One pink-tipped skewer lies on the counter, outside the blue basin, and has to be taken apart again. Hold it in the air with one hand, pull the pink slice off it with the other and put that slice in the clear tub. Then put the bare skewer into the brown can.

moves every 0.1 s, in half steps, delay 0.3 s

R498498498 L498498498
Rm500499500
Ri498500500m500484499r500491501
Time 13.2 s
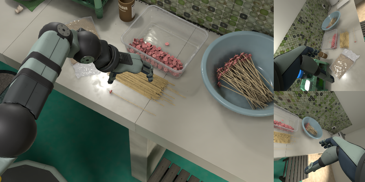C560 R491708379500600500597500525080t513490603i518589604m503590605r489590602e441646313 L421707464500600500403500474081t513510603i518411604m503411605r489410602e399632405

Ri496500500m500463488r500464495
R498500496i496500500m501453468r502447473 L498498496
Ri497500500m502465463r502457456
Rm501485473r502481464
Rr501496482
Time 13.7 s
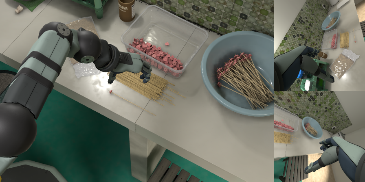C560 R491708379500600500597500525073t513490603i515589604m503561599r489565601e441646313 L421707464500600499403500474081t513510603i518411604m503411605r489410602e399632405

Rm500499495r500499494
Rm500500496r500500495
hold
Rr500501498 Li501500500r500509501
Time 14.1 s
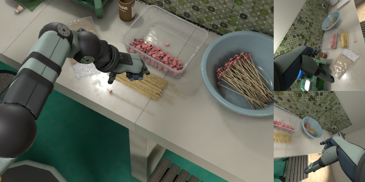C560 R491709379500600500597500525061t513489603i513589604m505537565r492533559e441646313 L421707464500600499403500474081t513510603i518411604m503411605r489410602e399632405

Lm501500500r500536496
Li502500500m502500500r502554473
Lr502543457
Lr502520463
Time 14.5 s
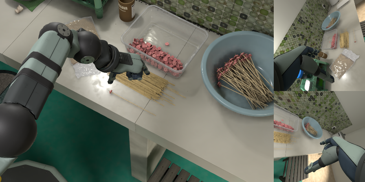C560 R491709379500600500597500525061t513489603i513589604m505537562r491534556e441646313 L421707464500600499403500474081t513510603i518411604m504411605r489424603e399632405

hold
Lr500501494
Li500501501r500499495
R496516506500494500500t500504501i500497501 L515504491496498498500t500497501i500506501m500504500
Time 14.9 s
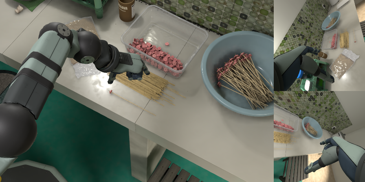C560 R491709379500600500597500525061t513489603i513589604m505537562r491534556e441646313 L421707464500600499403500474081t513511603i520411604m505411605r491467560e399632405

R492546521500484500500t500507501i500493501 L540514481486496495500t500493501i500510501m500507500
R491576535500476500500t500509499i500491498 L564522473479494492500t500490501i500511500m500510500
R490592543500470500500t500510494i500490493 L581530468475492490500t500489500m500511500
R488600547502466500500t500511489i500491489 L587534465473490488500t500489500i500506499m500511500e518514520
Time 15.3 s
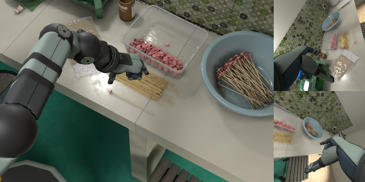C560 R490713381500600500595500530055t513493604i513585605m505537562r491534556e443647314 L425709462501600495404500473079t513508604i520418606m505414605r491466556e400633405

R486600549502466500500t500510488i500491489 L587532463471490486500t500489500i500507500m500511500e512512525
R484600547502466498500t500510491i500491493 L587530461471490486500t500489500i500510500m500511500e518518528
R484598547502466498500t501510496i501490497 L587530463471490488500t500489500i500511500m500511500
R486600547500466500500t501510498i501490499 L587532463471490488500t500499500i500501500m500501500
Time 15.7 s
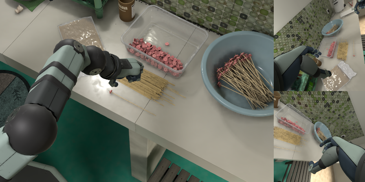C560 R489731390499600500587501549036t513506597i513572596m505537562r491534556e448655318 L442715456509597478406501467056t513495604i520427605m505426605r491466555e404635408

R486600549500466500500t501510500i501492500 L587532461471490488500t501487498i500505499m500506498r500500499
R486600547502468500500 L587532463473490488500t500501500i500502500m500502500r501500500
R486600545502468500500t500502500i500499500 L583532465473490488500t500498500i500505500m500504500r500500501
R489598539502472498500t500500498i501493497m500500499r500500499 L577528464475492488500t500496500i500502500r500500501
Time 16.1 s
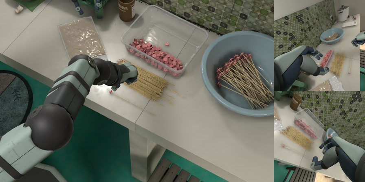C560 R486753401500600499572501569018t514518590i514560591m505537562r491534556e453668325 L461722448520589459408502460038t513486605i520435605m505435605r491466555e408640413

R489594531502478498500t499496500i500498500m501500500r501500500e497592532 L569524470479492488500t501478494i499510498m500509497r500500498
R492582519502486500500t500499500i500499501r501500500 L556520475483492491500t499500500i500501500m500501500r500500499
R495570508502492500500t500502500i500498500m500500501r500500501 L542516477485494493500t499505501m500499501
R496546502t501512496i502489495m500500498r499500498 L525510484490496495500r500500501
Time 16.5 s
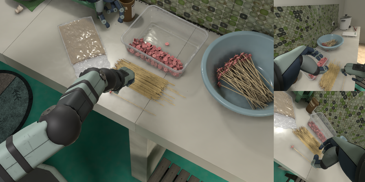C560 R484775411500600500555500583011t514522590i515555590m505537561r492534555e453685333 L480728441530577444411501454027t513480604i520440605m505440605r492466556e415647419

Rt500501500i500501500m500500501r499500500 L509504493t500504501
Rt501501500i500501501m500500501
Rt500496502i499506503r500500501
hold
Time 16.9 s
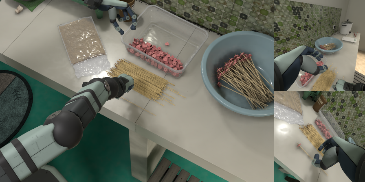C560 R484788413500600500551500586003t514527588i516549589m505537561r491534554e452699337 L488732438535571439413500450027t512480604i520441605m505441605r492466555e419653421

Rt500499501
hold
R498498494 L498496496
hold
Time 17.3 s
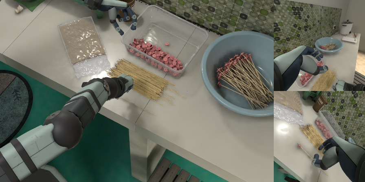C560 R484788413500600500551500586010t515524591i515555592m505537562r491534555e452699337 L488732438535571439413500450028t512481605i520441605m505441605r492466555e419653421

hold
hold
R498502498
R502522494
R507542491
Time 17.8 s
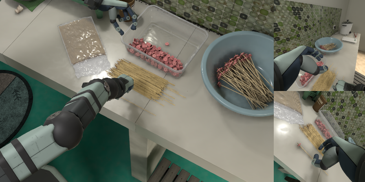C560 R484788413500600500551500586009t515524591i515555592m505537562r491534555e452699336 L488731437535571439413500450028t512481605i520441605m505441605r492466555e419652421

R507550491
R502548494 L498498496
R500540496
R498528496
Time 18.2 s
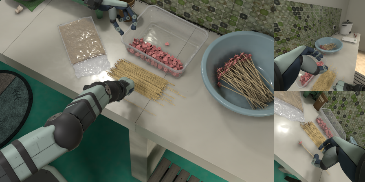C560 R485793412500600500551500586009t515524591i515555592m505537562r491534555e452703337 L488731437535571439413500450028t512481605i520441605m505441605r492466555e419652421

R496514498
hold
hold
hold
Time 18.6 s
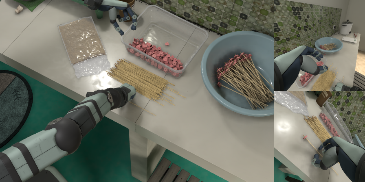C560 R485802411500600500551500586009t515524591i515555592m505537562r491534555e450711338 L488731437535571439413500450028t512481605i520441605m505441605r492466555e419652421

R500506496
R500512496
hold
Ri499502501
Rt500499501
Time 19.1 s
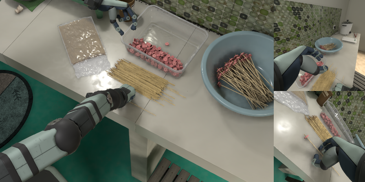C560 R485803412500600501551499586009t515524590i515554591m505537562r491534555e449712338 L488731437535571439413500450028t512481605i520441605m505441605r492466555e419652421

hold
Ri499502502
R500504498t500498502
R502500500t500500502i500501502
Rt500504501i500497501
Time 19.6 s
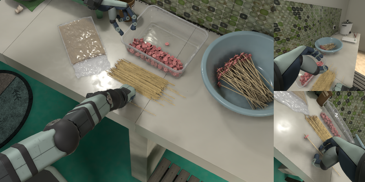C560 R485803412500600501551499586008t515524589i515554590m505537562r491534555e449713338 L488731437535571439413500450028t512481605i520441605m505441605r492466555e419653421

Ri501496500
R498502498t500504500i500495500
Ri500496501
Ri500496501
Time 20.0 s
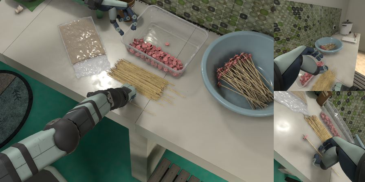C560 R486803412500600500551500586005t515526590i515552591m505537562r491534555e449713339 L488731437535571439413500450028t512481605i520441605m505441605r492466555e419653421

Rt500501500i500496500
Rt500503500i501496500
Rt500504500i501496500
Ri500496500
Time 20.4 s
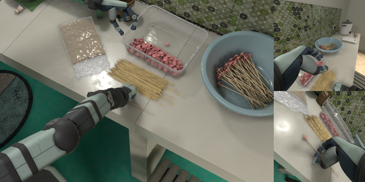C560 R486803412500600500551500586001t515529590i516547591m505537562r491534555e449713339 L488731437535571439413500450028t512481605i520441605m505441605r492466555e419652421

Rt500504500
Rt500500499i500500499
R496502496t501503498i501498498m500500497r500500498
hold
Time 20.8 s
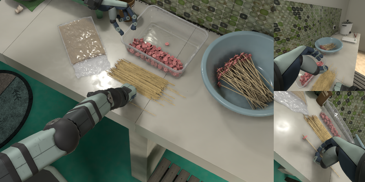C560 R486803412500600500551500586000t514532591i516544591m505537562r491534555e449713339 L488731437535571439413500450028t512481605i520441605m505441605r492466555e419652421

Ri500497499r500500497
R496492498m500500497
R496484496
R498478496m500500497r500500498
R498478496m500500497r500500498
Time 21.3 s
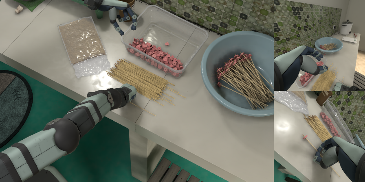C560 R486803412500600500551500586000t515532589i516543590m505537560r491534553e449712339 L488731437535571439413500450028t512481605i520441605m505441605r492466555e419652421

R498484498r500500498
R498492498t500502499r500501498
R498496498m500501499
hold
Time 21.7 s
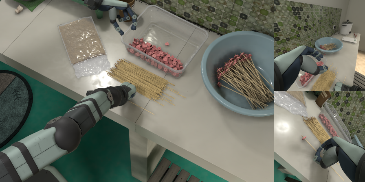C560 R486799412500600500551500586000t515533589i516543591m506537556r491534551e450709338 L488731437535571439413500450028t512481605i520441605m505441605r492466555e419652421

R498492498t500505498i501495498r500501499
R500468496502502502500t500507497i501493496m500499501r500500501
R506442495504506504500t500508497m500499502
R517434491511510511500t500509496i501492495
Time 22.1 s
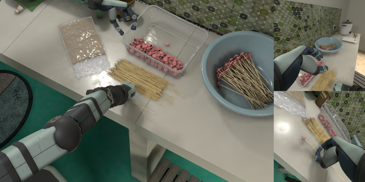C560 R486799412500600500551500586000t515533589i516543591m506538554r491535549e450708338 L488731437535571439413500450028t512481605i520441605m505441605r492466555e419652421

R525442488519516518500t501510495i500491494r500500501 L498500496t500499500i500501500m500501500
R531456485524520522500i500490493m500500501 L503510486
R531468485524520524500t502510494i502489492 L510522477
R531472487524520524500t502507496i502492494 L515534469e527526488
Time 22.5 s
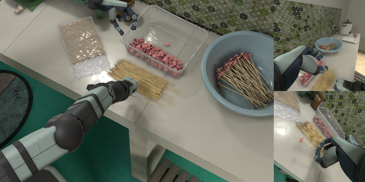C560 R488787412495600506556498583000t514533590i517543591m506537556r491535550e455700333 L488731437535571439413500450028t512481605i520441605m505441605r492466555e419652421

R531474487524520524500t501504498i501495497e517522461 L517542465e529532486
R531474487524520522500t501503499i501496498m500500501r500500501e515526463 L517542463e527532486
R531474487522518522500 L517540463500500500500e525530486
R529474486522518522500m500500502r500499502 L517538465
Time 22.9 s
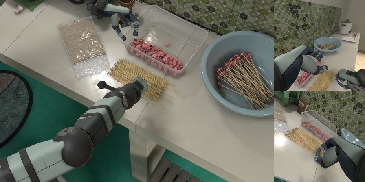C560 R495780410480595526568495573000t514533590i516543591m506537557r491535550e460701324 L491737433535571439413500450026t512480605i520442605m505442605r492466555e423656418

R529476486524520522500 L515536469
R527476488522520522500 L512530473
R525478488520518520500 L510526475
R519482490519514516500 L508522479
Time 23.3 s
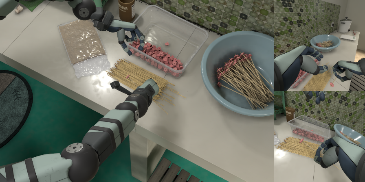C560 R501775408470585544579496562000t514533590i517542592m506537558r491534552e463705316 L495746426535571439413500451026t512480605i520442605m505442605r492466555e428662415

R515486491515510513500 L505516482
R506490495507506509500 L503508490
hold
R498496498
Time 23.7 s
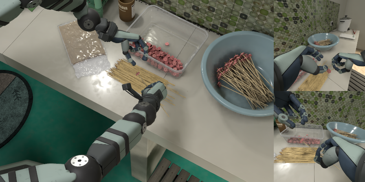C560 R506771407466574558585498552000t514533590i517542592m506537559r491534553e464707313 L497751421535571439413500451026t512480605i520442605m505442605r492466555e430665414

hold
R498498498 L496498496500498498500
L495504492504492494500
L491510485511486489500
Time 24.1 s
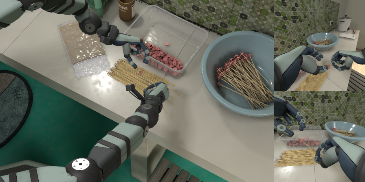C560 R507770407465571561587500550000t514533590i517542592m506537559r491534553e464708312 L497753420535571439413500450026t512480605i520442605m505442605r492466555e430665413

L488514481513480485500
L486514481513480485500
L487512485511482487500
L491508489509486489500
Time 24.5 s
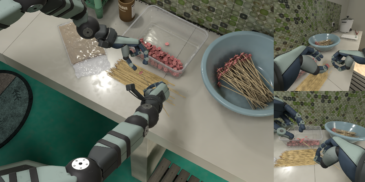C560 R507770407465571561587500550000t514533590i517542592m506537559r491534553e464708312 L497754419543572445417507445026t512480605i520442605m505442605r492466555e431665409

L495504494
hold
hold
hold
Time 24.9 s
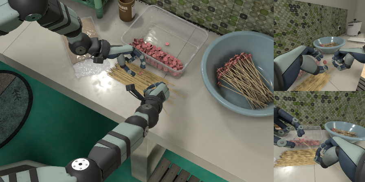C560 R507770406465571561587500550000t514533590i517542592m506537559r491534553e464708312 L495757416555571456425519436026t512480605i520442605m505442605r492466555e432665404

hold
L504502494500502502500
L509508491500504504500
Rt502503499i500496497 L509510491
L506508495498502502500
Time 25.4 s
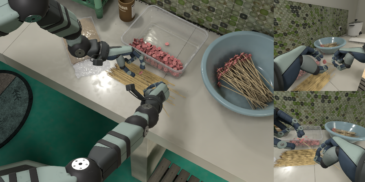C560 R507770407465571561587500550000t514533590i517542592m506537559r491534553e464708312 L495757416555571456425519437026t512480605i520442605m505442605r492466555e432665404

L504502496498502502500
hold
hold
Lt500498500i500501500m500502500
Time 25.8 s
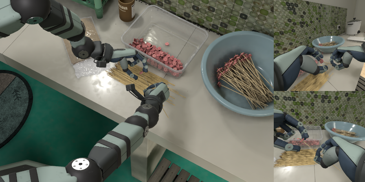C560 R507770406465571561587500550000t514533590i516542592m506537559r491534553e464708312 L497759415552572454423516438026t512480605i520442605m505442605r492466555e433667404

Lt500495500i500504500m500505500
Lt500495500i500504500
Lt500495500i500505500m500505500
Lt500495500i500505500m500505500
Lt500496500i500505500m500505500
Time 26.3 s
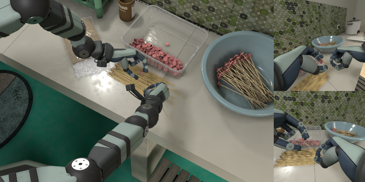C560 R507770406465571561587500550000t514533590i516542592m506537559r491534553e464708312 L497759415552572454423516438020t512477605i520444605m505445605r492466555e433667404

Lt500495500i500505500m500505500
Lt500499500i500505500m500500499
Lt500498499i500501499m500502499
Lt501494498i500502499m500503498r500500499
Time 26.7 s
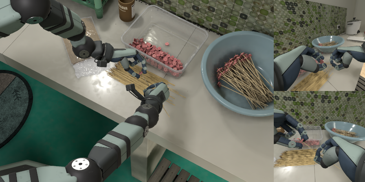C560 R507770407465571561587500550000t514533590i516543592m506537559r491534553e464708312 L497759415552572454423516438010t513472605i520450605m505449606r492466555e433667404

Li500501499m500504499r500500497
Lt501495499
Lm500503499
Lt500496499r500499498
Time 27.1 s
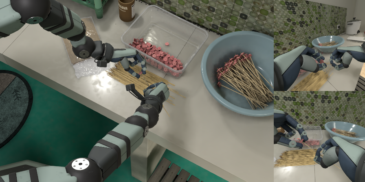C560 R507770407465571561587500550000t514533590i516543592m506537559r491534553e464708312 L497759415552572454423516438008t513471604i520451605m505450605r492466555e433667404

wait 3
L496498500
L496498502i499502499
Lr500500499
Lt501495499
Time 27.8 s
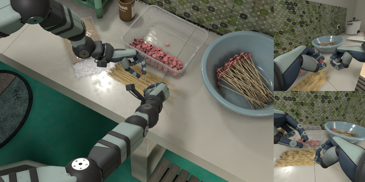C560 R507770407465571561587500550000t514533590i516543592m506537559r491534553e464708312 L497759415552572454423516438008t513471604i520451605m505451605r492465551e433667404

hold
hold
L494494502i500503499
L494492502498496502500
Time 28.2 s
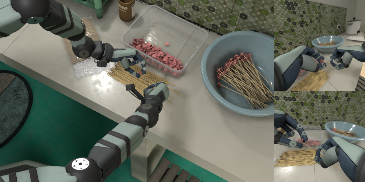C560 R507770407465571561587500550000t514533590i516542592m506537559r491534553e464708312 L497759415552572454423516438008t513471605i520451605m505451605r492465550e433667404

L496492502480472518500e487472487
L496494502461448535500t501494498e478454480
L496494500450432544500
L496496500448426548500
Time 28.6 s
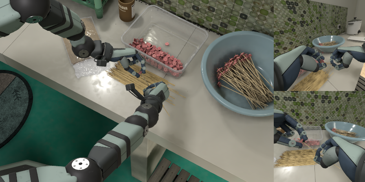C560 R507770407465571561587500550000t514533590i516543592m506537559r491534553e464708312 L497759415552572454427508432008t513471605i520451605m505451605r492465550e431664403

L498496502478466520500
Ri501495496 L498496502524528482500
L496498502547564460500
L496498502552570454500e527550516
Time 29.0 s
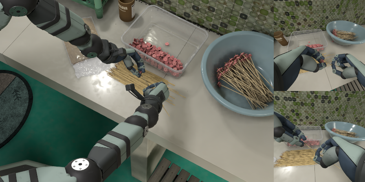C560 R507770406465571561587500550000t515533590i516543592m506537559r491534553e464708312 L497758415552571454463470412008t513471605i520450605m505451605r492465550e427657402

Rt501503499 L494498502550568454500
L494496500548566456500
L496496502543560459500
L496496502515522483500
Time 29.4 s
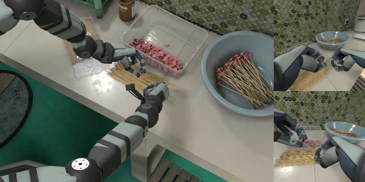C560 R507770407465571561587500550000t515532591i516543592m506537559r491534553e464708312 L497759415551573454423514437008t514471604i520450605m505451605r492465550e432666404

L496496502481474512500
L496494498461446533500
L496494496455436540500e470428473
L498494500452432542500
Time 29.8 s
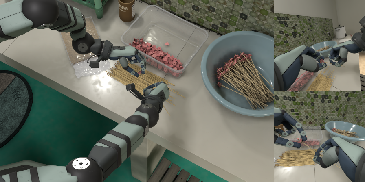C560 R507770407465571561587500550000t516532591i516543592m506537559r491534553e464708312 L497759416551572454416532457008t514471604i520450605m505451605r492465550e436675407

L498496504450426546500
L498498506448426548500
L498496506465450533500
L496496504491482511500
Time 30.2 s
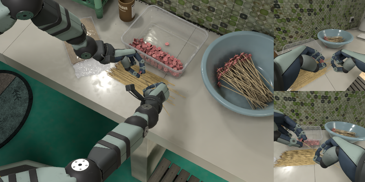C560 R507770406465571561587500550000t516532590i516543592m506537559r491534553e464708312 L497758415552572453449482416007t513471604i520451605m505451605r492465550e428658402

L496496502519524484500e509510489
L496496502543558461500
L494498502552572454500
L496498502552572454500
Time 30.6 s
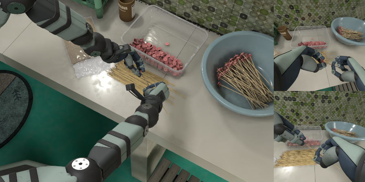C560 R507770407465571561587500550000t516532590i516543592m506537559r491534553e464708312 L497758415552572454464469412008t513471604i520450605m505451605r492465550e427657401

L496498504550568454500e532568521
Rt499503499 L496496504548564456500
L494496500539552463500
Rt499505499i501494496 L494496500509512489500
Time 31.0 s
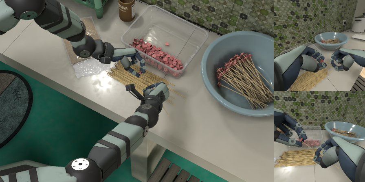C560 R507770407465571561587500550000t516532591i516543592m506537559r491534553e464708312 L497758415551572454422516440008t513471604i520450605m505451605r492465550e432666404

L496496502476468518500
Rt500506498i501493495 L498494498459444535500
L496494498453434540500
Rt500506497i501492493m500500499r500501499 L496496502452430544500e472444480
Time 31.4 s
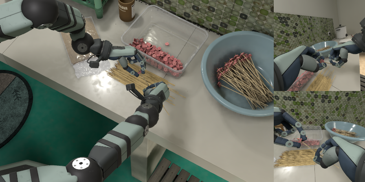C560 R507770407465571561587500550000t515532591i516543592m506537559r491534553e464708312 L497759416552572454418526449008t513471604i520450605m505451605r492465550e434671405

L498498506448426548500
Rt500502499i499495496 L500498506457436541500
L498496504496490506500
L496496502535546471500e516524497
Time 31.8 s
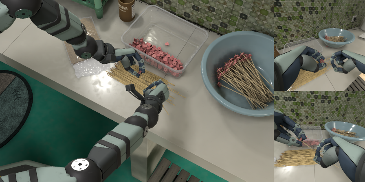C560 R507770406465571561587500550000t514533590i517542592m506537558r491535552e464708312 L496758415552571453452479415007t513471604i520450605m505451605r492465550e428658402

L494498502552570456500
Rm500500501r500499501 L496498502552568454500
L496498504535546467500
L496496504515520485500
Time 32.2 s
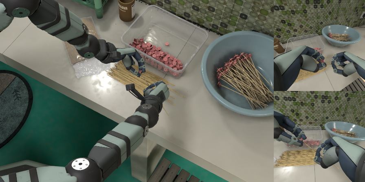C560 R507770407465571561587500550000t514532590i517542592m506537558r491535552e464708312 L497758415552572453442489419007t513471604i520450605m505451605r492465550e428658402

Rt501504499
hold
Rt502505498i501494495 Lt500494498i499505499r500500499
Lt500490497i498507498m500504498
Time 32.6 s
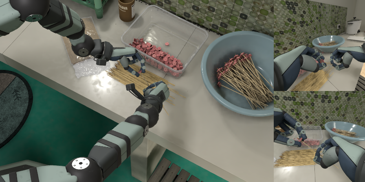C560 R507770407465571561587500550000t514532590i517542592m506537559r491534553e464708312 L497758415552572454423516438007t513471604i520450605m505451605r492465550e432666404

Rt501507497i501493494r500500499 L496496504t500488496i498508498m500505498r500499498
L494492505
Rt501508497i502491493m500500499 L492490505m499505498r500499498
L492488505t502488496
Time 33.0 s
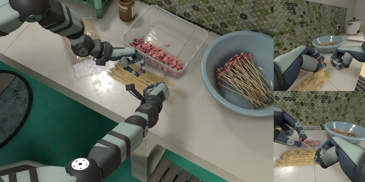C560 R507770407465571561587500550000t515532590i516543592m506537559r491534552e464708312 L497758415552572454423516438006t513470604i520451605m506451605r492465549e432666405

Rt501509496i501490492 L492488505
L491488507
Rt501510495i503489491m500500499r500501499 L491488507
Lm500504498
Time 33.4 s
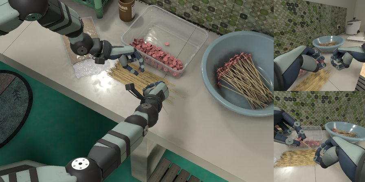C560 R507769407465570561587500550000t515532590i516543592m506537558r491534552e464708312 L496757416552572454423516438007t512470604i520450606m505451605r492464547e432665405

Rt501511495i503488491 Lm500503499
L496498498t499508503i501498501m501497502r500502504
Rt501512494i503487489m500500499 Lt499504503i501501501m501500502r500502508
Lt500501502i501503501m500502501
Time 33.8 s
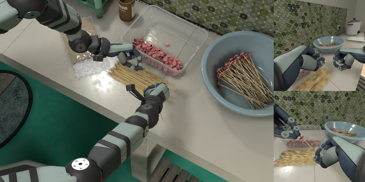C560 R507770406465571561587500550000t515533590i516542592m506537557r491535551e464708312 L495756417552572454423516438000t513462602i519455604m505456603r492464547e431664405

Rt502513493i504486488r500500499 L494492502t500497500i500504500m500504500
L489486507t501495498i499503499m500502499
Rt502514492i504485487m500500499 L489488507t500499499i499499499m500499499
L494494502500500498500t500507500i501492500m500492500
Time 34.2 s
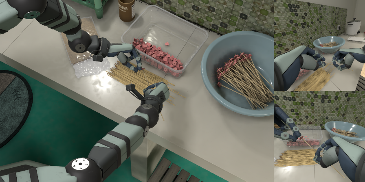C560 R507770406465571561587500550000t515533591i516543592m506537556r491535551e464708312 L494755417552572454423516438000t513465605i520457606m505457605r492466555e431663405

Rt502515491i504484486r500500499 Lt500514501i501487501m500487501
Lt500514501i500487501m500487501
Rt502516490i504483484 Lt500509500i499492500m500492500
hold
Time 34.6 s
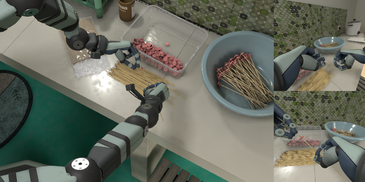C560 R507770407465571561587500550000t515533590i516543592m506537556r491535550e464708312 L493754418552572454423517438008t513471604i520450605m506450605r492466555e430662406

Rt502518489m500501499r500501499
Ri504482483
Ri505481482
Rt502519487i505481481
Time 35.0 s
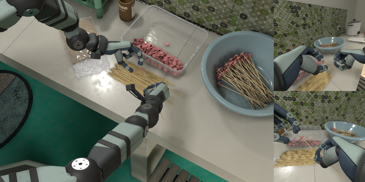C560 R507770407465571561587500550000t515533591i516543592m506537555r491535548e464708312 L493754418552572454423517438025t513479604i520442605m506442605r492466555e430662406

hold
hold
R498498498503500492500t503520486i506480479m500500499 L496500500504508502500
R498500498503500486500 L496502502508516503500
R498504498504498478500t503521485i506479478r500500499 L496506504512522503500
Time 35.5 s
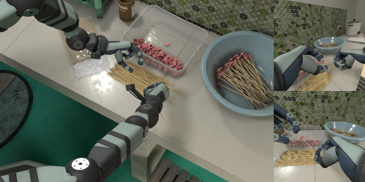C560 R507770407465571561587500550000t515533591i516543592m506538555r491536548e464708312 L493754418552572454423517438025t513479604i520442605m506442605r492466555e430662406

R498504500504496474500 L494508505514528505500
R498506500504496472500 L494508503516530505500
R498504502506496470500 L494508503516532505500
R498504500506498470500 L496508502516532505500
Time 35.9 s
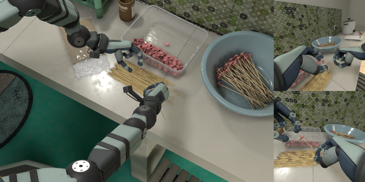C560 R508770407471572563586491550000t515533591i516543592m506538554r491536548e464709311 L493755419546575453417518447025t513479604i520442605m506442605r492466555e431664408

R498502498506498472500 L496508502516530505500
R496502498506496472500 L496510502516530505500e510524505
R496502500506496470500 L498510500516530505500
R496502500506498470500 L498510498516532505500
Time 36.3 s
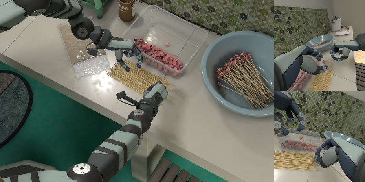C560 R508772407485575565581471551000t515533591i516543592m506538554r491536547e464711309 L492757420532582453407519470025t513479604i520442605m506442605r492466555e432668411

R496502500506498472500 L498510500516532505500
R494500500504496472500e492526499 L498510498516530505500
R494500500506496470500 L500512496516530505500
R494500498506498470500 L500512494516530505500
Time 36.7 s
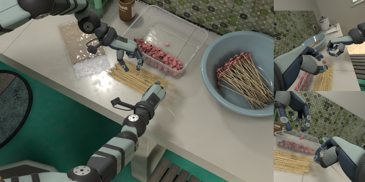C560 R509773407501573568570451551000t515533591i516543592m506538554r491536547e463715309 L491760420516589458401517497025t513479604i520442605m506442605r492466555e434673412

R492500497506498472500 L498512494516530505500
R492500499506496472500 L498514494516532505500
R492500499506496470500 L498514494516532505500
R492500499506496470500 L498516494516530505500
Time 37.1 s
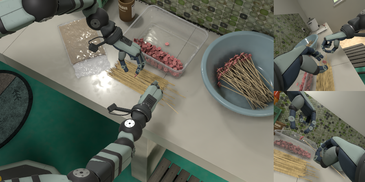C560 R508773407515569571557435551000t515533591i516543592m506538554r491536547e461721310 L491763420504594466403512521025t513479604i520442605m506442605r492466555e435677413

R490500499506498472500 L497514492516528505500
R490498497504498478500 L497512492514524505500
R492496497503498484500 L498508494510518503500
hold
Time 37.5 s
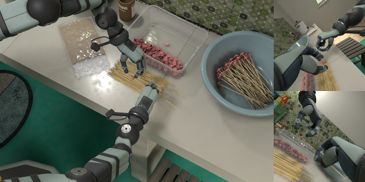C560 R508773408527561574540423549000t515533591i516543592m506538554r491536547e458727312 L491767420493597477410504543025t513479604i520442605m506442605r492466555e436682413

R496498498500500496500
L496498498500500500500
L496498498
R498498498i506479477m500500499
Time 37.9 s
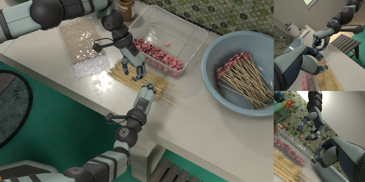C560 R507773408531557576532418548000t515533591i516543592m506538554r491536547e457729313 L491768419489598483415499553025t513479604i520442605m506442605r492466555e437683413

hold
hold
L498498498
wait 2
L496506500498508498500e496512524
L496514500498516496500
L496514502e498524530
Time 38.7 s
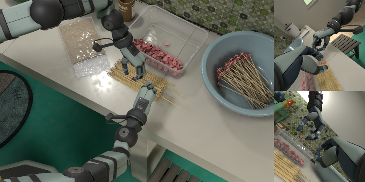C560 R507773408532557576532418548000t515533591i516543592m506538553r491536547e457729313 L491768419489598483415499553025t513479604i520442605m506442605r492466555e437683413

L496512498e499514518
L498506496
L496504496500500500500
L496502496
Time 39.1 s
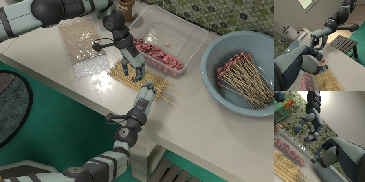C560 R507773408532557576532418548000t515533591i516543592m506538553r491536547e457729314 L491771420489598483419501559025t513479604i520442605m506442605r492466555e436686417

hold
hold
Lt500498500i500502500m500502500
Lt500495500i500506500m500505500
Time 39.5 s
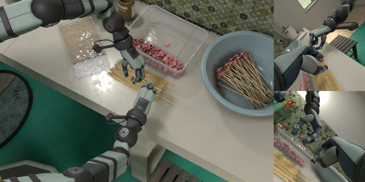C560 R507773408532557576532418548000t515533591i516543592m506538553r491536547e457729313 L491772419489598483419501559025t513479604i520442605m506442605r492466555e436686418

hold
Lt500496500i500506500m500505500
Lt500496500i500506500m500505500
Lt500496500i500506500m500505500
Lt500496500i500501499m500505500
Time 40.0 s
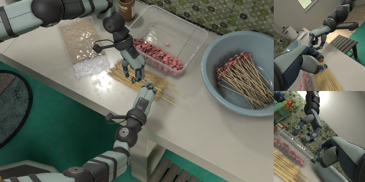C560 R507773408532557576532418548000t515533591i516543592m506538553r491536547e457729314 L490772419489598483419501559016t513475604i520447606m506446605r492466555e436686418

Lt500499500i500504499m500501500
Lt500496498i499505498m500502498r500500499
Lt500495498i499506498r500500498
hold
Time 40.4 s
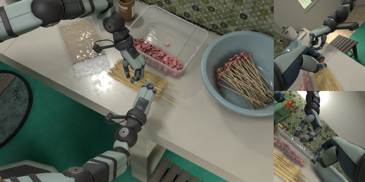C560 R507773408532557576532418548000t515533591i516543592m506538553r491536547e457729314 L491772419489598483419501559009t513472605i520450606m506451606r492466555e436686418

Lt501496499i499505499r500500498
Rt502521486i506478476 Lr500500498
Lr500500498
Lr500500498
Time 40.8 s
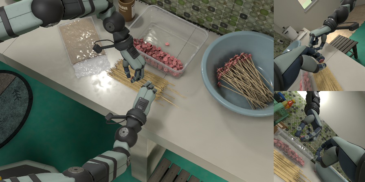C560 R507773408532557576532418548000t515533591i516543592m506538553r491536547e457729314 L491772419489598483419501559008t512471604i520451605m506451605r492466553e436686418

Lt501494498i499506498m499503499r500499498
Lt502488496i498509497m499506498
L494498500t503482493i498512495m499508496r500499498
L494498502t503484494i498512495m500507497
L494498502t503488495m500505498r500499498
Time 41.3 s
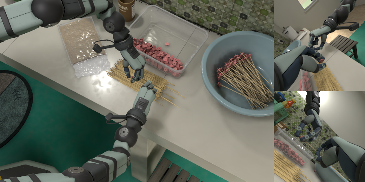C560 R507773408532557576532418548000t515533591i516543592m506538553r491536547e457729314 L491772419489598483419501559007t512471604i520451606m505451604r492465550e436686418

L494498502i497513495m500503499
Li497514495
L494498500
Li496515494m500503499r500500499
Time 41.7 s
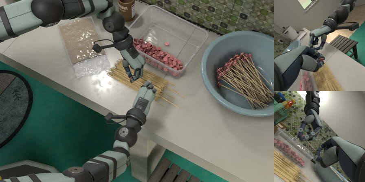C560 R506773408532557576532418548000t515533591i516542592m506538553r491536547e457729314 L490772420489598483419501559000t512463601i521451606m505457602r492464548e436686418

hold
hold
L498498498t502495499i497513496m500502500
L500498496t502497500i497511496m499500500
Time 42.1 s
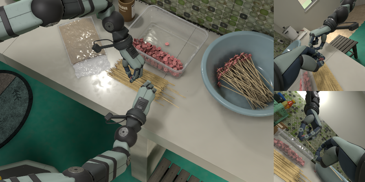C560 R506773408532557576532418548000t515533591i516542592m506538553r491536547e457729314 L490772420489598483419501559000t512462601i521451606m505458602r492464547e436686418

L500498496t502499500m500499500
Li497509497
Lt502499500m500499501
Li499508498m500499501
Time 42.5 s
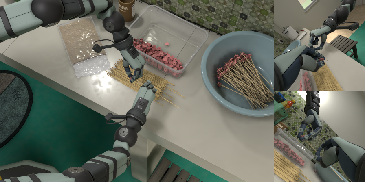C560 R507773408532557576532418548000t515533591i516542592m506538553r491536547e457729314 L491772419489598483419501559000t512464602i521452606m505458603r492464547e436686418

L496498498t502499500i499506498
Lt501499499i499502499m500500499
Lt500500499i499500500
Li499499500
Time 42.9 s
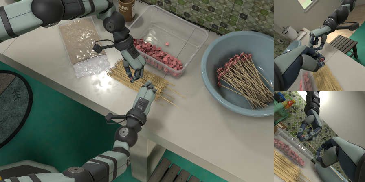C560 R507773408532557576532418548000t515533591i516542592m506538553r491536547e457729314 L491772419489598483419501559000t512465603i521452607m505456604r492464547e436686418

Lt500501501m500499500
Lt500502501i500500499m500499500
Lt501504500i500498499m500497500
Lt501510501i500492499m501491501r500501502
Lt501512501i500490498m501486501r500501504
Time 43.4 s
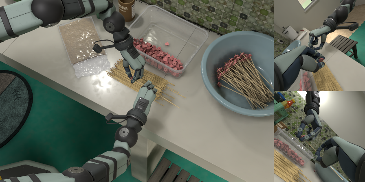C560 R507773408532557576532418548000t515533591i516542592m506538553r491536547e457729313 L491772419489598483419501559002t511466603i520449607m505455603r492464547e436686418

Li499491498m501485501r500501504
Lt501505501i499497500m500493501r500501505
Li499501501m500499501r500501504
Li500503501m499503501r500501504
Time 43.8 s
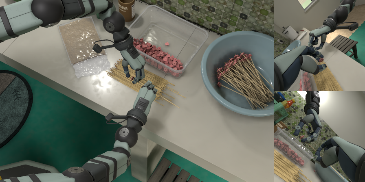C560 R507773408532557576532418548000t515533591i516542592m506538553r491536547e457729313 L491772419489598483419501559024t512477604i520440604m506442604r492465550e436686418

hold
Li500502500m500501500
Li500501500
hold
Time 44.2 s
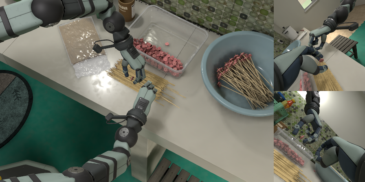C560 R507773408532557576532418548000t515533591i516542592m506538553r491536547e457729314 L491772419489598483419501559025t513479604i520442605m505442605r492466555e436686418

hold
L492498501
L488498505
L488496505
L490498505
L492498503
L492500503
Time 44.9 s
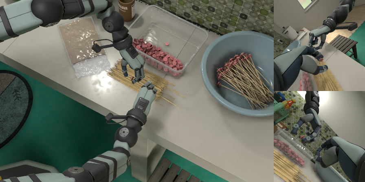C560 R507773408532557576532418548000t515533591i516542592m506538553r491536547e457729314 L489772420489598483419501559025t513479604i520442605m505442605r492466555e436686418

L494498502m500501500
hold
Li500504499m500502499
Lm500503499
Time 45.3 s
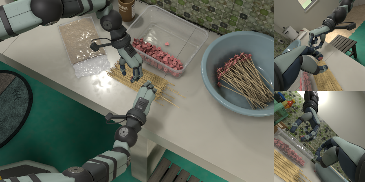C560 R506773408532557576532418548000t515533591i516542592m506538553r491536547e457729314 L488772421489598483419502559027t513479604i520440606m506440606r492466555e435686418

Rt501521486i506478475
L494500502i499505499m499503499
L490500503
L490498505
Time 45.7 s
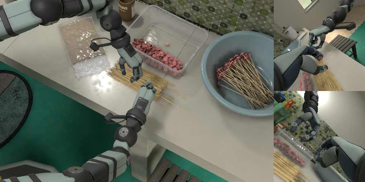C560 R506773408532557576532418548000t515533591i516542592m506538553r491536547e457729314 L488772421489598483419502559026t513479604i521440606m506441605r492466555e435685418

L490498505i499506499m500503499
L488500505i499507499m500504499e495498512
L488500505i499508498m501504499e495498516
Li499510498
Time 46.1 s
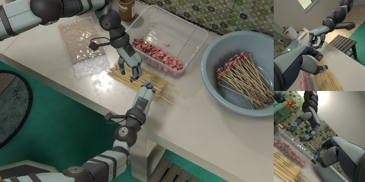C560 R506773408532557576532418548000t515533591i516542592m506538553r491536547e457729314 L488772421490598483419502559027t513479604i520439606m505441605r492466555e435685418

hold
Li498512498
Li498513498m500505499
L494500502i498513497
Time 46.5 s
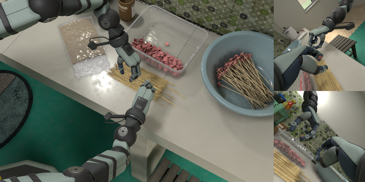C560 R506773409531557576532418548000t515533591i516542592m506538553r491536547e457729314 L487772422490598483419502559027t513479604i520438606m505441606r492466555e435684420

L502498496i498514497
L511498489i498514497
L502498494i498513497
L492500503500502498500
L487502509493510491500
L489504509485518483500i500508497m501501499
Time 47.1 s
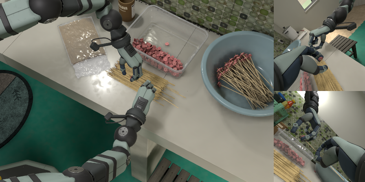C560 R506773408532557576532418548000t515533591i516543592m506538553r491536547e457729314 L489772421489598483419501559022t513479604i519444605m505444605r492466555e435685419

L491506509482522478500m501501499e477550566
L493506509484520481500m501500499e472556568
L494502505493504491500i499509498e481514537
L492498499502484502500i499510498
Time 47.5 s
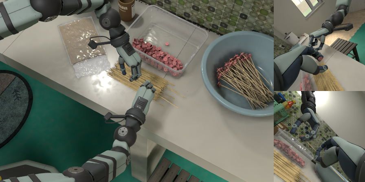C560 R506773409532557576532418548000t515533591i516542592m506538553r491536547e457729314 L488773421498597475427516567024t513479604i520442605m506444605r492466555e432690427

L491494493505476508500m499500500
L491496493507474509500
L492498497507472509500
L492498499507472511500m500501500
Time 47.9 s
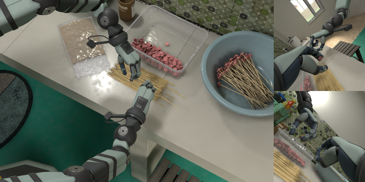C560 R506773409532557576532418548000t515533591i516543592m506538553r491536547e457729314 L488773422501596473425519563024t513479604i520442605m506442605r492466555e431690431

L492496497507474511500
L492496497507476509500
L494498500503496506500m500502500
L498498504502516504500i498509498
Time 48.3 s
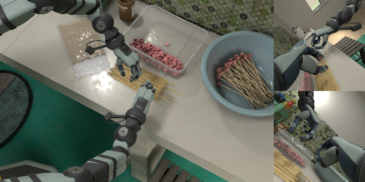C560 R506773409532557576532418548000t515533591i516543592m506538553r491536547e457729314 L487772421499597478412510546025t513479604i520443605m505441605r492466555e432679422

L497500508502526502500
L497500508502530500500i498508498
L498500506500530500500
L498500504500530500500i499509497
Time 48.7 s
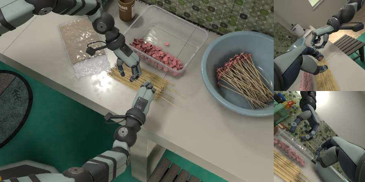C560 R506773408532557576532418548000t515533591i516543592m506538553r491536547e457729314 L488772421495598480415507552025t513479604i520442606m505441606r492466555e433680422

L498500506502528500500
Rt500521487i506478474 L496500506502526500500
L494498502504506504500
L492498499505486506500
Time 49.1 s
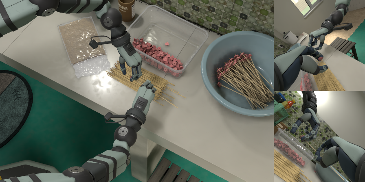C560 R506773409532557576532418548000t515533591i516543592m506538553r491536547e457729314 L488772421492598481426507567025t513479604i519442605m505442606r492466555e432685426

L492496495507476509500
L492496495507474511500m500501499
L492496497507472511500i499511497
L492498499507472511500
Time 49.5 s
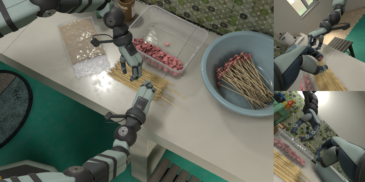C560 R506773409532557576532418548000t515533591i516543592m506538553r491536547e457729314 L488772421489598483424502565025t513479604i520441605m505442606r492466555e433685425

L494498498507472509500
L494498498507476509500
L494498500505496506500i499509498
L496498504502516504500
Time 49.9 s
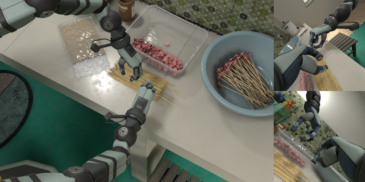C560 R506773409532557576532418548000t515533591i516543592m506538553r491536547e457729314 L488772421485598485413494549024t513479604i520443605m505441605r492466555e434678418

L498500506500526502500
L497500508502530500500
L498500506502530500500i499509498
L498500504502530500500m500502500
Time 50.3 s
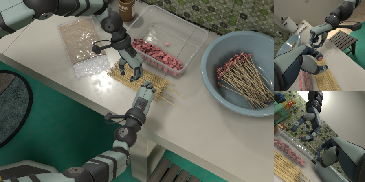C560 R506773408532557576532418548000t515533591i516543592m506538553r491536547e457729314 L488771421482598488416491554025t513479604i520442605m505442605r492466555e434679419

L496500504500530500500
L496500504502526500500
L494500502504506504500
L492498499505486508500
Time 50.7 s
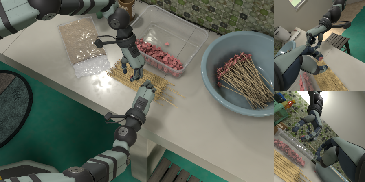C560 R506773408532557576532418548000t515533591i516543592m506538553r491536547e457729314 L489771421480598493430491571024t513479604i520442605m505443605r492466555e434686423

L490496497507476509500
L490496495507472509500m501500500
L490500497500470500500m500500499
L490502499493472491500m500500499
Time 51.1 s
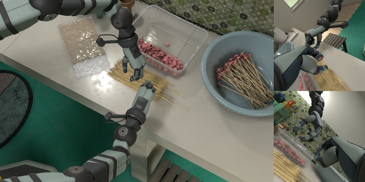C560 R506773409532557576532418548000t515533591i516543592m506538553r491536547e457729314 L489771422477597494427486567024t513479604i520441606m505443605r492466555e434684421

L490502503487490483500
L491504507486508479500m500501500
L491504507489512483500
Li498509497
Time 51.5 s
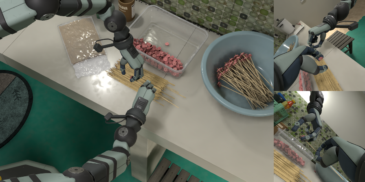C560 R506773408532557576532418548000t515533591i516543592m506538553r491536547e457729314 L488771421483598487417493555025t513479604i520442605m505442605r492466555e434680419

Lm500501500
hold
hold
Lm500501500
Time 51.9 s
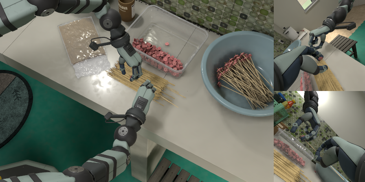C560 R506773409532557576532418548000t515533591i516543592m506538553r491536547e457729314 L488772421490598483419502559025t513479604i519442605m505441605r492466555e433682423

hold
L496500502500514500500
L500502504496536496500i500510498m500502500
L497502508497536494500
hold
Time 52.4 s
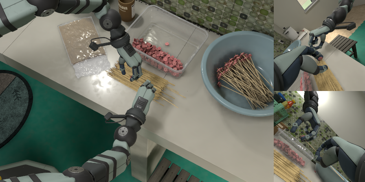C560 R506773409532557576532418548000t515533591i516543592m506538553r491536547e457729314 L488772421490598483420502559025t513479604i519442605m505441605r492466555e433682423

L492498497502486504500e508490479
L491496491505452510500
L489494487509432513500i499511497
L487496493507446509500
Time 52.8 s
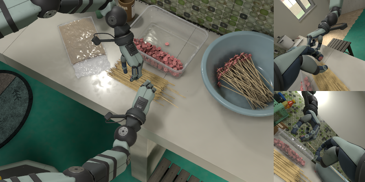C560 R506774409532557576532418548000t515533591i516543592m506538553r491536547e457729314 L489773422490598483431506573025t513479604i520441606m505443606r492466555e433688426

Rt499520487i506478473 Li498509497m500500499
L495502508498518498500
L501504510495556492500e488558573
L501506514493572489500i499508498e476584596
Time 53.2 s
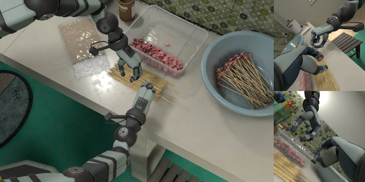C560 R506773408532557576532418548000t515533591i516543592m506538553r491536547e457729314 L487772420490598483409498542024t513479604i521443605m505442606r492466555e434677416

L499500516497548492500e480564567
L493498509500514496500i499508498m500499501
L491496493504474504500
L489496489507442511500
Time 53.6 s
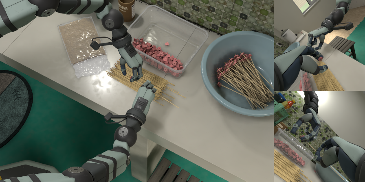C560 R506773409531557576532418548000t515533591i516543592m506538553r491536547e457729314 L489773422489598482430505572024t513479604i520442605m505442605r492466555e431689430

L489494489507432513500
L490496497505456508500
L494500503502490502500
L499504508498534496500m500502499
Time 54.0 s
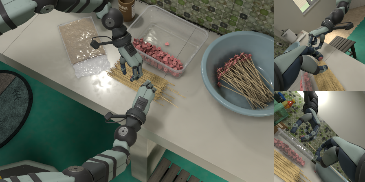C560 R506773408532557576532418548000t515533591i516543592m506538553r491536547e457729314 L488772421490598483415500553025t513479604i519442605m505441606r492466555e432677422

L501504510493572489500e484580579
L499502514495566490500e482582577
L495498516498532494500i500507498e486546543
L492498499502488502500e498488498
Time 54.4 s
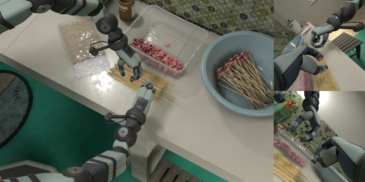C560 R506773408532557576532418548000t515533591i516543592m506538553r491536547e457729314 L488772420489598483418501558024t513479604i519443605m505441605r492466555e431683427

L491494489505450508500
L489494487507430513500i499510498
L488496495507446509500
hold
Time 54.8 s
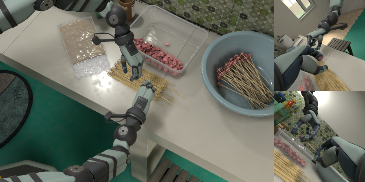C560 R506773409532557576532418548000t515533591i516543592m506538553r491536547e457729314 L489772422489598483426504567025t513479604i520441605m505442605r492466555e430681428

L497502508498526496500
L503504510493570489500m501501500e495584562
L501504514493572489500e488594569
L495502514497538494500i499507498
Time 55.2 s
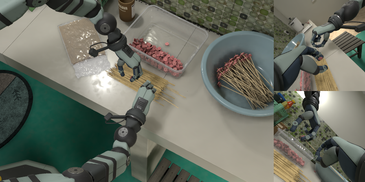C560 R506773408532557576532418548000t515533591i516543592m506538553r491536547e457729314 L487772420490598483410498544025t513479604i520443605m505441605r492466555e430676425

L490498501502490502500
L489494489507444511500m499500500
L489492487509426513500i499510498
L488496495507450509500m499501500
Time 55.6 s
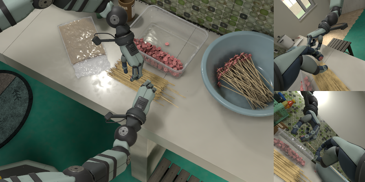C560 R506774409532557576532418548000t515533591i516543592m506538553r491536547e457729314 L489773422489598482432506573026t513479604i520440606m506442605r492466555e429685433

L494500503502490502500
L501504510497542494500i498508498
L503506512493576487500e495592558
L499504514495562490500m501502499
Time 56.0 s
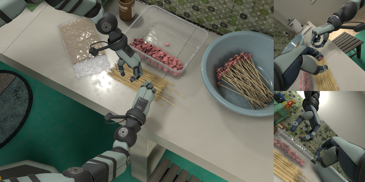C560 R506773408532557576532418548000t515533591i516543592m506538553r491536547e457729314 L487772420489598483410497543025t513479604i521442606m505440606r492466555e429674427

L495498510498522496500m501500500
L490496495502476504500
L489494489507440511500e498432476
L487494489509432513500i499510497e494428471
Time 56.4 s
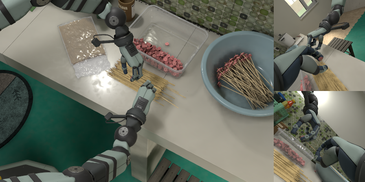C560 R506774409532557576532418548000t515533591i516543592m506538553r491536547e457729314 L489773422489598483433506574025t513479604i519441606m505442605r492466555e428686434

L490498497505456508500
L494500503502492502500i500508497
L501502510497538494500m499502499
L501504512495562490500
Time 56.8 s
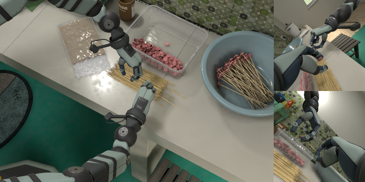C560 R506773408532557576532418548000t515533591i516543592m506538553r491536547e457729314 L487772420489598483411498545025t513479604i519443605m506441606r492466555e427673429

L495502510498532496500i499507498
L492498501502492502500
L490496497502484502500i498509498m501500500
hold
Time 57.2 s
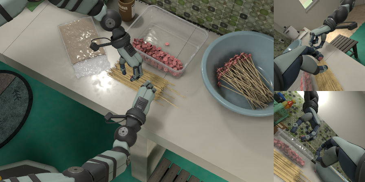C560 R506773409532557576532418548000t515533591i516543592m506538553r491536547e457729314 L489772421490598483424503565025t513479604i521441605m505442605r492466555e427681433

Li499509499
Li499510499
hold
Lm500502500
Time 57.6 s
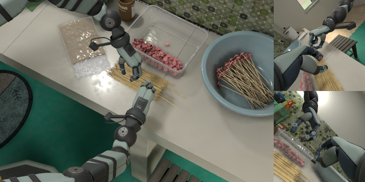C560 R506773408532557576532418548000t515533591i516543592m506538553r491536547e457729314 L488772421490598483420502559026t513479604i520441605m505441605r492466555e427678432

L494498500
L502498496i498511497
L511498489
L513494489
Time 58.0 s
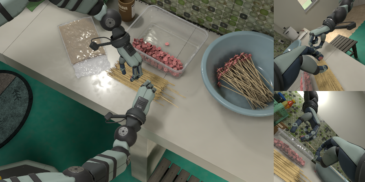C560 R506773409532557576532418548000t515533591i516543592m506538553r491536547e457729314 L488772421490598483420502559026t513479604i520441606m506441605r492466555e427678432

L506486495i499506498
L502470502i500503499m500499500
L502454506i500502499
L503442508i500499500
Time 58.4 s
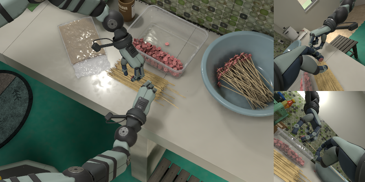C560 R507773408532557576532418548000t515533591i516543592m506538553r491536547e457729314 L490772420489598483420502559021t513479604i519448604m506442605r492466555e428679431

L505432508i501494501
L503448506i501493502
L500476502
L498494498
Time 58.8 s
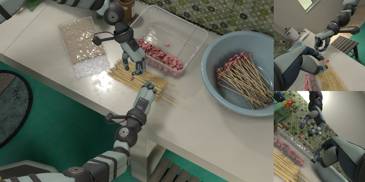C560 R507773408532557576532418548000t515533591i516543592m506538553r491536547e457729313 L491762422489598483420502559021t513479604i519448604m506442605r492466555e425672432

Li500499500
hold
Lt500502500i500497500m500502499
Lt500510502i499488502m499511492
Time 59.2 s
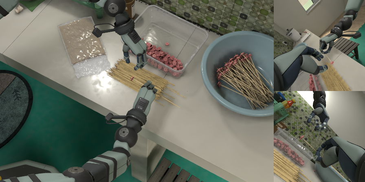C560 R507773408532557576532418548000t515533591i516543592m506538553r491536547e457729313 L492757422489598483420502559024t513479604i520442606m506442605r492466555e424671432

Lt500521501i497478501m499518479
Lt500526499i496474498m499519465
Lt500522497i495481496m502510470
Li495490497
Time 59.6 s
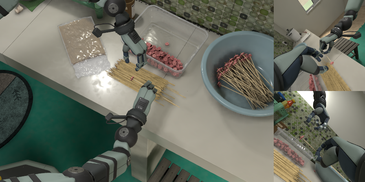C560 R507773408532557576532418548000t515533591i516543592m506538553r491536547e457729313 L492757422489598483420502559035t513489606i519430607m504453596r492466555e424671432

Lm500501493
Lm500500495
Lt500497501i500501500
R498498496504500504500 L500496502496498502500t500492501i500504502
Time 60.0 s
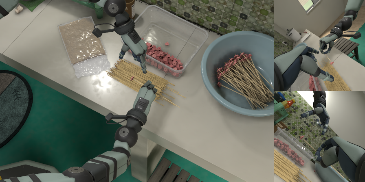C560 R507773408532557576532418548000t515533591i516543592m506538553r491536547e457729313 L492757422489598483420502559060t512510603i513410604m505463566r492466555e424671432

R500498494507500511500 L502492506488494503500t500489497i500507502
R502498494511500515500 L503488512478490502500t500487491i500509498
R504498494514500519500 L505484516472488504500t500489488i500511493
R502498494518500524500 L505484518468486503500t501491489i500510488
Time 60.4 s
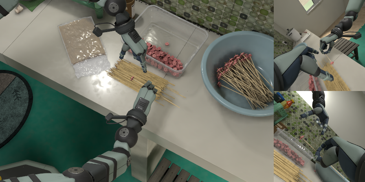C560 R507773408530556577534418546000t515533591i516543592m506538553r491536547e457730313 L492756423489597479418503558051t512503604i513414605m505463562r492466555e424672434

R503496492518500524500 L505486518466486503500t501491494i500509489
R501496492518500524500 L503488518465486505500t501490497i501509493
R500496494518500524500 L503490518467486505500t501491499i501509497
R498496496518500524500 L503494514468486503500t501490500i501510500
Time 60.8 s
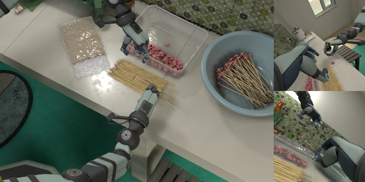C560 R508773407521551583547420537000t515533591i516543592m506538553r491536547e454734314 L494753426490589456413513548030t513489591i513430594m505463562r492466555e420683444

R498494496516500523500 L501496514468484503500i501510500
R496494496516500523500 L499498512466484503500t499501500i500503499
R498494496518500524500 L499500508466486503500t499508500i500500499
R496494496518500524500 L498504506465486505500t499505499i500503500
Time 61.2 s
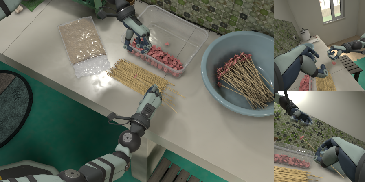C560 R508773407514544589560425528000t515533591i516543592m506538553r491536547e452737314 L495752429492577437409520536015t514479591i514440592m505463562r492466555e417693449

R496494496516500523500 L498504506467486505500t500499500
R494492498516500523500 L496506502468486503500t501496500
R492492497518500524500 L496506496466484503500t501496500i500501500
R492490497518502522500 L497508492465484505500t501495500
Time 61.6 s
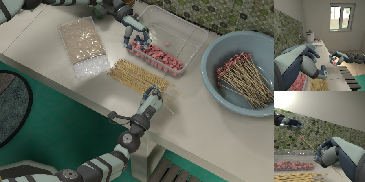C560 R508772407506533594574435519000t515533591i516543592m506538553r491536547e449740316 L496752432498556417405524518015t513482590i514445591m505463562r492466555e413710452

R492490499518500522500 L497506490465486505500t501496498i501505498
R492490499518500524500 L497506488468486503500t501488495i502512494m500500498r500500498
R492490501516500523500 L497506484468486503500t500501500i500499500m500500501r500500501
R492488499516500523500 L498504480466486503500t500502501m500500501r500500501
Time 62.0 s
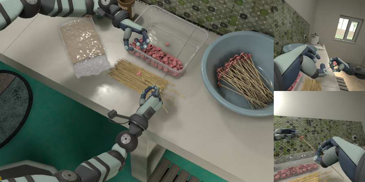C560 R507770407502523597583445511000t515533591i516543592m506538553r491536547e448742316 L496753431505537407403523504010t514477591i515446591m505463562r492466555e410717452

R492488499516500523500 L498504476466486503500
R492488499518500524500 L498502474468486503500t500501501
R490488501518500524500 L498500472468486503500i500499501
R490486503516500523500 L500498470465486505500
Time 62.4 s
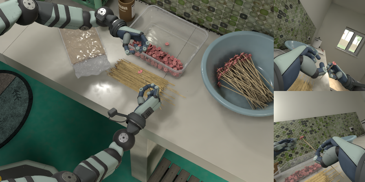C560 R506768408498509600592461505000t515533591i516543592m506538553r491536547e447743315 L497754428516510402403519486008t515475590i515446591m505463563r492466556e406726451

R490484501516500523500 L503496468465486505500
R490482501518500524500 L503494466466486503500
R490484503518500524500 L505492466468486503500
R492484501514500519500 L504490470472488504500
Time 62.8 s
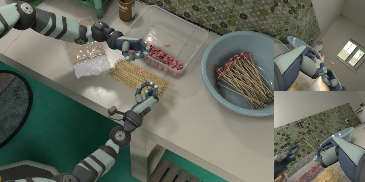C560 R504765409498496600598478501000t515533591i516543592m506538553r491536547e448743314 L498753422526486404404510472008t515475590i515445592m505463563r492466556e403731451

R492488501511500513500 L502490476478490502500
R496492498507500509500 L501494484486494501500
hold
hold
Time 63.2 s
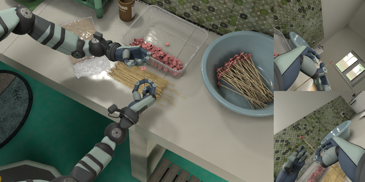C560 R503762410499485599600492499000t515533591i516543592m506538553r491536547e448744313 L499751417535468412407501463008t515475590i515445592m505463563r492466556e401735449

R498496498
hold
Li500501500
L501494484t500499500i500502499
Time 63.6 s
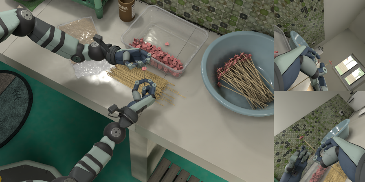C560 R503762410500484599600494499000t515533591i516543592m506538553r491536547e448744312 L499751416536465413408500462008t515475590i515445592m505463563r492466556e402735449

L505490466500498498500t500500501i500501500
R498498498 L507488458500498496500t500499499i500502499
L509488465t500495498i500505498m500500498r500500498
L506490476t501491496i502508496m500500497
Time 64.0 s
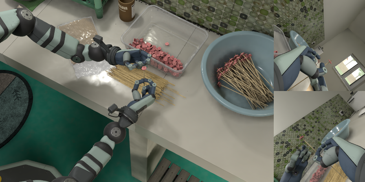C560 R502762410500484599600494499000t515533591i516543592m506538553r491536547e448744312 L500750414536466413408500462007t515475590i515447591m505463563r492466556e402735449

Lt500501501i500498501m500500499r500500499
Lt500503502i499496502m500500502r500500501
L498498498
Lt500501501i500500501
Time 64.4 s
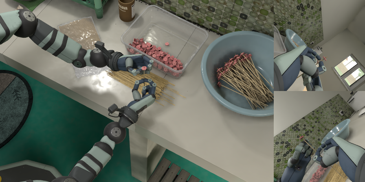C560 R503762410500484599600494500000t515533591i516543592m506538553r491536547e448744313 L502748408536465413408502461000t515469588i516452589m505463560r492466554e404735447

Lt500497500i501504500
Lt500494500i501505500
Li500505500
Li500505500
Lt500498500i500505500
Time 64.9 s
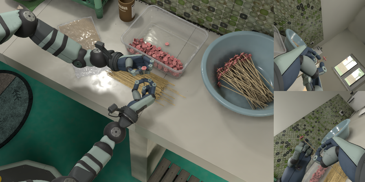C560 R502762410499484599600494500000t515533591i516543592m506538553r491536547e448744313 L502748408536465413408502461003t515472591i516450592m505463563r492466555e404735447

Lt500497500i501505500
Lt500496500i500501500
Lt500500499i500501499
Lt500499498i500503498m500500499r500500499
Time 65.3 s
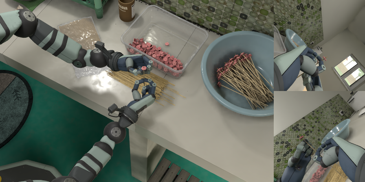C560 R502762410499484599600494500000t515533591i516543592m506538553r491536547e448744313 L502748408536465413408502461000t515467591i516455592m505463563r492466555e404735447

Lt500499498i501504498m500500497r500500498
hold
Li500502499m500500497r500500498
L498492498i500502499m500500497r500500498
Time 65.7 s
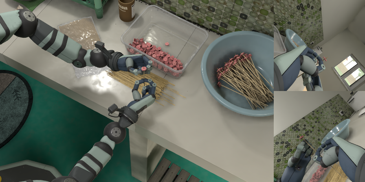C560 R503762410500484599600494499000t515533591i516543592m506538553r491536547e448744312 L502748408536465413408502461000t515467590i516456592m506463562r492466555e404735447

L498488498
L498484498r500499498
L498484496
L498484496
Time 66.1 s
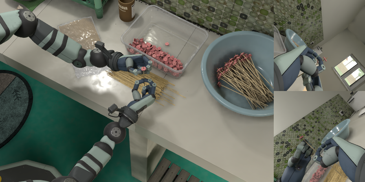C560 R502762410500484599600494499000t515533591i516543592m506538553r491536547e448744313 L502748408536465413408502461000t514467590i516456592m506463559r492466552e404735447

L498486496
L498484498
L498484498t501497499m500500499
Li500503498
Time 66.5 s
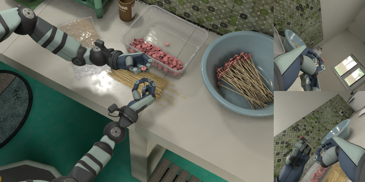C560 R503761410499484599600494499000t515533591i516543592m506538553r491536547e448743312 L501746408536465413408501461000t514467590i516456592m506463557r492465551e404733449

L498488496i501503498r500500499
Lm500500499
hold
hold
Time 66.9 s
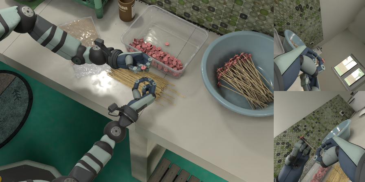C560 R503760410499483599600493499000t515533591i516543592m506538553r491536547e448743312 L501745408536465413408501461000t514467590i516456592m506463557r492465550e403732449

L500488496
L500484496
L498482496
L498482498
Rt504523481i505479480 L500482498
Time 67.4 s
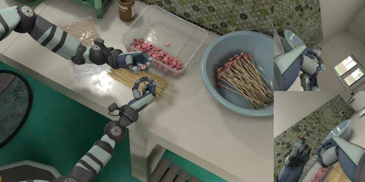C560 R503760410499483599600493499000t515533591i516543592m506538553r491536547e448743312 L501745408536465413408501461000t514466590i516456591m506463556r492465550e403732450

L500482496
hold
hold
L498486496
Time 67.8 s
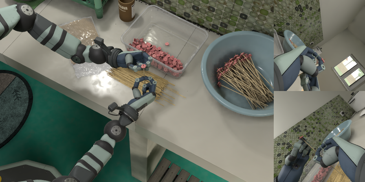C560 R503759411499483598600493499000t516533591i516543592m506538553r491536547e448743312 L501743408536465413408501461000t514466590i516456591m506463556r492465550e403731450

hold
hold
L498488496503500490500
L498488496503500482500
L500488496504500480500
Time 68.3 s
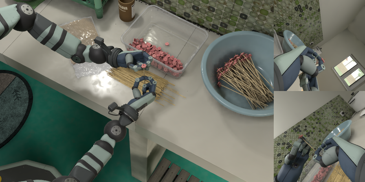C560 R503759411499483599600493499000t518534591i516543592m506538553r491536547e448743312 L501743408536465413408501461000t514466590i516456591m506463556r492465550e403731450

L500488496503500482500
L498488498498500494500
L496488498491500507500
L496488496487500517500
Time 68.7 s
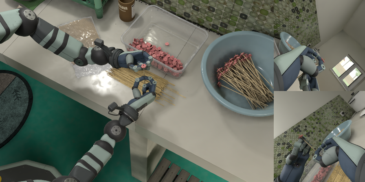C560 R503759411499483599600493499000t518534591i516543592m506538553r491536547e448743312 L502743408532463413408511461000t515466590i516456591m506463556r492465550e406735445

L496488496486500521500
L496488496486500523500
L496488496486500521500
L498488496494498505500
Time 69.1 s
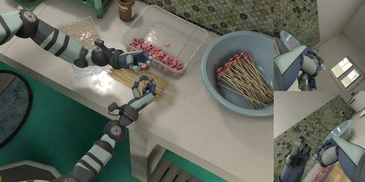C560 R503759411499483599600493499000t518534591i516543592m506538553r491536547e448743312 L501743408534459415408502461000t515466590i516456591m506463556r492465550e404733448

L498488496501498488500
L500488496504500478500
L502488496506500472500
L502486496506500470500
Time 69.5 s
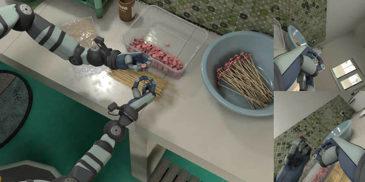C560 R503759411499483599600493499000t518534591i516543592m506538553r491536547e448743312 L501743408539457419408492461000t514466590i516455591m506463556r492465550e403733449

L500486496506500474500
L496488496501500488500
L496488496494500505500
L496486498487498517500
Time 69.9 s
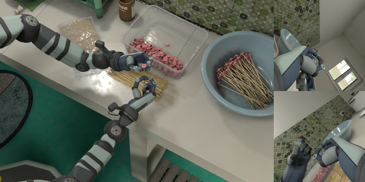C560 R503759411499483599600493499000t519534591i516543592m506538553r491536547e448743312 L502743408530453417408510462000t515466590i516455591m506463556r492465550e407740440

L496488496486498521500
L496488496486500523500
Rt496506497i501496497 L497500494488500523500
Rt493499502i500501501m500499502r500500502 L494508496493500509500
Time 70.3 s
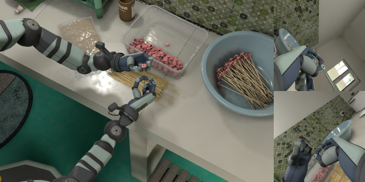C560 R503759411499483599600493499000t519533592i516541592m506538553r491536547e448743312 L502742408533450420408502461000t515466590i516456591m506463556r492465550e405737444

Rt493500501i500499500m499499505r500499504 L498506496501500492500
Rt495513491i503487489r500499503 L500504496503500484500
Rt498519485i504482484m500500501r500500501 L500500496503500482500
Rt498517487i504483486m500501499r500500499
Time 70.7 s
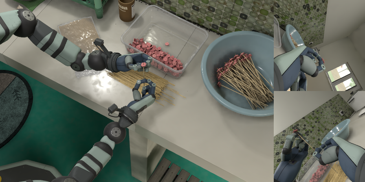C560 R502762410499484599600494500000t521537590i516542592m506537554r491536548e448744313 L501741408537447424408492461000t515467590i516456591m506463556r492465550e404736446

Rt496509493i502490492m500500497r500501498
Rt492494502i499502501
Rt493495501m500501500
Rt494499499i500498498m500501499r500500499
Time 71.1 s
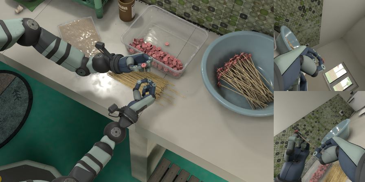C560 R503762410500484599600494500000t523542588i517540590m505537556r491535550e448744313 L502741408532445423408501461000t515467590i516456591m506463556r492465550e406739442

Rt495499499i500499499m500501498r500500498
Rm500499500r500499500
Rt497499499i500500499m500500501
Rt497495500i499505500m500499504r500499504
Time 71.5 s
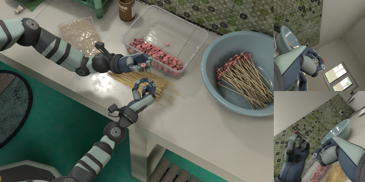C560 R502762410500484599600494500000t520536590i516544592m505538555r491536548e448744313 L502741408532445423408501461000t515467590i516456591m506463556r492465550e406739442

Rt498490501i498510501m500498505r500499506
Rt498489501i498512501m500499506r500499507
hold
Rt499497500i499503500m500501504r500500502
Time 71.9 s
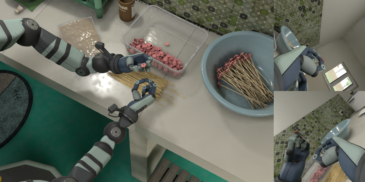C560 R502762410500484599600494500000t516532589i516546591m505537556r491535550e448744313 L502741408532445423408501461000t515467590i516456592m506463556r492465550e406739442

Rm500501502
Ri500499499
Rt500501500i500498499
hold
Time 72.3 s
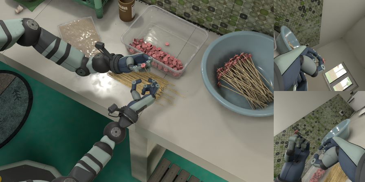C560 R502762410500484599600494500010t515524590i514556592m505536562r491534556e448744313 L502741408532445423408501461000t514467590i516456592m506463556r492465550e406739442

Ri500499500
hold
hold
R496496498
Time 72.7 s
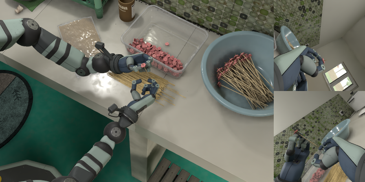C560 R502762410500484599600494499008t515524590i515554591m505537562r491534555e448744313 L502741408532445423408501461000t514467590i516456592m506463556r492465550e406739442

hold
hold
R497498484494500500500
R498500474486500501500
R500496478478498500500
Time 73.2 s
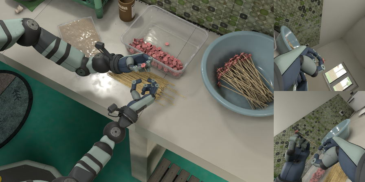C560 R502761410500484599600494499008t515525590i515554591m505537562r491534555e448744312 L502741408532445423408501461000t514467590i516456592m506463556r492465550e406739442

R499494492470498500500
R498494498466498499500
R496494500466498501500
R498492500468498501500
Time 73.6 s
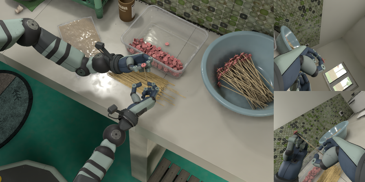C560 R502762407499496600600494501008t515525590i515554591m505537562r491534555e453740305 L502741408532445423408501461000t514467590i516456592m506463556r492465550e406739442

R498492500468498499500
R498494500472498500500
R498496498476498500500
R498496500480498500500
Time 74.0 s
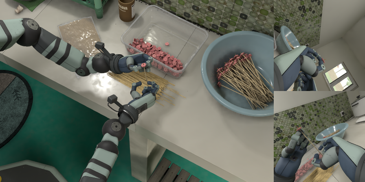C560 R502762407498524597600495503008t515525590i515554591m505537562r491534555e461727299 L502741408532445423408501461000t514467590i516456592m506463556r492465550e406739442

R498496500484500501500
R498496500492500499500
hold
hold
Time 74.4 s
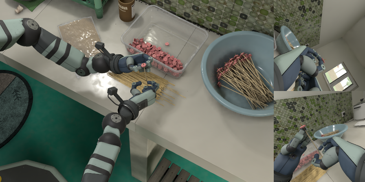C560 R502762407498538592600496504008t515525590i515554591m505537562r491534555e463721298 L502741408532445423408501461000t514467590i516456592m506463556r492465550e406739442

R500498498494500496500
R504496500487502491500t500501500i500499500
R504496502483502489500t500505498i501495498m500500498r500500498
R504498502483500489500t500501500i500501500m499500500r501500500
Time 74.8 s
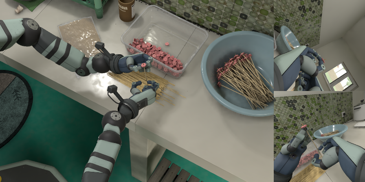C560 R502762407498540591600494505008t515525590i515554591m505537562r491534555e463720299 L502741408532445423408501461000t514467590i516456592m506463556r492465550e406739442

R504500500487500489500t500504499i500497499m500500499r500500499
R504498498489502491500t500498501i500502501m500500501r500500501
R500496498t500501500i500498500
Rt500498501i500502501
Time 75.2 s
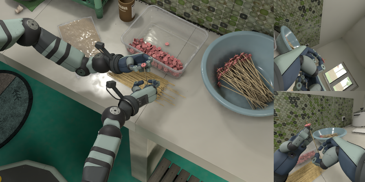C560 R504762408502550587599488505005t515527589i515553591m505537561r492534555e464717301 L502741408532445423408501461000t514467590i516456592m506463556r492465550e406739442

R498498498
Re498510500
hold
hold
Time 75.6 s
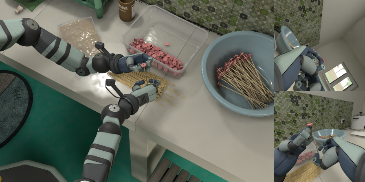C560 R504762408504553585599485505006t515527590i515553592m505537562r492534555e464715302 L502741408532445423408501461000t514467590i516456592m506463556r492465550e406739442

Rt500502500i500498500 L498496498
Rt500505500i500495500
hold
Ri501495500
Ri501495500
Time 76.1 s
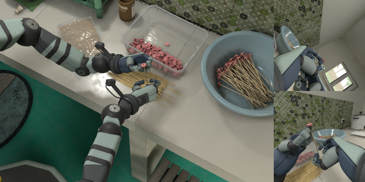C560 R504762408504553585599485505005t515527590i515553592m505537562r492534555e464717301 L502741408532445423408501461000t514467590i516456592m506463556r492465550e406739442

Rt500502500i501495500
Rt500502500i501495499
Rt500503500i500496499
Rt500504500
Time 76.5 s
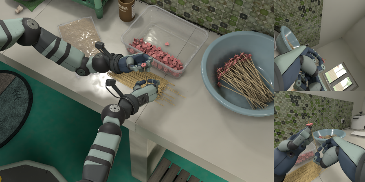C560 R504762408504553585599485505000t515531590i516547592m505537562r492534555e464717301 L502741408532445423408501461000t514467590i516456592m506463556r492465550e406739442

Rt500504500
Rt500501499 Lt501498499i500504497
Rt500503497i501495497m500500499r500500499
Rt501506495i502492495m500500497r500500497
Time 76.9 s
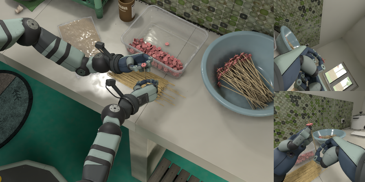C560 R504762408504553585599485505000t515533591i516543592m505537562r492534555e464716301 L502741408532445423408501461000t515467590i516456592m506463556r492465550e406739442

Rt501510494i502490493
Rt503517489i504484488m500500497
Rt504522483i505480482m500500497r500500498
Ri505480481r500500498
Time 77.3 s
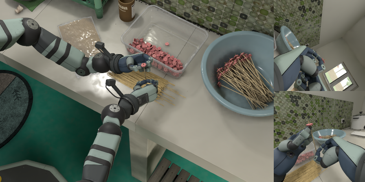C560 R504762408504553585599485505000t515533590i516543592m505537560r492534554e464717301 L502741408532445423408501461000t515467590i516456591m506463556r492465550e406739442

Rt505523482i506479480m500500497r500500498
Rr500500498
Rm500500498r500500498
Rm500500498r500501498
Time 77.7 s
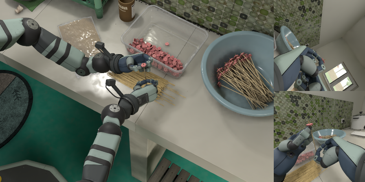C560 R504762408504553585599485505000t514533590i516543592m505537557r492534551e464717301 L502741408532445423408501461000t515467590i516456591m506463556r492465550e406739442

L496492498
L496486498
Rm500501499r500501499 L496482498
L496480498
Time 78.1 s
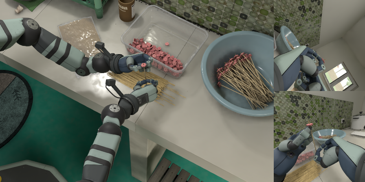C560 R504762408504553585599485505000t515533591i516543592m505537554r492534549e464716301 L502741408532445423408501461000t515467590i516456591m506463556r492465550e406739442

L496478498
L496480498
Rt503520485i504483485
L498498498t500498500i500503499
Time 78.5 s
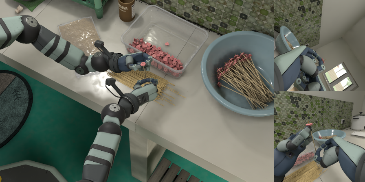C560 R504761408504553585599485505000t516535590i516541591m505538553r492536548e464716301 L501738408532445423408501461000t515467590i516456591m506463556r492465550e406737445

Rm500500501 Lm500500501r500500501
Rt503519486i504483486
Li501503498
Rt503518487i504485487m500500499
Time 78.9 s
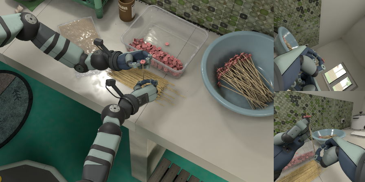C560 R504762408504553585599485505000t516535590i516541591m505538553r492536548e464717301 L501737408532445423408501461000t515467591i516457591m506463556r492465550e405736445

Rt502514490i503489490m500500498r500501498
Rt501510493i502492493
Rt500507494i502494495m500501498
R498496494t500502497i501499498m500501498r500501498
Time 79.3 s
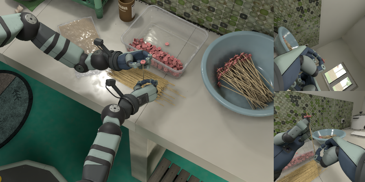C560 R504762408504553585599485505000t516535590i516541591m506538553r492536547e464717301 L501737408532445423408501461000t515467591i516457592m506463557r492465550e405736445

R496486476506500500500t499499499i500501500m500500499r500501500
R493480461512500503500t499499499i500502500m500499502r500499502
R493486463520502504500i500501500m500499504r500499504
R492496475528504506500m500499505r500498504
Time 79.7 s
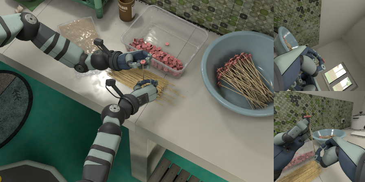C560 R504761407504553585599485505000t515534589i516543590m506539551r492537545e464716299 L501737408532445423408501461000t515467591i516457592m506463557r492465550e405736445

R489504483532504507500t502510494i503491494m500499504r500499503
R489502485534502507500t503518488i504484487m500500502 L498498500
R491502483534502507500t504520484i505482484m500500499r500500499
R491502483532504507500t503516488i504486489m500500498r500500498
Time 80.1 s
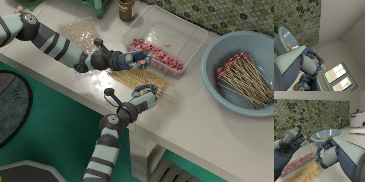C560 R503759401504541591599488501000t515533589i516544590m506537554r492536549e464718294 L501737408532445423408501461000t515467591i516457592m506463557r492465550e405736445

R491502483530504506500t502512492i503490493m500500498
R491500487528502506500t501507495i502494496m500500498r500501498
R491500489524502504500t500502498i501498499m500500498r500501498
R493500491518502503500t500498500i501502501m500500498
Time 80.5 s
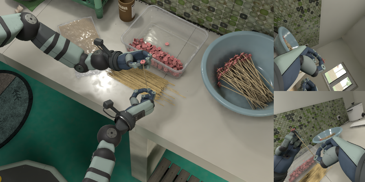C560 R501759398505517599600494496000t515535589i516543589m506537555r492535549e461728292 L501737408532445423408501461000t515467591i516457592m506463557r492465550e405736445

Rm500501500
R498498498504500500500m500500502r500500502
Rt501505498i501495498m500500504r500499503
Rt502514491i502487490
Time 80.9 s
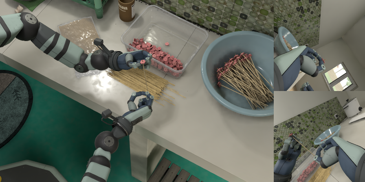C560 R500759396506502600600498495000t515533589i517544590m506537552r492536546e458733292 L501737408532445423408501461000t515467591i516457592m506463557r492465550e405736445

Rt499498502i498502502m500500508r500498507
Rt500499502
hold
R498500500t500499500i500502500
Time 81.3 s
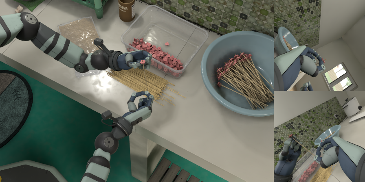C560 R500759396505501600600498495000t515535588i518542590m506537556r492535549e458733292 L501737408532445423408501461000t515467591i516457592m506463557r492465550e405736445

Rt502507495i502492494m500500499r500500499
Rt503516488i504484487m500500497r500500498
Rt504519485i505482484r500500497
Rt502514490i504487489m500500497
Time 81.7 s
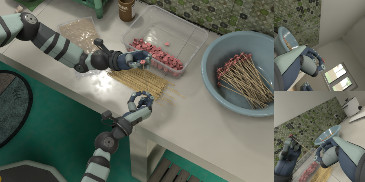C560 R500759397505501600600498495000t514533590i516546592m506537562r492534555e458733292 L501737408532445423408501461000t515467591i516457592m506463557r492465550e405736445

Rt502511493i503490494m500500499
Rt502503503i500500507m499497509
Rt500483515i499522517m498511532r500500501
Rt498460515i502543514m498537543r500500502
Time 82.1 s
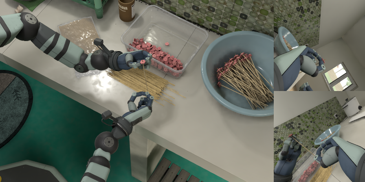C560 R500759397505501600600498495000t515536588i516543589m506537559r492534552e458733292 L501737408532445423408501461000t515467591i516457592m506463557r492465550e405736445

Rt496457509i501541506m499548535r500500503
Rt499468500i505525498m501538515
Rt500486497i503510497m502519501r500500502
Rm501511499
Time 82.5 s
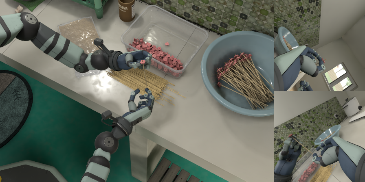C560 R500759397505501600600498495042t514510605i516574607m504556599r492534553e458733292 L501737408532445423408501461000t515467591i516457592m506463557r492465550e405736445

Ri501502499
Rt499507501i501499500m500497500
Rt499511502i501496501m500490500
Rt500513501i500494500m500488500
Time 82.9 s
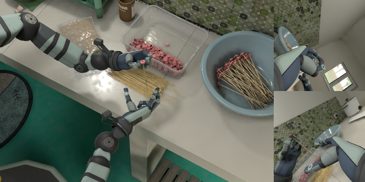C560 R500759397505501600600498495080t513489603i519588605m505586605r492534556e458733292 L501737408532445423408501461000t515467591i516457592m506463557r492465550e405736445

Rt500512501i500493499m500489500
Rt500512500i500494499m500489500
Rt500512500i500493499m500489500
Rt500511500i500492500m500489500
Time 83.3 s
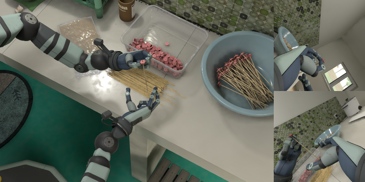C560 R500759397505501600600498495069t512499604i520582607m505579605r492534556e458733292 L501737408532445423408501461000t515467591i516457592m506463557r492465550e405736445

Rt500505500i500490500m500495500
Rt500502500i500489500m500495500
Rt500502500i500495500
Rt500503500i500495500
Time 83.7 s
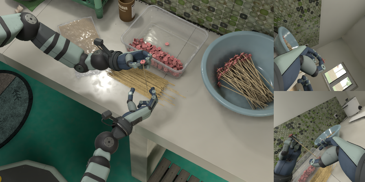C560 R500759397505501600600498495040t513514604i520571605m505564605r492534556e458733292 L501737408532445423408501461000t515467591i516457592m506463557r492465550e405736445

Rt500504499m500498499
Rt501514497i499492499m500493498r500500498 Lt501498498i500502499
Rt500499500i500499500m501500500r500501500
R498498500t501506499i500496499m500497499r500500499
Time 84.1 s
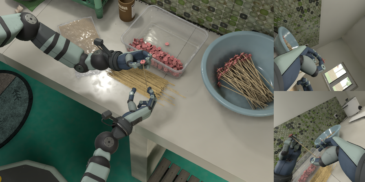C560 R500759397505501600600498495032t513517604i520562605m505561605r492534556e458733292 L501737408532445423408501461000t515467591i516457592m506463557r492465550e405736445

R499498512t500496501i501500500m500501501r500500501
R500498524t500501501i500496500m500497501e494510524
R500498530t500504500i500498500m500499500
R500498528t502522493i499489497m500490496r500500498
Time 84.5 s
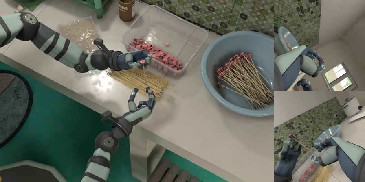C560 R500759397505501600600498495022t513523603i520558605m505557604r492534555e458733293 L501737408532445423408501461000t515467590i516457592m506463557r492465550e405736445

R500498524t500500501i500499500m500498500r499500500
R499498518t500504499i500498500m500497500r500500499
R499498508t499490503i501504502m500504502r500500501
R498498502
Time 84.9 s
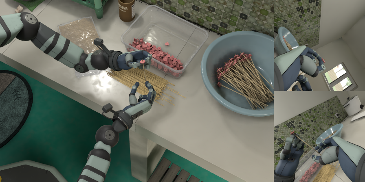C560 R500759404505501600600498495005t514534601i519551604m505552603r492534555e457735299 L501737408532445423408501461000t515467590i516457592m506463557r492465550e405736445

Rm500502501
Ri500501500
R500498498500500498500
R508498497499500490500
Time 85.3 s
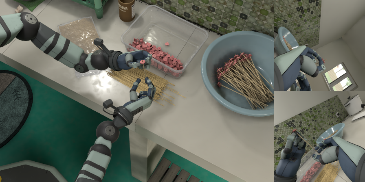C560 R500759406505501600600498495016t513526604i520554605m505554605r492534555e457735300 L501737408532445423408501461000t515467590i516457592m506463557r492465550e405736445

R516498497499500482500t500501500i500498500m500499500
R514498505501500486500t500504499
R503498512500500494500t501510497i499495498m500496498r500500498
R499498508t500501500i500499500m500499500r500500501
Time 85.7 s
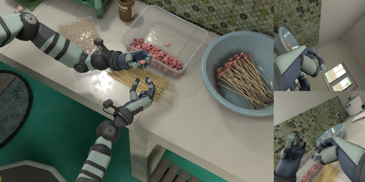C560 R502759406505501600600493495017t513524604i520554605m505554605r492534555e456735302 L501737408532445423408501461000t515467590i516457592m506463557r492465550e405736445

Rt500505499i499497499m500497499r500500499
Rt501509497i499495499m500495498r500500498
Rt499496501i500502501m500501501r500500501
Rt499493502r500500501
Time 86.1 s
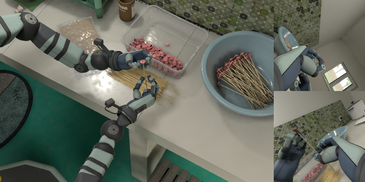C560 R503759408505501600599489495009t513530603i520551605m505552604r492534555e455736305 L501737408532445423408501461000t515467590i516457592m506463557r492465550e405736445

Ri501504501
Rt500493501i500504500m500504500
R498498496i500503500
R497498492t500497500
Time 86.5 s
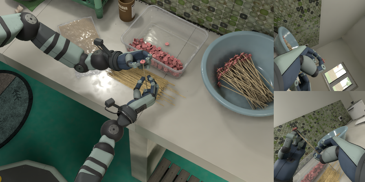C560 R503759408505501600599489495011t513528604i520552605m505552605r492534555e455736305 L501737408532445423408501461000t515467590i516457592m506463557r492465550e405736445

R497498490
R497498490
R498498494
hold
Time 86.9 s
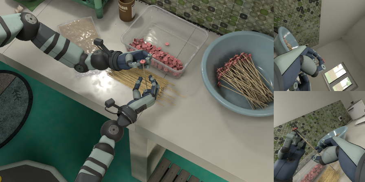C560 R503759407506501600599489495019t513523604i520555605m505555605r492534555e456736304 L501737408532445423408501461000t515467590i516457592m506463557r492465550e405736445

Lt499498499i500503498
hold
hold
Rt500503500i500496500m500497500
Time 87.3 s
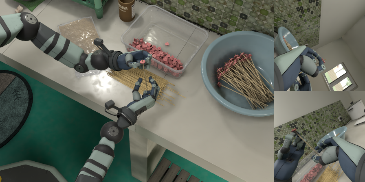C560 R503759406506501600599489495019t512523604i520555605m505555605r492534555e456736303 L501737408532445423408501461000t515467590i516457592m506463557r492465550e405736445

Rt500505500i500495500m500496500
Ri500494500m500496500
Rt500504500i500494500m500496500
Rt500504500i500494500m500496500
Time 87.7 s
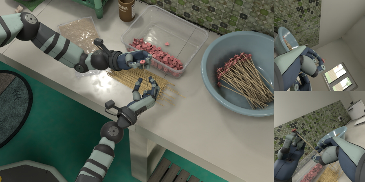C560 R503759406506501600599489495018t512524604i520554606m505555605r492534555e456736303 L501737408532445423408501461000t514467590i516457591m506463557r492465550e405736445

Rt500504500i500494499m500496500
Rt500504500i500495499m500496500
Rt500504500m500496500
Rt500504500i500498500m500495500
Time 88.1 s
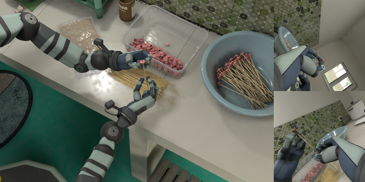C560 R503759406506501600599489495005t513530604i520546606m505549605r492534555e456736303 L501737408532445423408501461000t514467590i516457591m506463557r492465550e405736445

Rt500504500m500496500
Rt500506498i499497499m500498499
Rt502518492i497490496m499493495r500500498
Rt504527485i496486493m499488492
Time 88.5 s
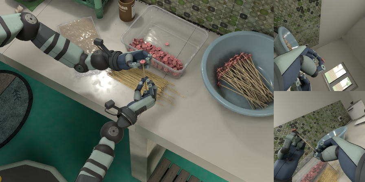C560 R503759406506501600599489495000t513533604i520543605m505544605r492534555e456736303 L501737408532445423408501461000t514467590i516457591m506463557r492465550e405736445

Rt504527485i496485493m499487493r500500497
hold
Rr500500498
Rr500500498
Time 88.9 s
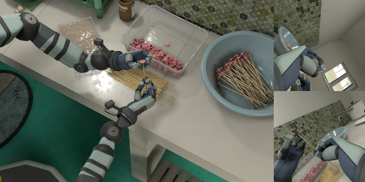C560 R503759406506501600599489495000t512540602i519541605m504541603r492534553e456736303 L501737408532445423408501461000t514467590i516457591m506463557r492465550e405736445

Rr500500498
Rr500500498
Rr500501498 L498496498494500498500
Rr500501498 L498496496487500493500
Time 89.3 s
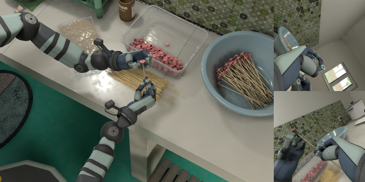C560 R503759406506501600599489495000t512541602i519541605m504540604r492534551e456736303 L501737408532445423408501461000t514467590i516457591m506463557r492465550e405736445

L498496494479500490500
Rr500501499 L498494496477502490500
Rr500501499 L496492498483500493500
L496492498490500495500
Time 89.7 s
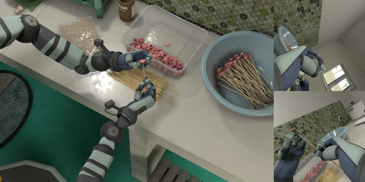C560 R503759406506501600599489495000t512541602i519541605m504540604r492535549e456736303 L501736408531441425408502461000t514467590i516457591m506463557r492465550e406738443

Rr500501499 L496494500
L498494498
L498496498
hold
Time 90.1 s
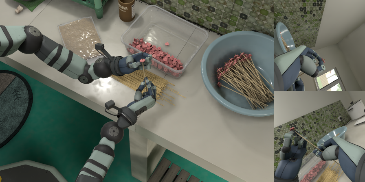C560 R503759406506501600599489495000t512541602i519540605m504540604r492536547e456736303 L501735408527430434408502461000t514467590i516457591m506463557r492465550e408743437

hold
Rt504519489i497489494m500492494r500500501
Rt502504496i501503500m500503499r500499504
Rt500485501i502514502m500515502r500497507
Rt499478502i500517502m500518502r500499506
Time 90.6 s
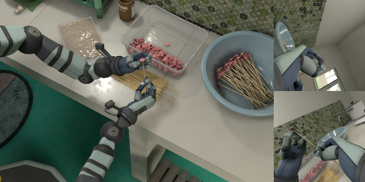C560 R503759406506501600599489495000t512541602i520539605m504540604r492536547e456736303 L501735408527430434408502461000t514467590i516457591m506463557r492465550e408743437

Ri500514501r500499505
Ri499509500
Rm501502500
Ri500501499
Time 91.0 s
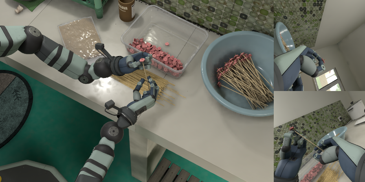C560 R503759406506501600599489495015t512526603i521553606m504555605r492534553e456736303 L501735408527430434408502461000t514467590i516457591m506463557r492465550e408743437

Rt501500501i499500499
hold
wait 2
R497496482t500496500i500504500m500504500
R495494463t500493500i500507500m500507500
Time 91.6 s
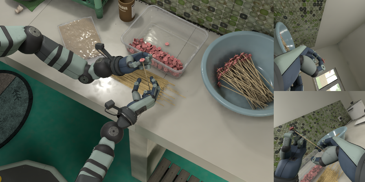C560 R503759406506501600599489495027t513520604i520559605m505559605r492534555e456736303 L501735408527430434408502461000t514467590i516457591m506463557r492465550e408743437

R496492450t500490500i500510500m500510500
R496492448t500491500i500508500m500508500
R496492452
R495494461
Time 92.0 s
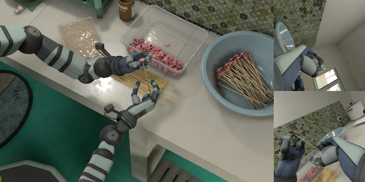C560 R503758400506501600599489494039t513514605i520566605m505566605r492534555e457734297 L501735408527430434408502461000t514467590i516457591m506463557r492465550e408743437

R496496478
hold
hold
hold
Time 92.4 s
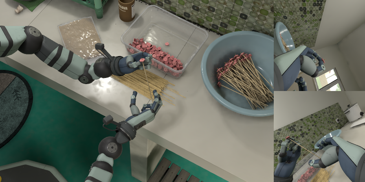C560 R502757392506501600599489494049t512508605i520570605m505570605r492534555e458733291 L501735408527430434408502461000t514467590i516457591m506463557r492465550e408743437

Ri500501500
Rt500496501i499506501m499490496
Rt500489500i496512500m499475484
Rt500485499i495515499m500470468
Rt500486498i494512498m501478466
hold
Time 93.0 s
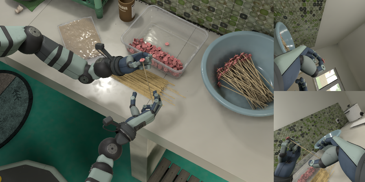C560 R502757392506501600599489495051t512505605i519574606m505564603r492534555e458732290 L501735408527430434408502461000t514467590i516457591m506463557r492465550e408743437

Ri498502499
Rm500499495
Rm500500496
R498500500t500503501i500498501 L498498500504500502500
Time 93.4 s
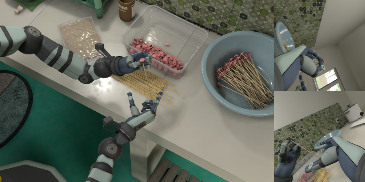C560 R502757392506501600599489495060t512490603i513589604m505537567r492534555e458732290 L501735408527430434408502461000t514467590i516457591m506463557r492465550e408743437

R500502506502500502500t500507501i500495500 L500500504508500505500
R499504512504502502500t500509499i500492496 L503500510509500507500
R499504516504502502500t500510494i500490491 L505500512513500509500
R499504518504502504500t500510489i500491488 L505500512515500511500
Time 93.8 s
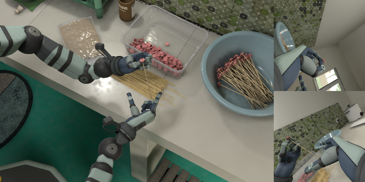C560 R502757392506501600599489495057t512491604i513585605m505536563r492534555e458733291 L501735408527431433408501461000t514467590i516457591m506463557r492465550e407742439

R499504518506502504500t500510488i500491490 L505502514515500511500
R499506518506502504500t501510492i501491495 L503502512513500511500
R498506520506500504500t501511496i501490498 L503502510513500511500
R500504520506502504500t501510498i501490499 L503500510511500509500
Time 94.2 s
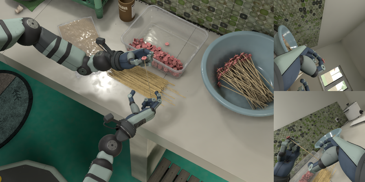C560 R503759396507498600599492493036t513505597i513571595m505536562r492534555e457735295 L503736411532440427408498461000t514467590i516457591m506463557r492465550e406737444

R500504520506502502500t501510499i501495500 L503500508511502507500
R501504518504502502500i501495500 L503500506509500507500
R501502518t500499500i501497499m500500499 L502500504508500505500
R499500518502500502500t499494500i500499500m499500500 L500498502506500502500
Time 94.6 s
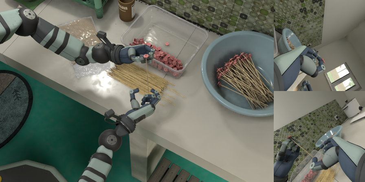C560 R503760400508494600600495492020t514516591i514561592m505536562r492534555e456737299 L504737413536448422408495461000t514467590i516457591m506463557r492465550e405733448

R499500516504500502500t500497500i500499500m499500500
R499498514t500503500m500500501
R499498512m501500500
R499498512
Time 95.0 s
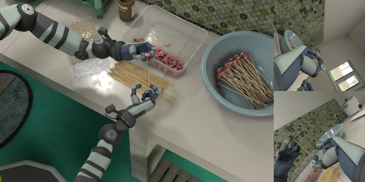C560 R503761405508492599600497491016t514518591i515557591m505536562r492534555e453739306 L505737415537454419408494461000t514467590i516457591m506463557r492465550e404730450

R501500512502502502500t501506498i501493498m500500499r500500499
R499498512t501500500i499500500m499500500r500500501
R499498510500500500500t500501500i500499500r500500501
R499496508t500499501i500503501m500500501
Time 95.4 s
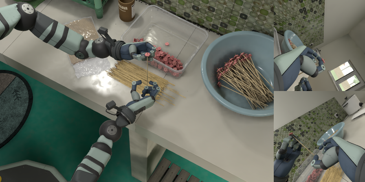C560 R504761408509491599600497491012t514521591i515556591m505536562r492534555e452739308 L505737415537455419408494461000t514467590i516457591m506463557r492465550e404730450

R500496506
R498498504r500500499
R498498500i499501500
hold
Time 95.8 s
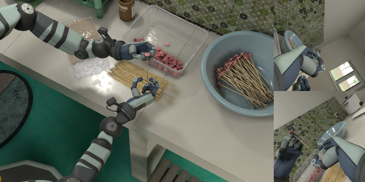C560 R504761411509491599600498491009t515523590i515554591m505536562r492534556e451740311 L505737415537454419408494461000t514467590i516457591m506463557r492465550e404730450

hold
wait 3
R502496504
R503496512
R501496516500500498500
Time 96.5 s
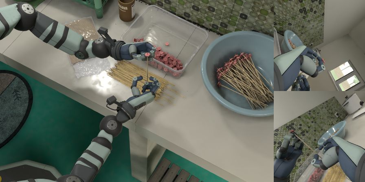C560 R504761412509491599600498491010t515523591i514556591m505536563r492534555e451740312 L505737415537454419408494461000t514467590i516457591m506463557r492465550e404730450

R501496512
R499496508
hold
hold
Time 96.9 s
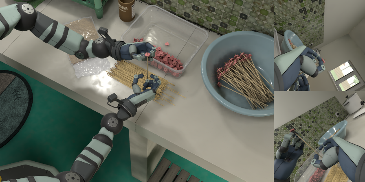C560 R505761415509491599600497491010t515523591i514556591m505536563r492534555e450740316 L505737415537454419408494461000t514467590i516457591m506463557r492465550e404730450

R498498498
hold
hold
Rt500502500i500498500
Rt500505500i501495500
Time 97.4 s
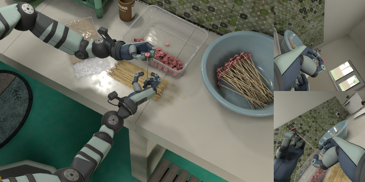C560 R505760416509491599600497491010t515523591i514556591m505536563r492534555e449739317 L505737415537454419408494461000t514467590i516457591m506463557r492465550e404730450

hold
Ri501495500
Ri500495500
Rt500501500i500495500
Rt500502500i500495500
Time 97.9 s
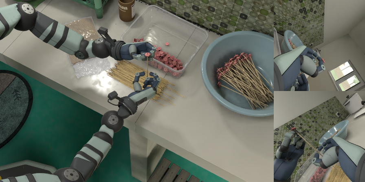C560 R505760416509491599600497491004t515527591i515551592m505536563r492534555e449739317 L505737415537454419408494461000t514467590i516457591m506463557r492465550e404730450

Rt500503500i501495500
Rt500504500i501495500
Rt500504500
Rt500504500
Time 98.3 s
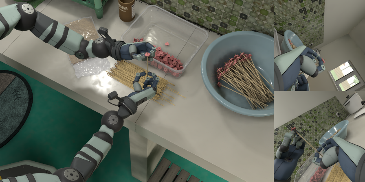C560 R505760416509491599600497491000t515529591i516545592m505536563r492534555e449739317 L505737415537454419408494461000t514467590i516457591m506463557r492465550e404730450

Rt500505499
Rt500502498i500497498m500500499
Rt501505496i501493495m500500498r500500498
Rt501507495i502491494m500500497
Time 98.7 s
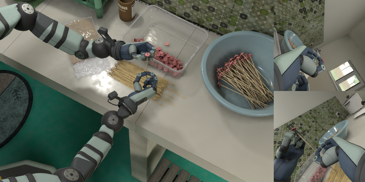C560 R505760416509491599600497491000t515533591i516543592m505536563r492534555e449739317 L505737415537454419408494461000t514467590i516457591m506463557r492465550e404730450

Rt501508495m500500497r500500497
Rt501513492i502488491m500500497
Rt503520486i504482485m500500497r500500498
Rt504523482i505479481r500500498
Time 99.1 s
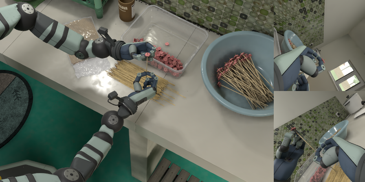C560 R505760416509491599600497491000t514532591i516542592m505536560r492534553e449739317 L505737415537455419408494461000t514467590i516457591m506463557r492465550e404730450

Rt504524481i505479480m500500497r500500498
Rr500500498
Rm500500498r500500498
Rm500500498r500501498
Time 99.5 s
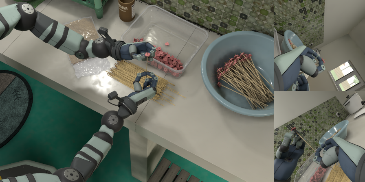C560 R505760416509491599600497491000t515532591i516542592m505536557r492534550e449739317 L505737415537454419408494461000t514467590i516457591m506463557r492465550e404730450

hold
hold
R498496496i505479479m500501499r500501499
hold
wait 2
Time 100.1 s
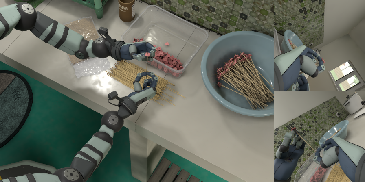C560 R505760416509491599600497491000t515532591i516542592m505537554r492535548e449739317 L505737415537454419408494461000t514467590i516457591m506463557r492465550e404730450

hold
L498494498
L498490498t501499500i501502499m500500501
L498488498r500500501
L498488498500500500500i500502499
L498486498t500499500m500500501
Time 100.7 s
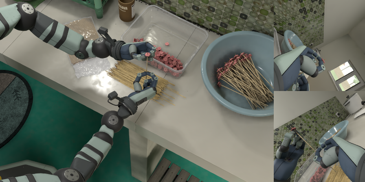C560 R505760416509491599600497491000t515532591i516542592m505538553r492536547e449739317 L505737415537455419408494461000t514467590i516457591m506463557r492465550e404730450

Li500501499r500501501
L498490498m500500501
hold
Lm500500501r500500501
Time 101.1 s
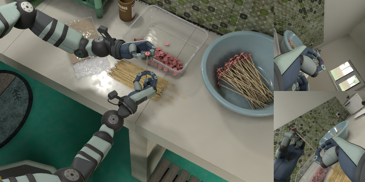C560 R505759416509490599600497491000t515532591i516542592m505538553r492536547e450739317 L505736415537455419408494461000t514467590i516457591m506463558r492465551e404729451

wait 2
L498490496
L498488496
L498486498
L498486498
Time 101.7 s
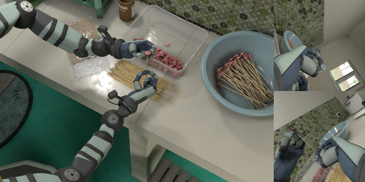C560 R505759416509490599600497491000t515532591i516542592m505538553r492536547e450739317 L504735415537454419408494461000t514467590i516456591m506463559r492466553e404729451

hold
hold
hold
hold
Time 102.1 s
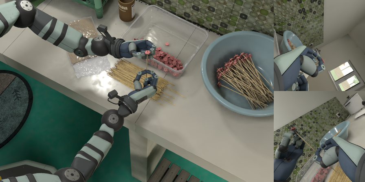C560 R505758416509490599600497491000t515532591i516542592m505538553r492536547e450739317 L504735415537455419408494461000t514467590i516456591m506463559r492466553e404728452

hold
hold
hold
hold
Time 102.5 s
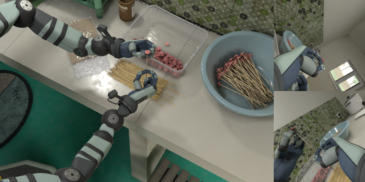C560 R505758416509490599600497491000t516532591i516542592m505538553r492536547e450739317 L504734415537454419408494461000t514467590i516456591m506463559r492466553e404728452

hold
hold
hold
L498488496
hold
L500486496
L500486496
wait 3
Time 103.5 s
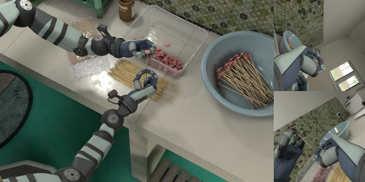C560 R505758416509490599600497491000t517533592i516542592m505538553r492536547e450739317 L505734415537454419408494461000t514467590i516456591m506463559r492466553e404727452

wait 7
Rt500524479
hold
hold
L498492498
L498494498
L498498496
L498498496
hold
hold
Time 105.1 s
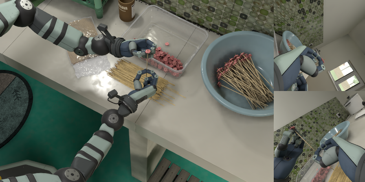C560 R505758416509490599600496491000t517533592i516542592m505538553r492536547e450739317 L505734415537454419408494461000t514467590i516456591m506463559r492466553e404728452

Lt501498499i501504498
R497512494 Lt502490495i502511494
Lt503483489i504517487m500500498r500499498
Lt504478483i505521481m500500497r500500498
Lr500500498
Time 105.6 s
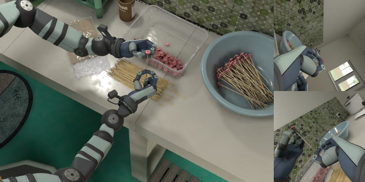C560 R505758416509490599600496491000t517533592i516542592m505538553r492536547e450739317 L505734415537454419408494461000t514467590i516456591m506463559r492466553e404728452

Lm500500497r500500498
Lr500500498
Lm500500498r500500498
hold
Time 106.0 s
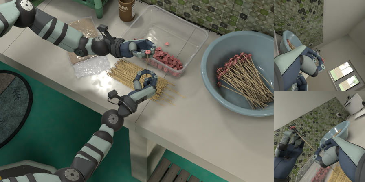C560 R505759416509490599600497491000t517533592i516542592m505538553r492536547e450739317 L505734415537454419408494461000t514466590i516456591m506463556r492466551e404728452

L498494498506500502500m500499498r500499498
L498494498512500505500
L498492498514500505500
L498492498514500505500
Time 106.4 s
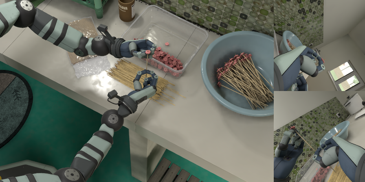C560 R505759416509490599600497491000t517533592i516542592m505538553r492536547e450739317 L505734415538456419408494461000t514466590i516456591m506463554r492465548e404727452

L498492498513500507500
L498492498511500507500
L496492498508500503500
hold
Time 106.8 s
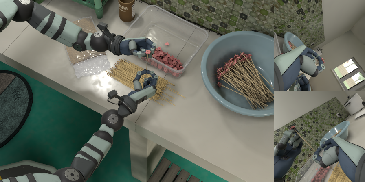C560 R505759416509490599600497491000t517533592i516542592m505538553r492536547e450739317 L505734415539464415408494461000t514466590i516456592m506462553r492465547e403724454

Rt499524479
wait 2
L498492498506500504500
L498492498511500507500
L498492498516500505500
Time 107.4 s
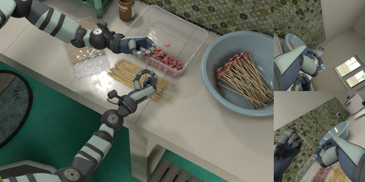C560 R505758416509490599600497491000t517533592i516542592m505538553r492536547e450739317 L504734415540468414408494460000t514466590i516456592m506462553r492465547e402721456

L498492498516500505500
L498492498513500507500
L498492500511500507500
L498492498508500503500
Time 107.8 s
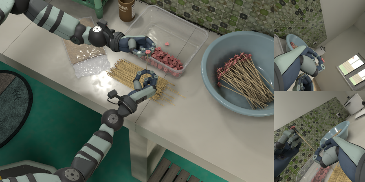C560 R505758416509490599600497491000t517533592i516542592m505538553r492536547e450739317 L504734415541476412409493460000t514466590i516456592m506462553r492465547e401717458

hold
L498494498502500500500
hold
hold
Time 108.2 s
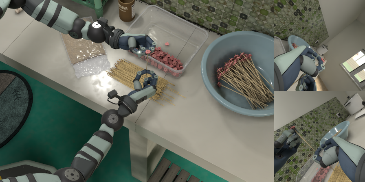C560 R505758416509490599600497491000t517533592i516542592m505538553r492536547e450739317 L504734415541483410409493459000t514466590i516456592m506462553r492465547e400714459

L498492498508500503500
L498492498514500505500
Rt498523478 L498490500516500505500
L498492500515500507500
L498490498515500507500
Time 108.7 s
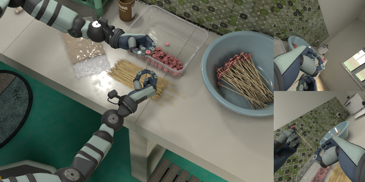C560 R505758416509490599600497491000t517533592i516542592m505538553r492536547e450739317 L504734415542488410409493459000t514466590i516456592m506462553r492465547e400712460

L500490500514500505500
L498492500510500503500
Lt504480485i505521481r500499500
Lt504482488i505519484m500500501
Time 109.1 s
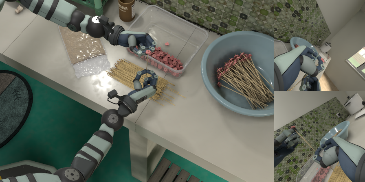C560 R505758416509490599600497491000t517533592i516542592m505538553r492536547e450739317 L504734415542499409409493458000t514465590i516456592m506462553r492465547e399708461

Lt503485490i504517487
Lt502488492i503514489m500500502r500501501
Lt502491494i503512491r500501502
Lt502494497i502509494m500501503r500501503
L498492498508500503500t501497498i501506496
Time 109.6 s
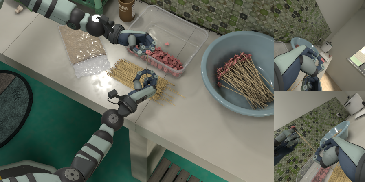C560 R505758416509490599600497491000t516533591i516542592m505538553r492536547e450739317 L504735415542501409409493458000t514466591i516456592m506462554r492464548e398707461

L498492500512500505500m499501503r500501503
L498492500514500505500
L498492498514500505500e496484504
L498490498515500507500m500500502r500500501e498486502
Re490512501 L498490500514500505500
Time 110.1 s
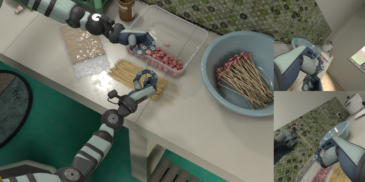C560 R505758416509490599600497491000t516533591i516542592m505538553r492536547e450739317 L504735415542506409410493458000t514466591i516456592m505464557r492466551e398705462

L498492500510500503500
Lt502496498i502507495
Lt502495497i502508494
Lt502494497
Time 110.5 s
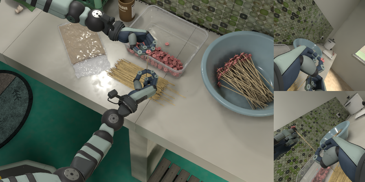C560 R505758416509490599600497491000t516533591i516542592m505538553r492536547e449740316 L504735415541516410410493457000t513466591i516456593m505464559r492466552e397703463

Lt502493497i500508494m500500499
Lt501493496i501507495r500500499
Lt502493496i502508495
L498498496t502492495i502509494
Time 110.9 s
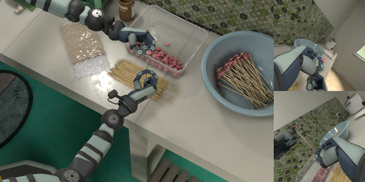C560 R505758416509490599600497491000t516533591i516542592m505538553r492536547e449740316 L504735415541517411410493457000t514466590i516457592m505464559r492466552e397702463

L498504496
L498510498t502491495i502510493
L498512498m500499499
L496514496t502490494i502511492r500500499
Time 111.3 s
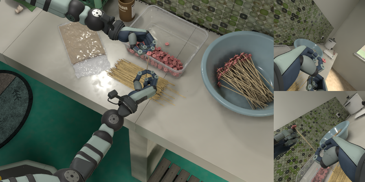C560 R505759416509490599600497491000t516533591i516542592m505538553r492536547e449740316 L504735415541517410410493457000t514465590i516457592m505464558r492466552e397703462

L496514496i502511492
L496514498t502489493
L498512498t503488493i502512492m500500499r500499499
L498506498t503488492i503512491
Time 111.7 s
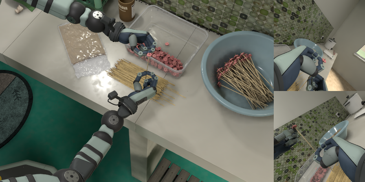C560 R505760416509491599600497491000t516533591i516542592m505538553r492536547e449740316 L505737415541517410410494457000t514465590i517458592m505463557r492466551e398704462

Lt503487492i503513491
Lt503486491i503513490
hold
hold
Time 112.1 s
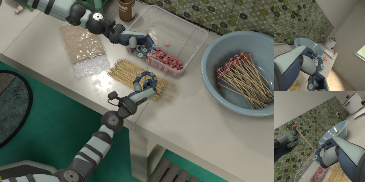C560 R505760416509491599600497491000t516533591i516542592m505538553r492536547e449740316 L505739415541517410410493457000t513465590i516458592m505463556r492465550e398704462

Lt502492494i502507493m500500501r500501501
Lt501503499i500496498m500500502r500501504
Lt501512501i499487500r500501505
Lt501513502i499487501m500500502
Lt500509501m500500502
Lm500500504
Li499500500
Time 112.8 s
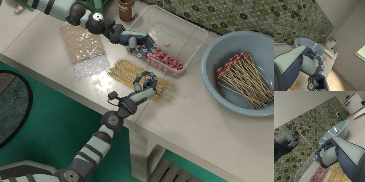C560 R505760416509491599600497491000t516533591i516542592m505538553r492536547e449740316 L505739415541517411410493457006t514473590i515447591m505463558r492466555e398704462

hold
Li500501500
Lt500499500
Li500501500
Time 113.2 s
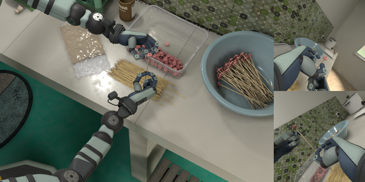C560 R505760416509491599600497491000t516533591i516542592m505538553r492536547e449740316 L505739415541517411410493457010t514476590i515445591m505463562r492466555e398704462

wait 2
L498498496490498495500
L498500496481498490500
L498502494473500486500
L499500492471500482500
Rt499523479i505478478 L499498492471498484500
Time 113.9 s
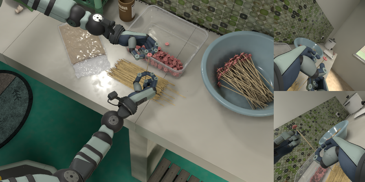C560 R505760416509491599600497491000t516533591i516542592m505538553r492536547e449740316 L505739415542512410410493457009t514476590i515445592m505463562r492466555e398705462

L499498492471498484500
L498498494475500486500
L498500494479500488500
L498500496485498491500
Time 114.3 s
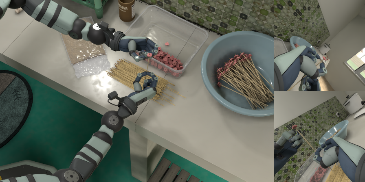C560 R505760416509491599600497491000t515533591i516542592m505538553r492536547e449740316 L505738414543488410410495457009t514476590i515445592m505463562r492466555e400714459

L498500496489498493500
hold
hold
hold
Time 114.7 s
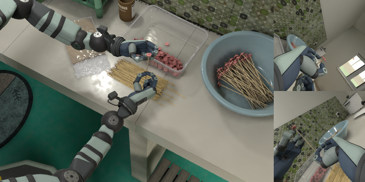C560 R505760416509491599600497491000t515533591i516542592m505538553r492536547e449740316 L505738413542471414410496457009t514476590i515445592m505463562r492466555e403723455

L498496500
L498494502i500502500
Lt501496500i501505500
hold
Li500505500
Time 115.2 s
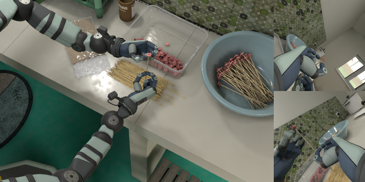C560 R505760416509491599600497491000t515533591i516542592m505538553r492536547e449740316 L505738414542470414410496457009t514476590i515445592m505463562r492466555e403723455

Lt500498500i500505500
Lt500498500i501505500
Lt500498500i501505500
Lt500497500i501505500
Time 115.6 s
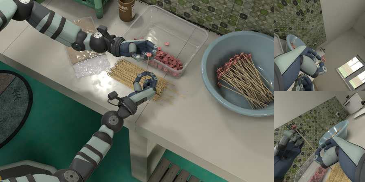C560 R505760416509491599600497491000t515533591i516542592m505538553r492536547e449740316 L505737414542471414410496457003t515472590i515451592m505463562r492466555e403723455

Lt500496500
Lt500496500
Lt500496500
Lt500495500
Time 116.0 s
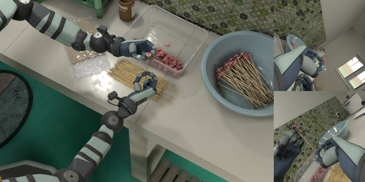C560 R505760416509491599600497491000t515533591i516542592m505538553r492536547e449740316 L505737414542471414410496457000t515470590i516457592m505463562r492466555e403723455

Lt500499499i500503498
Lt500498497i500505496m500500497r500500498
Li501505496
Lt500496498i501505497r500500498
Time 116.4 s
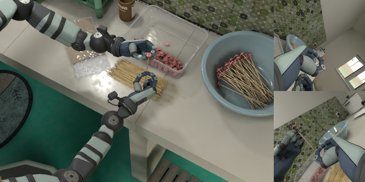C560 R505760416509491599600497491000t515533591i516542592m505538553r492536547e449740316 L505737414542471414410496457000t515467592i516456593m505463562r492466555e403723455

Lm500500497r500500498
hold
Lm500500497r500500498
hold
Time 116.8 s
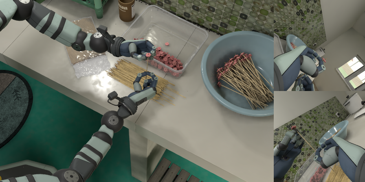C560 R505760416509491599600497491000t515533591i516542592m505538553r492536547e449740316 L505737414542471414410496457000t514468591i516457592m505463559r492466553e403723455

hold
R498498498501498512500 Lr500499499
R496498498502498522500
R498498496502498526500
R498498498502498526500
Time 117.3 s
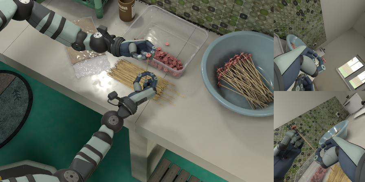C560 R505760416509491599600498491000t515533591i516542592m505538553r492536547e450740315 L505737414542471414410496457000t514468591i516457592m506463556r492466551e403723455

R498498498502498526500t502521483 L498496498
R496500498502498524500t502520484i505479479
R498496496503498514500t506494506i498511508m500500502r500500502
Rt506490509m500499505r500499504
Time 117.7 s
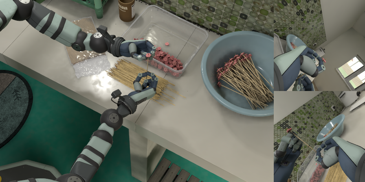C560 R505760416509491599599515492000t512534590i516542592m505538553r492536547e452738312 L505737414542471414410496457000t514468591i516457592m506463556r492465550e403723455

R498498498t505491507m500499506r500498505
R498498498m500499506r500499505
Rm500500504r500499504
hold
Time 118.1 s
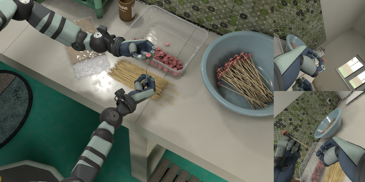C560 R505760415509491599596527494000t509543587i519528582m505537556r492535550e453737310 L505737414542470414410496457000t514468591i516457592m506463556r492465550e403723455

Rm500500501
Rm500500501r500500501
hold
hold
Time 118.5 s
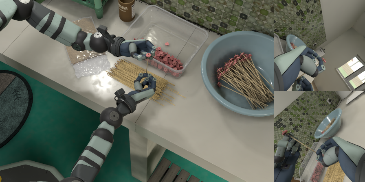C560 R505760416509491599596526494000t509539590i518533585m505536562r492534555e453737310 L505737414542471414410496457000t514468591i516457592m506463556r492465550e403723455

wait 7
R496496472497500494500t505497501i498510507
R494494449493498487500t504491502i497517507
R496492446490498479500t503480501i496526507
R496488455486498473500t502477500i496527506
R497486468486498473500t503483500i497521502
R498488476490498479500t502490500
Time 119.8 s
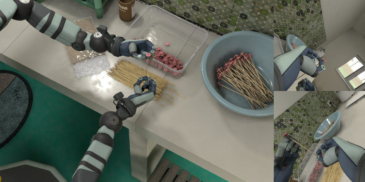C560 R504760409508494600598520494000t509535591i517538587m505537562r492534555e456736302 L505737414542471414410496457000t514468591i516457592m506463556r492465550e403723455

R497494486495498490500t501496499i499505499
R499496492498498496500
hold
hold
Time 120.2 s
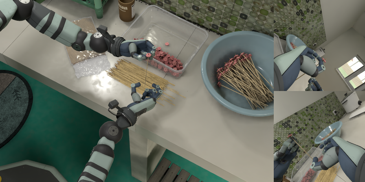C560 R504758403506502600600503494024t513514591i513565592m505537562r492534555e458733297 L505737414542471414410496457000t514468591i516457592m506463556r492465550e403723455

hold
Rt501498504i500503505m500500504
Rt503493510i501510512m499503519
Rt501485513i503517513m499521536
Rt501480509i505517507m500541536
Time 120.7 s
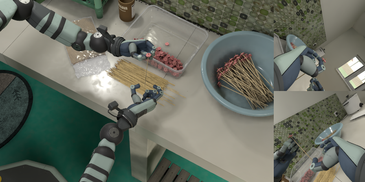C560 R504758403506502600600502494025t513513590i513566591m505537562r492534555e458733297 L505737414542471414410496457000t514468591i516457592m506463556r492465550e403723455

Rt500484503i505509502m501548522
Rt498491499i504505499m501531506
Rm501517500
hold
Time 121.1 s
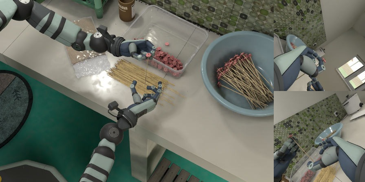C560 R504758403506502600600502494067t515495604i517586605m504564603r492534555e458733297 L505737414542471414410496457000t514468591i516457592m506463556r492465550e403723455

hold
Rt500508501i501499500m500495500
Rt500511502i501496500m500491501
Rt500513501i500493499m500488500
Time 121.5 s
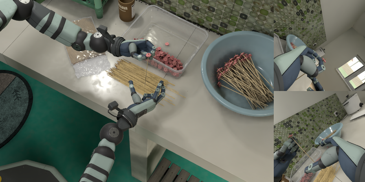C560 R504758403506502600600502494080t513490603i519586605m506589605r492534555e458733297 L505737414542471414410496457000t514468591i516457592m506463556r492465550e403723455

Rt500512500i500494499m500489500
Rt500512500i500495498m500489500
Rt500511500i500495499m500489500
Rt500511500i500492500m500489500
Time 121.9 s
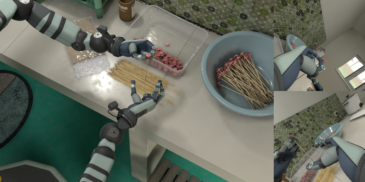C560 R504758403506502600600502494068t513500605i520580607m506581605r492534555e458733297 L505737414542471414410496457000t514468591i516457592m506463556r492465550e403723455

Rt500511500i500490500m500489500
Rt500503500i500489500m500495500
Rt500502500i500489500m500495500
Rt500502500i500495500m500496500
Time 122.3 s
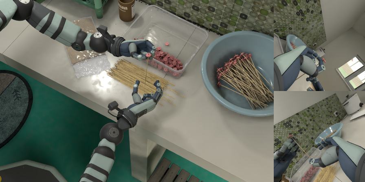C560 R504758403506502600600502494040t513515604i520570605m505565605r492534555e458733297 L505737414542471414410496457000t514468591i516457592m506463556r492465550e403723455

Rt500500499i500499500m500499500 Lt502496498r500500499
Rt501512497i500495499m500494498r500500499
Rt500501500i500498500m500499500r500500501
Rt500505499i500497499m500497499r500500499
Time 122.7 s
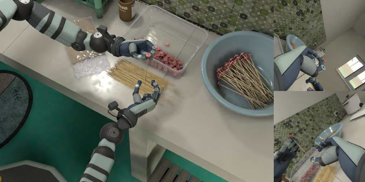C560 R504758403506502600600502494028t513519605i520559605m505559605r492534555e458733297 L505737414542471414410496457000t514468591i516457592m506463556r492465550e403723455

Rt499496501i500501500m500503501r500500501
R498498502t500498501i500499501m500500501
R497498510t500501500i500500501m500499500r500501500
R499498518t500499500i500501500m499500500r500501500
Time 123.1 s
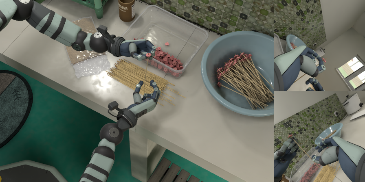C560 R504758403506502600600502494019t513524603i520556605m505556604r492534555e458733297 L505737414542471414410496457000t515468591i516458592m506463556r492465549e403723455

R498498522t500502500i500498500m500499500r500500499
R500498520t501511497i499493498m500495498r500500498
R501498516t500498501i500499500m501500500r500499500
R499498512t500497501m500501501
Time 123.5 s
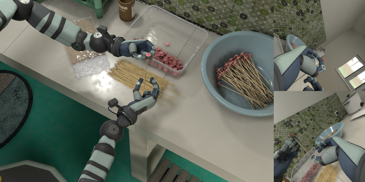C560 R504758406505502600600502495021t513523604i520557605m505556605r492534555e458733301 L505737414542471414410496457000t515468591i516458592m506463556r492465549e403723455

Rr500500501
hold
hold
hold
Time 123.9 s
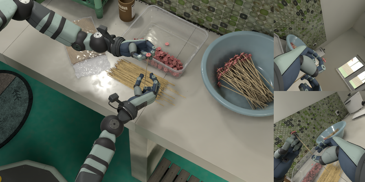C560 R504758410505502600600502495020t513523604i520555605m505556605r492534555e457733304 L505737414542471414410496457000t515468591i516458592m506463556r492465549e403723455

hold
R498498506
R497498514
R495498516
R495498510
R498498504
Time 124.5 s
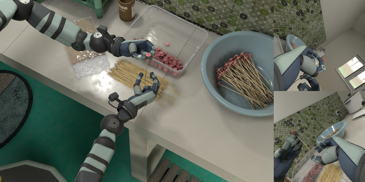C560 R504758411505502600600502494020t513523604i520556605m505556606r492534555e457734305 L505737414542471414410496457000t515468591i516458592m506463556r492465549e403723455

hold
hold
hold
R498498498
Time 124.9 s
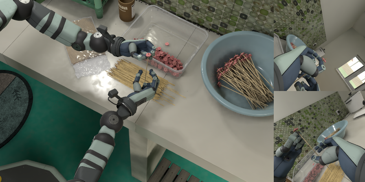C560 R504758413506502600600502494020t513523604i520556605m505556606r492534555e456734307 L505737414542471414410496457000t515468591i516458592m506463556r492465549e403723455

Rt500502500i500498500m500498500
Rt500505500i500495500m500494500
R498498498
Rt500505500i500495500m500494500
Rt500504500i500495500m500494500
Rt500504500i500495500m500494500
Rt500504500i500494500m500494500
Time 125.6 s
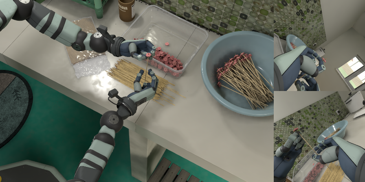C560 R504758413506502600600502494011t513527604i520551605m505551606r492534555e456734307 L505737414542471414410496457000t515468591i516458592m506463556r492465549e403723455

Rt500505500i500494500m500496499
Rt499505500
Rt500504498i499498498m500497498
Rt501508497i499497498m499495498r500500498
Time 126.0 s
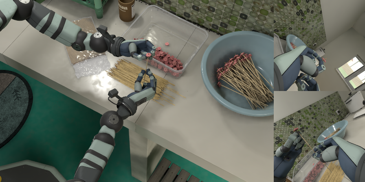C560 R504758413506502600600502494000t513531605i520545606m505544606r492534555e456734307 L505737414542471414410496457000t515468591i516458592m506463556r492465549e403723455

Rt501509496i499497498m499495498
Rt501509497i499496499r500500497
hold
Ri499495498m500495497r500500498
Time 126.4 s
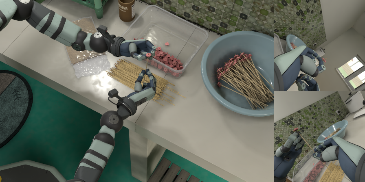C560 R504758413505502600600502494000t513532604i520544605m505543606r492534554e456734307 L505737414542471414410496457000t515468591i516458592m506463556r492465549e403723455

hold
Rr500500498
Rt501511496m500494497r500500498
Rt501517493i498492497m499492496r500500498
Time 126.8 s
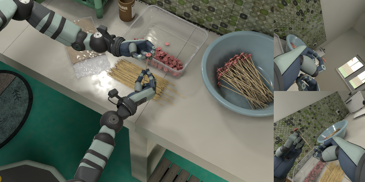C560 R504758413506502600600502494000t513532604i520544605m505543605r492534551e456734307 L505737414542471414410496457000t515468591i516458592m506463556r492465549e403723455

Rt502520491i498491496m499490495r500501498
hold
Rt502519492i497491496r500501498
Lt500495497i501504498
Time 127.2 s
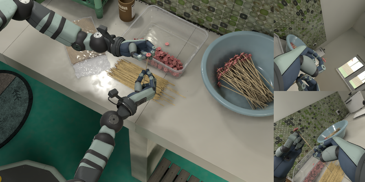C560 R504758413506502600600502494000t513533604i520543605m506543605r492534549e456734307 L505737414542471414410496457000t515468591i516458592m506463556r492465549e403723455

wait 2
Rt503527486i497487494m496486491r500501500
Rt504530483i496485493m496484490
Rt504531483
Rm497483490
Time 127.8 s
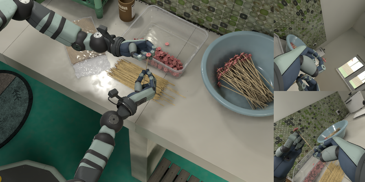C560 R504758413506502600600502494000t513533604i519543605m507543606r492535547e456734307 L505737414542471414410496457000t515468591i517458592m505463556r492465549e403723455

hold
hold
Rt505537476i492482490m497480486
Rt506538474i492481489m497480485
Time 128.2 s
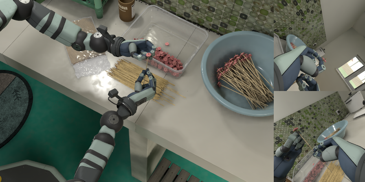C560 R504758413506502600600502494000t514534604i522543605m505542606r492536547e456734307 L505737414542471414410496457000t515468591i517458592m505463556r492465549e403723455

Ri492480489m497479485
hold
hold
L498492498t500496498i500503498
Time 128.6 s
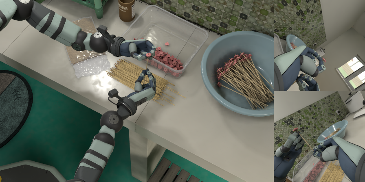C560 R504758413505502600600502494000t514534604i521543605m506542606r492536547e456734307 L505737414542471414410496457000t515468591i517458592m505463556r492465549e403723455

L498486498r500500501
L498482498m500500501
L500482498t501497498
L500482496r500500501
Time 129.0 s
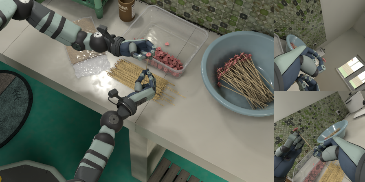C560 R504758413506502600600502494000t514534604i520543605m506542606r492536547e456734307 L505736414542471414410496457000t514468591i516457592m505463556r492465549e402722455

L498482496m500500501
Ri493479488 L498486496r500501501
Rt505522483i495484490m499494496 L498494498i500502499m500500501r500501501
Rt505521485i495484491 Lm500500501
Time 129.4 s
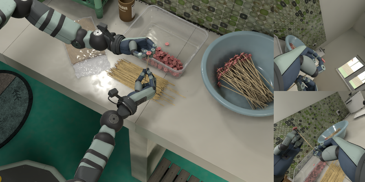C560 R504758413505502600600502495000t513548598i519539604m504529598r492536547e456734307 L505733414542470414410496457000t515468591i516458592m506463557r492465551e402721456

hold
Lr500500501
Rt506521484
Ri495483490 Lm500500501
hold
Li501503499
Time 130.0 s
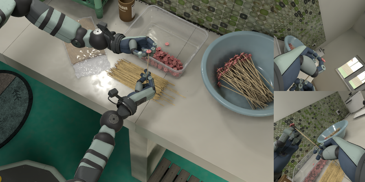C560 R504758413505502600600502494000t513549598i519539604m504528597r492536547e456734307 L505733414542470414410496457000t514468591i516458592m506463558r492466552e402720456

L498498498t501495498i501504498m500500499r500500499
L498500498m500500498r500499498
hold
Li500503498
Lt500496497
hold
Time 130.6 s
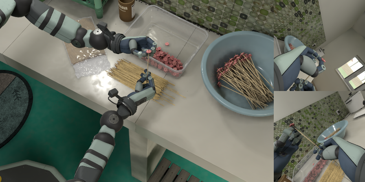C560 R504758413505502600600502494000t513549598i519539604m504528597r492536547e456734307 L505733414542470414410496457000t515468591i516458592m506463558r492466551e402720456

hold
Rt503511493i497491496m500498499
Rt500501500i500499500m500499500
Rt500499500i499500500m500501500
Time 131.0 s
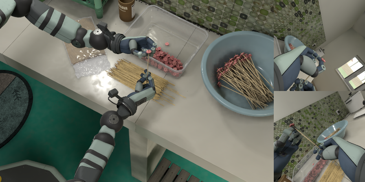C560 R504758413505502600600502494000t513549598i519539604m504528597r492536547e456734307 L505733414542470414410496457000t515468591i516458592m506463557r492465550e402720456

Ri498500499
Rt500500499i498499499m500501500
Rt500499500i499500499m500502500
Rt500495501i500503499m501506501
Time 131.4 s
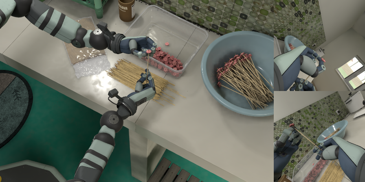C560 R504758413506502600600502494000t513547599i520541605m504528598r492536547e456734307 L505733414542470414410496457000t515468591i516458592m506463557r492465550e402720456

Rt500484505i501509501m501515504r500499504
Rt500476507i502513502m502523507r500498505
Rt500470508i502516503m502525508r500498506
Rt500470506i501516502m500522506r500499504
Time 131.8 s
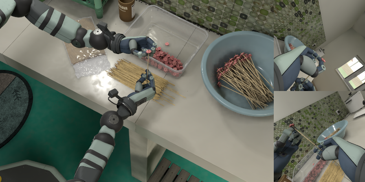C560 R504758413506502600600502494000t514548597i520543604m503531596r492536548e456734307 L505733414542471414410496457000t515468591i516458592m506463557r492465550e402720456

Rt499484501i499509500m499516502r500500503
Rt499494500r500500502
Rm500505501
hold
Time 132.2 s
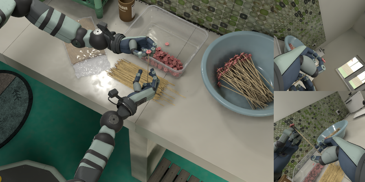C560 R504758413506502600600502494030t514517605i522561606m505558604r492534554e456734307 L505733414542471414410496457000t514468590i516458592m506463557r492465550e402720456

Ri499500499m501500501
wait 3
R498496472502500500500e500508476
R498494448504500498500e504508454
R499490440510500497500
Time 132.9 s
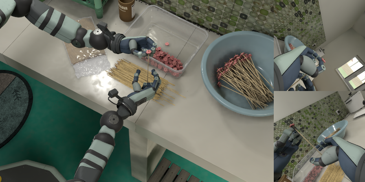C560 R504758413506502600600502494034t513515605i520562605m505563605r492534555e456734307 L505733414542471414410496457000t514468590i516458592m506463557r492465550e402720456

R500486450514500495500
R500492470
hold
R498496498
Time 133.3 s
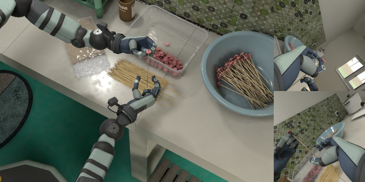C560 R504757405506498600600501494034t513515605i520562605m505563605r492534555e457735300 L505733414542471414410496457000t514468590i516458592m506463557r492465550e402720456

hold
hold
Ri500501501
Rt500496501i499506502m499494497
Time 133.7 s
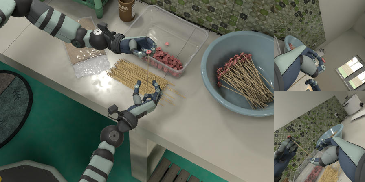C560 R504756401505495600600500495034t513515605i520562605m505563605r492534555e457735297 L505733414542471414410496457000t514468590i516458592m506463557r492465550e402720456

Rt500487501i497515502m499480485
Rt500479499i496522499m499477471
Rt500479498i495519497m500483466
Ri495511497
Rt500493498m501498486
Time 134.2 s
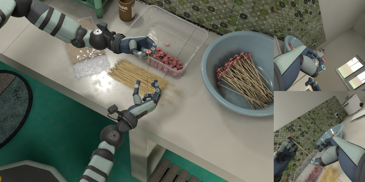C560 R504756401506494600600500494041t513507606i518574607m504549595r492534555e457735297 L505733414542471414410496457000t514468590i516458592m506463557r492465550e402720456

hold
hold
Rt500507501i500497501
Rt500510499i500494502
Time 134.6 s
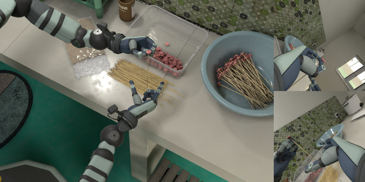C560 R504756401506494600600500494060t513491604i513588604m505537566r492534555e457735297 L505733414542471414410496457000t514468590i516458592m506463557r492465550e402720456

Rt500512494i500491498
Rt500512489i500490493 Lt501495498
Rt500511488i500490488
Rt500510492i500491488
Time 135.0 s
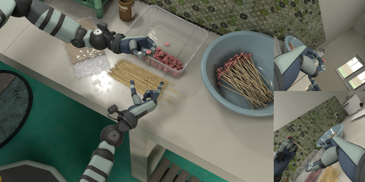C560 R504756401506494600600500494053t513496604i513586605m505537563r492534555e457735297 L505733414542471414410496457000t514468590i516458592m506463557r492465550e402720456

Rt501510496i501491493
Rt501510499i501491497
Rt501510500i501490500 Lm500500499
Rt500504500i500498500 Lr500500499
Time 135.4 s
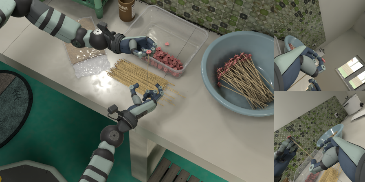C560 R504756401506494600600500494028t513512591i513569593m505537563r492534555e457735297 L505733414542471414410496457000t514468591i516457592m506463557r492465550e402720456

Rt500504498i501493497m500500498r500500499
Rt499494500i500498500m500499500r500500501
Rt500497500i500496500m500500501
Rt501501500i500498501m500500501r500500501
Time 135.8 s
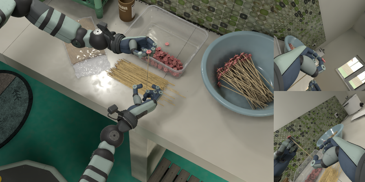C560 R504756401506494600600500494015t514521591i514561592m505537563r492534555e457735297 L505733414542471414410496457000t514468591i516457592m506463556r492465550e402720456

Rt501503500
Rt500503499i500497499r500500499
Rt501510497i502489496m500500498r500500498
Rt500501500i500500501m500500499r500500499
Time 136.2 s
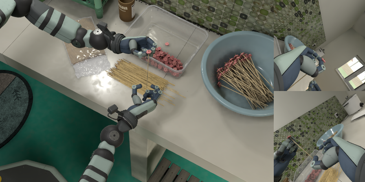C560 R504756401506494600600500494013t514520590i514556591m505536563r492534556e457735297 L505733414542471414410496457000t514468591i516457592m506463556r492465549e402720456

Rt500499501i499503501m500500501
Ri499506502m500500501r500500501
hold
hold
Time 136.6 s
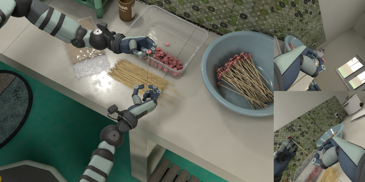C560 R504756401506494600600500494004t515526589i515550590m505536561r492534555e457735297 L505733414542471414410496457000t514468591i516457592m506463556r492465549e402720456

R499498518
R501496538
R500494544
R499496534
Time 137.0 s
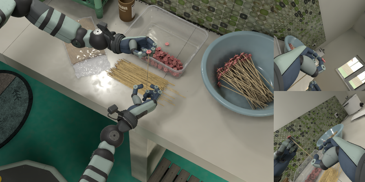C560 R504756402506495600600500494010t514523590i514556592m505536562r492534555e456735298 L505733414542471414410496457000t514468591i516457592m506463556r492465549e402720456

R499498516
hold
hold
hold
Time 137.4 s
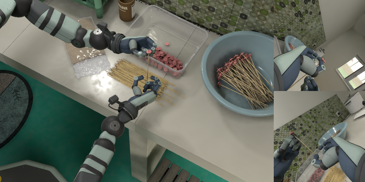C560 R504755410505494600600500495011t514523590i514556592m505536562r492534555e455735305 L505733414542471414410496457000t514468591i516457592m506463556r492465549e402720456

hold
R500496506
R499496512
R499496514
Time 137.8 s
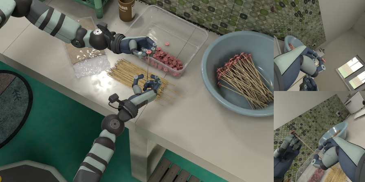C560 R505755410506494600600500494011t514523590i514556592m505536562r492534555e455735306 L505733414542471414410496457000t514468591i516457592m506463556r492465549e402720456

R497498510
R498498504
R498498500
hold
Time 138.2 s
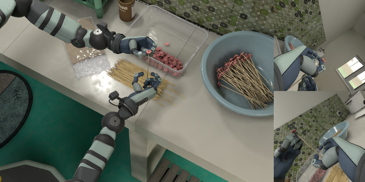C560 R505755413505494600600500495011t514523590i514556592m505536562r492534555e455735309 L505733414542471414410496457000t514468591i516457592m506463556r492465549e402720456

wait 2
R500498500t500502500i500498500
Rt500505500i500495500
hold
Ri501495500
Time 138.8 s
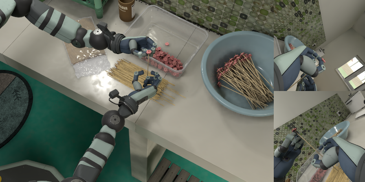C560 R505755414506494600600500494010t514523590i514556592m505536562r492534555e454735309 L505733414542471414410496457000t514468591i516457592m506463556r492465549e402720456

Ri501495500
Rt500501500i501495500
Rt500502500i500495500
Rt500503500i500495500
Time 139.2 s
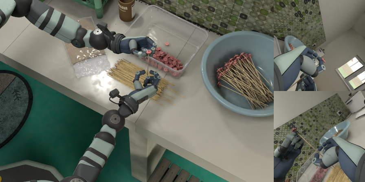C560 R505755414505494600600500495003t514528590i515550592m505536562r492534555e454735310 L505733414542471414410496457000t514468591i516457592m506463556r492465549e402720456

Rt500504500i500496499
Rt500504500
Rt500504500
Rt500504500i500499500
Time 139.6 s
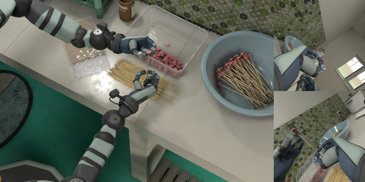C560 R505755414505494600600500495000t514529591i516545592m505536562r492534555e454735310 L505733414542471414410496457000t514468591i516457592m506463556r492465549e402720456

Rt500501499
Rt501503497i501495497m500500499r500500499
Rt501506496i502492495m500500497r500500497
Rt501507496i502492495
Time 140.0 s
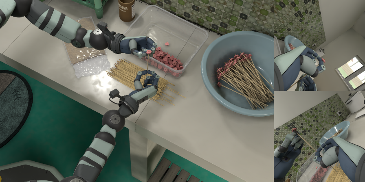C560 R505755414505494600600500494000t514533591i516544592m505536562r492534555e454735310 L505733414542471414410496457000t514468591i516457592m506463556r492465549e402720456

Rt501508496m500500497
Rt501511494i502490493m500500497r500500498
Rt503518488i504484487r500500498
Rt504523482i505479481m500500497r500500498
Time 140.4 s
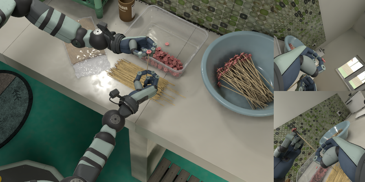C560 R505755414505494600600500494000t515533591i516543592m505536560r492534553e454735310 L505733414542471414410496457000t514468591i516457592m506463556r492465549e402720456

Rr500500498
Rt504523482i505479480m500500497r500500498
Rr500500498
Rm500501498r500501498
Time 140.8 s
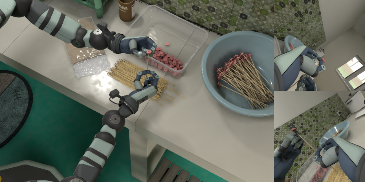C560 R505755414505494600600500495000t515533591i516543592m505536557r492534551e454735310 L505733414542471414410496457000t515468591i516457592m506463556r492465549e402720456

hold
hold
Lt500498499i500502499
Rr500501499 Lt499500500i500501500
Lt500501500i500499500
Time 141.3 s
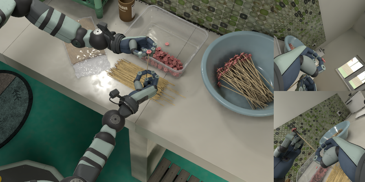C560 R505755414505494600600500495000t515533591i516543592m505537553r492535548e454736310 L505733414542471414410496457000t515468591i516457592m506463556r492465549e402720456

hold
Lt501502500i500498500
Lt500502500
Lt500505500i499495500
Lt500508500i499490500m500500503r500501503
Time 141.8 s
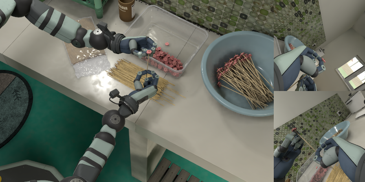C560 R505755414505494600600500495000t515533591i516543592m505537553r492536547e454735310 L505733414542471414410496457000t514469591i516457592m506463556r492465549e402720456

Lt499510500i498488499m500500505r500501504
Lt500506500r500501504
Lt500502500m500500503r500500503
Lt500499500i500499500
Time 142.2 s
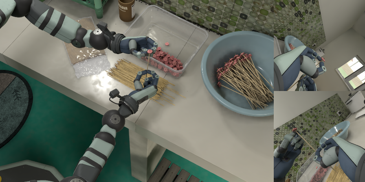C560 R505755414505494600600500495000t515533591i516543592m505537553r492536547e454735310 L505733414542471414410496457006t515475591i515449592m506464557r492466551e402720456

Lm499500501
Lr500500501
Lm500500501
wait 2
L484506525
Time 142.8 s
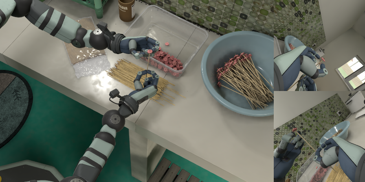C560 R505755414505494600600500494000t515533591i516543592m505537553r492536547e454735310 L505733414542471414410496457012t514478591i514443591m505464562r492466555e402720456

L472512550504502500500
L474502552516504503500
L483484535530506506500
L493470513536508507500
L498466500535508509500
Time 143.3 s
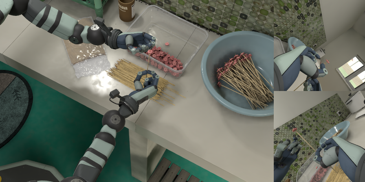C560 R505755414505495600600500495000t515533591i516543592m505537553r492536547e454735310 L502735422541475412409497458012t514478591i514443591m505464562r492466555e398718459

L500466494535508509500
L500466496535508509500
L500464496535508509500
L500464496538508507500
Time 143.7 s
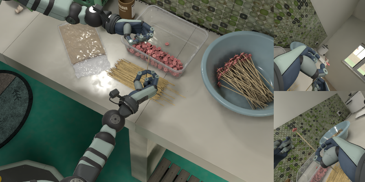C560 R505755414505494600600500495000t515533591i516543592m505537553r492536547e454735310 L501730424536501407407502464012t514478591i514443591m505464562r492466555e395706463

L500464494538510507500e502452498
L502464494535510509500
L503466492535508509500
L503472492536508507500
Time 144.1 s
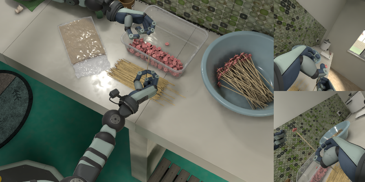C560 R505755414505494600600500495000t515533591i516543592m505537553r492536547e454735310 L501724424531524408405505469012t514478591i514443591m505464562r492466555e394697464

L503480488536508507500
L505486488537508509500
L505490486537508509500
L505494484536508507500
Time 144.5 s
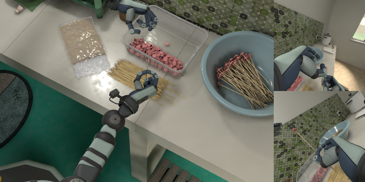C560 R505755414505494600600500494000t515533591i516543592m505537553r492536547e454736310 L502719423522552417403506478012t514478591i514443591m505464562r492466555e396684462

L505496484536508507500
L505496484535508509500
L505496482535508509500
L505498482536508507500
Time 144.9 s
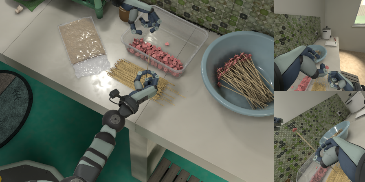C560 R505755414506494600600500494000t515533591i516543592m505537553r492536547e454736310 L503719421515570431401505485012t514478591i514443591m505464562r492466555e399676458

L505496482538508507500
L503498484538508507500
L503498482536508507500
L505498484535508509500
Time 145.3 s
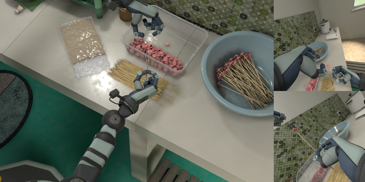C560 R505755414506494600600500494000t515533591i516543592m505537553r492536547e454736310 L504719419505589454400502493012t514478591i514443591m505464562r492466555e406664448

L505498484534506507500
L503498484530506506500
L503498486524506506500e523492460
L501500490520504504500
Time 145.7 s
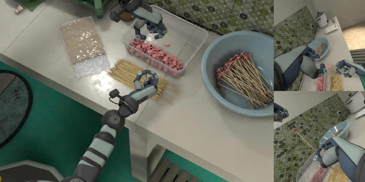C560 R505755414505494600600500494000t515533591i516543592m505537553r492536547e454736310 L505720417498598478400497498012t514478591i514443591m505464562r492466555e412657437

L500500494512502501500
hold
hold
hold
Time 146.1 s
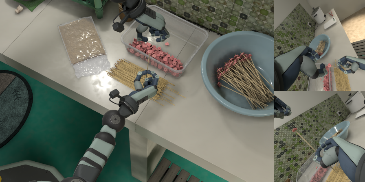C560 R505755414506494600600500494000t515533591i516543592m505537553r492536547e454736310 L506720416494600492400494501012t514478591i514443591m505464562r492466555e415655430

Lt500502503i500497505m500500503
Lt500511510i500487512m499497518
Lt500523513i501475512m498478536
Lt501527509i503473506m499456537
Lt499521503i505485502m501455523
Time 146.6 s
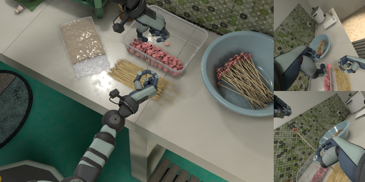C560 R505755414505494600600500494000t515533591i516543592m505537553r492536547e454736310 L506720416494600492400494501014t514479593i514441595m505464565r492466555e415655430

Li505495500m502467507
Lt498505499i503498500m501484500
hold
hold
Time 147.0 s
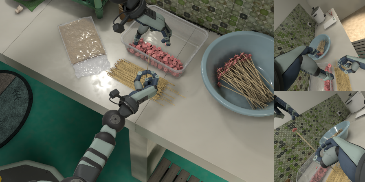C560 R505755414506494600600500494000t515533591i516543592m505537553r492536547e454736310 L506720416494600492400494501079t514508604i518412605m504421606r492466555e415655430

L496514498t500498501i500502501m500503500
L494528496t500494501i500507500m500507500
L496522496t500491501i500510500m500510500
L498506498t500489501i500510500m500511500
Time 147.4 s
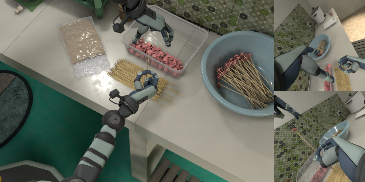C560 R505755414506494600600500494000t515533591i516543592m505537553r492536547e454736310 L506720416495600492400495501081t513511603i520412605m505411605r492466555e415655430

L498498498500500500500t500491500i500509500m500511500
Lt500494500i500510500m500511500
Lt500497499i500511500m500511500
Lt500497498i500511500m500511500
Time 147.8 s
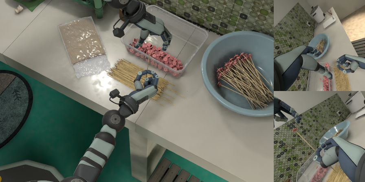C560 R505755414505494600600500494000t515533591i516543592m505537553r492536547e454736310 L506724415494600492400494501062t513499606i520425605m505424605r492466555e416656431

Lt500494499i500505500m500505500
Lt500491500i500505500m500505500
Lt500489500m500504500
Lt500499500i500501500m500501500
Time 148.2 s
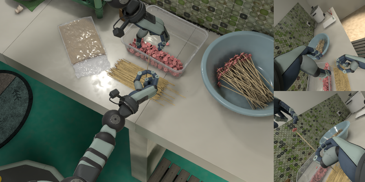C560 R505755414505494600600500495000t515533591i516543592m505537553r492536547e454736310 L506724415494600492400494501043t513493604i520438605m505437605r492466555e416656431

Lt500490499i500506499m500505499r500500499
Lt501478495i499512497m500512496r500500497
Ri506479479 Lt499500500i501500500m501500500r499500500
L496502498t500504501i501495501m500496501r500500501
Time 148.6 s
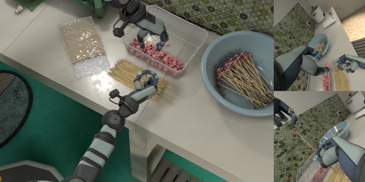C560 R505755414505494600600500495000t515533591i516543592m505537553r492536547e454736310 L506724415494600492400494501032t513485604i520441605m505440605r492466555e416656431

L496510498t499507502m500494502
L496518496
L496520496
L496516496
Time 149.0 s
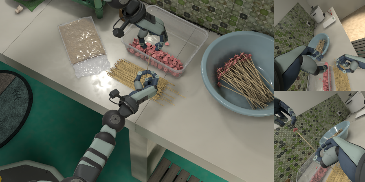C560 R505755414505494600600500495000t515533591i516543592m505537553r492536547e454736310 L506724415494600492400494501026t513480604i520442605m505442605r492466555e416656431

hold
L498500498
hold
hold
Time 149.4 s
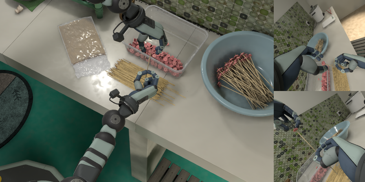C560 R505755414506494600600500494000t515533591i516543592m505537553r492536547e454736310 L505728415494600492400494501027t512480605i520441605m505441605r492466555e416657432

hold
L500504502502500500500
L502510504
L500512504502500502500
L498510502
hold
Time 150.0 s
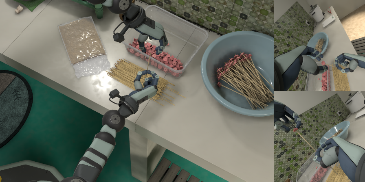C560 R505755414506494600600500494000t515533591i516543592m505537553r492536547e454736310 L506729416494600493400494501027t512480605i520441605m505441605r492466555e417658432

L496502498
hold
hold
L498498498
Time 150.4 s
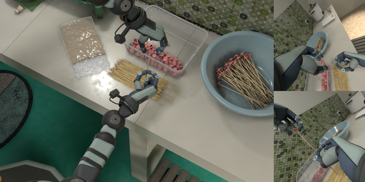C560 R505755414505494600600500494000t515533591i516543592m505537553r492536547e454736310 L506731416493600493400493501027t512480605i520441605m505441605r492466555e417659431

hold
Lt500497500i500502500m500501500
Lt500494500i500505500m500505500
hold
Lt500495500i500505500m500505500
Lt500495500i500505500m500505500
Lt500496500i500505500m500505500
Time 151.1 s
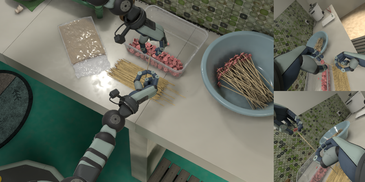C560 R505755414505494600600500494000t515533591i516543592m505537553r492536547e454736310 L506731416493600493400493501019t512476605i520445605m505445605r492466555e418659431

Lt500495500i500506500m500505500
Lt500500499i499506500m500505500
Lt501496499i499502499m500501499
Lt501491497i499502498m500502498r500500499
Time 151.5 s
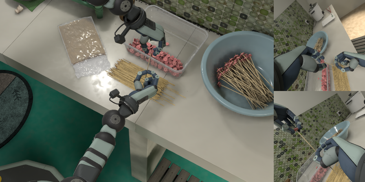C560 R505755414506494600600500494000t515533591i516543592m505537553r492536547e454736310 L506731416493600493400493501010t512472605i521450606m505450606r492466555e418659431

Lt502488496i499502498r500500497
Lt501490497m500503499
Li499505499
Lt501493498r500500498
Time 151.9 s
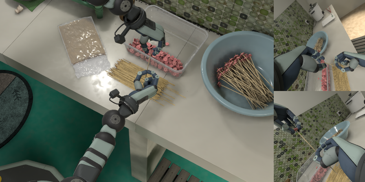C560 R505755414505494600600500495000t515533591i516543592m505537553r492536547e454736310 L506731416493600493400493501008t512471604i520450605m505450605r492466554e418659431

Lm500504498r500500498
hold
Lr500500498
hold
L498494498
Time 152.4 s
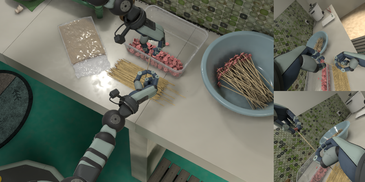C560 R505755414505494600600500495000t515533591i516543592m505537553r492536547e454736310 L506731416493600493400493501008t512471604i520450606m506451605r492466550e418659431

L498492498t502492498r500499498
L498490498
L498490498
L500488498
Li499505498r499499499
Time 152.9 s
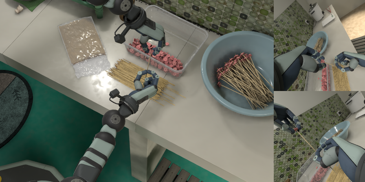C560 R505755414505494600600500495000t515533591i516543592m505537553r492536547e454735310 L506730416493600493400493501008t512471604i520450606m506451605r492465548e417659431

L498492498
Lt500496499m500501500
Lt500499500i500500501m500499501r500500501
Li500500501m500499501
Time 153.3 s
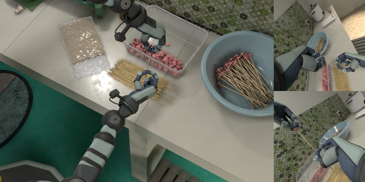C560 R505755414506495600600500494000t515533591i516543592m505537553r492536547e454736310 L506729416493600493400493501000t513466603i519454604m505454603r491464547e417658431

Lt500499500m499500500
Lt500500499i500500499
Lt500501500m500499500r500501501
Lt500505501i500496500m501496501r500501503
Lt500510501i501491501m501492501r500501505
Lt500513501i501489501m500490501r500501505
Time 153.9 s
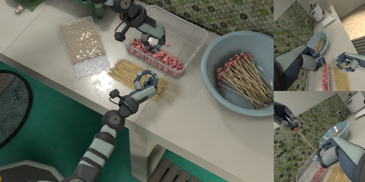C560 R505755414506494600600500494000t515533591i516543592m505537553r492536547e454736310 L506729416493600493400493501000t513465603i519454604m505453604r491464548e417658431

Lt500511501i500491501m500492501r500501504
Lr500501503
Lm500498500
hold
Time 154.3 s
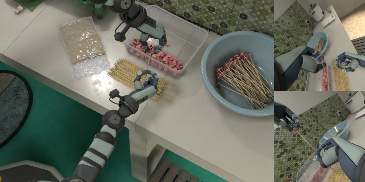C560 R505755414505494600600500495000t515533591i516543592m505537553r492536547e454736310 L506729416493600493400493501018t513476604i520445605m505445605r491466553e417658431

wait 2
L496504498
L496510498
L496514498
L498514498
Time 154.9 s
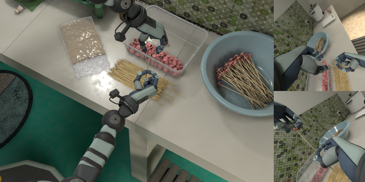C560 R505755414505494600600500495000t515533591i516543592m505537553r492536547e454736310 L506729416493600493400493501026t513480605i520442606m505441605r491467555e417658431

L498508498
hold
hold
Lt500497500i500503500m500502500
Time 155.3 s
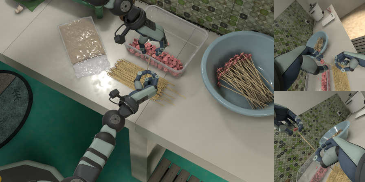C560 R505755414505494600600500494000t515533591i516543592m505537553r492536547e454736310 L506732416493600493400493501026t513480605i520442606m505441605r491467555e418659431

Lt500494500i500506500m500505500
Li500506500m500505500
Lt500495500i500506500m500505500
Lt500496500i500506500m500505500
Lt500496500i500506500m500505500
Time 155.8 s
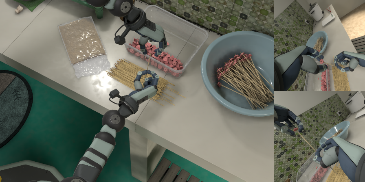C560 R505755414505494600600500494000t515533591i516543592m505537553r492536547e454736310 L506732416493600493400493501017t513475605i520446606m505445605r491467555e418659432

Lt499495500i500507500m500505500
Lt500499500i500507499m500505500
Li500502499m500505500
Lm500506500
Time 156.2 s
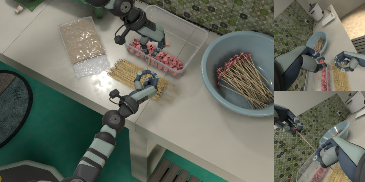C560 R505755414506494600600500494000t515533591i516543592m505537553r492536547e454736310 L506732416493600493400493501007t513472605i520452606m505451605r491467555e418659432

Lt501490497i499506498m500502498
Lt501484495i498509497m499503497r500500498
Lt502480493i497512496m499505496
Lt502483494r500500497
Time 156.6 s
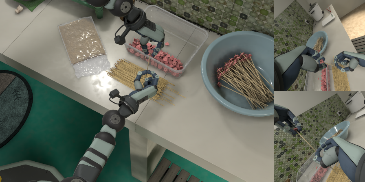C560 R505755414505494600600500495000t515533591i516543592m505537553r492536547e454736310 L506732416493600493400493501004t513472605i520454606m505456606r491467555e418659432

hold
Lt504487495i497512495r500500498
Lt504486495r500500498
hold
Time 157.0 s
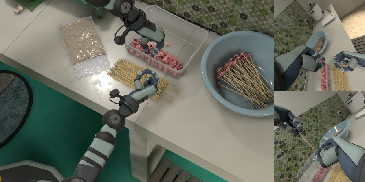C560 R505755414506494600600500494000t515533591i516543592m505537553r492536547e454735310 L506732416493600493400493501000t511467604i521455606m505458604r491467553e418659432

Lr500500498
hold
Lt505486495r500499498
L498494498
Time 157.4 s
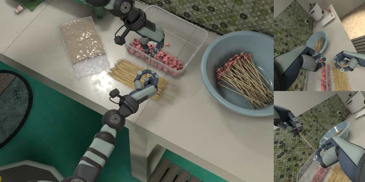C560 R505755414506494600600500494000t515533591i516543592m505537553r492536547e454735310 L506732416493600493400493501000t511467604i522457606m505458603r491467551e418659432

L498492498t503489496i496506498r500499498
Lt502491497i497505499m500503499
Rt503523483i506478478 Lm500503498r500499499
Lt503489496i497508497m500504498
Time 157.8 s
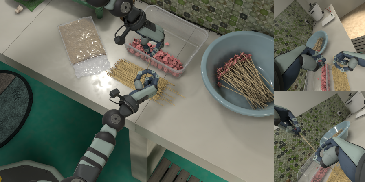C560 R505755414506494600600500494000t515533591i516543592m505537553r492536547e455735310 L506732416493600493400493501000t511465603i521459605m505457604r491465548e418659432

Lt504491497m500504498r500499499
L498494498t504488495m500505497
L498490498t504486495i498507497m500506497
L498488498t505485494i498507497m500506496
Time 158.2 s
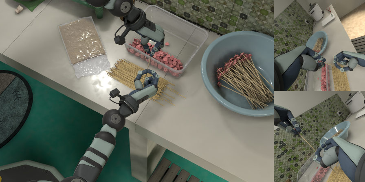C560 R505754414506494600600500494000t515533591i516543592m505537553r492536547e455735310 L506732416493600493400493501000t510466604i520459605m505456605r491464547e418659432

L500488500
R494506496 L500488500
Lm500507496
hold
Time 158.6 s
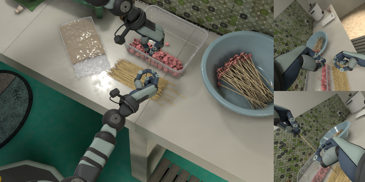C560 R505754414506494600600500494000t515533591i516543592m505537553r492536547e455735310 L506731416493599493400493501000t509466603i520461604m505456605r491464546e418659431

hold
L500488498
hold
L500486498
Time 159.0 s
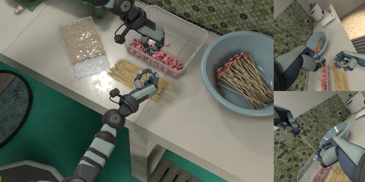C560 R505754414506494600600500494000t515533591i516543592m505537553r492536547e455735309 L506731416493599493400493501000t509466603i520462604m505455605r491464546e418659431

L498486498
hold
L500488500
L500488500
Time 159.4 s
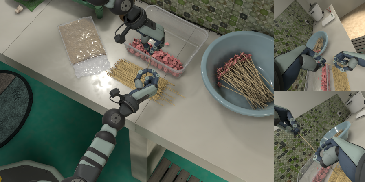C560 R505753414506494600600500494000t516533591i516543592m505537553r492536547e455735309 L506730416493599493400493501000t509466603i520461604m505455605r491464546e418658431

hold
hold
L500488498
L500486498
L500484498
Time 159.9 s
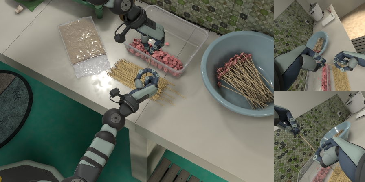C560 R505753414506494600600500494000t516533591i516543592m505537553r492536547e455735309 L506730416493599493400493501000t509466603i520462604m505455605r491464546e417658431

Li498503498m499508495
hold
L500486500
hold
hold
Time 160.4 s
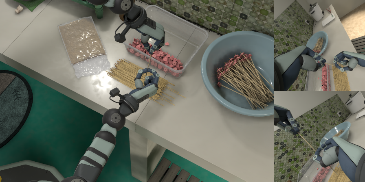C560 R505753414506493600600500494000t516533592i516543592m505537553r492536547e455735309 L506730416493599493400493501000t509466603i519461604m504455605r491464546e418658431

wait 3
L500486498504500502500
L500486498507502507500
L500486498510502503500
L500486496508500495500
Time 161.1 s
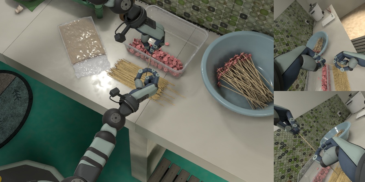C560 R505753414506493600600500494000t516533592i516543592m505537553r492536547e455735309 L506730416491599494400491501000t509466603i519461604m504455605r491464546e418658430

L498486498507500491500
L498486500505500488500
L500488502501498486500
Rt501522482i506478477 L500488500495498486500
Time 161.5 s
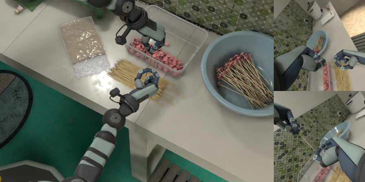C560 R505753414506493600600500494000t516533592i516543592m505537553r492536547e455735309 L506730416492600499400492501000t509466603i519461604m504454605r491464546e418657428

L500488500491498487500
L500486500489500489500
L500486500484500495500
L500486500482500499500
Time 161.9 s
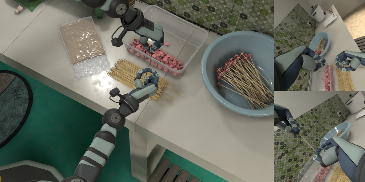C560 R505753414506493600600500494000t516533592i516543592m505537553r492536547e455735309 L506730416500600497400500501000t509466603i519461604m504454605r491464546e415657433

L502486500484500505500
L502486500487500511500
L502486498491502515500i499505498m500508496
L500486496495502518500
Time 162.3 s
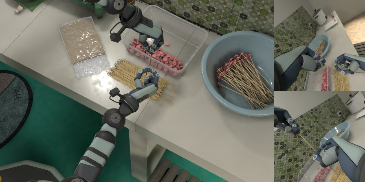C560 R505753414506493600600500494000t516533592i516543592m505537553r492536547e455735309 L506730416500599485400500500000t509466603i519462604m504454605r491464546e414660437

L500486496502504520500
L500488496510504521500
L500488496517504515500
L500488496521504510500
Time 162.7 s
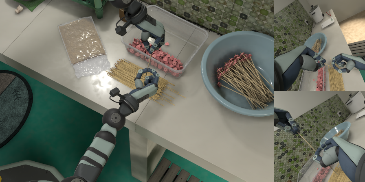C560 R505753414506494600600500494000t516533592i516543592m505537553r492536547e455735309 L506729416487597482401487502000t509465603i519462604m504454606r491464546e418660432

L500488498526504504500
L498488498526502496500
L498490498525502486500m500510494
Rt500522482 L498490500522502478500t504488495m500512493
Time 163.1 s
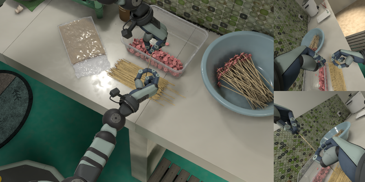C560 R505753414506493600600500494000t516533592i516543592m505537553r492536547e455735309 L506729416478597496403478502000t509465603i519462604m504453606r491464546e423659423

L498490500514500473500e480488520
L498488502505500468500i499502499m501511494
L498488504495500467500
L498488502487500469500i500499500
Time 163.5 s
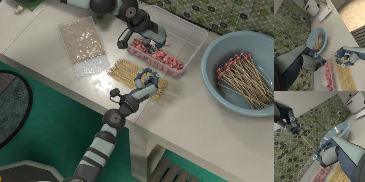C560 R505753414506493600600500494000t516534592i516543592m505537553r492536547e455735309 L506730416490599511400490501000t509464603i519464603m503452607r491464546e420655423

L500488500478498476500t502489496i501496502m500512493
L500488500469498483500
L500488502466500495500
L500488502467502505500i502494502m499514492
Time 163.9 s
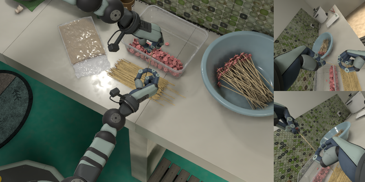C560 R505753414506493600600500494000t516533592i516543592m505537553r492536547e455735309 L506730416510599502401510501000t511463603i517467602m505451607r491464546e414656433

L502488500473504514500
L502488498478504522500t501491496
L502488496488504529500
L502488496495504532500
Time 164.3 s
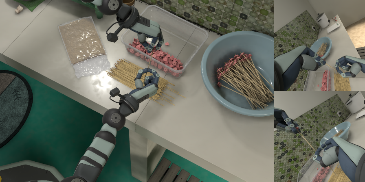C560 R505753414506494600600500494000t516533592i516543592m505537553r492536547e455735309 L506730416506598480400506499000t510463603i517467602m506451607r491464546e412661440

L502488496508506531500i502492503
L500490496516506525500t505488495i500499500m498511495
Rt501509495i502493495m500500501r500500501 L495500492525506514500m498509496
Rt501510494i502492494m500500502r500499502 L495502494530504500500t504489496
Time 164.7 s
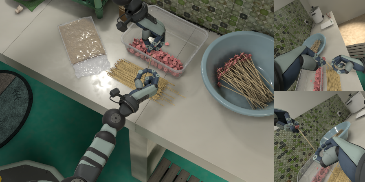C560 R505755414506495600600500494000t515536590i516540591m505537553r492536547e455735309 L506728416485596476401485502000t510462602i518465603m506455605r491464546e419661432

Rm500500503r500499503 L494502498525502488500
Rt501512492i502490492 L494500500514500481500
Rt502515489i503487489m500500501 L496500502502498480500
Rt503519486i504483486r500500499 L498500500493498483500t505492497i500499500m500508496r500499499
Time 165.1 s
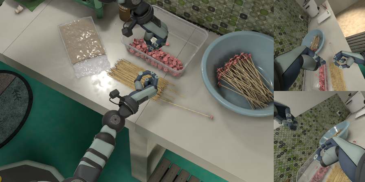C560 R505755414506494600600500494000t515536590i516541591m505537554r492535548e454736309 L506728416480598493402480502000t509461602i517466602m505455605r491464546e422658424

Rt502516488i503485488m500500498r500501498 Lt504501500i502495502m500503499
Rt501512492i502490492 Lt504502500i503494502m500502499r500500501
Rt501507495i502494495m500500498r500501498 L496498496r500501503
Rt500503496i501497497m500500498r500501498 Lt503501500r500502504
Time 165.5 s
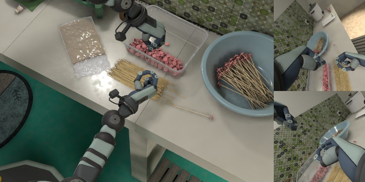C560 R505755414505494600600500495000t516536590i516542591m505537556r492535549e454736309 L506728416493600494400493501000t509461602i517466603m506455605r491464546e418656428

Rt499499499i500502500m500500498
Rt500499499i501501500m500501499
Rt500500499i500501500m500500502r500499502 Lr500500501
Rm500500503r500498503 Lm499503499
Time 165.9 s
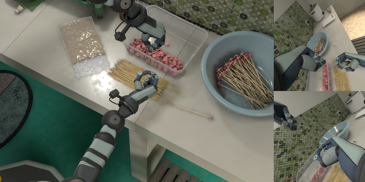C560 R505755414505494600600500494000t515534590i517543591m506537553r492537546e454736309 L506728416493600493400493501000t510463602i519465603m506455605r491465549e417656429

Rt501509494i502492494m500499504r500498503 L498500498500500498500i503495502
Rt503517488i504484487m500500502 L498502498
Rt504519485i505483485m500500499r500501499
Rt503514490i504488490m500500498r500501498
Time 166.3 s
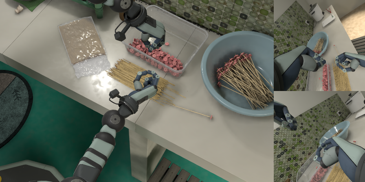C560 R505755414506494600600500494000t515534589i516544590m506537555r492535549e454736309 L506728416493600493400493501000t510463602i519464603m505455606r491465550e417656429

Rt502509494i503492494m500500498
Rt501504497i502496497m500500498r500501498 Li500499500
Rt502503498i501501500m500500499
Rt517511498i498516510m500496511r500498504
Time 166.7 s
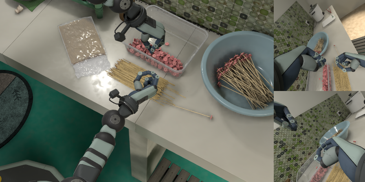C560 R505755414506494600600500494000t515535588i516543590m506537554r492536548e454736309 L506729416494600493400494501000t511464602i521461605m505456605r491465550e417656429

Rt529521494i500544513m498511540r500497526
Rt531529486i504567495m497554550r497524551
Rt520533479i506556484m498592520r494573541 Lt502499500
Rt506531476i504531482m500581492r494588507
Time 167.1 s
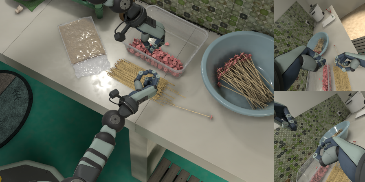C560 R505755414506494600600500494000t525540588i517553597m506534560r492534549e454736309 L506729416494600493400494501000t511465603i520462604m505456605r491465550e417656429

Rt498521485i502511490
Ri500501499m501511491
Rt499503499i499487509m500494504r500503497
Ri498467511m500472513r501484510
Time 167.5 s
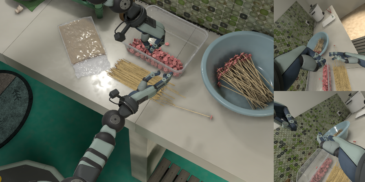C560 R505755414505494600600500494029t551580564i522617585m503626589r486615588e454736309 L506729416494600493400494501000t511465603i520462604m505456605r491465550e417656429

Rt503497503i498460503m500455509r503462512
Rt503497504i499467495m500457500r503457503
Ri499484494r502465495
Rm500490497
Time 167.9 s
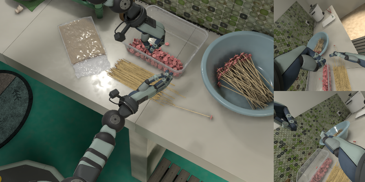C560 R505755414506494600600500494000t549583563i520586595m504599600r487602594e454736309 L506729416494600493400494501000t511465603i520462604m505456605r491465550e417656429

Rt501500501i500497498m500495497r500492497
Rt502500500
Ri500490495m500489494r500491496 Lt502500500i501497501m501500499r500500501
Ri499488494m500487493r501488494 Lt502507501i502490502m501494500r500501503
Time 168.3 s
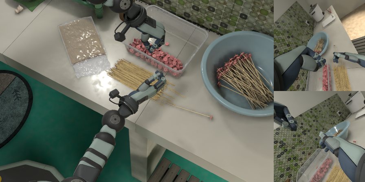C560 R505755414506494600600500494000t552581567i519570589m504574596r489568589e454736309 L506729416494600493400494501000t511465603i520462604m505456605r491465550e417656429

Ri499489494m501488493r501489493 Lt502515502i502482502m501486501r500501504
Ri500491493m501490492r501491492 Lt501516501i500480500m500485500r500501504
Ri500492492m500491491r500492492 Li499485499
Ri500493492m500492491r500493491
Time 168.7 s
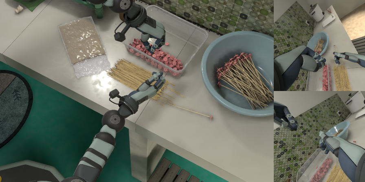C560 R505755414506494600600500494000t554581566i519559583m504561588r489557584e454736309 L506729416494600493400494501000t512468603i521458606m506453605r491466552e417656429

Ri500494492m500493491r500494491 Lt500502500i499497500m500498500
Ri500495491m500494490r500495491
Ri500495491m500494490r500495491
Ri500495491m500495490r500495490
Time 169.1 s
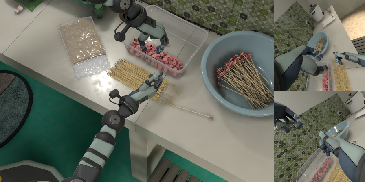C560 R505755414506494600600500494000t554581566i519548573m504549576r490546572e454736309 L506729416494600493400494501029t512482604i520440606m505440605r491467555e417656429

Ri500496491m500495490r500495490
Ri500501500m500500501r500500501
Rt499500500i500500499m500500499r500500499
Rt498501500i500500499m500500499r500500499
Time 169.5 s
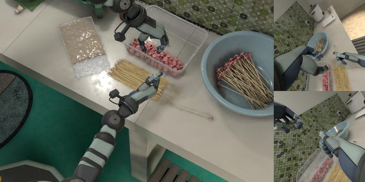C560 R505755414506494600600500494000t554581566i519542561m504542563r490540559e454736309 L506729416494600493400494501030t512482604i520440605m505439605r491466555e417656429

Rt497501500i500500498m500500498r500500498
Rt496502500i500500497m500500497r500500498
Rt496502499i500500497m500500497r500500497
Rt496502499m500500497
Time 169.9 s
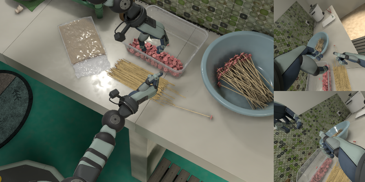C560 R505755414506494600600500494000t552581566i519542560m504542562r490539559e454736309 L506729416494600493400494501030t512482604i520440605m505439605r491466555e417656429

Ri500500496m500500496r500500497
Rt498501500m500500496r500500497
Ri501500497m500500496r500500497
Rt499500500i501501497m500501496r500500497
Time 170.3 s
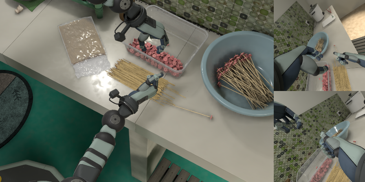C560 R505755414506494600600500494000t548584566i519542556m504542558r490539555e454736309 L506729416494600493400494501030t512482604i520440605m505439605r491466555e417656429

Ri500501497m500501496r500500497
Ri500501497r500501497
Rt499500500i500501497m500501496r500501497
Ri500501497m500501496r500501497
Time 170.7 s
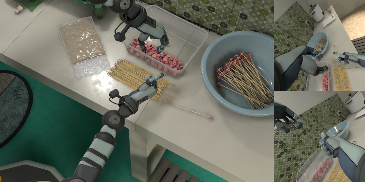C560 R505755414506494600600500494000t546584566i519542553m504542554r490540551e454736309 L506729416494600493400494501030t512482604i520440605m505439605r491466555e417656429

Ri500501497m500501496
Rt502498501i500498499
Rt513484511i499490515m500500499r500501498
Rt513458528i498497540m501499503r500499500
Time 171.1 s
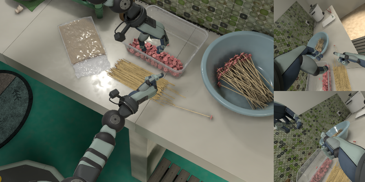C560 R505755414506494600600500494000t545584566i519541551m504541551r490539549e454736309 L506729416494600493400494501030t512482604i520440605m505439605r491466555e417656429

Rt491432537i496525553m501498506r501498502
Rt457423527i495553538m501497510r501497504
Rt456443512i496547515r501496506
Ri498529498m500499506
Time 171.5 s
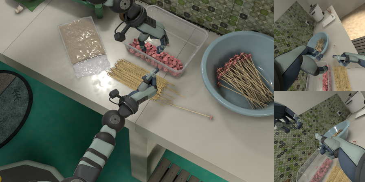C560 R505755414506494600600500494000t559547592i517537591m505539553r490538549e454736309 L506729416494600493400494501030t512482604i520440605m505439605r491466555e417656429

Rt488488497i499512497
hold
hold
Lt500502501i500497501m500502499
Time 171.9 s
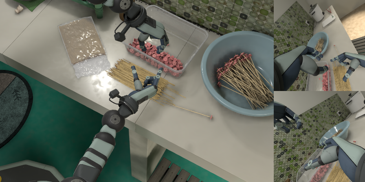C560 R505755414506494600600500494055t516492604i513584606m505536561r491534555e454736309 L506729416494600493400494501030t512482604i520440605m505439605r491466555e417656429

Lt500510502i498488502m499513492
Lt500519501i496479500m499520478
Lt500524499i495477498m500521466
Lt501519497i495483496m501511468
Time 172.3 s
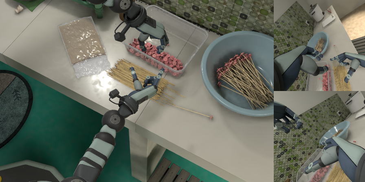C560 R505755414505494600600500494060t513490603i513588604m505537562r491534555e454736309 L506729416494600493400494501033t512485605i520435607m505444603r491466555e417656429

Lt500511498m501503481
Lt500505499i498498499m500500492
hold
R498498496t500501500i500498500 Lt500499500i499502500
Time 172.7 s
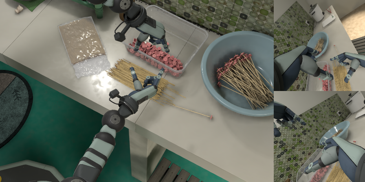C560 R505755414506494600600500494060t513490603i513588604m505537562r491534555e454736309 L506729416494600493400494501058t513509604i514413605m505463565r491466555e417656429

R496500474t500504501i500495501 L502500496498492500500t500496501i499505500
R495500443t500507501i500493499 L511500493496480498500t500493501i500508496
R495502415t500508498i500493494 L517500487494472496500t500491498i500508491
R494502399t500510493i500492489 L521500484493466493500t500490493i500507489
R493492395t500511488i500492487e506490404 L523500486491464491500t500489488i500506488
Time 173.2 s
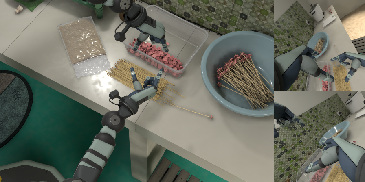C560 R505755412506494600600500494056t513491604i513584606m505537562r491534555e455735307 L506729416494600493400494499056t513509604i512418606m505463563r491466555e417656429

R492476399t500511488i500491491e502482402 L523500488491464491500t500490488i500507493
R492456407500502498500t501510493i501491496 L521502488493464493500t500490493i501509497
R491438417498504500500t501510497i501490499 L521502488493464493500t501490497i501510500
R490424427498504500500t501510499i501490500 L523502488493464493500t501490499i501511500
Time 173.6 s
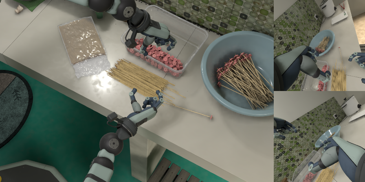C560 R504755389506495600600500494035t513506596i513570594m505537562r491534555e458732283 L512729413502599486404498473034t513494596i513430593m505463563r491466555e421658425

R491416435498502500500t501510499i501495500 L523502490493464493500t502490500i501505500
R493412441498502500500t500505500i500499500 L521502490491464493500t500495500i500501499
R491412441498504500500t500503498i501493497m500500499r500500499 L521502490491464493500t500497498i501508496m500500498r500500499
R491412441498504500500t499494500i500498500m500500501r501500500 L521502488493464493500t499506499i500502500m500500499r501500500
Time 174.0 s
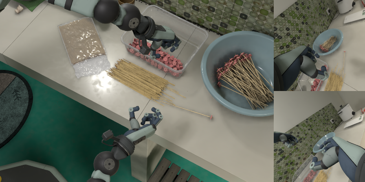C560 R502741372509496600600500491017t514518591i514558592m505537562r491534555e458721265 L518730411511598482415500448017t514482591i514442592m505463563r491466555e426661419

R491412441498504500500t500497500m500500501e467448433 L521502488493464493500t500503500
R491410439498504500500t501502501m500500501r500500501 L521502488493464491500t501498501m500500501
R491412441496504500500t501508498i501493497m500500499r500500499 L521500490493464491500t501493499i501506498m500500499r500500499
R492416445t500500499i500500501m500500499r500500501 L521502490493466493500t500499500i500499500m500500501r499500500
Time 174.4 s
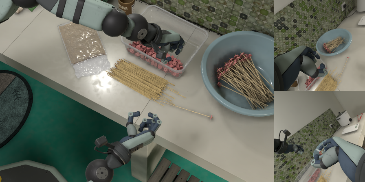C560 R501722359512497599599500488013t514520590i515555591m505536562r492534555e453708250 L524730408521596480431500427013t514481590i515446591m505464562r492466555e431666410

R492422449498502500500t500501500i500501501 L519502492493468493500t500499500i500499500
R493434457498502500500t500499501r500500501 L515502493494474496500m500500501r500500501
R493446465498502500500 L510500495496478496500
R496466480498502500500i500501500 L504498494496486496500
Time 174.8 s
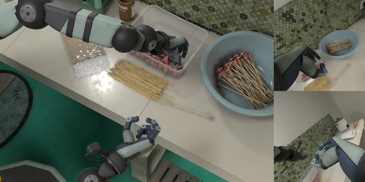C560 R499704347514499599599500486009t514523589i515553591m505536562r492534555e443698238 L529731406531593482452498412009t514477590i515447591m505464562r492467555e436674398

R497486494
hold
hold
hold
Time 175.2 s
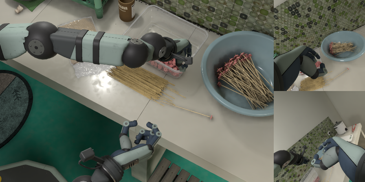C560 R499695340516500599599500484010t515523590i515555592m505536562r492534556e438695234 L532731404535592483465496407010t514477591i515445591m505464562r492467556e438683389

hold
hold
R496498504
R496498506
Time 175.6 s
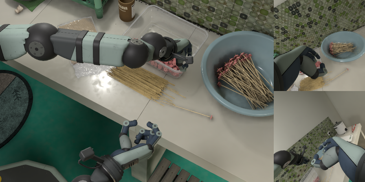C560 R499695341516500599599500484011t515523590i515556592m505536562r492534556e438694234 L532731404536592483465496406010t514477591i515445591m505464562r492467556e438683389

hold
hold
R498498502
hold
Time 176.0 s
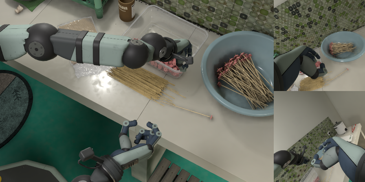C560 R499695341516500599599500484011t515523590i515556592m505536562r492534556e439694234 L532731404536592483465496406010t514477591i515445591m505464562r492467556e438683389

R498504502e504510502 L494504502e500514496
R496512502e502520502 L494512502e500524496
R498522502e502528502 L492524501e500532496
R498532502e502534502 L494532503e502540498
R498544502e504540502 L494544503e502544500
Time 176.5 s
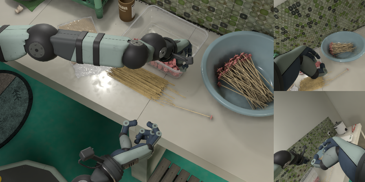C560 R499697341516500599599500484011t515523590i515556592m505536562r492534556e439696234 L532733404536592483465496406010t514477591i515445591m505464562r492467556e438685389

R496548502e504542502 L494548502e502544502
R496542502e502540502 L492542501e500542500
R496540502e502542502 L492540501e500546498
R498538502e502542502 L494540502e500546498
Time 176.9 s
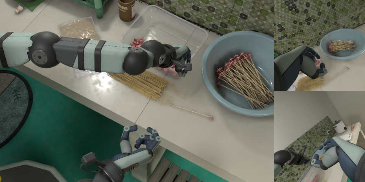C560 R499705341516500599599500484011t515523590i515556592m505536562r492534556e439704234 L533741404536592483465496406010t514477591i515445591m505464562r492467556e438693389

R498542502e502544502 L494544502e500548498
R498544502e502546502 L494544502e500550498
R496544502e502546502 L494544503e502552498
R496540502e502542502 L494540503e502546498
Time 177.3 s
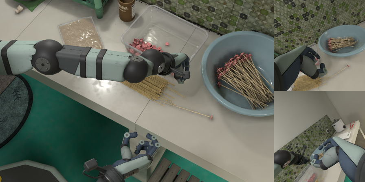C560 R499715341516500599599500484011t515523590i515556592m505536562r492534556e439713234 L532751404536592483465497406010t514477591i515445591m505464562r492467556e438702389

R498532502e502534502 L492534501e500538498
R498534502e502536502 L492536501e500540498
R496532502e502536502 L494532502e500540498
R498536502e502538502 L494534503e500542498
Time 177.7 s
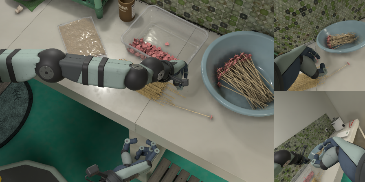C560 R499724341516500599599500484011t515523590i515556592m505536562r492534556e439722234 L532760404536592483465496406010t514477591i515445591m505464562r492467556e439710389

R498538502e502540502 L494536502e500544498
R498540502e502542502 L494542502e500548498
R496542502e502546500 L494544502e500550496
R496538500e502542500 L494540502e500546498
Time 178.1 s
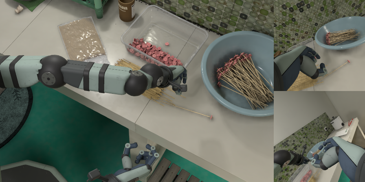C560 R499732341516500599599500484011t515523590i515556592m505536562r492534556e439730234 L532767405536592483465496406010t514477591i515445591m505464562r492467556e438719389

R498538500e502542500 L494540502e500546498
R498536502e502542502 L494536502e500546496
R498530502e502538502 L494530502e500544494
R498518502e502526502 L494518502e500532496
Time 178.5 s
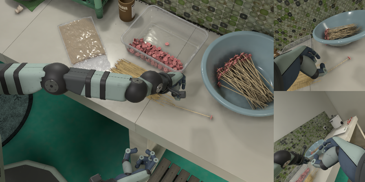C560 R499741341516500599599500484011t515523590i515556592m505536562r492534556e439740234 L532777404536592483465497406010t514477591i515445591m505464562r492467556e438728389

L494508502e500514500
R496500502
hold
hold
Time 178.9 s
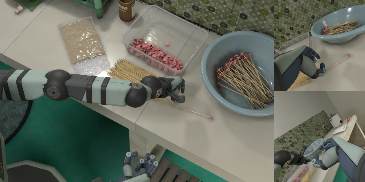C560 R499745341516500599599500484011t515523590i515556592m505536562r492534556e439745234 L532781404536592483465496406010t514477591i515445591m505464562r492467556e438734389

hold
L494524502
L494546503e503508516
L494556505e503508518
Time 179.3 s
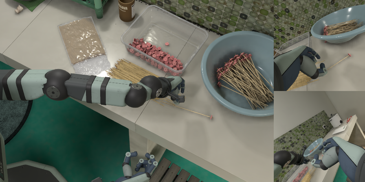C560 R499745341516500599599500484011t515523590i515556592m505536562r492534556e439745234 L532781405536592483465497406010t514477591i515445591m505464562r492467556e438733389

L493550507
L494542503
L496532502
L494518502
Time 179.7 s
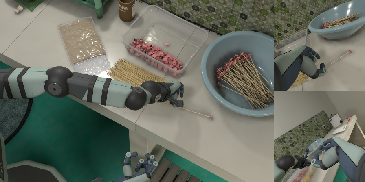C560 R499745341516500599599500484011t515523590i515556592m505536562r492534556e439745234 L532792405536592483465497406010t514477591i515445591m505464562r492467556e439734392

hold
L496498502
hold
hold
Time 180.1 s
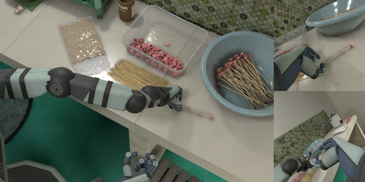C560 R499745341516500599599500484011t515523590i515556592m505536562r492534556e439745234 L532796405536592483465497406010t514477591i515445591m505464562r492467556e439736393

hold
R498498502
L494498503
L494498505
L494498505
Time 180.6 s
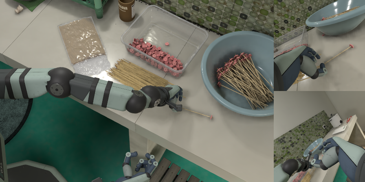C560 R499745341516500599599500484011t515523590i515556592m505536562r492534556e439745234 L532796405536592483465497406010t514477591i515445591m505464562r492467556e439737393

hold
hold
L496518502
L496536502
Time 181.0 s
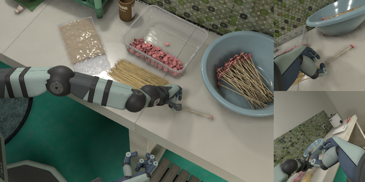C560 R499745341516500599599500484011t515523590i515556592m505536562r492534556e439745234 L531796406536592483465497406010t514477591i515445591m505464562r492467556e439736394

L496540502
L496530502
L496516502
L494506500
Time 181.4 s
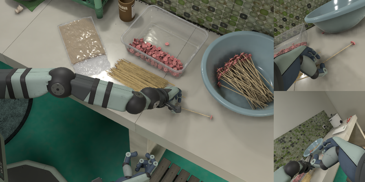C560 R499745341516500599599500484011t515523590i515556592m505536562r492534556e439745234 L531801406536592483465496406010t514477591i515445591m505464562r492467556e439738394

hold
Li499499501
hold
Li499499502
hold
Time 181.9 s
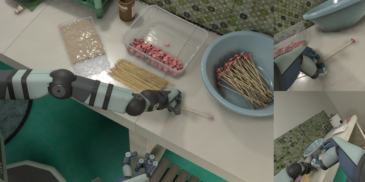C560 R499745341516500599599500484011t515523590i515556592m505536562r492534556e439745234 L532803406536592483465497406009t515476590i515445591m505464562r492467556e440740394

L494502502
L494500502t500498500i500500501
Lt500495500i501504500
Li501505500
Li500505500
L496500500i500505500
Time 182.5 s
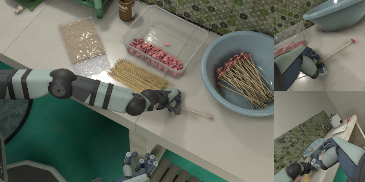C560 R499745341516500599599500484011t515523590i515556592m505536562r492534556e439745234 L531803406536592483465497406007t515475590i515446592m505464562r492467556e440740394

Lt500499500i500505500
Lt500499500i501504500
Lt500497500i501504500
Lt500496500i501504500
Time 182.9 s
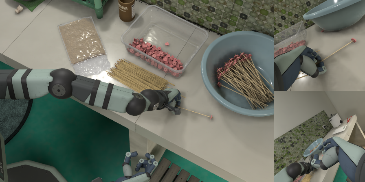C560 R499745341516500599599500484011t515523590i515556592m505536562r492534556e439745234 L531803406536592483465497406001t515471590i515452591m505464562r492467556e440740394

Lt500496500i500503500
Lt500496500
Lt500500499i500501499
Lt500498498i501504498m500500498r500500498
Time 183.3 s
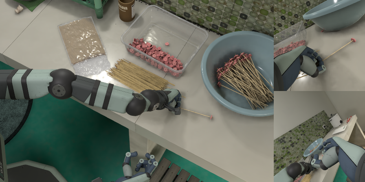C560 R499745341516500599599500484011t515523590i515556592m505536562r492534556e439745234 L531803406536592483465497406000t515468591i516457592m505464562r492467556e440740394

Lm500500497
L496498502t500497498r500500497
L496492502t500496499m500500497
L496484502t500498499i500502499m500500497r500500498
L496476502r500500498
L496474502t500498499r500499498
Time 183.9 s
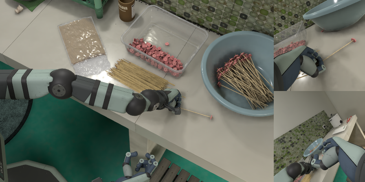C560 R499745341516500599599500484011t515523590i515556592m505536562r492534556e439745234 L531803406536592483465497406000t515468590i517458591m505464560r492466553e440740394

L496472502
L494474500
L494482500
L496492502
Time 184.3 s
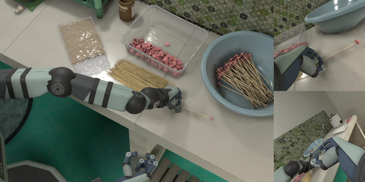C560 R499745341516500599599500484011t515523590i515556592m505536562r492534556e439745234 L531799406536592483465497406000t515468590i517458592m505464557r492466551e439737394

hold
hold
hold
hold
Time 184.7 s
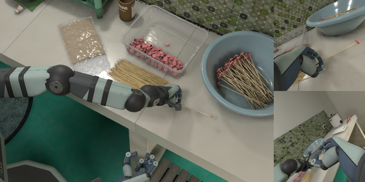C560 R499745341516500599599500484011t515523590i515556592m505536562r492534556e439745234 L531796406536592483465497406000t515468590i517458592m505464557r492465550e439735394

hold
hold
hold
hold
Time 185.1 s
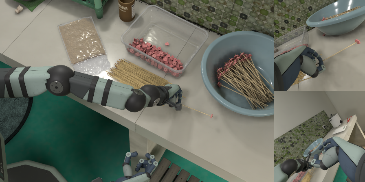C560 R499745341516500599599500484011t515523590i515556592m505536562r492534556e439745234 L531796406536592483465497406000t515468590i517458592m505464557r492465550e439735394

hold
hold
hold
hold
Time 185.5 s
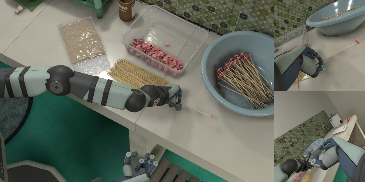C560 R499745341516500599599500484011t515523590i515556592m505536562r492534556e439745234 L531796406536592483465497406000t515468590i517458592m505464557r492465550e439735394

L488478505495502494500
L477454506487504485500t501498499i500503498
L469434506480506476500t501497499m500499499
L466434503478506474500t501496498i500504497r500499499
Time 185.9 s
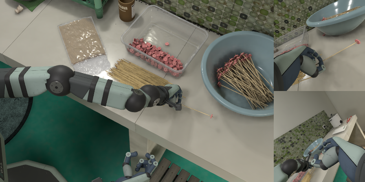C560 R499745341516500599599500484011t515523590i515556592m505536562r492534556e439745234 L531796405536592483465496407000t515468590i517458592m505464557r492465550e438732397

L468438503476506472500t501495498m500500498r500499498
L468450503476508474500i501505497m500500498
L465462505476508474500i501504497m500500498r500499498
L465470505476508472500t501497499i501503498
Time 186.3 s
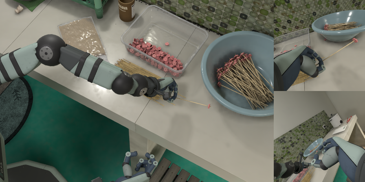C560 R498745341516500599599500484011t515523590i515556592m505536562r492534556e439745234 L526782406550581469460490409000t515468590i516458591m505463556r492465550e429716417

L465476507476508472500
L465482507476508472500m500500501r500501501
L467484507476508472500
R498498506 L467484507478506474500
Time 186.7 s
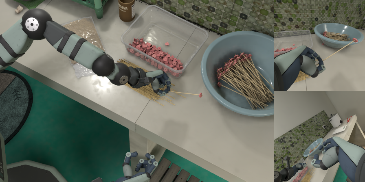C560 R499745341516500599599500484011t515523590i515556592m505536562r492534556e439745234 L520775406562565455453485413000t515468590i516458591m505463554r492464548e421713431

R498500528502498498500 L467484507478506474500
R496500554504498498500 L467484505476508472500
R495502580504496500500 L467486507476508472500
R496502594506496500500 L467484507476508472500i500504497
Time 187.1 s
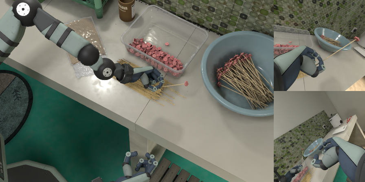C560 R499745342516500599599500484011t515523590i515556592m505536562r492534556e441745236 L513769407571540442444480419000t515468590i517458592m505463555r492465549e409718448

R496502598508496499500 L467484505476508472500t501496498m500500499r500499499
R494502596506496498500 L467482505478506470500t501495497i501505496
R494500596506496498500 L468482503478506470500t501494497i501506496m500499498
R494500596508496499500 L470482504478508472500r500500499
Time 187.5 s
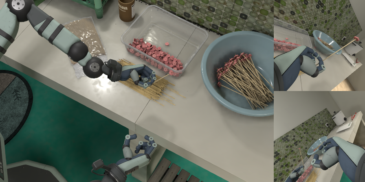C560 R498745357513497599599500487011t515523590i515556592m505536562r492534556e450745246 L507766407573518434437479425000t515468590i516458591m505463555r492465549e403724455

R496502596506496498500e538520593 L474484504478508474500i500507495
R496502592506496498500 L476486502482506476500t501493497
R495500582506496500500 L480488500486504481500
R494500570506496500500 L484490499487504485500t501494497i499506496
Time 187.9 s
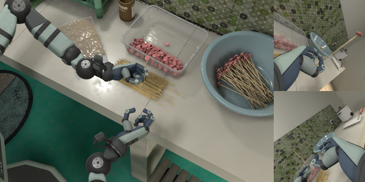C560 R497746380509491599600500491011t515523590i515556592m505536562r492534556e463748270 L500761409570489429429481432000t515468590i519458591m505462553r492464547e398736461

R495498556 L488494497
R496500544504498498500 Lt501497499i498504498
R498498524 L498498498m500501501r500500501
Lm500501502
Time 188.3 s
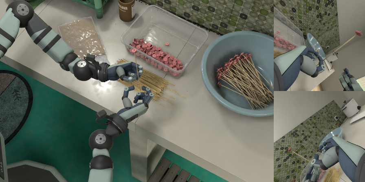C560 R497746398506487599600500494011t515523590i515556592m505536562r492534556e467750285 L497759409566473430425483436000t515468590i520458591m505462553r492464547e398741462

Li500503498r500501502
hold
hold
hold
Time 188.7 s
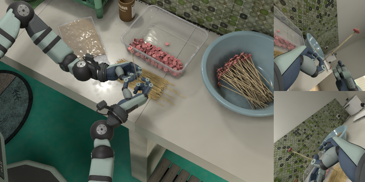C560 R497746402506486599600499494011t515523590i515556592m505536562r492534556e467750289 L497759409565473429425483436000t515469591i516458592m505463554r492464548e398741462

hold
hold
R498498496 L500498494
R498500494
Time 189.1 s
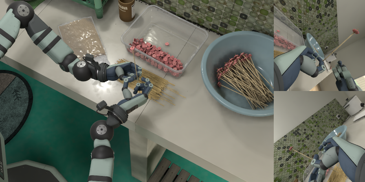C560 R497746402506486599600499494011t515523590i515556592m505536562r492534556e467750289 L497759409565473429425483437000t515469591i516458591m505463555r492465549e398741462

L500498496
hold
hold
R498496506492500497500
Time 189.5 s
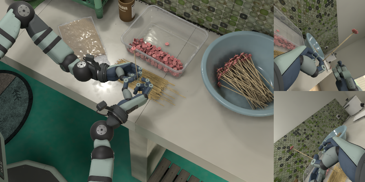C560 R497746402506486599600499494011t515523590i515556592m505536562r492534556e467750288 L497759409565473429425483437000t515469591i516458591m505463555r492465549e399741461

R495494512486500495500 Lt500496497m500500501
R493492517481502492500
R492494521477502492500
R492492521479502492500 L498498498
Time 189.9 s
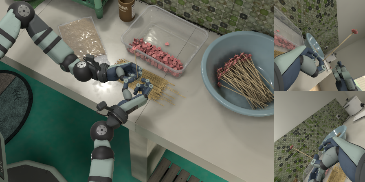C560 R497746403506489599600498494011t515523590i515556592m505536562r492534556e467748289 L497759409565473429425483437000t515469591i516458591m505463555r492465549e399741461

R495494518480502494500
R495496514484500495500
R495496508488500495500
R496498504
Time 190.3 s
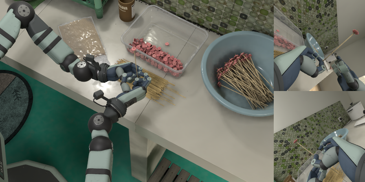C560 R496746407507503600599492494011t515523590i515556592m505536562r492534556e467744292 L497759409565473429425483436000t515469591i516458591m506463555r492465549e399741461

R498498500498500500500
hold
hold
R500498504
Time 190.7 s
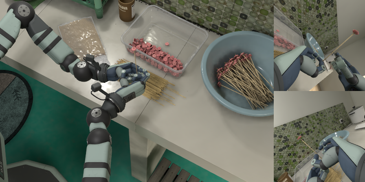C560 R495746410507511599599489494011t515523590i515556592m505536562r492534556e467741294 L497759409565473429425483437000t515469591i516458591m506463555r492465549e399741461

R501498510
R501500512
R499500508
R498500504
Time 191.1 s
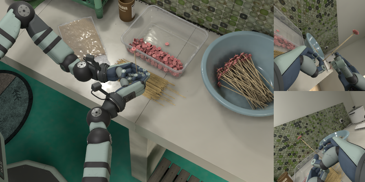C560 R495746410507511599599489494011t515523590i515556592m505536562r492534556e467741295 L497759408565473429425484437000t515469591i516458591m506463555r492465549e399741461

hold
hold
Rt500502500i500498500
Rt500505500i500495500
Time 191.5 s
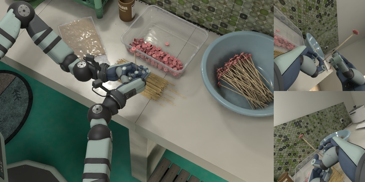C560 R496746412507511599599489494011t515523590i515556592m505536562r492534556e467741297 L497759409565473429425483437000t515469591i516458591m506463555r492465549e399741461

Ri500495500
Ri501495500
Ri501495500m500500501
Rt500501500i501495500
Rt500502500i500495500
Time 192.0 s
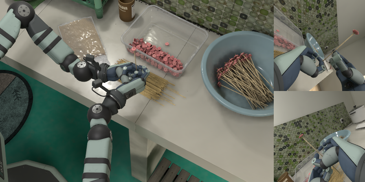C560 R495746412507511599599489494004t515527590i515552592m505536562r492534556e467741297 L497759409565473429425483437000t515469591i516458591m506463555r492465549e399741461

Rt500503500i500495499
Rt500504500i500496499
Rt500504500
Rt500504500
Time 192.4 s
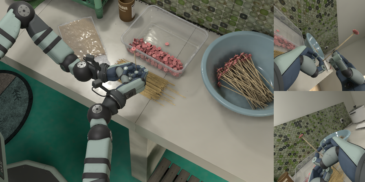C560 R495746412507511599599489494000t515529591i516546592m505536563r492534556e467741297 L497759409565473429425483437000t515469591i516458591m506463555r492465549e399741461

Rt500504500 Lt501496498i501503498
Rt500502500 Lt501495498i501504498m500500499r500499499
Rt501503498i501496498m500500499r500500499 Li501505497m500499498
Rt501506496i502493496m500500497r500500497 Lt501494497r500499498
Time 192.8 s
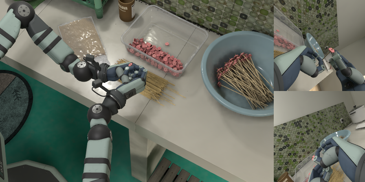C560 R496746412507511599599489494000t515533591i516543592m505536563r492534556e467741297 L497759409565473429425483437000t514468590i516459591m506463555r492465549e399741461

Rt501508495i502491495 Lt501493497i500506497
Rm500500497r500500497 Lt501495498i500504498m500500498r500499498
Rm500500497r500500498 Lt500498499i499501499m500500499r499500500
Rt501502499i500498499r500500498 Li499500499m500501502r500501502
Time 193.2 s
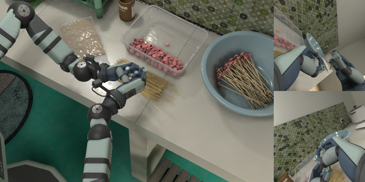C560 R495746412507511599599489494000t515534590i517542591m505536561r492534555e467741297 L497759409565473429425483437000t514467590i517459591m506462554r492464548e399741461

Rt501501499i501499499m500500497r500500498 Lm500501503
Lm500501503r500501503
Rr500501499 Lm500500502
R499496488t501501499i500500499m500501500e501508490 L496498500t500499499i500501499
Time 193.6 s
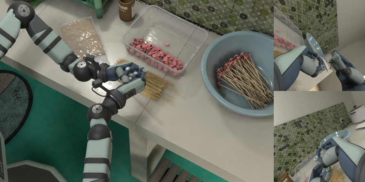C560 R495746412507511599599489494000t514534590i516542591m506536557r492534551e467741297 L497759409565473429425483437000t514467590i516458591m506463554r491464548e399741461

R497492458t500492504i499508504m500500502r500500501 L489502507t501502500i500497500m500500502r500501502
R494490425t499478507i498524507m500500505r500499504 L483504513504500502500t500507501i499490501r500501504
R492490403498500498500t498471506i496532506m500500505r500499505 L485498513511500507500t500510502i498488501m500502504r500501504
R493494395492500495500i497525503m500500504 L487494513519500514500t500507501m500500505r500500504
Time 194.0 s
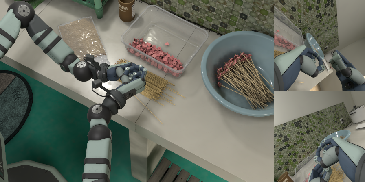C560 R495746412507511599599489494000t514533590i517543591m505537556r492535550e467741296 L497759409565473429425483437000t514467590i516458591m506463556r491465550e399741462

R498502402483498487500t499488500e478494402 L487492517525500518500t500504500i499495500e453470514
R501514418476496480500 L486492519530502521500t500501499i500499500e451468512
R505522442472494478500i499500500 L486492519532502523500e455464506
R507526462470494477500 L488492519532500523500e464462501
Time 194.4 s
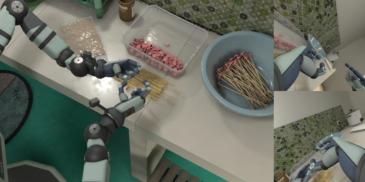C560 R494745391507515599599486495038t513505597i513575599m505537561r492534555e464739273 L494759412567484427426485435008t514476591i515446592m506464561r491466555e390736465

R506530472470496477500 L486492519530500523500e470464498
R506528474470496477500 L487492517530500523500e478462494
R506528476470496477500 L489496513532500523500e489462491
R506528476470496475500 L491502509532500525500
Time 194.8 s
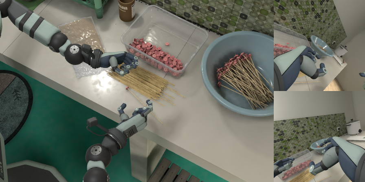C560 R496750379508534594595470503041t512503597i512576599m505536562r492534555e460738264 L491759417567512426427488432009t514476590i515445592m506463562r491466556e381729466

R508528477470496475500 L495508508532500525500
R508528477470496477500 L498512504532500523500
R506528476470496477500 L498518498532500523500
R504528476470496477500 L500522496532500523500
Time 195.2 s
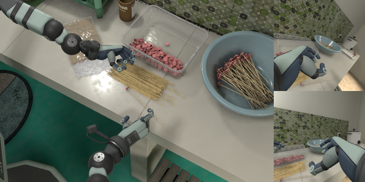C560 R497757375512550586589457512041t512503597i512576599m505536562r492534555e459737261 L489759420563536431429491431009t514476590i515445592m506463562r491466556e379723464

R504528476472496478500 L502522496530500523500
R504524480474496480500 L502524494530502523500
R503520484477496484500 L500524494532502521500
R501516488483498489500 L500524496532500521500
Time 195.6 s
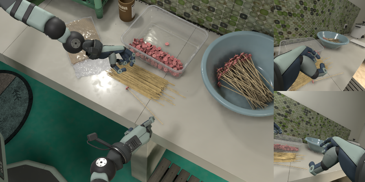C560 R499764369521567571579446528041t512503597i512576599m505536562r492534555e457735258 L489765421553564444430496429009t514476590i515445592m506463562r491466556e386711456

R500506494493498493500 L500524494530500523500
R498500498 L502526494530500523500
L500526494532500523500
L500526496532500523500
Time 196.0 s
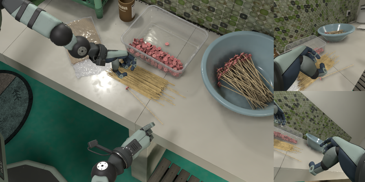C560 R500769366527574561572442538041t512503597i512576599m505536562r492534555e457734258 L489771421541582461429501429009t514476590i515445592m506463562r491466556e395703446

L500526494530500523500
L502528494530500521500
L502528496530500521500
L500532496528500520500
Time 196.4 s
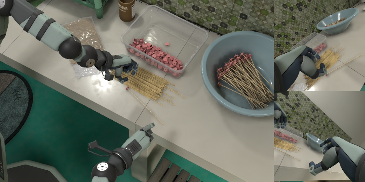C560 R500769366527574562572442538041t512503597i512576599m505536562r492534555e457734258 L489777420526595481429505430009t514476590i515445592m506463562r491466556e405698433

L500542496525502518500
L500550498521502514500
L500550500511500507500e540532479
L498540500504500502500e526528496
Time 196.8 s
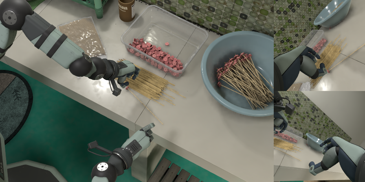C560 R500769366527574562572442538041t512503597i512576599m505536562r492534555e457734258 L489784420511599502427509432009t514476590i515445592m506463562r491466556e416699420

L496522500
hold
L498498500
hold
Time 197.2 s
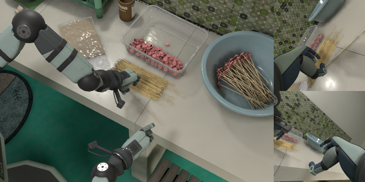C560 R500769366527574562572442538041t512503597i512576599m505536562r492534555e457734258 L489794420505599509426510433009t514476590i515445592m506463562r491466556e421704418

hold
hold
hold
hold
R498498504 L498498502
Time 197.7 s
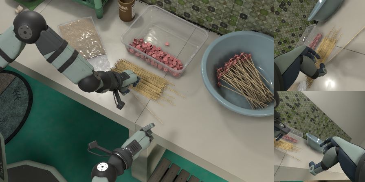C560 R500769366527574562572442538041t512503597i512576599m505536562r492534555e457734258 L489794420505599509426510433009t514476590i515445592m506463562r491466556e421704418

L498498504
hold
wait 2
Rt501501501i500501500m500500501
Rt518510503i501510500m499500509r500500503
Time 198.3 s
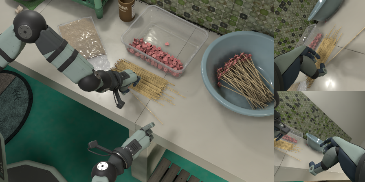C560 R500769366527574562572442538041t513503597i512576599m505536562r492534555e457734258 L489794421505599509426510433009t514476590i515445592m506463562r491466556e421704418

Rt539528498i504525497m498514532r499501519
Rt546548485i506534490m498554541r497528543
Rt530560471i507532484m499583519r494572534
Rt498559466i507516490m500577490r494586504
Rt488539475i504508493
Rt486521486i502503496m500511492r500516490
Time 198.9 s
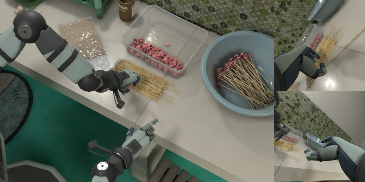C560 R500769366527574562572442538037t558537592i517606593m503567604r490545590e457734258 L489794421505599509426510433009t514476590i515445592m506463562r491466556e421704418

Rt493506496i500493504m500495504r501500499
Rt499499502i499473511m500477512r501488507
Rt502496505i498459507m501459509r502471509
Rt504495505i498463500m501456500r502460505
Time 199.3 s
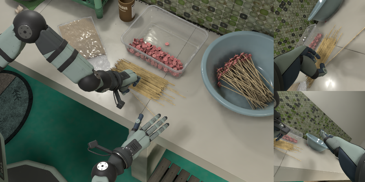C560 R500769366527574562572442538023t552586561i522618583m503626589r486617587e457734258 L489794421505599509426510433009t514476590i515445592m506463562r491466556e421704418

Rt503496503i499476494m500469493r502463496
Rt502498501r501480494
hold
Rr500497498
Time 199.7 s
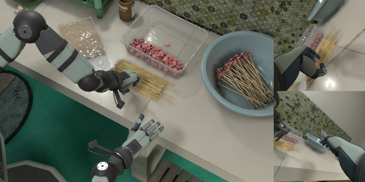C560 R500769366527574562572442538000t553583565i520578592m504585600r488588596e457734258 L489794421505599509426510433009t514476590i515445592m506463562r491466556e421704418

L498506500
L500524498
L502538496
R498500500 L502540496
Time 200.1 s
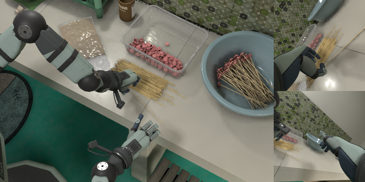C560 R500769366527574562572442538000t554581566i520568588m504571593r489567590e457734258 L489794421505599509426510433009t514476590i515445592m506463562r491466556e421704418

L502530498
L498516498
hold
hold
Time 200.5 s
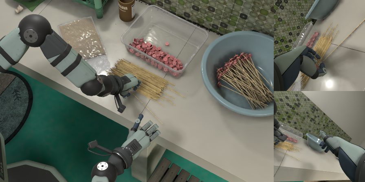C560 R500769366527574562572442538000t554581566i520568588m504571593r489566589e457734258 L490802420505599509426510433009t514476590i515445592m506463562r491466556e425709417

hold
L498496502
L498494502t500499501i500502500
Lt500496501i500505500
hold
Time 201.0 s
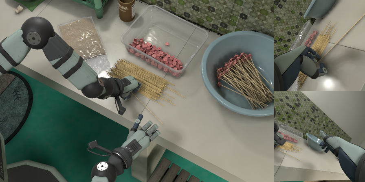C560 R500769366527574562572442538000t554581566i520568588m504571593r489566589e457734258 L490803420505599509426510433009t514476590i515445592m506463562r491466556e425709417

Lt501496500i501505500
Li501505500
Li500505500
Lt500498500i501505500
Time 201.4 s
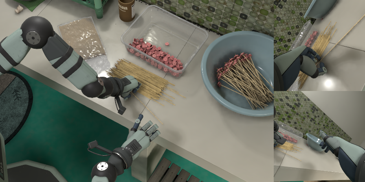C560 R500769366527574562572442538000t554581566i520568588m504571593r489566589e457734258 L490802420505599509426510433004t514473591i515449592m506463562r491466556e425709417

Lt500497500i501505500
Lt499496500
Lt500495499i500502499
Lt500499499i500502499
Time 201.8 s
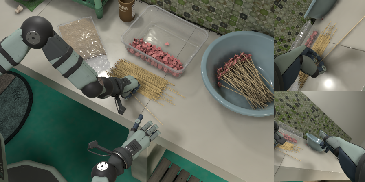C560 R500769366527574562572442538000t554581566i520568588m504571593r489566589e457734258 L490802420505599509426510433000t515470591i516455592m506463562r491466556e425709417

Lt501498498i501504497m500500498r500500498
L500498500m500500497
L498492500t500497499r500500497
L498484500i500503498m500500497
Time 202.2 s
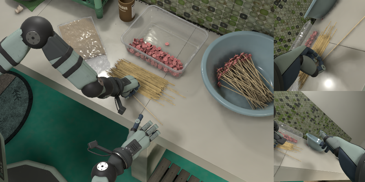C560 R500769366527574562572442538000t554581566i520568588m504571593r489566589e457734258 L490802420505599509426510433000t515468591i516457592m506463562r491466556e425709417

L498478500r500500498
L498474500m500500497r500500498
L498474500
L498474502r500499498
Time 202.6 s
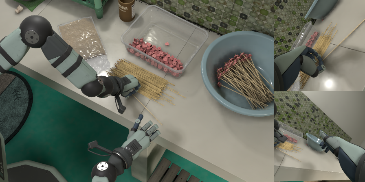C560 R500769366527574562572442538000t554581566i520568588m504571593r489566589e457734258 L490799420506599509426510433000t515468590i517458591m506463558r491466552e424707417

L498482502
hold
hold
hold
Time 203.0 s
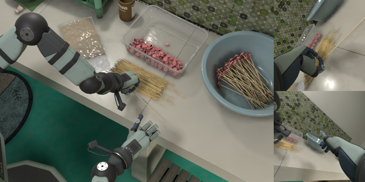C560 R500769366527574562572442538000t554581566i520568588m504571593r489566589e457734258 L490795420505599509426510433000t515468590i517458591m506463556r491465550e422704417

R495506514e509510513 L482490497496500500500
R490516529e516514525 L464480493490500501500
R484524547e524516546 L456474492486500501500
R481530559 L456476494484500501500
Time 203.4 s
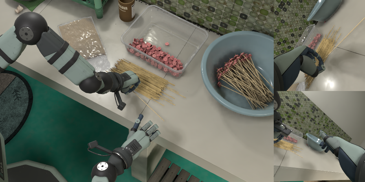C560 R500769367527574562572442538000t554581566i520568588m504571593r489566589e458735259 L489794419505600508426509433000t515468590i517458591m506463556r491465550e421704418

R481534563 L462480495486500501500
R481536563 L468484495490500501500
R483530555 L482490497494500502500
R486526547
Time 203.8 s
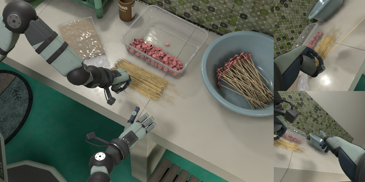C560 R497776378527574562572442538000t554581566i520568588m504571593r489566589e463738270 L480789418505600498426502433000t515468590i517458591m506463556r491465550e413698424

R489522537 L498498500
R490518529
R493508517
hold
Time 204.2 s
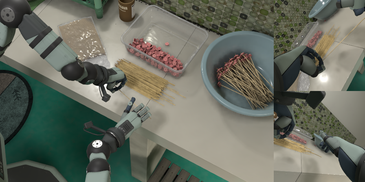C560 R495781388527574562572442538000t554581566i520568588m504571593r489566589e465740279 L478788417505600495426500433000t515468590i517458591m506463556r491465550e411697426

hold
hold
hold
R511512511
R524526524498500498500e504522526 Lt501497498
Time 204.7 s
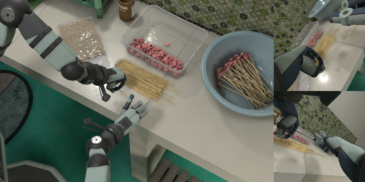C560 R494783391527574562572442538000t555581566i520568588m504571593r489566589e466742283 L478788417504600495426500433000t515468590i517458591m506463556r491465550e411697426

R525538532e505532539
R517540534
R508536527
R501530518
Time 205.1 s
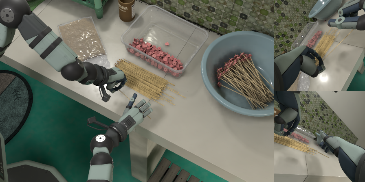C560 R497787394527574561572442539000t555581566i520568588m504571593r489566589e467744286 L478788417504600495426500433000t515468590i517458591m506463556r491465550e410698426

R499514508
hold
hold
hold
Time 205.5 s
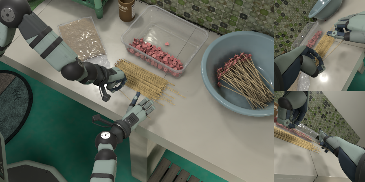C560 R499795400528574561571442539000t555581566i520568588m504571593r489566589e467749294 L478788417504600495426500433000t515468590i517458591m506463556r491465550e411697426

hold
hold
R500498498
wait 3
R500504502
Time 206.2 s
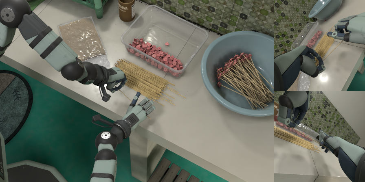C560 R499795400528574561571442539000t555581566i520568588m504571593r489566589e467749294 L478788417504600495426500433000t515468590i517458591m506463556r491465550e411697426

R502508506i500496498m500495498r501495498
Ri499489494m500488493r501488493
Ri499489494m500488493
R498498500i500490493m500489493r500490492
Ri500492492m500490492r500492492
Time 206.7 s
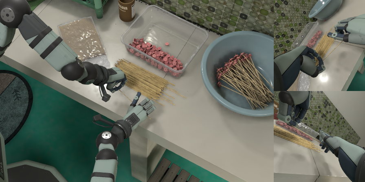C560 R500796400528574561571442539000t554581566i519565587m504568592r489563588e467750295 L478788417504600495426500433000t515468590i517458591m506463556r491465550e411697426

Ri500493492m500492491r500492491
Ri500494492m501493491r500494491
Ri500495491m501495491r500495491
Ri500495491m500494490r501495491
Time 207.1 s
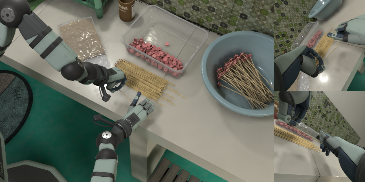C560 R500796401528574561571442539000t555581566i519551576m504552580r489548576e467750295 L478788417504600495426500433000t515468590i517458591m506463556r491465550e411697426

Ri500495491m500494490r500495490
Ri500495491m500495490r500495490
Ri500498496m500498496r500498496
Rt499500500i500500501m500500501r500500501
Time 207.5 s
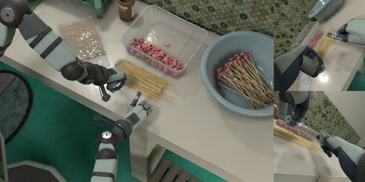C560 R500796401528574561571442539000t555581566i519544564m504544568r490542564e467750295 L478788417504600495426500433000t515468590i517458591m506463556r491465550e411697426

Rt498500500i500501500m500501500r500500501
Rt497501500
Rt496502500i500500499m500500499
Rt495502499m500500499
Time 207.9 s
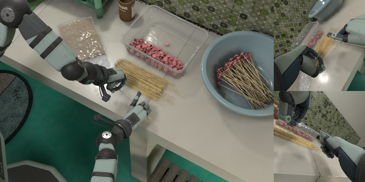C560 R500796401528574561571442539000t553581566i519542561m504542564r490540560e467750295 L478788417504600495426500433000t515468590i517458591m506463556r491465550e411697426

Ri500500499m500500499r500500499
Rt497501499
Rt498501500m500500499r500500499
Rt498501500i500500499m500500499r500500499
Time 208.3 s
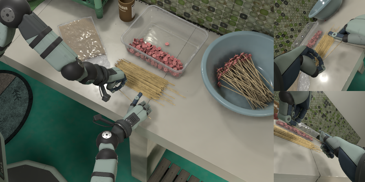C560 R500796401528574561571442539000t547583565i519542559m504543562r490539559e467750295 L478788417504600495426500433000t515468590i517458591m506463556r491465550e411697426

Rm500500499
Ri500500499m500500499r500500499
Ri500500499m500500499
Rm500500499r500500499
hold
Rt501499500i500500499m500500499r500500499
Ri500500498m500500498r500500498
Ri500500497m500500497r500500498
Rm500500497r500500498
Rt499501500i500500497m500500496r500500497
Ri500500497m500500496r500500497
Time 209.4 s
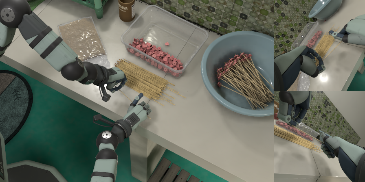C560 R500796401528574561571442539000t547583565i519542556m504543558r490539556e467750295 L478788417504600495426500433000t515468590i517458591m506463556r491465550e411697426

Ri500501497m500501496r500500497
Ri501501497m500501496r500500497
R498498498502500500500i501501497m500501496r500501497
R498498500506500504500i500501497m500501496r500501497
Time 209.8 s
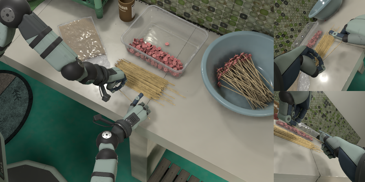C560 R500796401528574561571442539000t546584565i519542553m504543555r490539553e467750295 L478788417504600495426500433000t515468590i517458591m506463556r491465550e411697426

R496498502511500511500i500501497m500501496r500501497
R496496502513500511500i500501497m500501496
R496496500511500509500i500501497m500501496r500501497
R498496500505500506500i500501497m500501496
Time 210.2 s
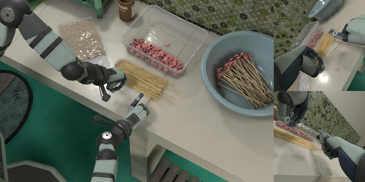C560 R500796401525573564574443536000t546584565i519541551m505541552r490539550e467751294 L478788417504600495426500433000t515468590i517458591m506463556r491465550e411697426

Ri500501497m500501496r499501497
Rm500501496r499501497
hold
Rm500502496r500501497
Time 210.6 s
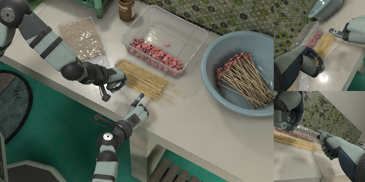C560 R499795401521571567576445534000t546584565i519540548m505539549r490539548e467752294 L478788417504600495426500433000t515468590i517458591m506463556r491465550e411697426

R498498500506500502500r500501497
R496496500509500507500r500501497
R496496500509500509500r500501497
R496496502509500509500r500501497
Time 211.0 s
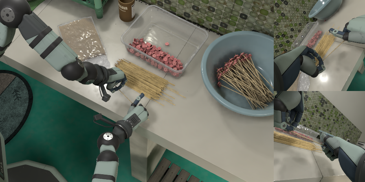C560 R499795401521570568577445533000t546584565i519540548m505538546r489537546e467752294 L478788417504600495426500433000t515468590i517458591m506463556r491465550e411697426

R498498500507500507500m500502499
Ri500501499m500501499r500501499
Rr500501499
hold
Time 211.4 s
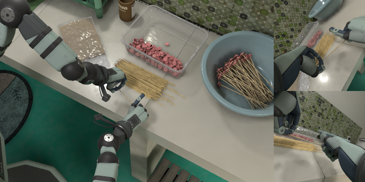C560 R498795402517567572580447530000t546584565i519540548m505538545r490537544e467753293 L478788417504600495426500433000t515468590i517458591m506463556r491465550e411697426

Ri501502498m500503499r500502497
R498496500504500504500
R496496502507500507500
R498496500507500507500r500502497
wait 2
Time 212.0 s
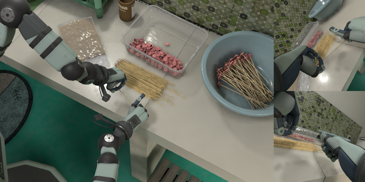C560 R498795402516566574581449529000t546584565i519539547m505538545r490536542e467754293 L478788417504600495426500433000t515468590i517458591m506463556r491465550e410697426

Rr499502498
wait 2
L496500502
L494500503
L492502505
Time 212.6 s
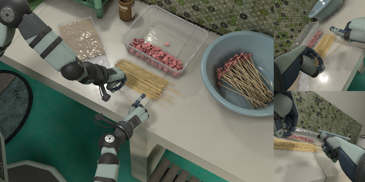C560 R498794402515565575582449528000t546584565i519539547m505538545r489536540e467755293 L478788417504600495426500433000t515468590i517458591m506463556r491465550e410697426

L492502505
hold
hold
hold
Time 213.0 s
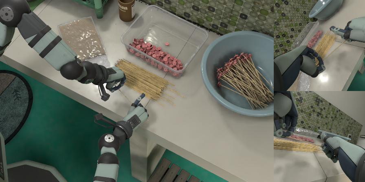C560 R498794403514565575582449528000t546584565i519539547m505538545r489536540e467755293 L478788418505600495426500433000t515468590i517458591m506463556r491465550e410697427

L494502505
L491502507
L491500507
L491500507
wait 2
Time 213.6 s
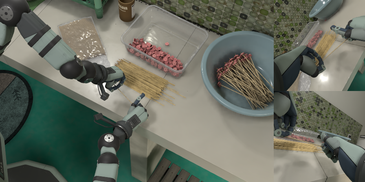C560 R498794403515565575582449528000t546584565i519539547m505538545r489536540e467755293 L477788419505600495426500433000t515468590i517458591m506463556r491465550e409697428

hold
Lt501498499i500502499
hold
Lt500498500m500500501
Li500501500r500501501
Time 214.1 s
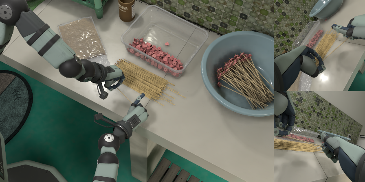C560 R498794403515565575582449528000t546584565i519539547m505538545r489536540e467755293 L476788419505600495426500433000t515468590i517458591m506463556r491465550e409697428

hold
Lt499498499m500500501
Lr500500501
Lm500500501
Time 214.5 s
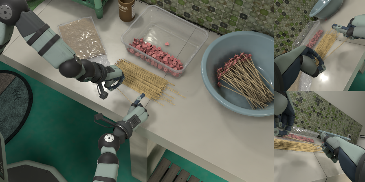C560 R498794402515565575582449528000t546584565i519539547m505538545r489536540e467755293 L476788419504600495426500433000t516468590i517458591m506463557r491466551e409697428

hold
Lm500500501
hold
L494502503r500500501
L492502505
L491502507
L491502507
L492502505
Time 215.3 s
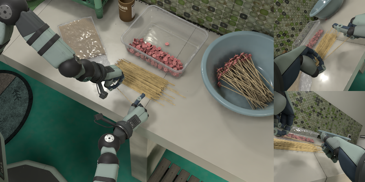C560 R498794402515565575582449528000t546584565i519539547m505538545r489536540e467755293 L476788420505600495426500433000t516468590i517458591m506463558r491466552e408697428

hold
hold
hold
L496502502507500507500
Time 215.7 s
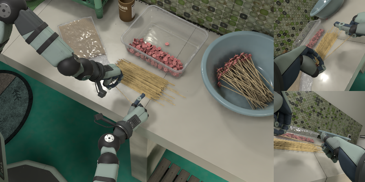C560 R498794402515565575582449528000t546584565i519539547m505538545r489536540e467755293 L475788421505600495426500433000t516468590i517458591m506463558r491466552e407697429

L494500503515500513500
L492500503519500516500
L494502503517500515500
L494504505517500515500
L494502505515500513500
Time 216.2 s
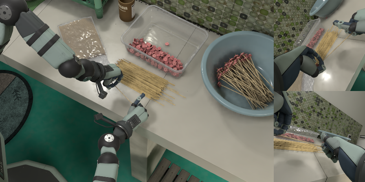C560 R498794402515565575582449528000t546584565i519539547m505538545r489536540e467755293 L475787421499600502426500433000t516468590i517458592m506463558r491466552e410696424

L494502503509498509500
hold
hold
Lt499499500
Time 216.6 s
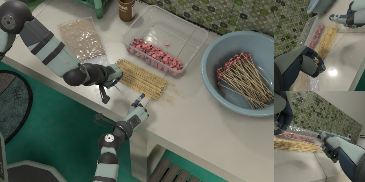C560 R498794402515565575582449528000t546584565i519539547m505538545r489536540e467755293 L474788422489599512426500433000t516468590i517458592m506463558r491466552e414696418

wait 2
L494502503e503506510
Re498508494 L492502505
L492502505
L492502505
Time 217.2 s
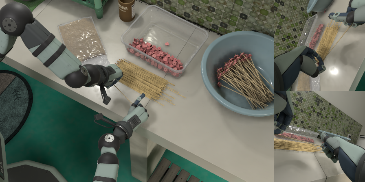C560 R498794402515565575582449528000t546584565i519539547m505538545r489536540e467755293 L473788423488598513427500432000t515469590i517458592m506463558r491466552e414696418

R498496498
R498496498
hold
hold
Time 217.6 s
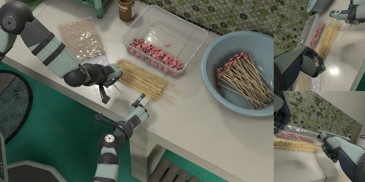C560 R498794402515565575582449528000t546584565i519539547m505538545r489536540e467755292 L472788423488598513426500432000t516469590i517458592m506463558r491466552e413696420

L494500503
L494500505
L494502505
hold
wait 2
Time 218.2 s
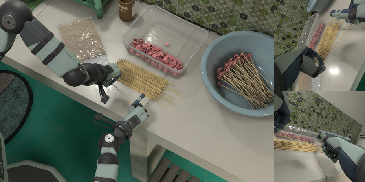C560 R498794402515565575582449528000t546584565i519539547m505538545r489536540e467755293 L472788424488599513426500432000t516469590i517458592m506463558r491466552e413696420

Lt498496499i500505497
Lr500500499
hold
Lt499495498i501506496m500500499
Lm500500498r500500499
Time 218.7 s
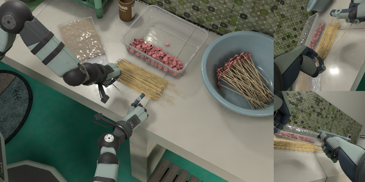C560 R498794403515565575581449528000t546584565i519539547m505538545r489536540e467755293 L472788424488599513426500432000t515468590i516458592m506463558r491466552e413696420

Lt500494497i502507495r500499498
hold
Lt500493497i502508495m500499498r500499498
hold
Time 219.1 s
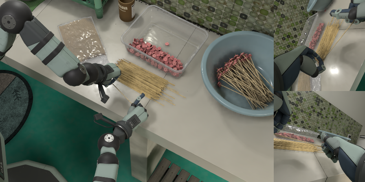C560 R498794403515565575581449528000t546584565i519539547m505538545r489536540e467755293 L472788424488599513426500432000t515468590i516458592m506463557r491465551e413696420

Lt500491497i502509494
Lt500491496i502510493m500500501r500501501
Lt500490495
Li503511492m500501501
Lt500489495i502512492
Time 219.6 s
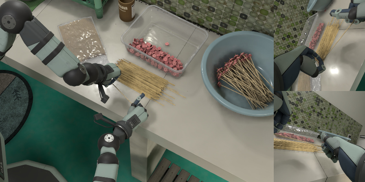C560 R498794403515565575582449528000t546584565i519539547m505538545r489536540e467755293 L472788424488599513426500432000t515468590i516458592m506462555r491464549e413696420

hold
Lt500488494i503513490
hold
Lt500487493i503514489
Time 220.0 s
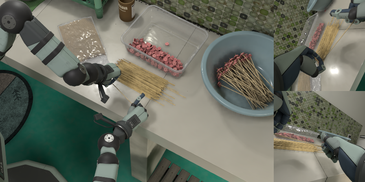C560 R498794403515565575582449528000t546584565i519539547m505538545r489536540e467755293 L472788424488599513426500432000t515468590i516458592m506463556r491465550e413696420

hold
L496500504500500500500t500486492i503515488
L496500504493500493500
L494502503485500485500t501485491i504516487m500500499r500499499
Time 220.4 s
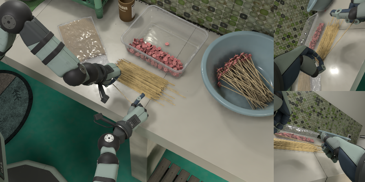C560 R498794403515565575582449528000t546584565i519539547m505538545r489536540e467755293 L472788424488599513426500432000t515468590i516458592m506463556r491465550e413696420

L492502505480500480500
L491502507476500480500t501484490i504516486
L493502507476500478500
L494502505476500478500t501485491i504515487
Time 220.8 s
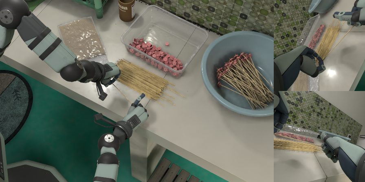C560 R498794402515565575582449528000t546584565i519539547m505538545r489536540e467755293 L472788424498600503426500432000t515468590i516458592m506463556r491465549e408696427

L494502503478500478500t500488493i503513489
L494502505480500480500
L494502503487500489500
L496500502494500496500
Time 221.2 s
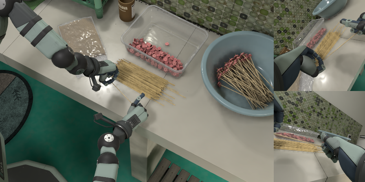C560 R498794403515565575582449528000t546584565i519539547m505538545r489536540e467755293 L472788424513598486426500433000t515467590i516459591m506463555r491464549e400699439

L496500500
hold
L496500502
hold
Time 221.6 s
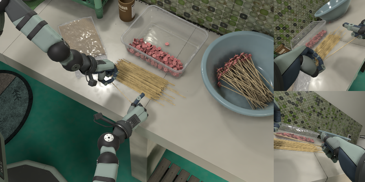C560 R498794403515565575581449528000t546584565i519539547m505538545r489536540e467755293 L472788424518596480426500433000t515467590i516459591m506463555r491464549e397701444

L496500502498500498500
L496500502491500491500
L494502503481500482500
L493502507476498478500
L493502507476498478500
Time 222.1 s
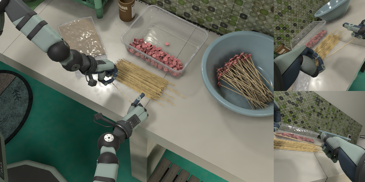C560 R498794403515565575581449528000t546584565i519539547m505538545r489536540e467755293 L472788424519596479426500433000t515467590i516459591m506463555r491464549e396702445

L494502503485500485500
hold
L498500500
Lt500487492i503514487
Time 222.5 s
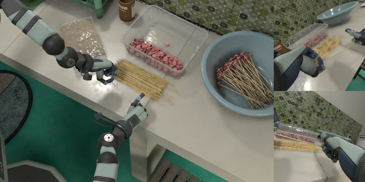C560 R498794403515565575581449528000t546584565i519539547m505538545r489536540e467755293 L472788424533588465427500432000t515467590i516459592m506463555r491464549e388709455

hold
Lt501485492i504515486
hold
L498500498509500509500t501484491i504516485
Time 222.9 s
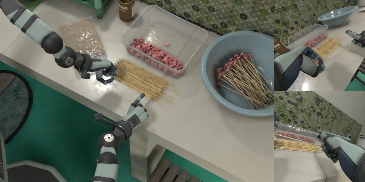C560 R498794403515565575581449528000t546584565i519539547m505538545r489536540e467755293 L472788424534587464426500432000t515467590i516459592m506463555r491464549e387710455

L498500496520500520500
R502496494502500500500 L501498492526500524500t501483489i505517483m500499499
R500498494500500500500 L503496492528500526500
R498498496498500500500 L502498494528502526500t501482488i505518482r500500499
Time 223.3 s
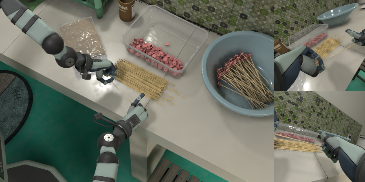C560 R498794403515565574581449528000t546584565i519539547m505538545r489536540e467755293 L472788424530590468427500432000t515467590i516459592m506463555r491464549e389708454

R498498498498498500500 L502498494528502524500e551480438
R498498498498498498500 L503498492524500522500t501486491i504516485m500500499r500500499
L503498492520500520500t503483489i504516486
R498498498500500500500 L500500494513500511500i503514488
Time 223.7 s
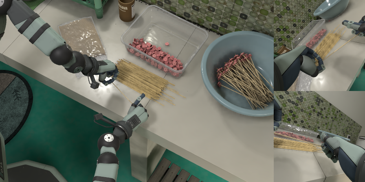C560 R498795402516566573581448528000t546584565i519539547m505538545r489536540e467755293 L472788424512599487426500432000t515467590i516459591m506462554r491464548e400699440

L498500498506500504500t504483489i504514487
Lm500500501
Li504515487
R498498500 Lt504482488i504516486
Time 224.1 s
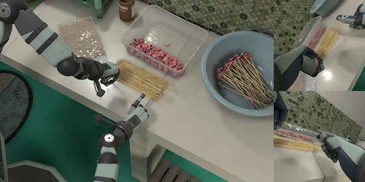C560 R499795402517567572580448529000t546584565i519539547m505538545r489536540e467754293 L472788423500600500426500432000t514465589i517460591m506462554r491464548e407697429

Lt504484489i504514487m500500499
Lt503488492i503510491m500500498r500499498
L498498498t502493495i502506494
Lt501498497i501502497
Lt501500498i501500498
Lt500505500i500493500m499501504r500501504
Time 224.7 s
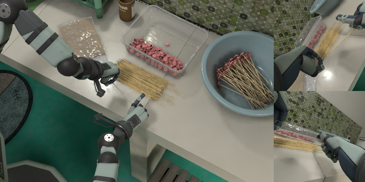C560 R499795402517567572580448530000t546584565i519539547m505538545r489536540e467754293 L472788424500600500426500432000t514465589i516459591m506462553r491464547e407696429

Lt500511502i499486502m499502507r500502506
Lt500512503i498486503m500502507r500502508
Lt500508502i498489503m500500505r500502506
Lt500502501i498496501r500501504
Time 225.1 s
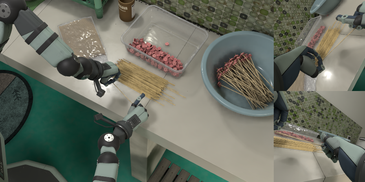C560 R499795402517567572580448530000t546584565i519539547m505538545r489536540e467754293 L472788424500600500426500432000t514468588i517455589m505463555r491464548e407696429

Li499500500m500499502
Lt500499500i500502499m500499503
Rt499500500m500502499r500502499
Ri500501499m500501499r500501499 Lt500499500m500499502
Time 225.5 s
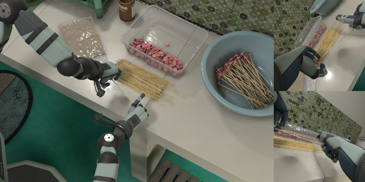C560 R499795402517567573580448529000t546584565i520539547m505538545r489536539e467754293 L472788424500600500426500432012t514478591i515443593m505464561r491467555e407696429

Lt501499500i500501500
hold
Lt501499500i500502500
Lt500499500i500501500
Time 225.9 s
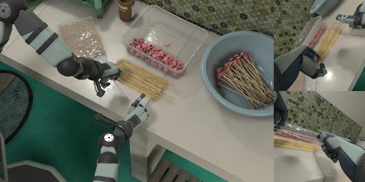C560 R499795402517567573580448529000t545584565i519539547m505538545r489535539e467754293 L472788424500600500426500432010t514477591i515444592m505463563r491466556e407696429

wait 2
R498498498498500496500t501500500 L506498498
R498500498497500494500 L510496499m500500499
R498500498496500496500 L508496499
hold
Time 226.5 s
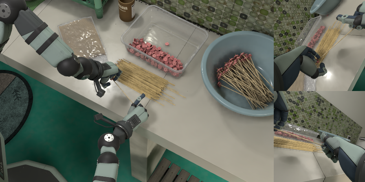C560 R499795402517567572580448529000t545584565i519539547m505538545r489535539e467754293 L472788424500600500426500432008t515476591i515446592m505463563r491466556e407696429

hold
hold
L496492498
L496486498t500499500i500502500
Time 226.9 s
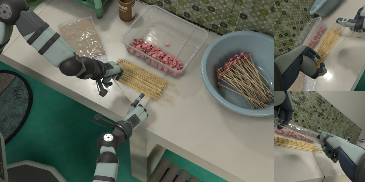C560 R499795402519568571579446531000t546584565i519539547m505538545r489535539e467754293 L474787424500600500426500432008t515475591i515446592m505463562r491466556e408697428

Li500502499
Lt500497499i500503499m500500498r500500498
L498498498t500498500i500501500m500501500r500499500
Lt500499499i500502499r500500499
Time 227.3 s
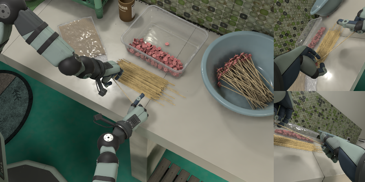C560 R499795402519568571579446531000t546584565i519539547m505538545r489535539e467754293 L474786423500600500426500432007t515475591i515447592m505463562r491466556e407696428

Lt500501500i500500501m500500501r500500501
Lt500501500i500501500
Lt500498499i500503499m500500498r500500499
Lt500499500i500499500m499500500r501500500
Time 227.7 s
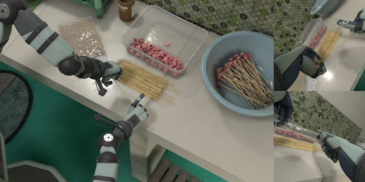C560 R499795402519568571579446531000t546584565i519539547m505538545r489535539e467754293 L474786423500600500426500432004t515473590i515449591m505464562r491466555e407696428

Lm500500501r500500501
Li500498501r500500501
hold
hold
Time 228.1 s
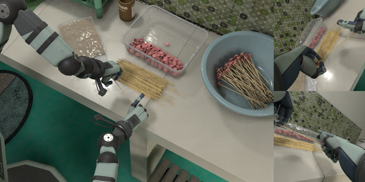C560 R499795402519568571579446531000t546584565i519539547m505538545r489535539e467754293 L474786423500600500426500432003t515472590i515449591m505464561r492466555e407696428

hold
Lt500504501i499497500
hold
Lt500503500
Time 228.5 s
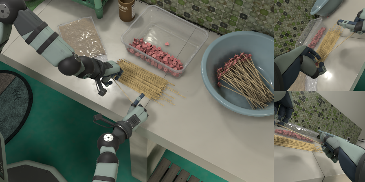C560 R499795402519568571579446531000t546584565i519539547m505538545r489535539e467754293 L474786423500600500426500432004t515473590i515448592m505464563r492466556e407696428

hold
L500498498t500503500i500497500
L502498500t500504500i500496500
hold
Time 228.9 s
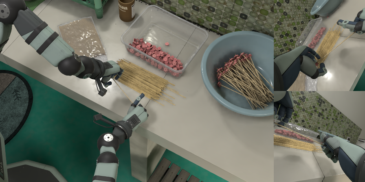C560 R499795402519568571579446531000t546584565i519539547m505538545r489535539e467754293 L474786423500600500426500432009t515476591i514445592m505464563r492466556e407696428

hold
hold
L496498502502498500500
L496498504506496502500
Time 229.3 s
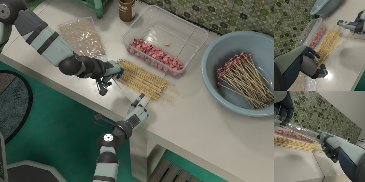C560 R499795402519568571579446531000t546584565i519539547m505538545r489535539e467754293 L474786423500600500426500432015t514480590i514441592m505464563r492466556e407696428

L494498503508494505500
L494500503507492507500
L494500505509492509500
L493500507511490509500
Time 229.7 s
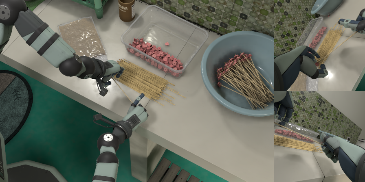C560 R499795402519568571579446531000t546584565i519539547m505538545r489535539e467754293 L474786424498600503428501430015t514480590i514441592m505464563r492466556e409696426

L491498507511490509500
L492498505509490507500
L492498505509492507500
L494498505508494505500
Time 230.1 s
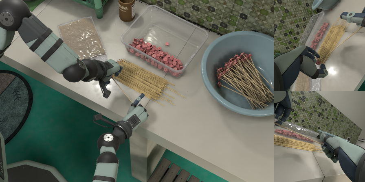C560 R499795402519568571579446531000t546584565i519539547m505538545r489535539e467754293 L472786426491599510433502426015t514480590i514441592m505464563r492466556e412696420

L496498504506496504500
L496500502504496502500
L498500500
hold
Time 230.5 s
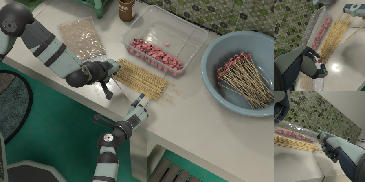C560 R499795402519568571579446531000t546584565i519539547m505538545r489535539e467754293 L471786428486598515437503423015t514480590i514441592m505464563r492466556e414696417

hold
Lt500498500i500502500
Lt500495500i500505500
Li500505500
Li500505500
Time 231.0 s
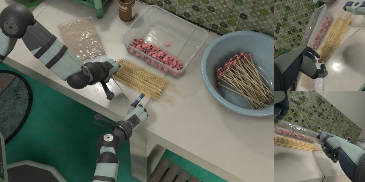C560 R499795402519568571579446531000t546584565i519539547m505538545r489535539e467754293 L471786428486598516438503422014t514480590i514441592m505464563r492466556e415696416

Li501505500
Lt500499500i501505500
Lt500498500i501506500
Lt500497500i500506500
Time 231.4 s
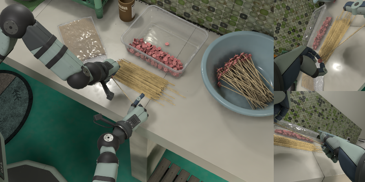C560 R499795402519568571579446531000t546584565i519539547m505538545r489535539e467754293 L471786428486598516438503422007t515475590i515448592m505464563r492466556e415696416

Lt500500499i500502498m500500499
Lt500499499m500500498r500500498
Lt501497499i501503498m500500497
Lm500500497r500500497
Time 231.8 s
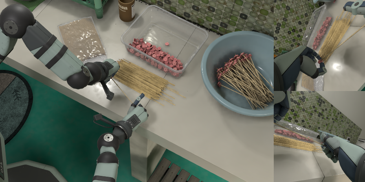C560 R499795402519568571579446531000t546584565i519539547m505538545r489535539e467754293 L471786428486598516438503422004t514474591i515452593m505464562r492466556e415696416

Lm500500497
Lt500497499r500500498
Lr500499498
hold
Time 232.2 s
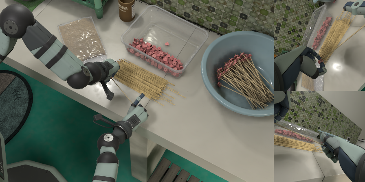C560 R499795402519568571579446531000t546584565i519539547m505538545r489535539e467754293 L471786428486598516438503422004t515474591i516452592m506463559r492466553e415696416

hold
L496498502
L494498503t500498499i500502499
L491498507
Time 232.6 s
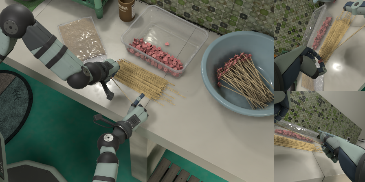C560 R499795402519568571579446531000t546584565i519539547m505538545r489535539e467754293 L471786428486598516438503422003t515474591i516452592m506463558r492465551e415696416

L491498507r500500501
hold
hold
L498498500m500500501
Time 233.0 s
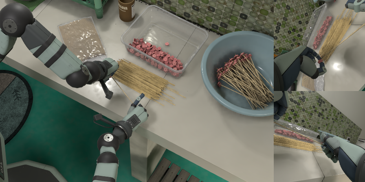C560 R499795402519568571579446531000t546584565i519539547m505538545r489535539e467754293 L470786429486598515438503422003t515474590i515452592m506463558r492465551e414696417

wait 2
L493484509
L490468521498502498500
R498498500 L503452532493508489500
L523442538487512483500
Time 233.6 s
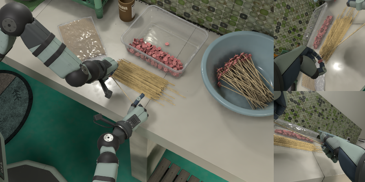C560 R499795402519568571579446531000t546584565i519539547m505538545r489535539e467754293 L470785429486598516438503422003t515474590i515452592m506463559r492465552e413695418

L539440543486514479500
L548442546486516477500
L558452549486514479500
L564464549488512481500
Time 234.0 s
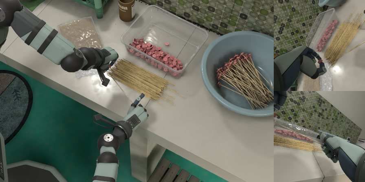C560 R499795402519568571579446531000t546584565i519539547m505538545r489535539e467754293 L473775436495599510433504426003t515474590i515452592m506463559r492465552e402692428

L570478548489512483500
L575486544491510483500
L577494544491510485500
L577498544491508487500
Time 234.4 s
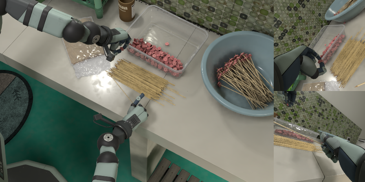C560 R499795402519568571579446531000t546584565i519539547m505538545r489535539e467754293 L486766446510599499427507432003t515474590i515452592m506463559r492465552e399696436

L577500544493508487500
L577502540493508487500
L575510540493508487500
L571520538493508487500
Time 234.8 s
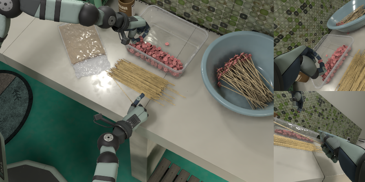C560 R499795402519568571579446531000t546584565i519539547m505538545r489535539e467754293 L503766456519598491423509436003t515474590i515452592m506463559r492465552e408705438

L560540533495506490500
L546562526497504492500
L529576516
L513580507
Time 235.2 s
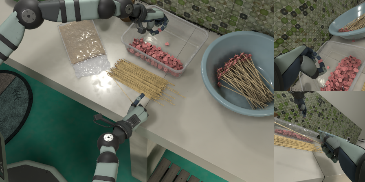C560 R499795402519568571579446531000t546584565i519539547m505538545r489535539e467754293 L520769465526595485420512441003t515474590i515452592m506463559r492465552e420719437

L506572502500500498500
L502564500
L502552500
L500540500
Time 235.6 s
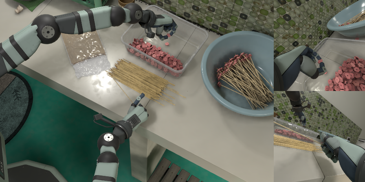C560 R499795402519568571579446531000t546584565i519539547m505538545r489535539e467754293 L526786469528594483420513442003t515474590i515452592m506463559r492465552e426733437

L498520498
hold
hold
hold
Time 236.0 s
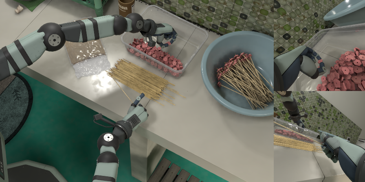C560 R499795402519568571579446531000t546584565i519539547m505538545r489535539e467754293 L527796469529594483420514442003t515474590i515452592m506463559r492465552e427739436

hold
hold
hold
L494496496
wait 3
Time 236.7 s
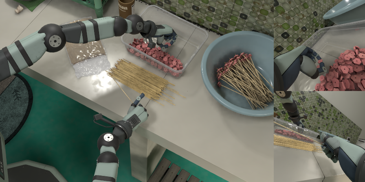C560 R499795402519568571579446531000t546584565i519539547m505538545r489535539e467754293 L527797469529594483420514441003t515474590i515452592m506463559r492465552e427740436

L498508500
L500518502
L500520502
L498514498i500501500
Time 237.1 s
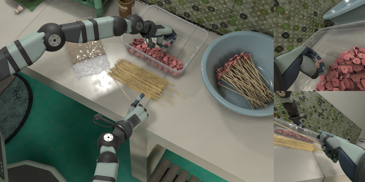C560 R499795402519568571579446531000t546584565i519539547m505538545r489535539e467754293 L527797469529594483420514441003t515474590i515452592m506463559r492465552e427740436

Lt500499500
Lt500501500i500499500
L494498498
Lt500501500
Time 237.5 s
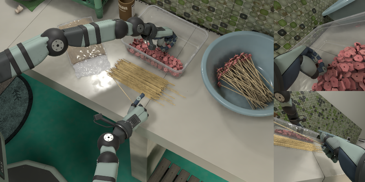C560 R499795402519568571579446531000t546584565i519539547m505538545r489535539e467754293 L527801470529594483420514441003t515474590i515452592m506463559r492465552e428744435

Lt500502500i500499500
Lt500504500i500497500
Lt499507501i499492500m500500501r500500501
Li499493499m500500502r500501502
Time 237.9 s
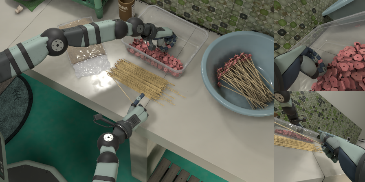C560 R499795402519568571579446531000t546584565i519539547m505538545r489535539e467754293 L527801470529594483420514441006t515475590i515451592m506463559r492465552e428744435

Lt499505500m500500503r500501503
hold
Lt500501499
Lr500500501
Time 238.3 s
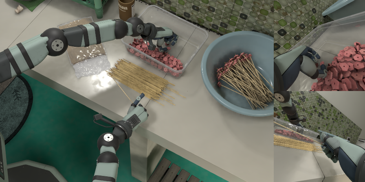C560 R499795402519568571579446531000t546584565i519539547m505538545r489535539e467754293 L527801470529594483420514441015t514481591i515444592m506464560r492466553e428744435

Lt500499499
Lt500499500
Lt500498500
hold
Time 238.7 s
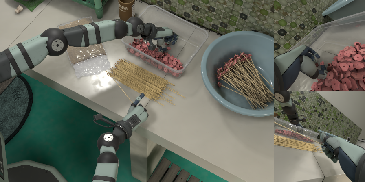C560 R499795402519568571579446531000t546584565i519539547m505538545r489535539e467754293 L527801470529594483420514441017t514482590i514443591m506463562r492466555e428744435

hold
Lt500499500
Lt500498500
L496488498i500501500
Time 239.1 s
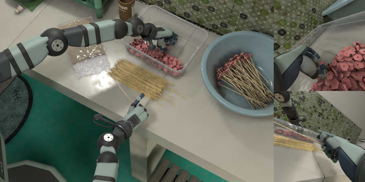C560 R499795402519568571579446531000t546584565i519539547m505538545r489535539e467754293 L527801470529594483420514441015t514480590i514443591m506463562r492466555e428744435

L498464500t500499500
L496436500t500499500i500502500m500500499r500500499
L490412495t500498500i500501500m500500501r500500501
L481400492i500501500m499500500r500500499
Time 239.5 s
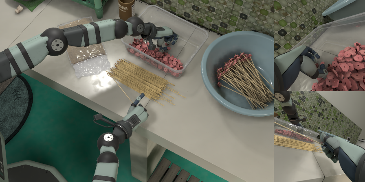C560 R499795402519568571579446531000t546584565i519539547m505538545r489535539e467754293 L527798470529594483420514441013t514479590i514443591m506463562r492466555e428743435

L475396492496496500500t500500501m500500501r500500501
L469404491492488499500t500500501i500500501
L461422491484480497500
L457440490478474496500t500499500e462452519
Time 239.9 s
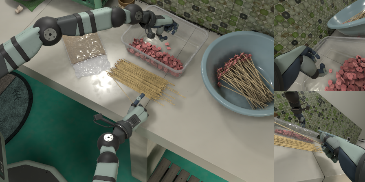C560 R499795402519568571579446531000t546584565i519539547m505538545r489535539e467754293 L525781470529594483420514441011t514477590i514445591m505464562r492466555e425732437

L456458492476470496500e466466519
L460470493478468498500i500500499e471476514
L460476493478468498500
L460476493476470496500r500500499
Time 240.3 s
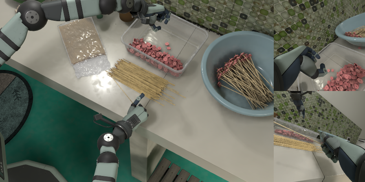C560 R499795402519568571579446531000t546584565i519539547m505538545r489535539e467754293 L517765468536590475433506426010t514477591i514444592m506464562r492466556e414715441

L460474493476470496500
R498496498 L460474493476470498500
R498490498502506500500 L461476491476470498500
R498484496502510502500 L461476491478470496500
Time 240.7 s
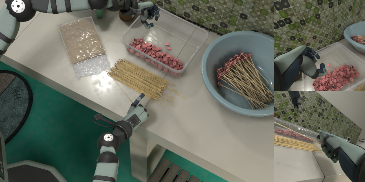C560 R499795402519568571579446531000t546584565i519539547m505538545r489535539e467754293 L509760467544584470452494412010t514477591i514444591m506464562r492466555e407711445

R496482498504512502500 L461476491478470496500
R498480498504514500500 L461478489476470498500
R498482498504516500500 L463480485476470498500
R498480498504516502500 L465484481478470496500
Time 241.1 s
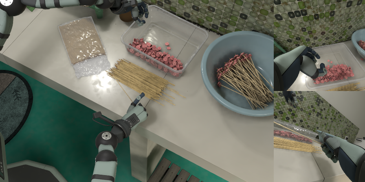C560 R499792402522567571581447525000t546584565i519539547m505538545r489535539e467753293 L501754465554578467473480406010t514477591i514444591m506464562r492466555e401707447

R496480498504514502500 L468486479478470496500
R496480498504514500500 L468488477476470498500
R498480498504514500500 L470490471476470498500
R498480498502514502500 L472494470478470496500
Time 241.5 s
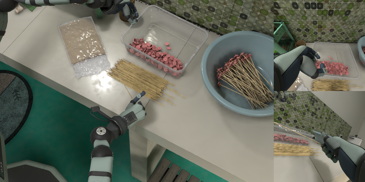C560 R499788402529565570584447514000t546584565i519539547m505538545r489535539e467753295 L494751462563571468493464407010t514477591i514444591m506464562r492466555e396705448

R498480498504516502500 L475494468478470496500
R496480498504516500500 L475494468476470498500e495488494
R496480498504514500500 L475496466476468498500e495486490
R498480498504514500500 L475496464476468496500e495486492
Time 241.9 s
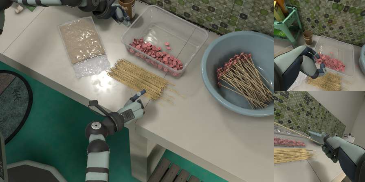C560 R499785402535564568585448505000t546584565i519539547m505538545r489535539e467754296 L489749457571565472510451414010t514477591i514444591m506464562r492466555e394705449

R498480498504516502500 L475496464478470496500e493484489
R498480498504516502500 L475496466476470498500e493486491
R496480498504514500500 L475496466476470498500e493488491
R498480498504514500500 L475496466476470496500e491486489
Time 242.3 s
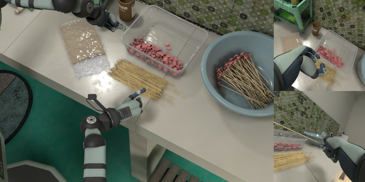C560 R499780401543562565586449493000t546584565i519539547m505538545r489535539e466757300 L484748450579557479529435430010t514477591i514444591m506464562r492466555e391701447

R498480496504514500500 L477496466478470496500
R498480498504514500500 L481498462478470496500
R498480498504514502500 L490504455476470498500
R498482498502514502500 L500512448478472498500
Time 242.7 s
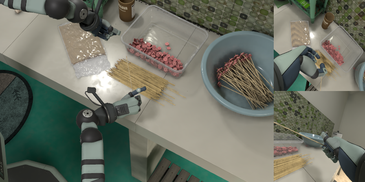C560 R499776401549561562585450483000t546584565i519539547m505538545r489535539e465760303 L479748443584552489541423450010t514477591i514444591m506464562r492466555e388698446

R498486498502512500500 L511520443480474498500
R498490498502508500500 L519522443484478497500
L520520451488484497500
L517514463490488499500
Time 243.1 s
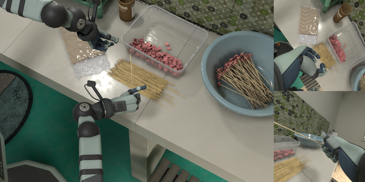C560 R499773401554561558583451473000t546584565i519539547m505538545r489535539e464762307 L479750434587549499547416472010t514477591i514444591m506464562r492466555e392698444

L507506483
L500500494
hold
hold
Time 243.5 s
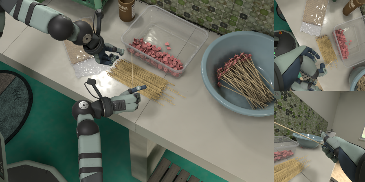C560 R499773401555560558583451472000t546584565i519539547m505538545r489535539e464762308 L483754426587549504549414483010t514477591i514444591m506464562r492466555e397698441

hold
hold
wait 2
L500498498
hold
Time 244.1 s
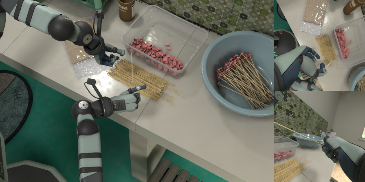C560 R499772401555560558583451472000t546584565i519539547m505538545r489535539e464762308 L483753427587549503549414483010t514477591i514444591m506464562r492466555e397698441

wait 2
L514508495504502498500
L531516492506504498500
L537520495
L532516499
L522512500
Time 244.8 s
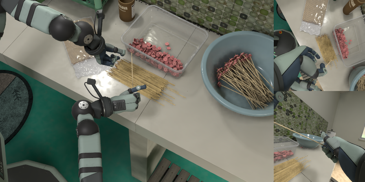C560 R498772401555560558583451472000t546584565i519539547m505538545r489535539e464762308 L485755426588548503548414481010t514477591i514444591m506464562r492466555e400699439

L512506499
L504502496
hold
L500498498
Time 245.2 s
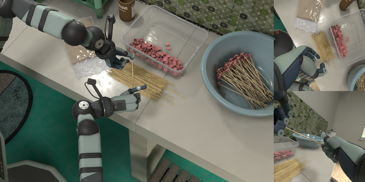C560 R499773401555560558583451472000t546584565i519539547m505538545r489535539e464762308 L492758426587548503548415480010t514477591i514444591m506464562r492466555e404700437

hold
hold
hold
L496496498t500497500i500503501
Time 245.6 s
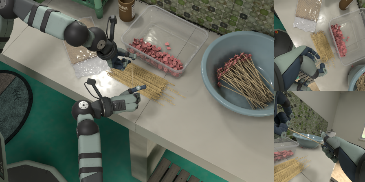C560 R499772401555560558583451472000t546584565i519539547m505538545r489535539e464762308 L492758426588548503548415480010t514477591i514444591m506464562r492466555e405700437

L494496498t500498499i500502500m500500499
L494496498t500499499i500501500m499500500
Lt500497500i500503500
Li500505500
Li501505500
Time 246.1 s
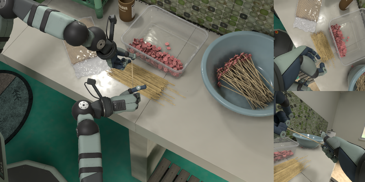C560 R499772401555560558583451472000t546584565i519539547m505538545r489535539e464762308 L492758426588548503548415480007t514475590i515446592m506464562r492466555e404700437

Lt501498500i501505500
Lt500498500i500505500
Lt500497500i500505500
Lt500496500i501505500
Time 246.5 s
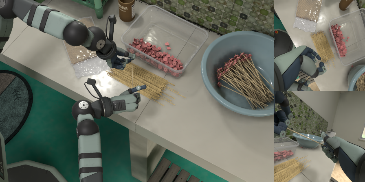C560 R499772401555560558583451472000t546584565i519539547m505538545r489535539e464762308 L492758426588548503548415480002t514472591i515451592m505464562r492466555e404700437

Lt500496500i501504499
Lt500496500
Lt500496499
Lt500500499
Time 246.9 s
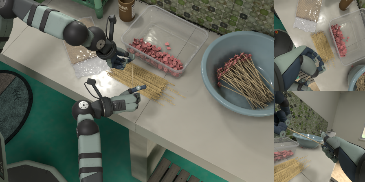C560 R499772401555560558583451472000t546584565i519539547m505538545r489535539e464762308 L492758426588548503548415480000t515468591i516456592m505464562r492466555e404700437

Lt500497498i500504498m501500499r500500499
Lt501497498m501500497r500500497
hold
Lm500500497r500500498
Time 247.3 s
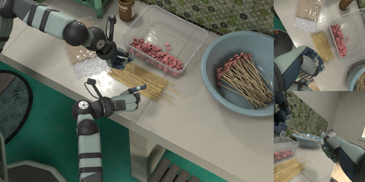C560 R499772401555560558583451472000t546584565i519539547m505538545r489535539e464762308 L492758426588548503548415480000t514467590i516457592m505464562r492466555e404700437

Lr500500498
Lt500500499i500499499m500500499r500500499
Lt500505500i499493500m500500502r500500502
Lt500508500i499489500r500500504
Lt500508501i499490501
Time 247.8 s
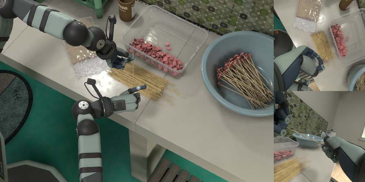C560 R499772401555560558583451472000t546584565i519539547m505538545r489535539e464762308 L492758426588548503548415480000t515467590i516457591m506464558r492466551e404700437

Lm500500502
Lt500502500m500500502
hold
hold
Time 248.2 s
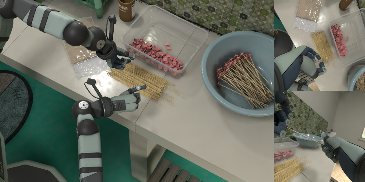C560 R499772401555560558583451472000t546584565i519539547m505538545r489535539e464762308 L492758426588548503548415480007t514475591i515446592m506464561r492466555e404700437

hold
L502500498
L504502498
L504502498
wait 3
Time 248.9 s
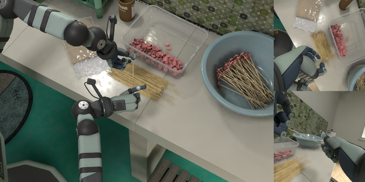C560 R499772401555560558583451472000t546584565i519539547m505538545r489535539e464762308 L492759426588548503548415480008t514475590i515446592m506464562r492466555e405701437

L500496496
L502494496t500499500i500502500
L502496496t500498499i500502499
Lt500497499i500503498m500500498r500500498
Lt500501500i500501500m499500500r500500501
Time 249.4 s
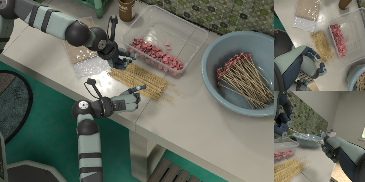C560 R499772401555560558583451472000t546584565i519539547m505538545r489535539e464762308 L493758426588548503548415480008t514475590i515446592m506464562r492466555e405700436

Lt500499500i500502500m500500499r500500499
Lt500499500i500502500m500500498r500500498
Lt500498499m500500497
Lt500500501i500501501m500500502r500500502
Lt500497501i500504501
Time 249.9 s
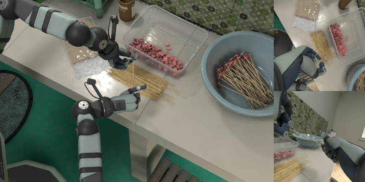C560 R499772401555560558583451472000t546584565i519539547m505538545r489535539e464762308 L493758426588548503548415480004t515473590i515449591m505464560r492466554e406700436

Lt500496501r500500502
Lt500496500i501505500
Lt500496500i501505499
Lt500496500
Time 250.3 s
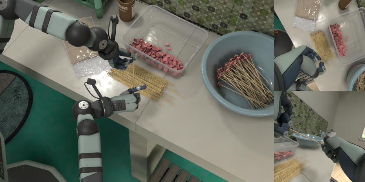C560 R499772401555560558583451472000t546584565i519539547m505538545r489535539e464762308 L493758426588548503548415480001t515471590i515452592m505464562r492466555e406700436

hold
Lt500501500i500501500
Lt500498498i500503498m500500499r500500499
Lm500500497r500500497
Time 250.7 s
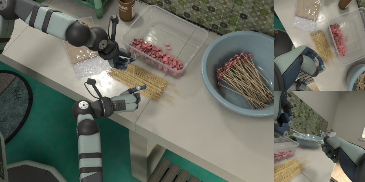C560 R499772401555560558583451472000t546584565i519539547m505538545r489535539e464762308 L493758426588548503548415480000t515467591i516456592m505464562r492466555e406700436

Lt501497498i501503498
Lm500500497
Lm500500497r500500498
Lr500500498
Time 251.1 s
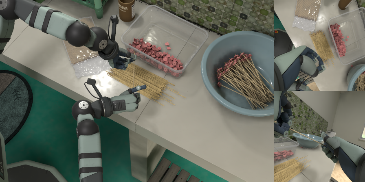C560 R499772401555560558583451472000t546584565i519539547m505538545r489535539e464762308 L493758426588548503548415480000t514468591i516457591m505464560r492466554e406700436

R498500496492500499500 L498498502m500500498
R498500494484500499500 L498496506
R498502496484500501500 L499494514m500499499r500499499
R498502496488500501500 L498492520
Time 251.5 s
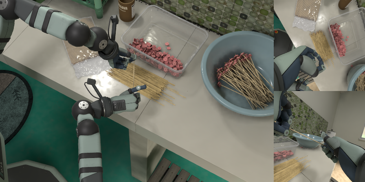C560 R499773401555561557583451472000t546584565i519539547m505538545r489535539e464762308 L493758426588548503548415480000t515468590i517457591m506464557r492466551e406700436

R498500496492500499500 L499494514
hold
hold
hold
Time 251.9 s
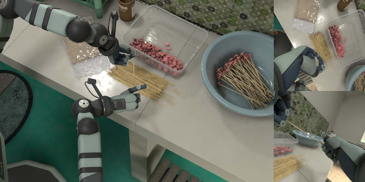C560 R499773400555567550583448478000t546584565i519539547m505538545r489535539e463765309 L493757430588548503548415480000t515468590i517457591m505463556r492465550e405701437

hold
R498500494 L497496508
R499502488 L498492520
R498506474 L499488536502500498500
R497508462 L500482550
R494508453 L499474564508500501500
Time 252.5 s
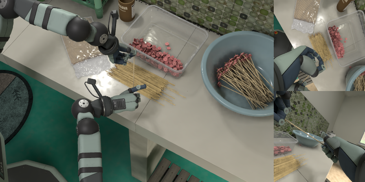C560 R499773399555567550583448478000t546584565i519539547m505538545r489535539e463765308 L493757431587548503548415480000t515468590i517457591m505463556r492465550e404701438

R490508449i500501500m500501500r500501502 L496466570518502501500
R480504448 L495460560528502500500
R472500450r500501501 L494460544532500501500
R468500451i500501499 L493460536534500501500
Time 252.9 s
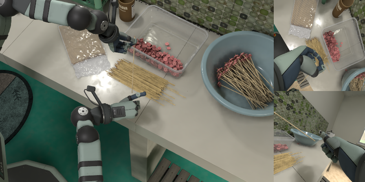C560 R498775393555567550583448478000t546584565i519539547m505538545r489535539e464766302 L494754441588548504548415478000t515468590i517457591m505463556r492465550e402701439

R468500453 L493462534534500503500
R468500455m500501499 L493462536534500503500
R468500455 L495462536536500501500
R473498462i500503499m500503498r500502497 L495464536536500501500e502482472
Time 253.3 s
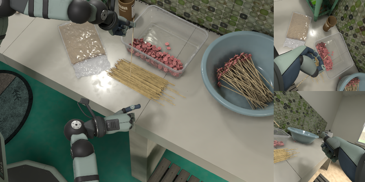C560 R492776381555567550583448478000t546584565i519539547m505538545r489535541e464769290 L493745453587547515548424457000t515468590i517457591m505463556r492465550e401696434

R478498470 L493464536534500501500e502482474
R487500483 L495466536534502503500
L495470540534502503500
L497472542534500501500
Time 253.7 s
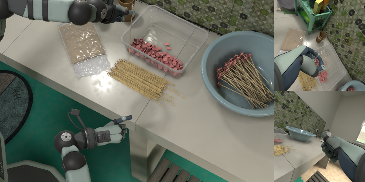C560 R486776373555567550583448478000t546584565i519539547m505538545r489535540e463770284 L492737462586543526549438439000t515468590i517457591m505463556r492465550e401692429

L497476542534500501500
L499478542534500501500
L498482546534500501500
L498486548536500501500
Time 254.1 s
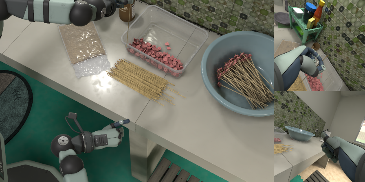C560 R485776371555567550583448478000t546584565i519539547m505538545r489535539e463770283 L491731470586538534549454426000t515468590i517457591m505463556r492465550e402691427

L498488550536502501500
L500490550534502503500
L500492552534500503500
L500494552534500501500
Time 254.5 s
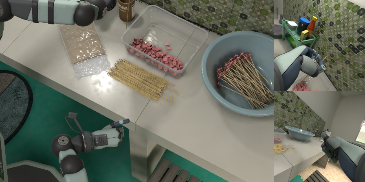C560 R485776371555567550583448478000t546584565i519539547m505538545r489535539e463770283 L491727482586528543549478416000t515468590i517457591m505463556r492465550e403692427

L502494552534500501500
L500494548530500500500
L499494540528502500500
L497494532522502500500
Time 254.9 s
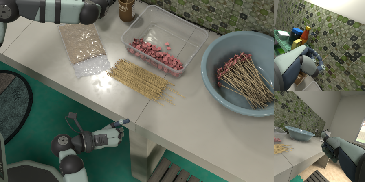C560 R485776372555567550583448478000t546584565i519539547m505538545r489535539e463770283 L492726492586520547549497413000t515468590i517457591m505463556r492465550e406695429

L498494524516500499500
L499496512510500501500
hold
hold
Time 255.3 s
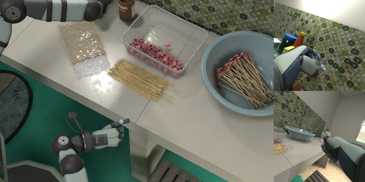C560 R485776372555567550583448478000t546584565i519539547m505538545r489535539e463770283 L492725502586510550548516414000t515468590i517457591m505463556r492465550e409699432

hold
L502518506496500496500
L505540514495500494500
L507560517497500494500
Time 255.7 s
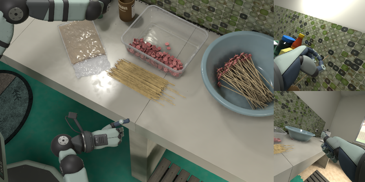C560 R485776372555567550583448478000t546584565i519539547m505538545r489535539e463770283 L492724503586509550548519414000t515467590i517457591m505463556r492465550e409700432

L505566512
L502568506500500502500
L498568500503500506500
L498568496505500506500
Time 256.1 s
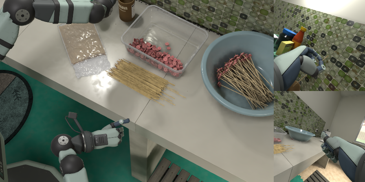C560 R485776372555567550583448478000t546584565i519539547m505538545r489535539e463770283 L494734506586507550548515414000t515467590i517457591m505463556r492465550e412704434

L500568496505500506500
L500564496505500508500
L500558496505500508500
L498544498
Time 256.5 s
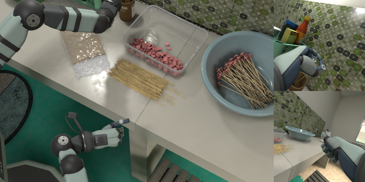C560 R485776372555567550583448478000t546584565i519539547m505538545r489535539e463770283 L494751507586510550548520414000t515467590i517457591m505463556r492465550e418714436

L498532498504500504500
L498516498
hold
hold
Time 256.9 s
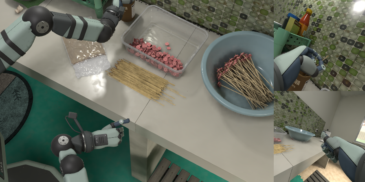C560 R485776372555567550583448478000t546584565i519539547m505538545r489535539e463770283 L494762506586512550546524415000t515467590i517457591m505463556r492465550e421721437

hold
L498500498
L498504498
L498504498
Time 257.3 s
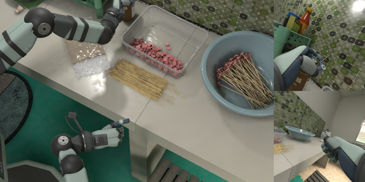C560 R485776372555567550583448478000t546584565i519539547m505538545r489535539e463770283 L494762506586513550546525415000t515467590i517457591m505463556r492465550e422722437

hold
hold
Lt500498499
Lt500499500i500501500
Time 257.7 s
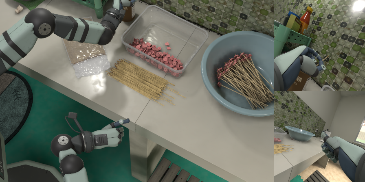C560 R485776372555567550583448478000t546584565i519539547m505538545r489535539e463770283 L495763506586513550546525415000t515468590i517457591m505463556r492465550e422722437

Lt500501500i500499500
hold
Lt500503500i500496500m500500502r500500501
Lt500506500i499492500m500501504r500501503
Lt499509500i498490500m500500504r500501504
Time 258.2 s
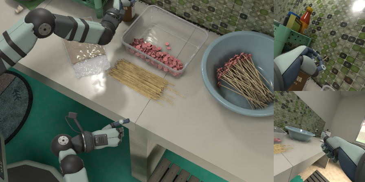C560 R485776372555567550583448478000t546584565i519539547m505538545r489535539e463770283 L495763506586513550546525415000t515468590i517456591m505463556r492465550e422722437

Lt499511501i498489500m500500504r500501504
hold
Lt500503500
Lm500500501
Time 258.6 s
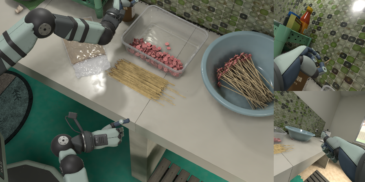C560 R485776372555567550583448478000t546584565i519539547m505538545r489535539e463770283 L495763506586513550546525415010t514477591i515446591m505463560r492466554e422722437

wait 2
R495494490t501499500i500500499m499500500r500500501 L477494486
R491488483t504498501i500499515m500499518r501497517 L458486470
R490484477t507497501i500514534m500512539r501508538 L452468450e482458495
R490484475i500525537m500530544r499529546 L455456436500498498500
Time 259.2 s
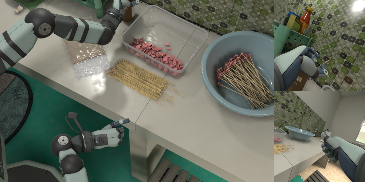C560 R485776371555567550583448478000t546584565i519539547m505538545r489535539e463770283 L494763506586513550546525415015t514480591i514442591m505463562r492467555e421721437

R490486473t505498501r499531532 L460448426
R490486475i501515509r499523513 L462448425t500502500i500498500e494448455
R490484477i500510503m500511503r499511503 L464450423500500500500t499505500i499495500e506442424
R492486479 L464450421t498508500i498492500e508442406
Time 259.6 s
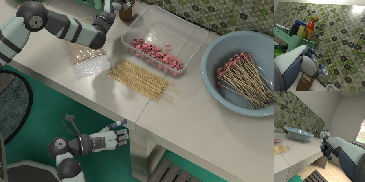C560 R483773368555567550583448478000t551582566i519548578m504546581r490540576e462772280 L486758497586512550546525415015t514480591i514442591m505463562r492467555e417713436

R492488481i500504501 L466454423t499510501i499490501e504450406
R491490483r500501500 L468460431t499511505i499489505e498458407
R493490487 L473468444t500511509i500489509e495468419
R495492490 L480476456t500511511i500489511e493476435
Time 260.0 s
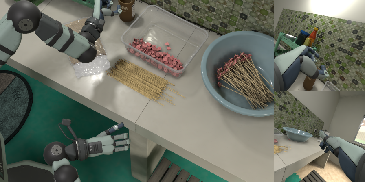C560 R482770363555567550583448478000t554581567i519567588m504570593r489565589e460774276 L477746479586512550546525415024t513486591i513435592m505463562r492467555e416699418

R497494494 L488486475t502511509i500492509e497488462
Lt502511504i500493504
Lt499508500i500493499
hold
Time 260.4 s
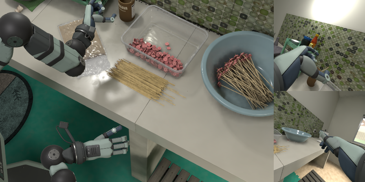C560 R480769360555567550583448478000t554581567i519568588m504570593r489566589e460775274 L472740468586512550546525415046t513500602i513419603m505463562r492467555e415693405

Lt499502499
hold
hold
hold
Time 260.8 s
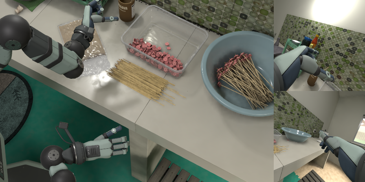C560 R480769360555567550583448478000t554581567i519568588m504570593r489566589e460775274 L472740468585512551547525415058t513509604i513414605m505463562r492467555e415693404

hold
hold
hold
hold
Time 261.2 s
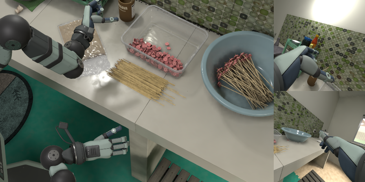C560 R480769360555567550583448478000t554581567i519568588m504570593r489566589e460774274 L472740468585512551547525415059t513510603i513414605m505463562r492467555e415693404

hold
hold
hold
hold
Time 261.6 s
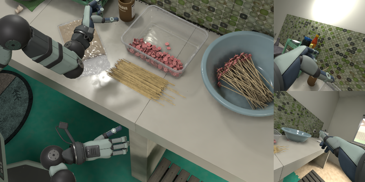C560 R480768360555567550583448478000t554581567i519568588m504570593r489566589e460774274 L472740468585512551547525415059t513510603i513414605m505463562r492467555e415693404

done
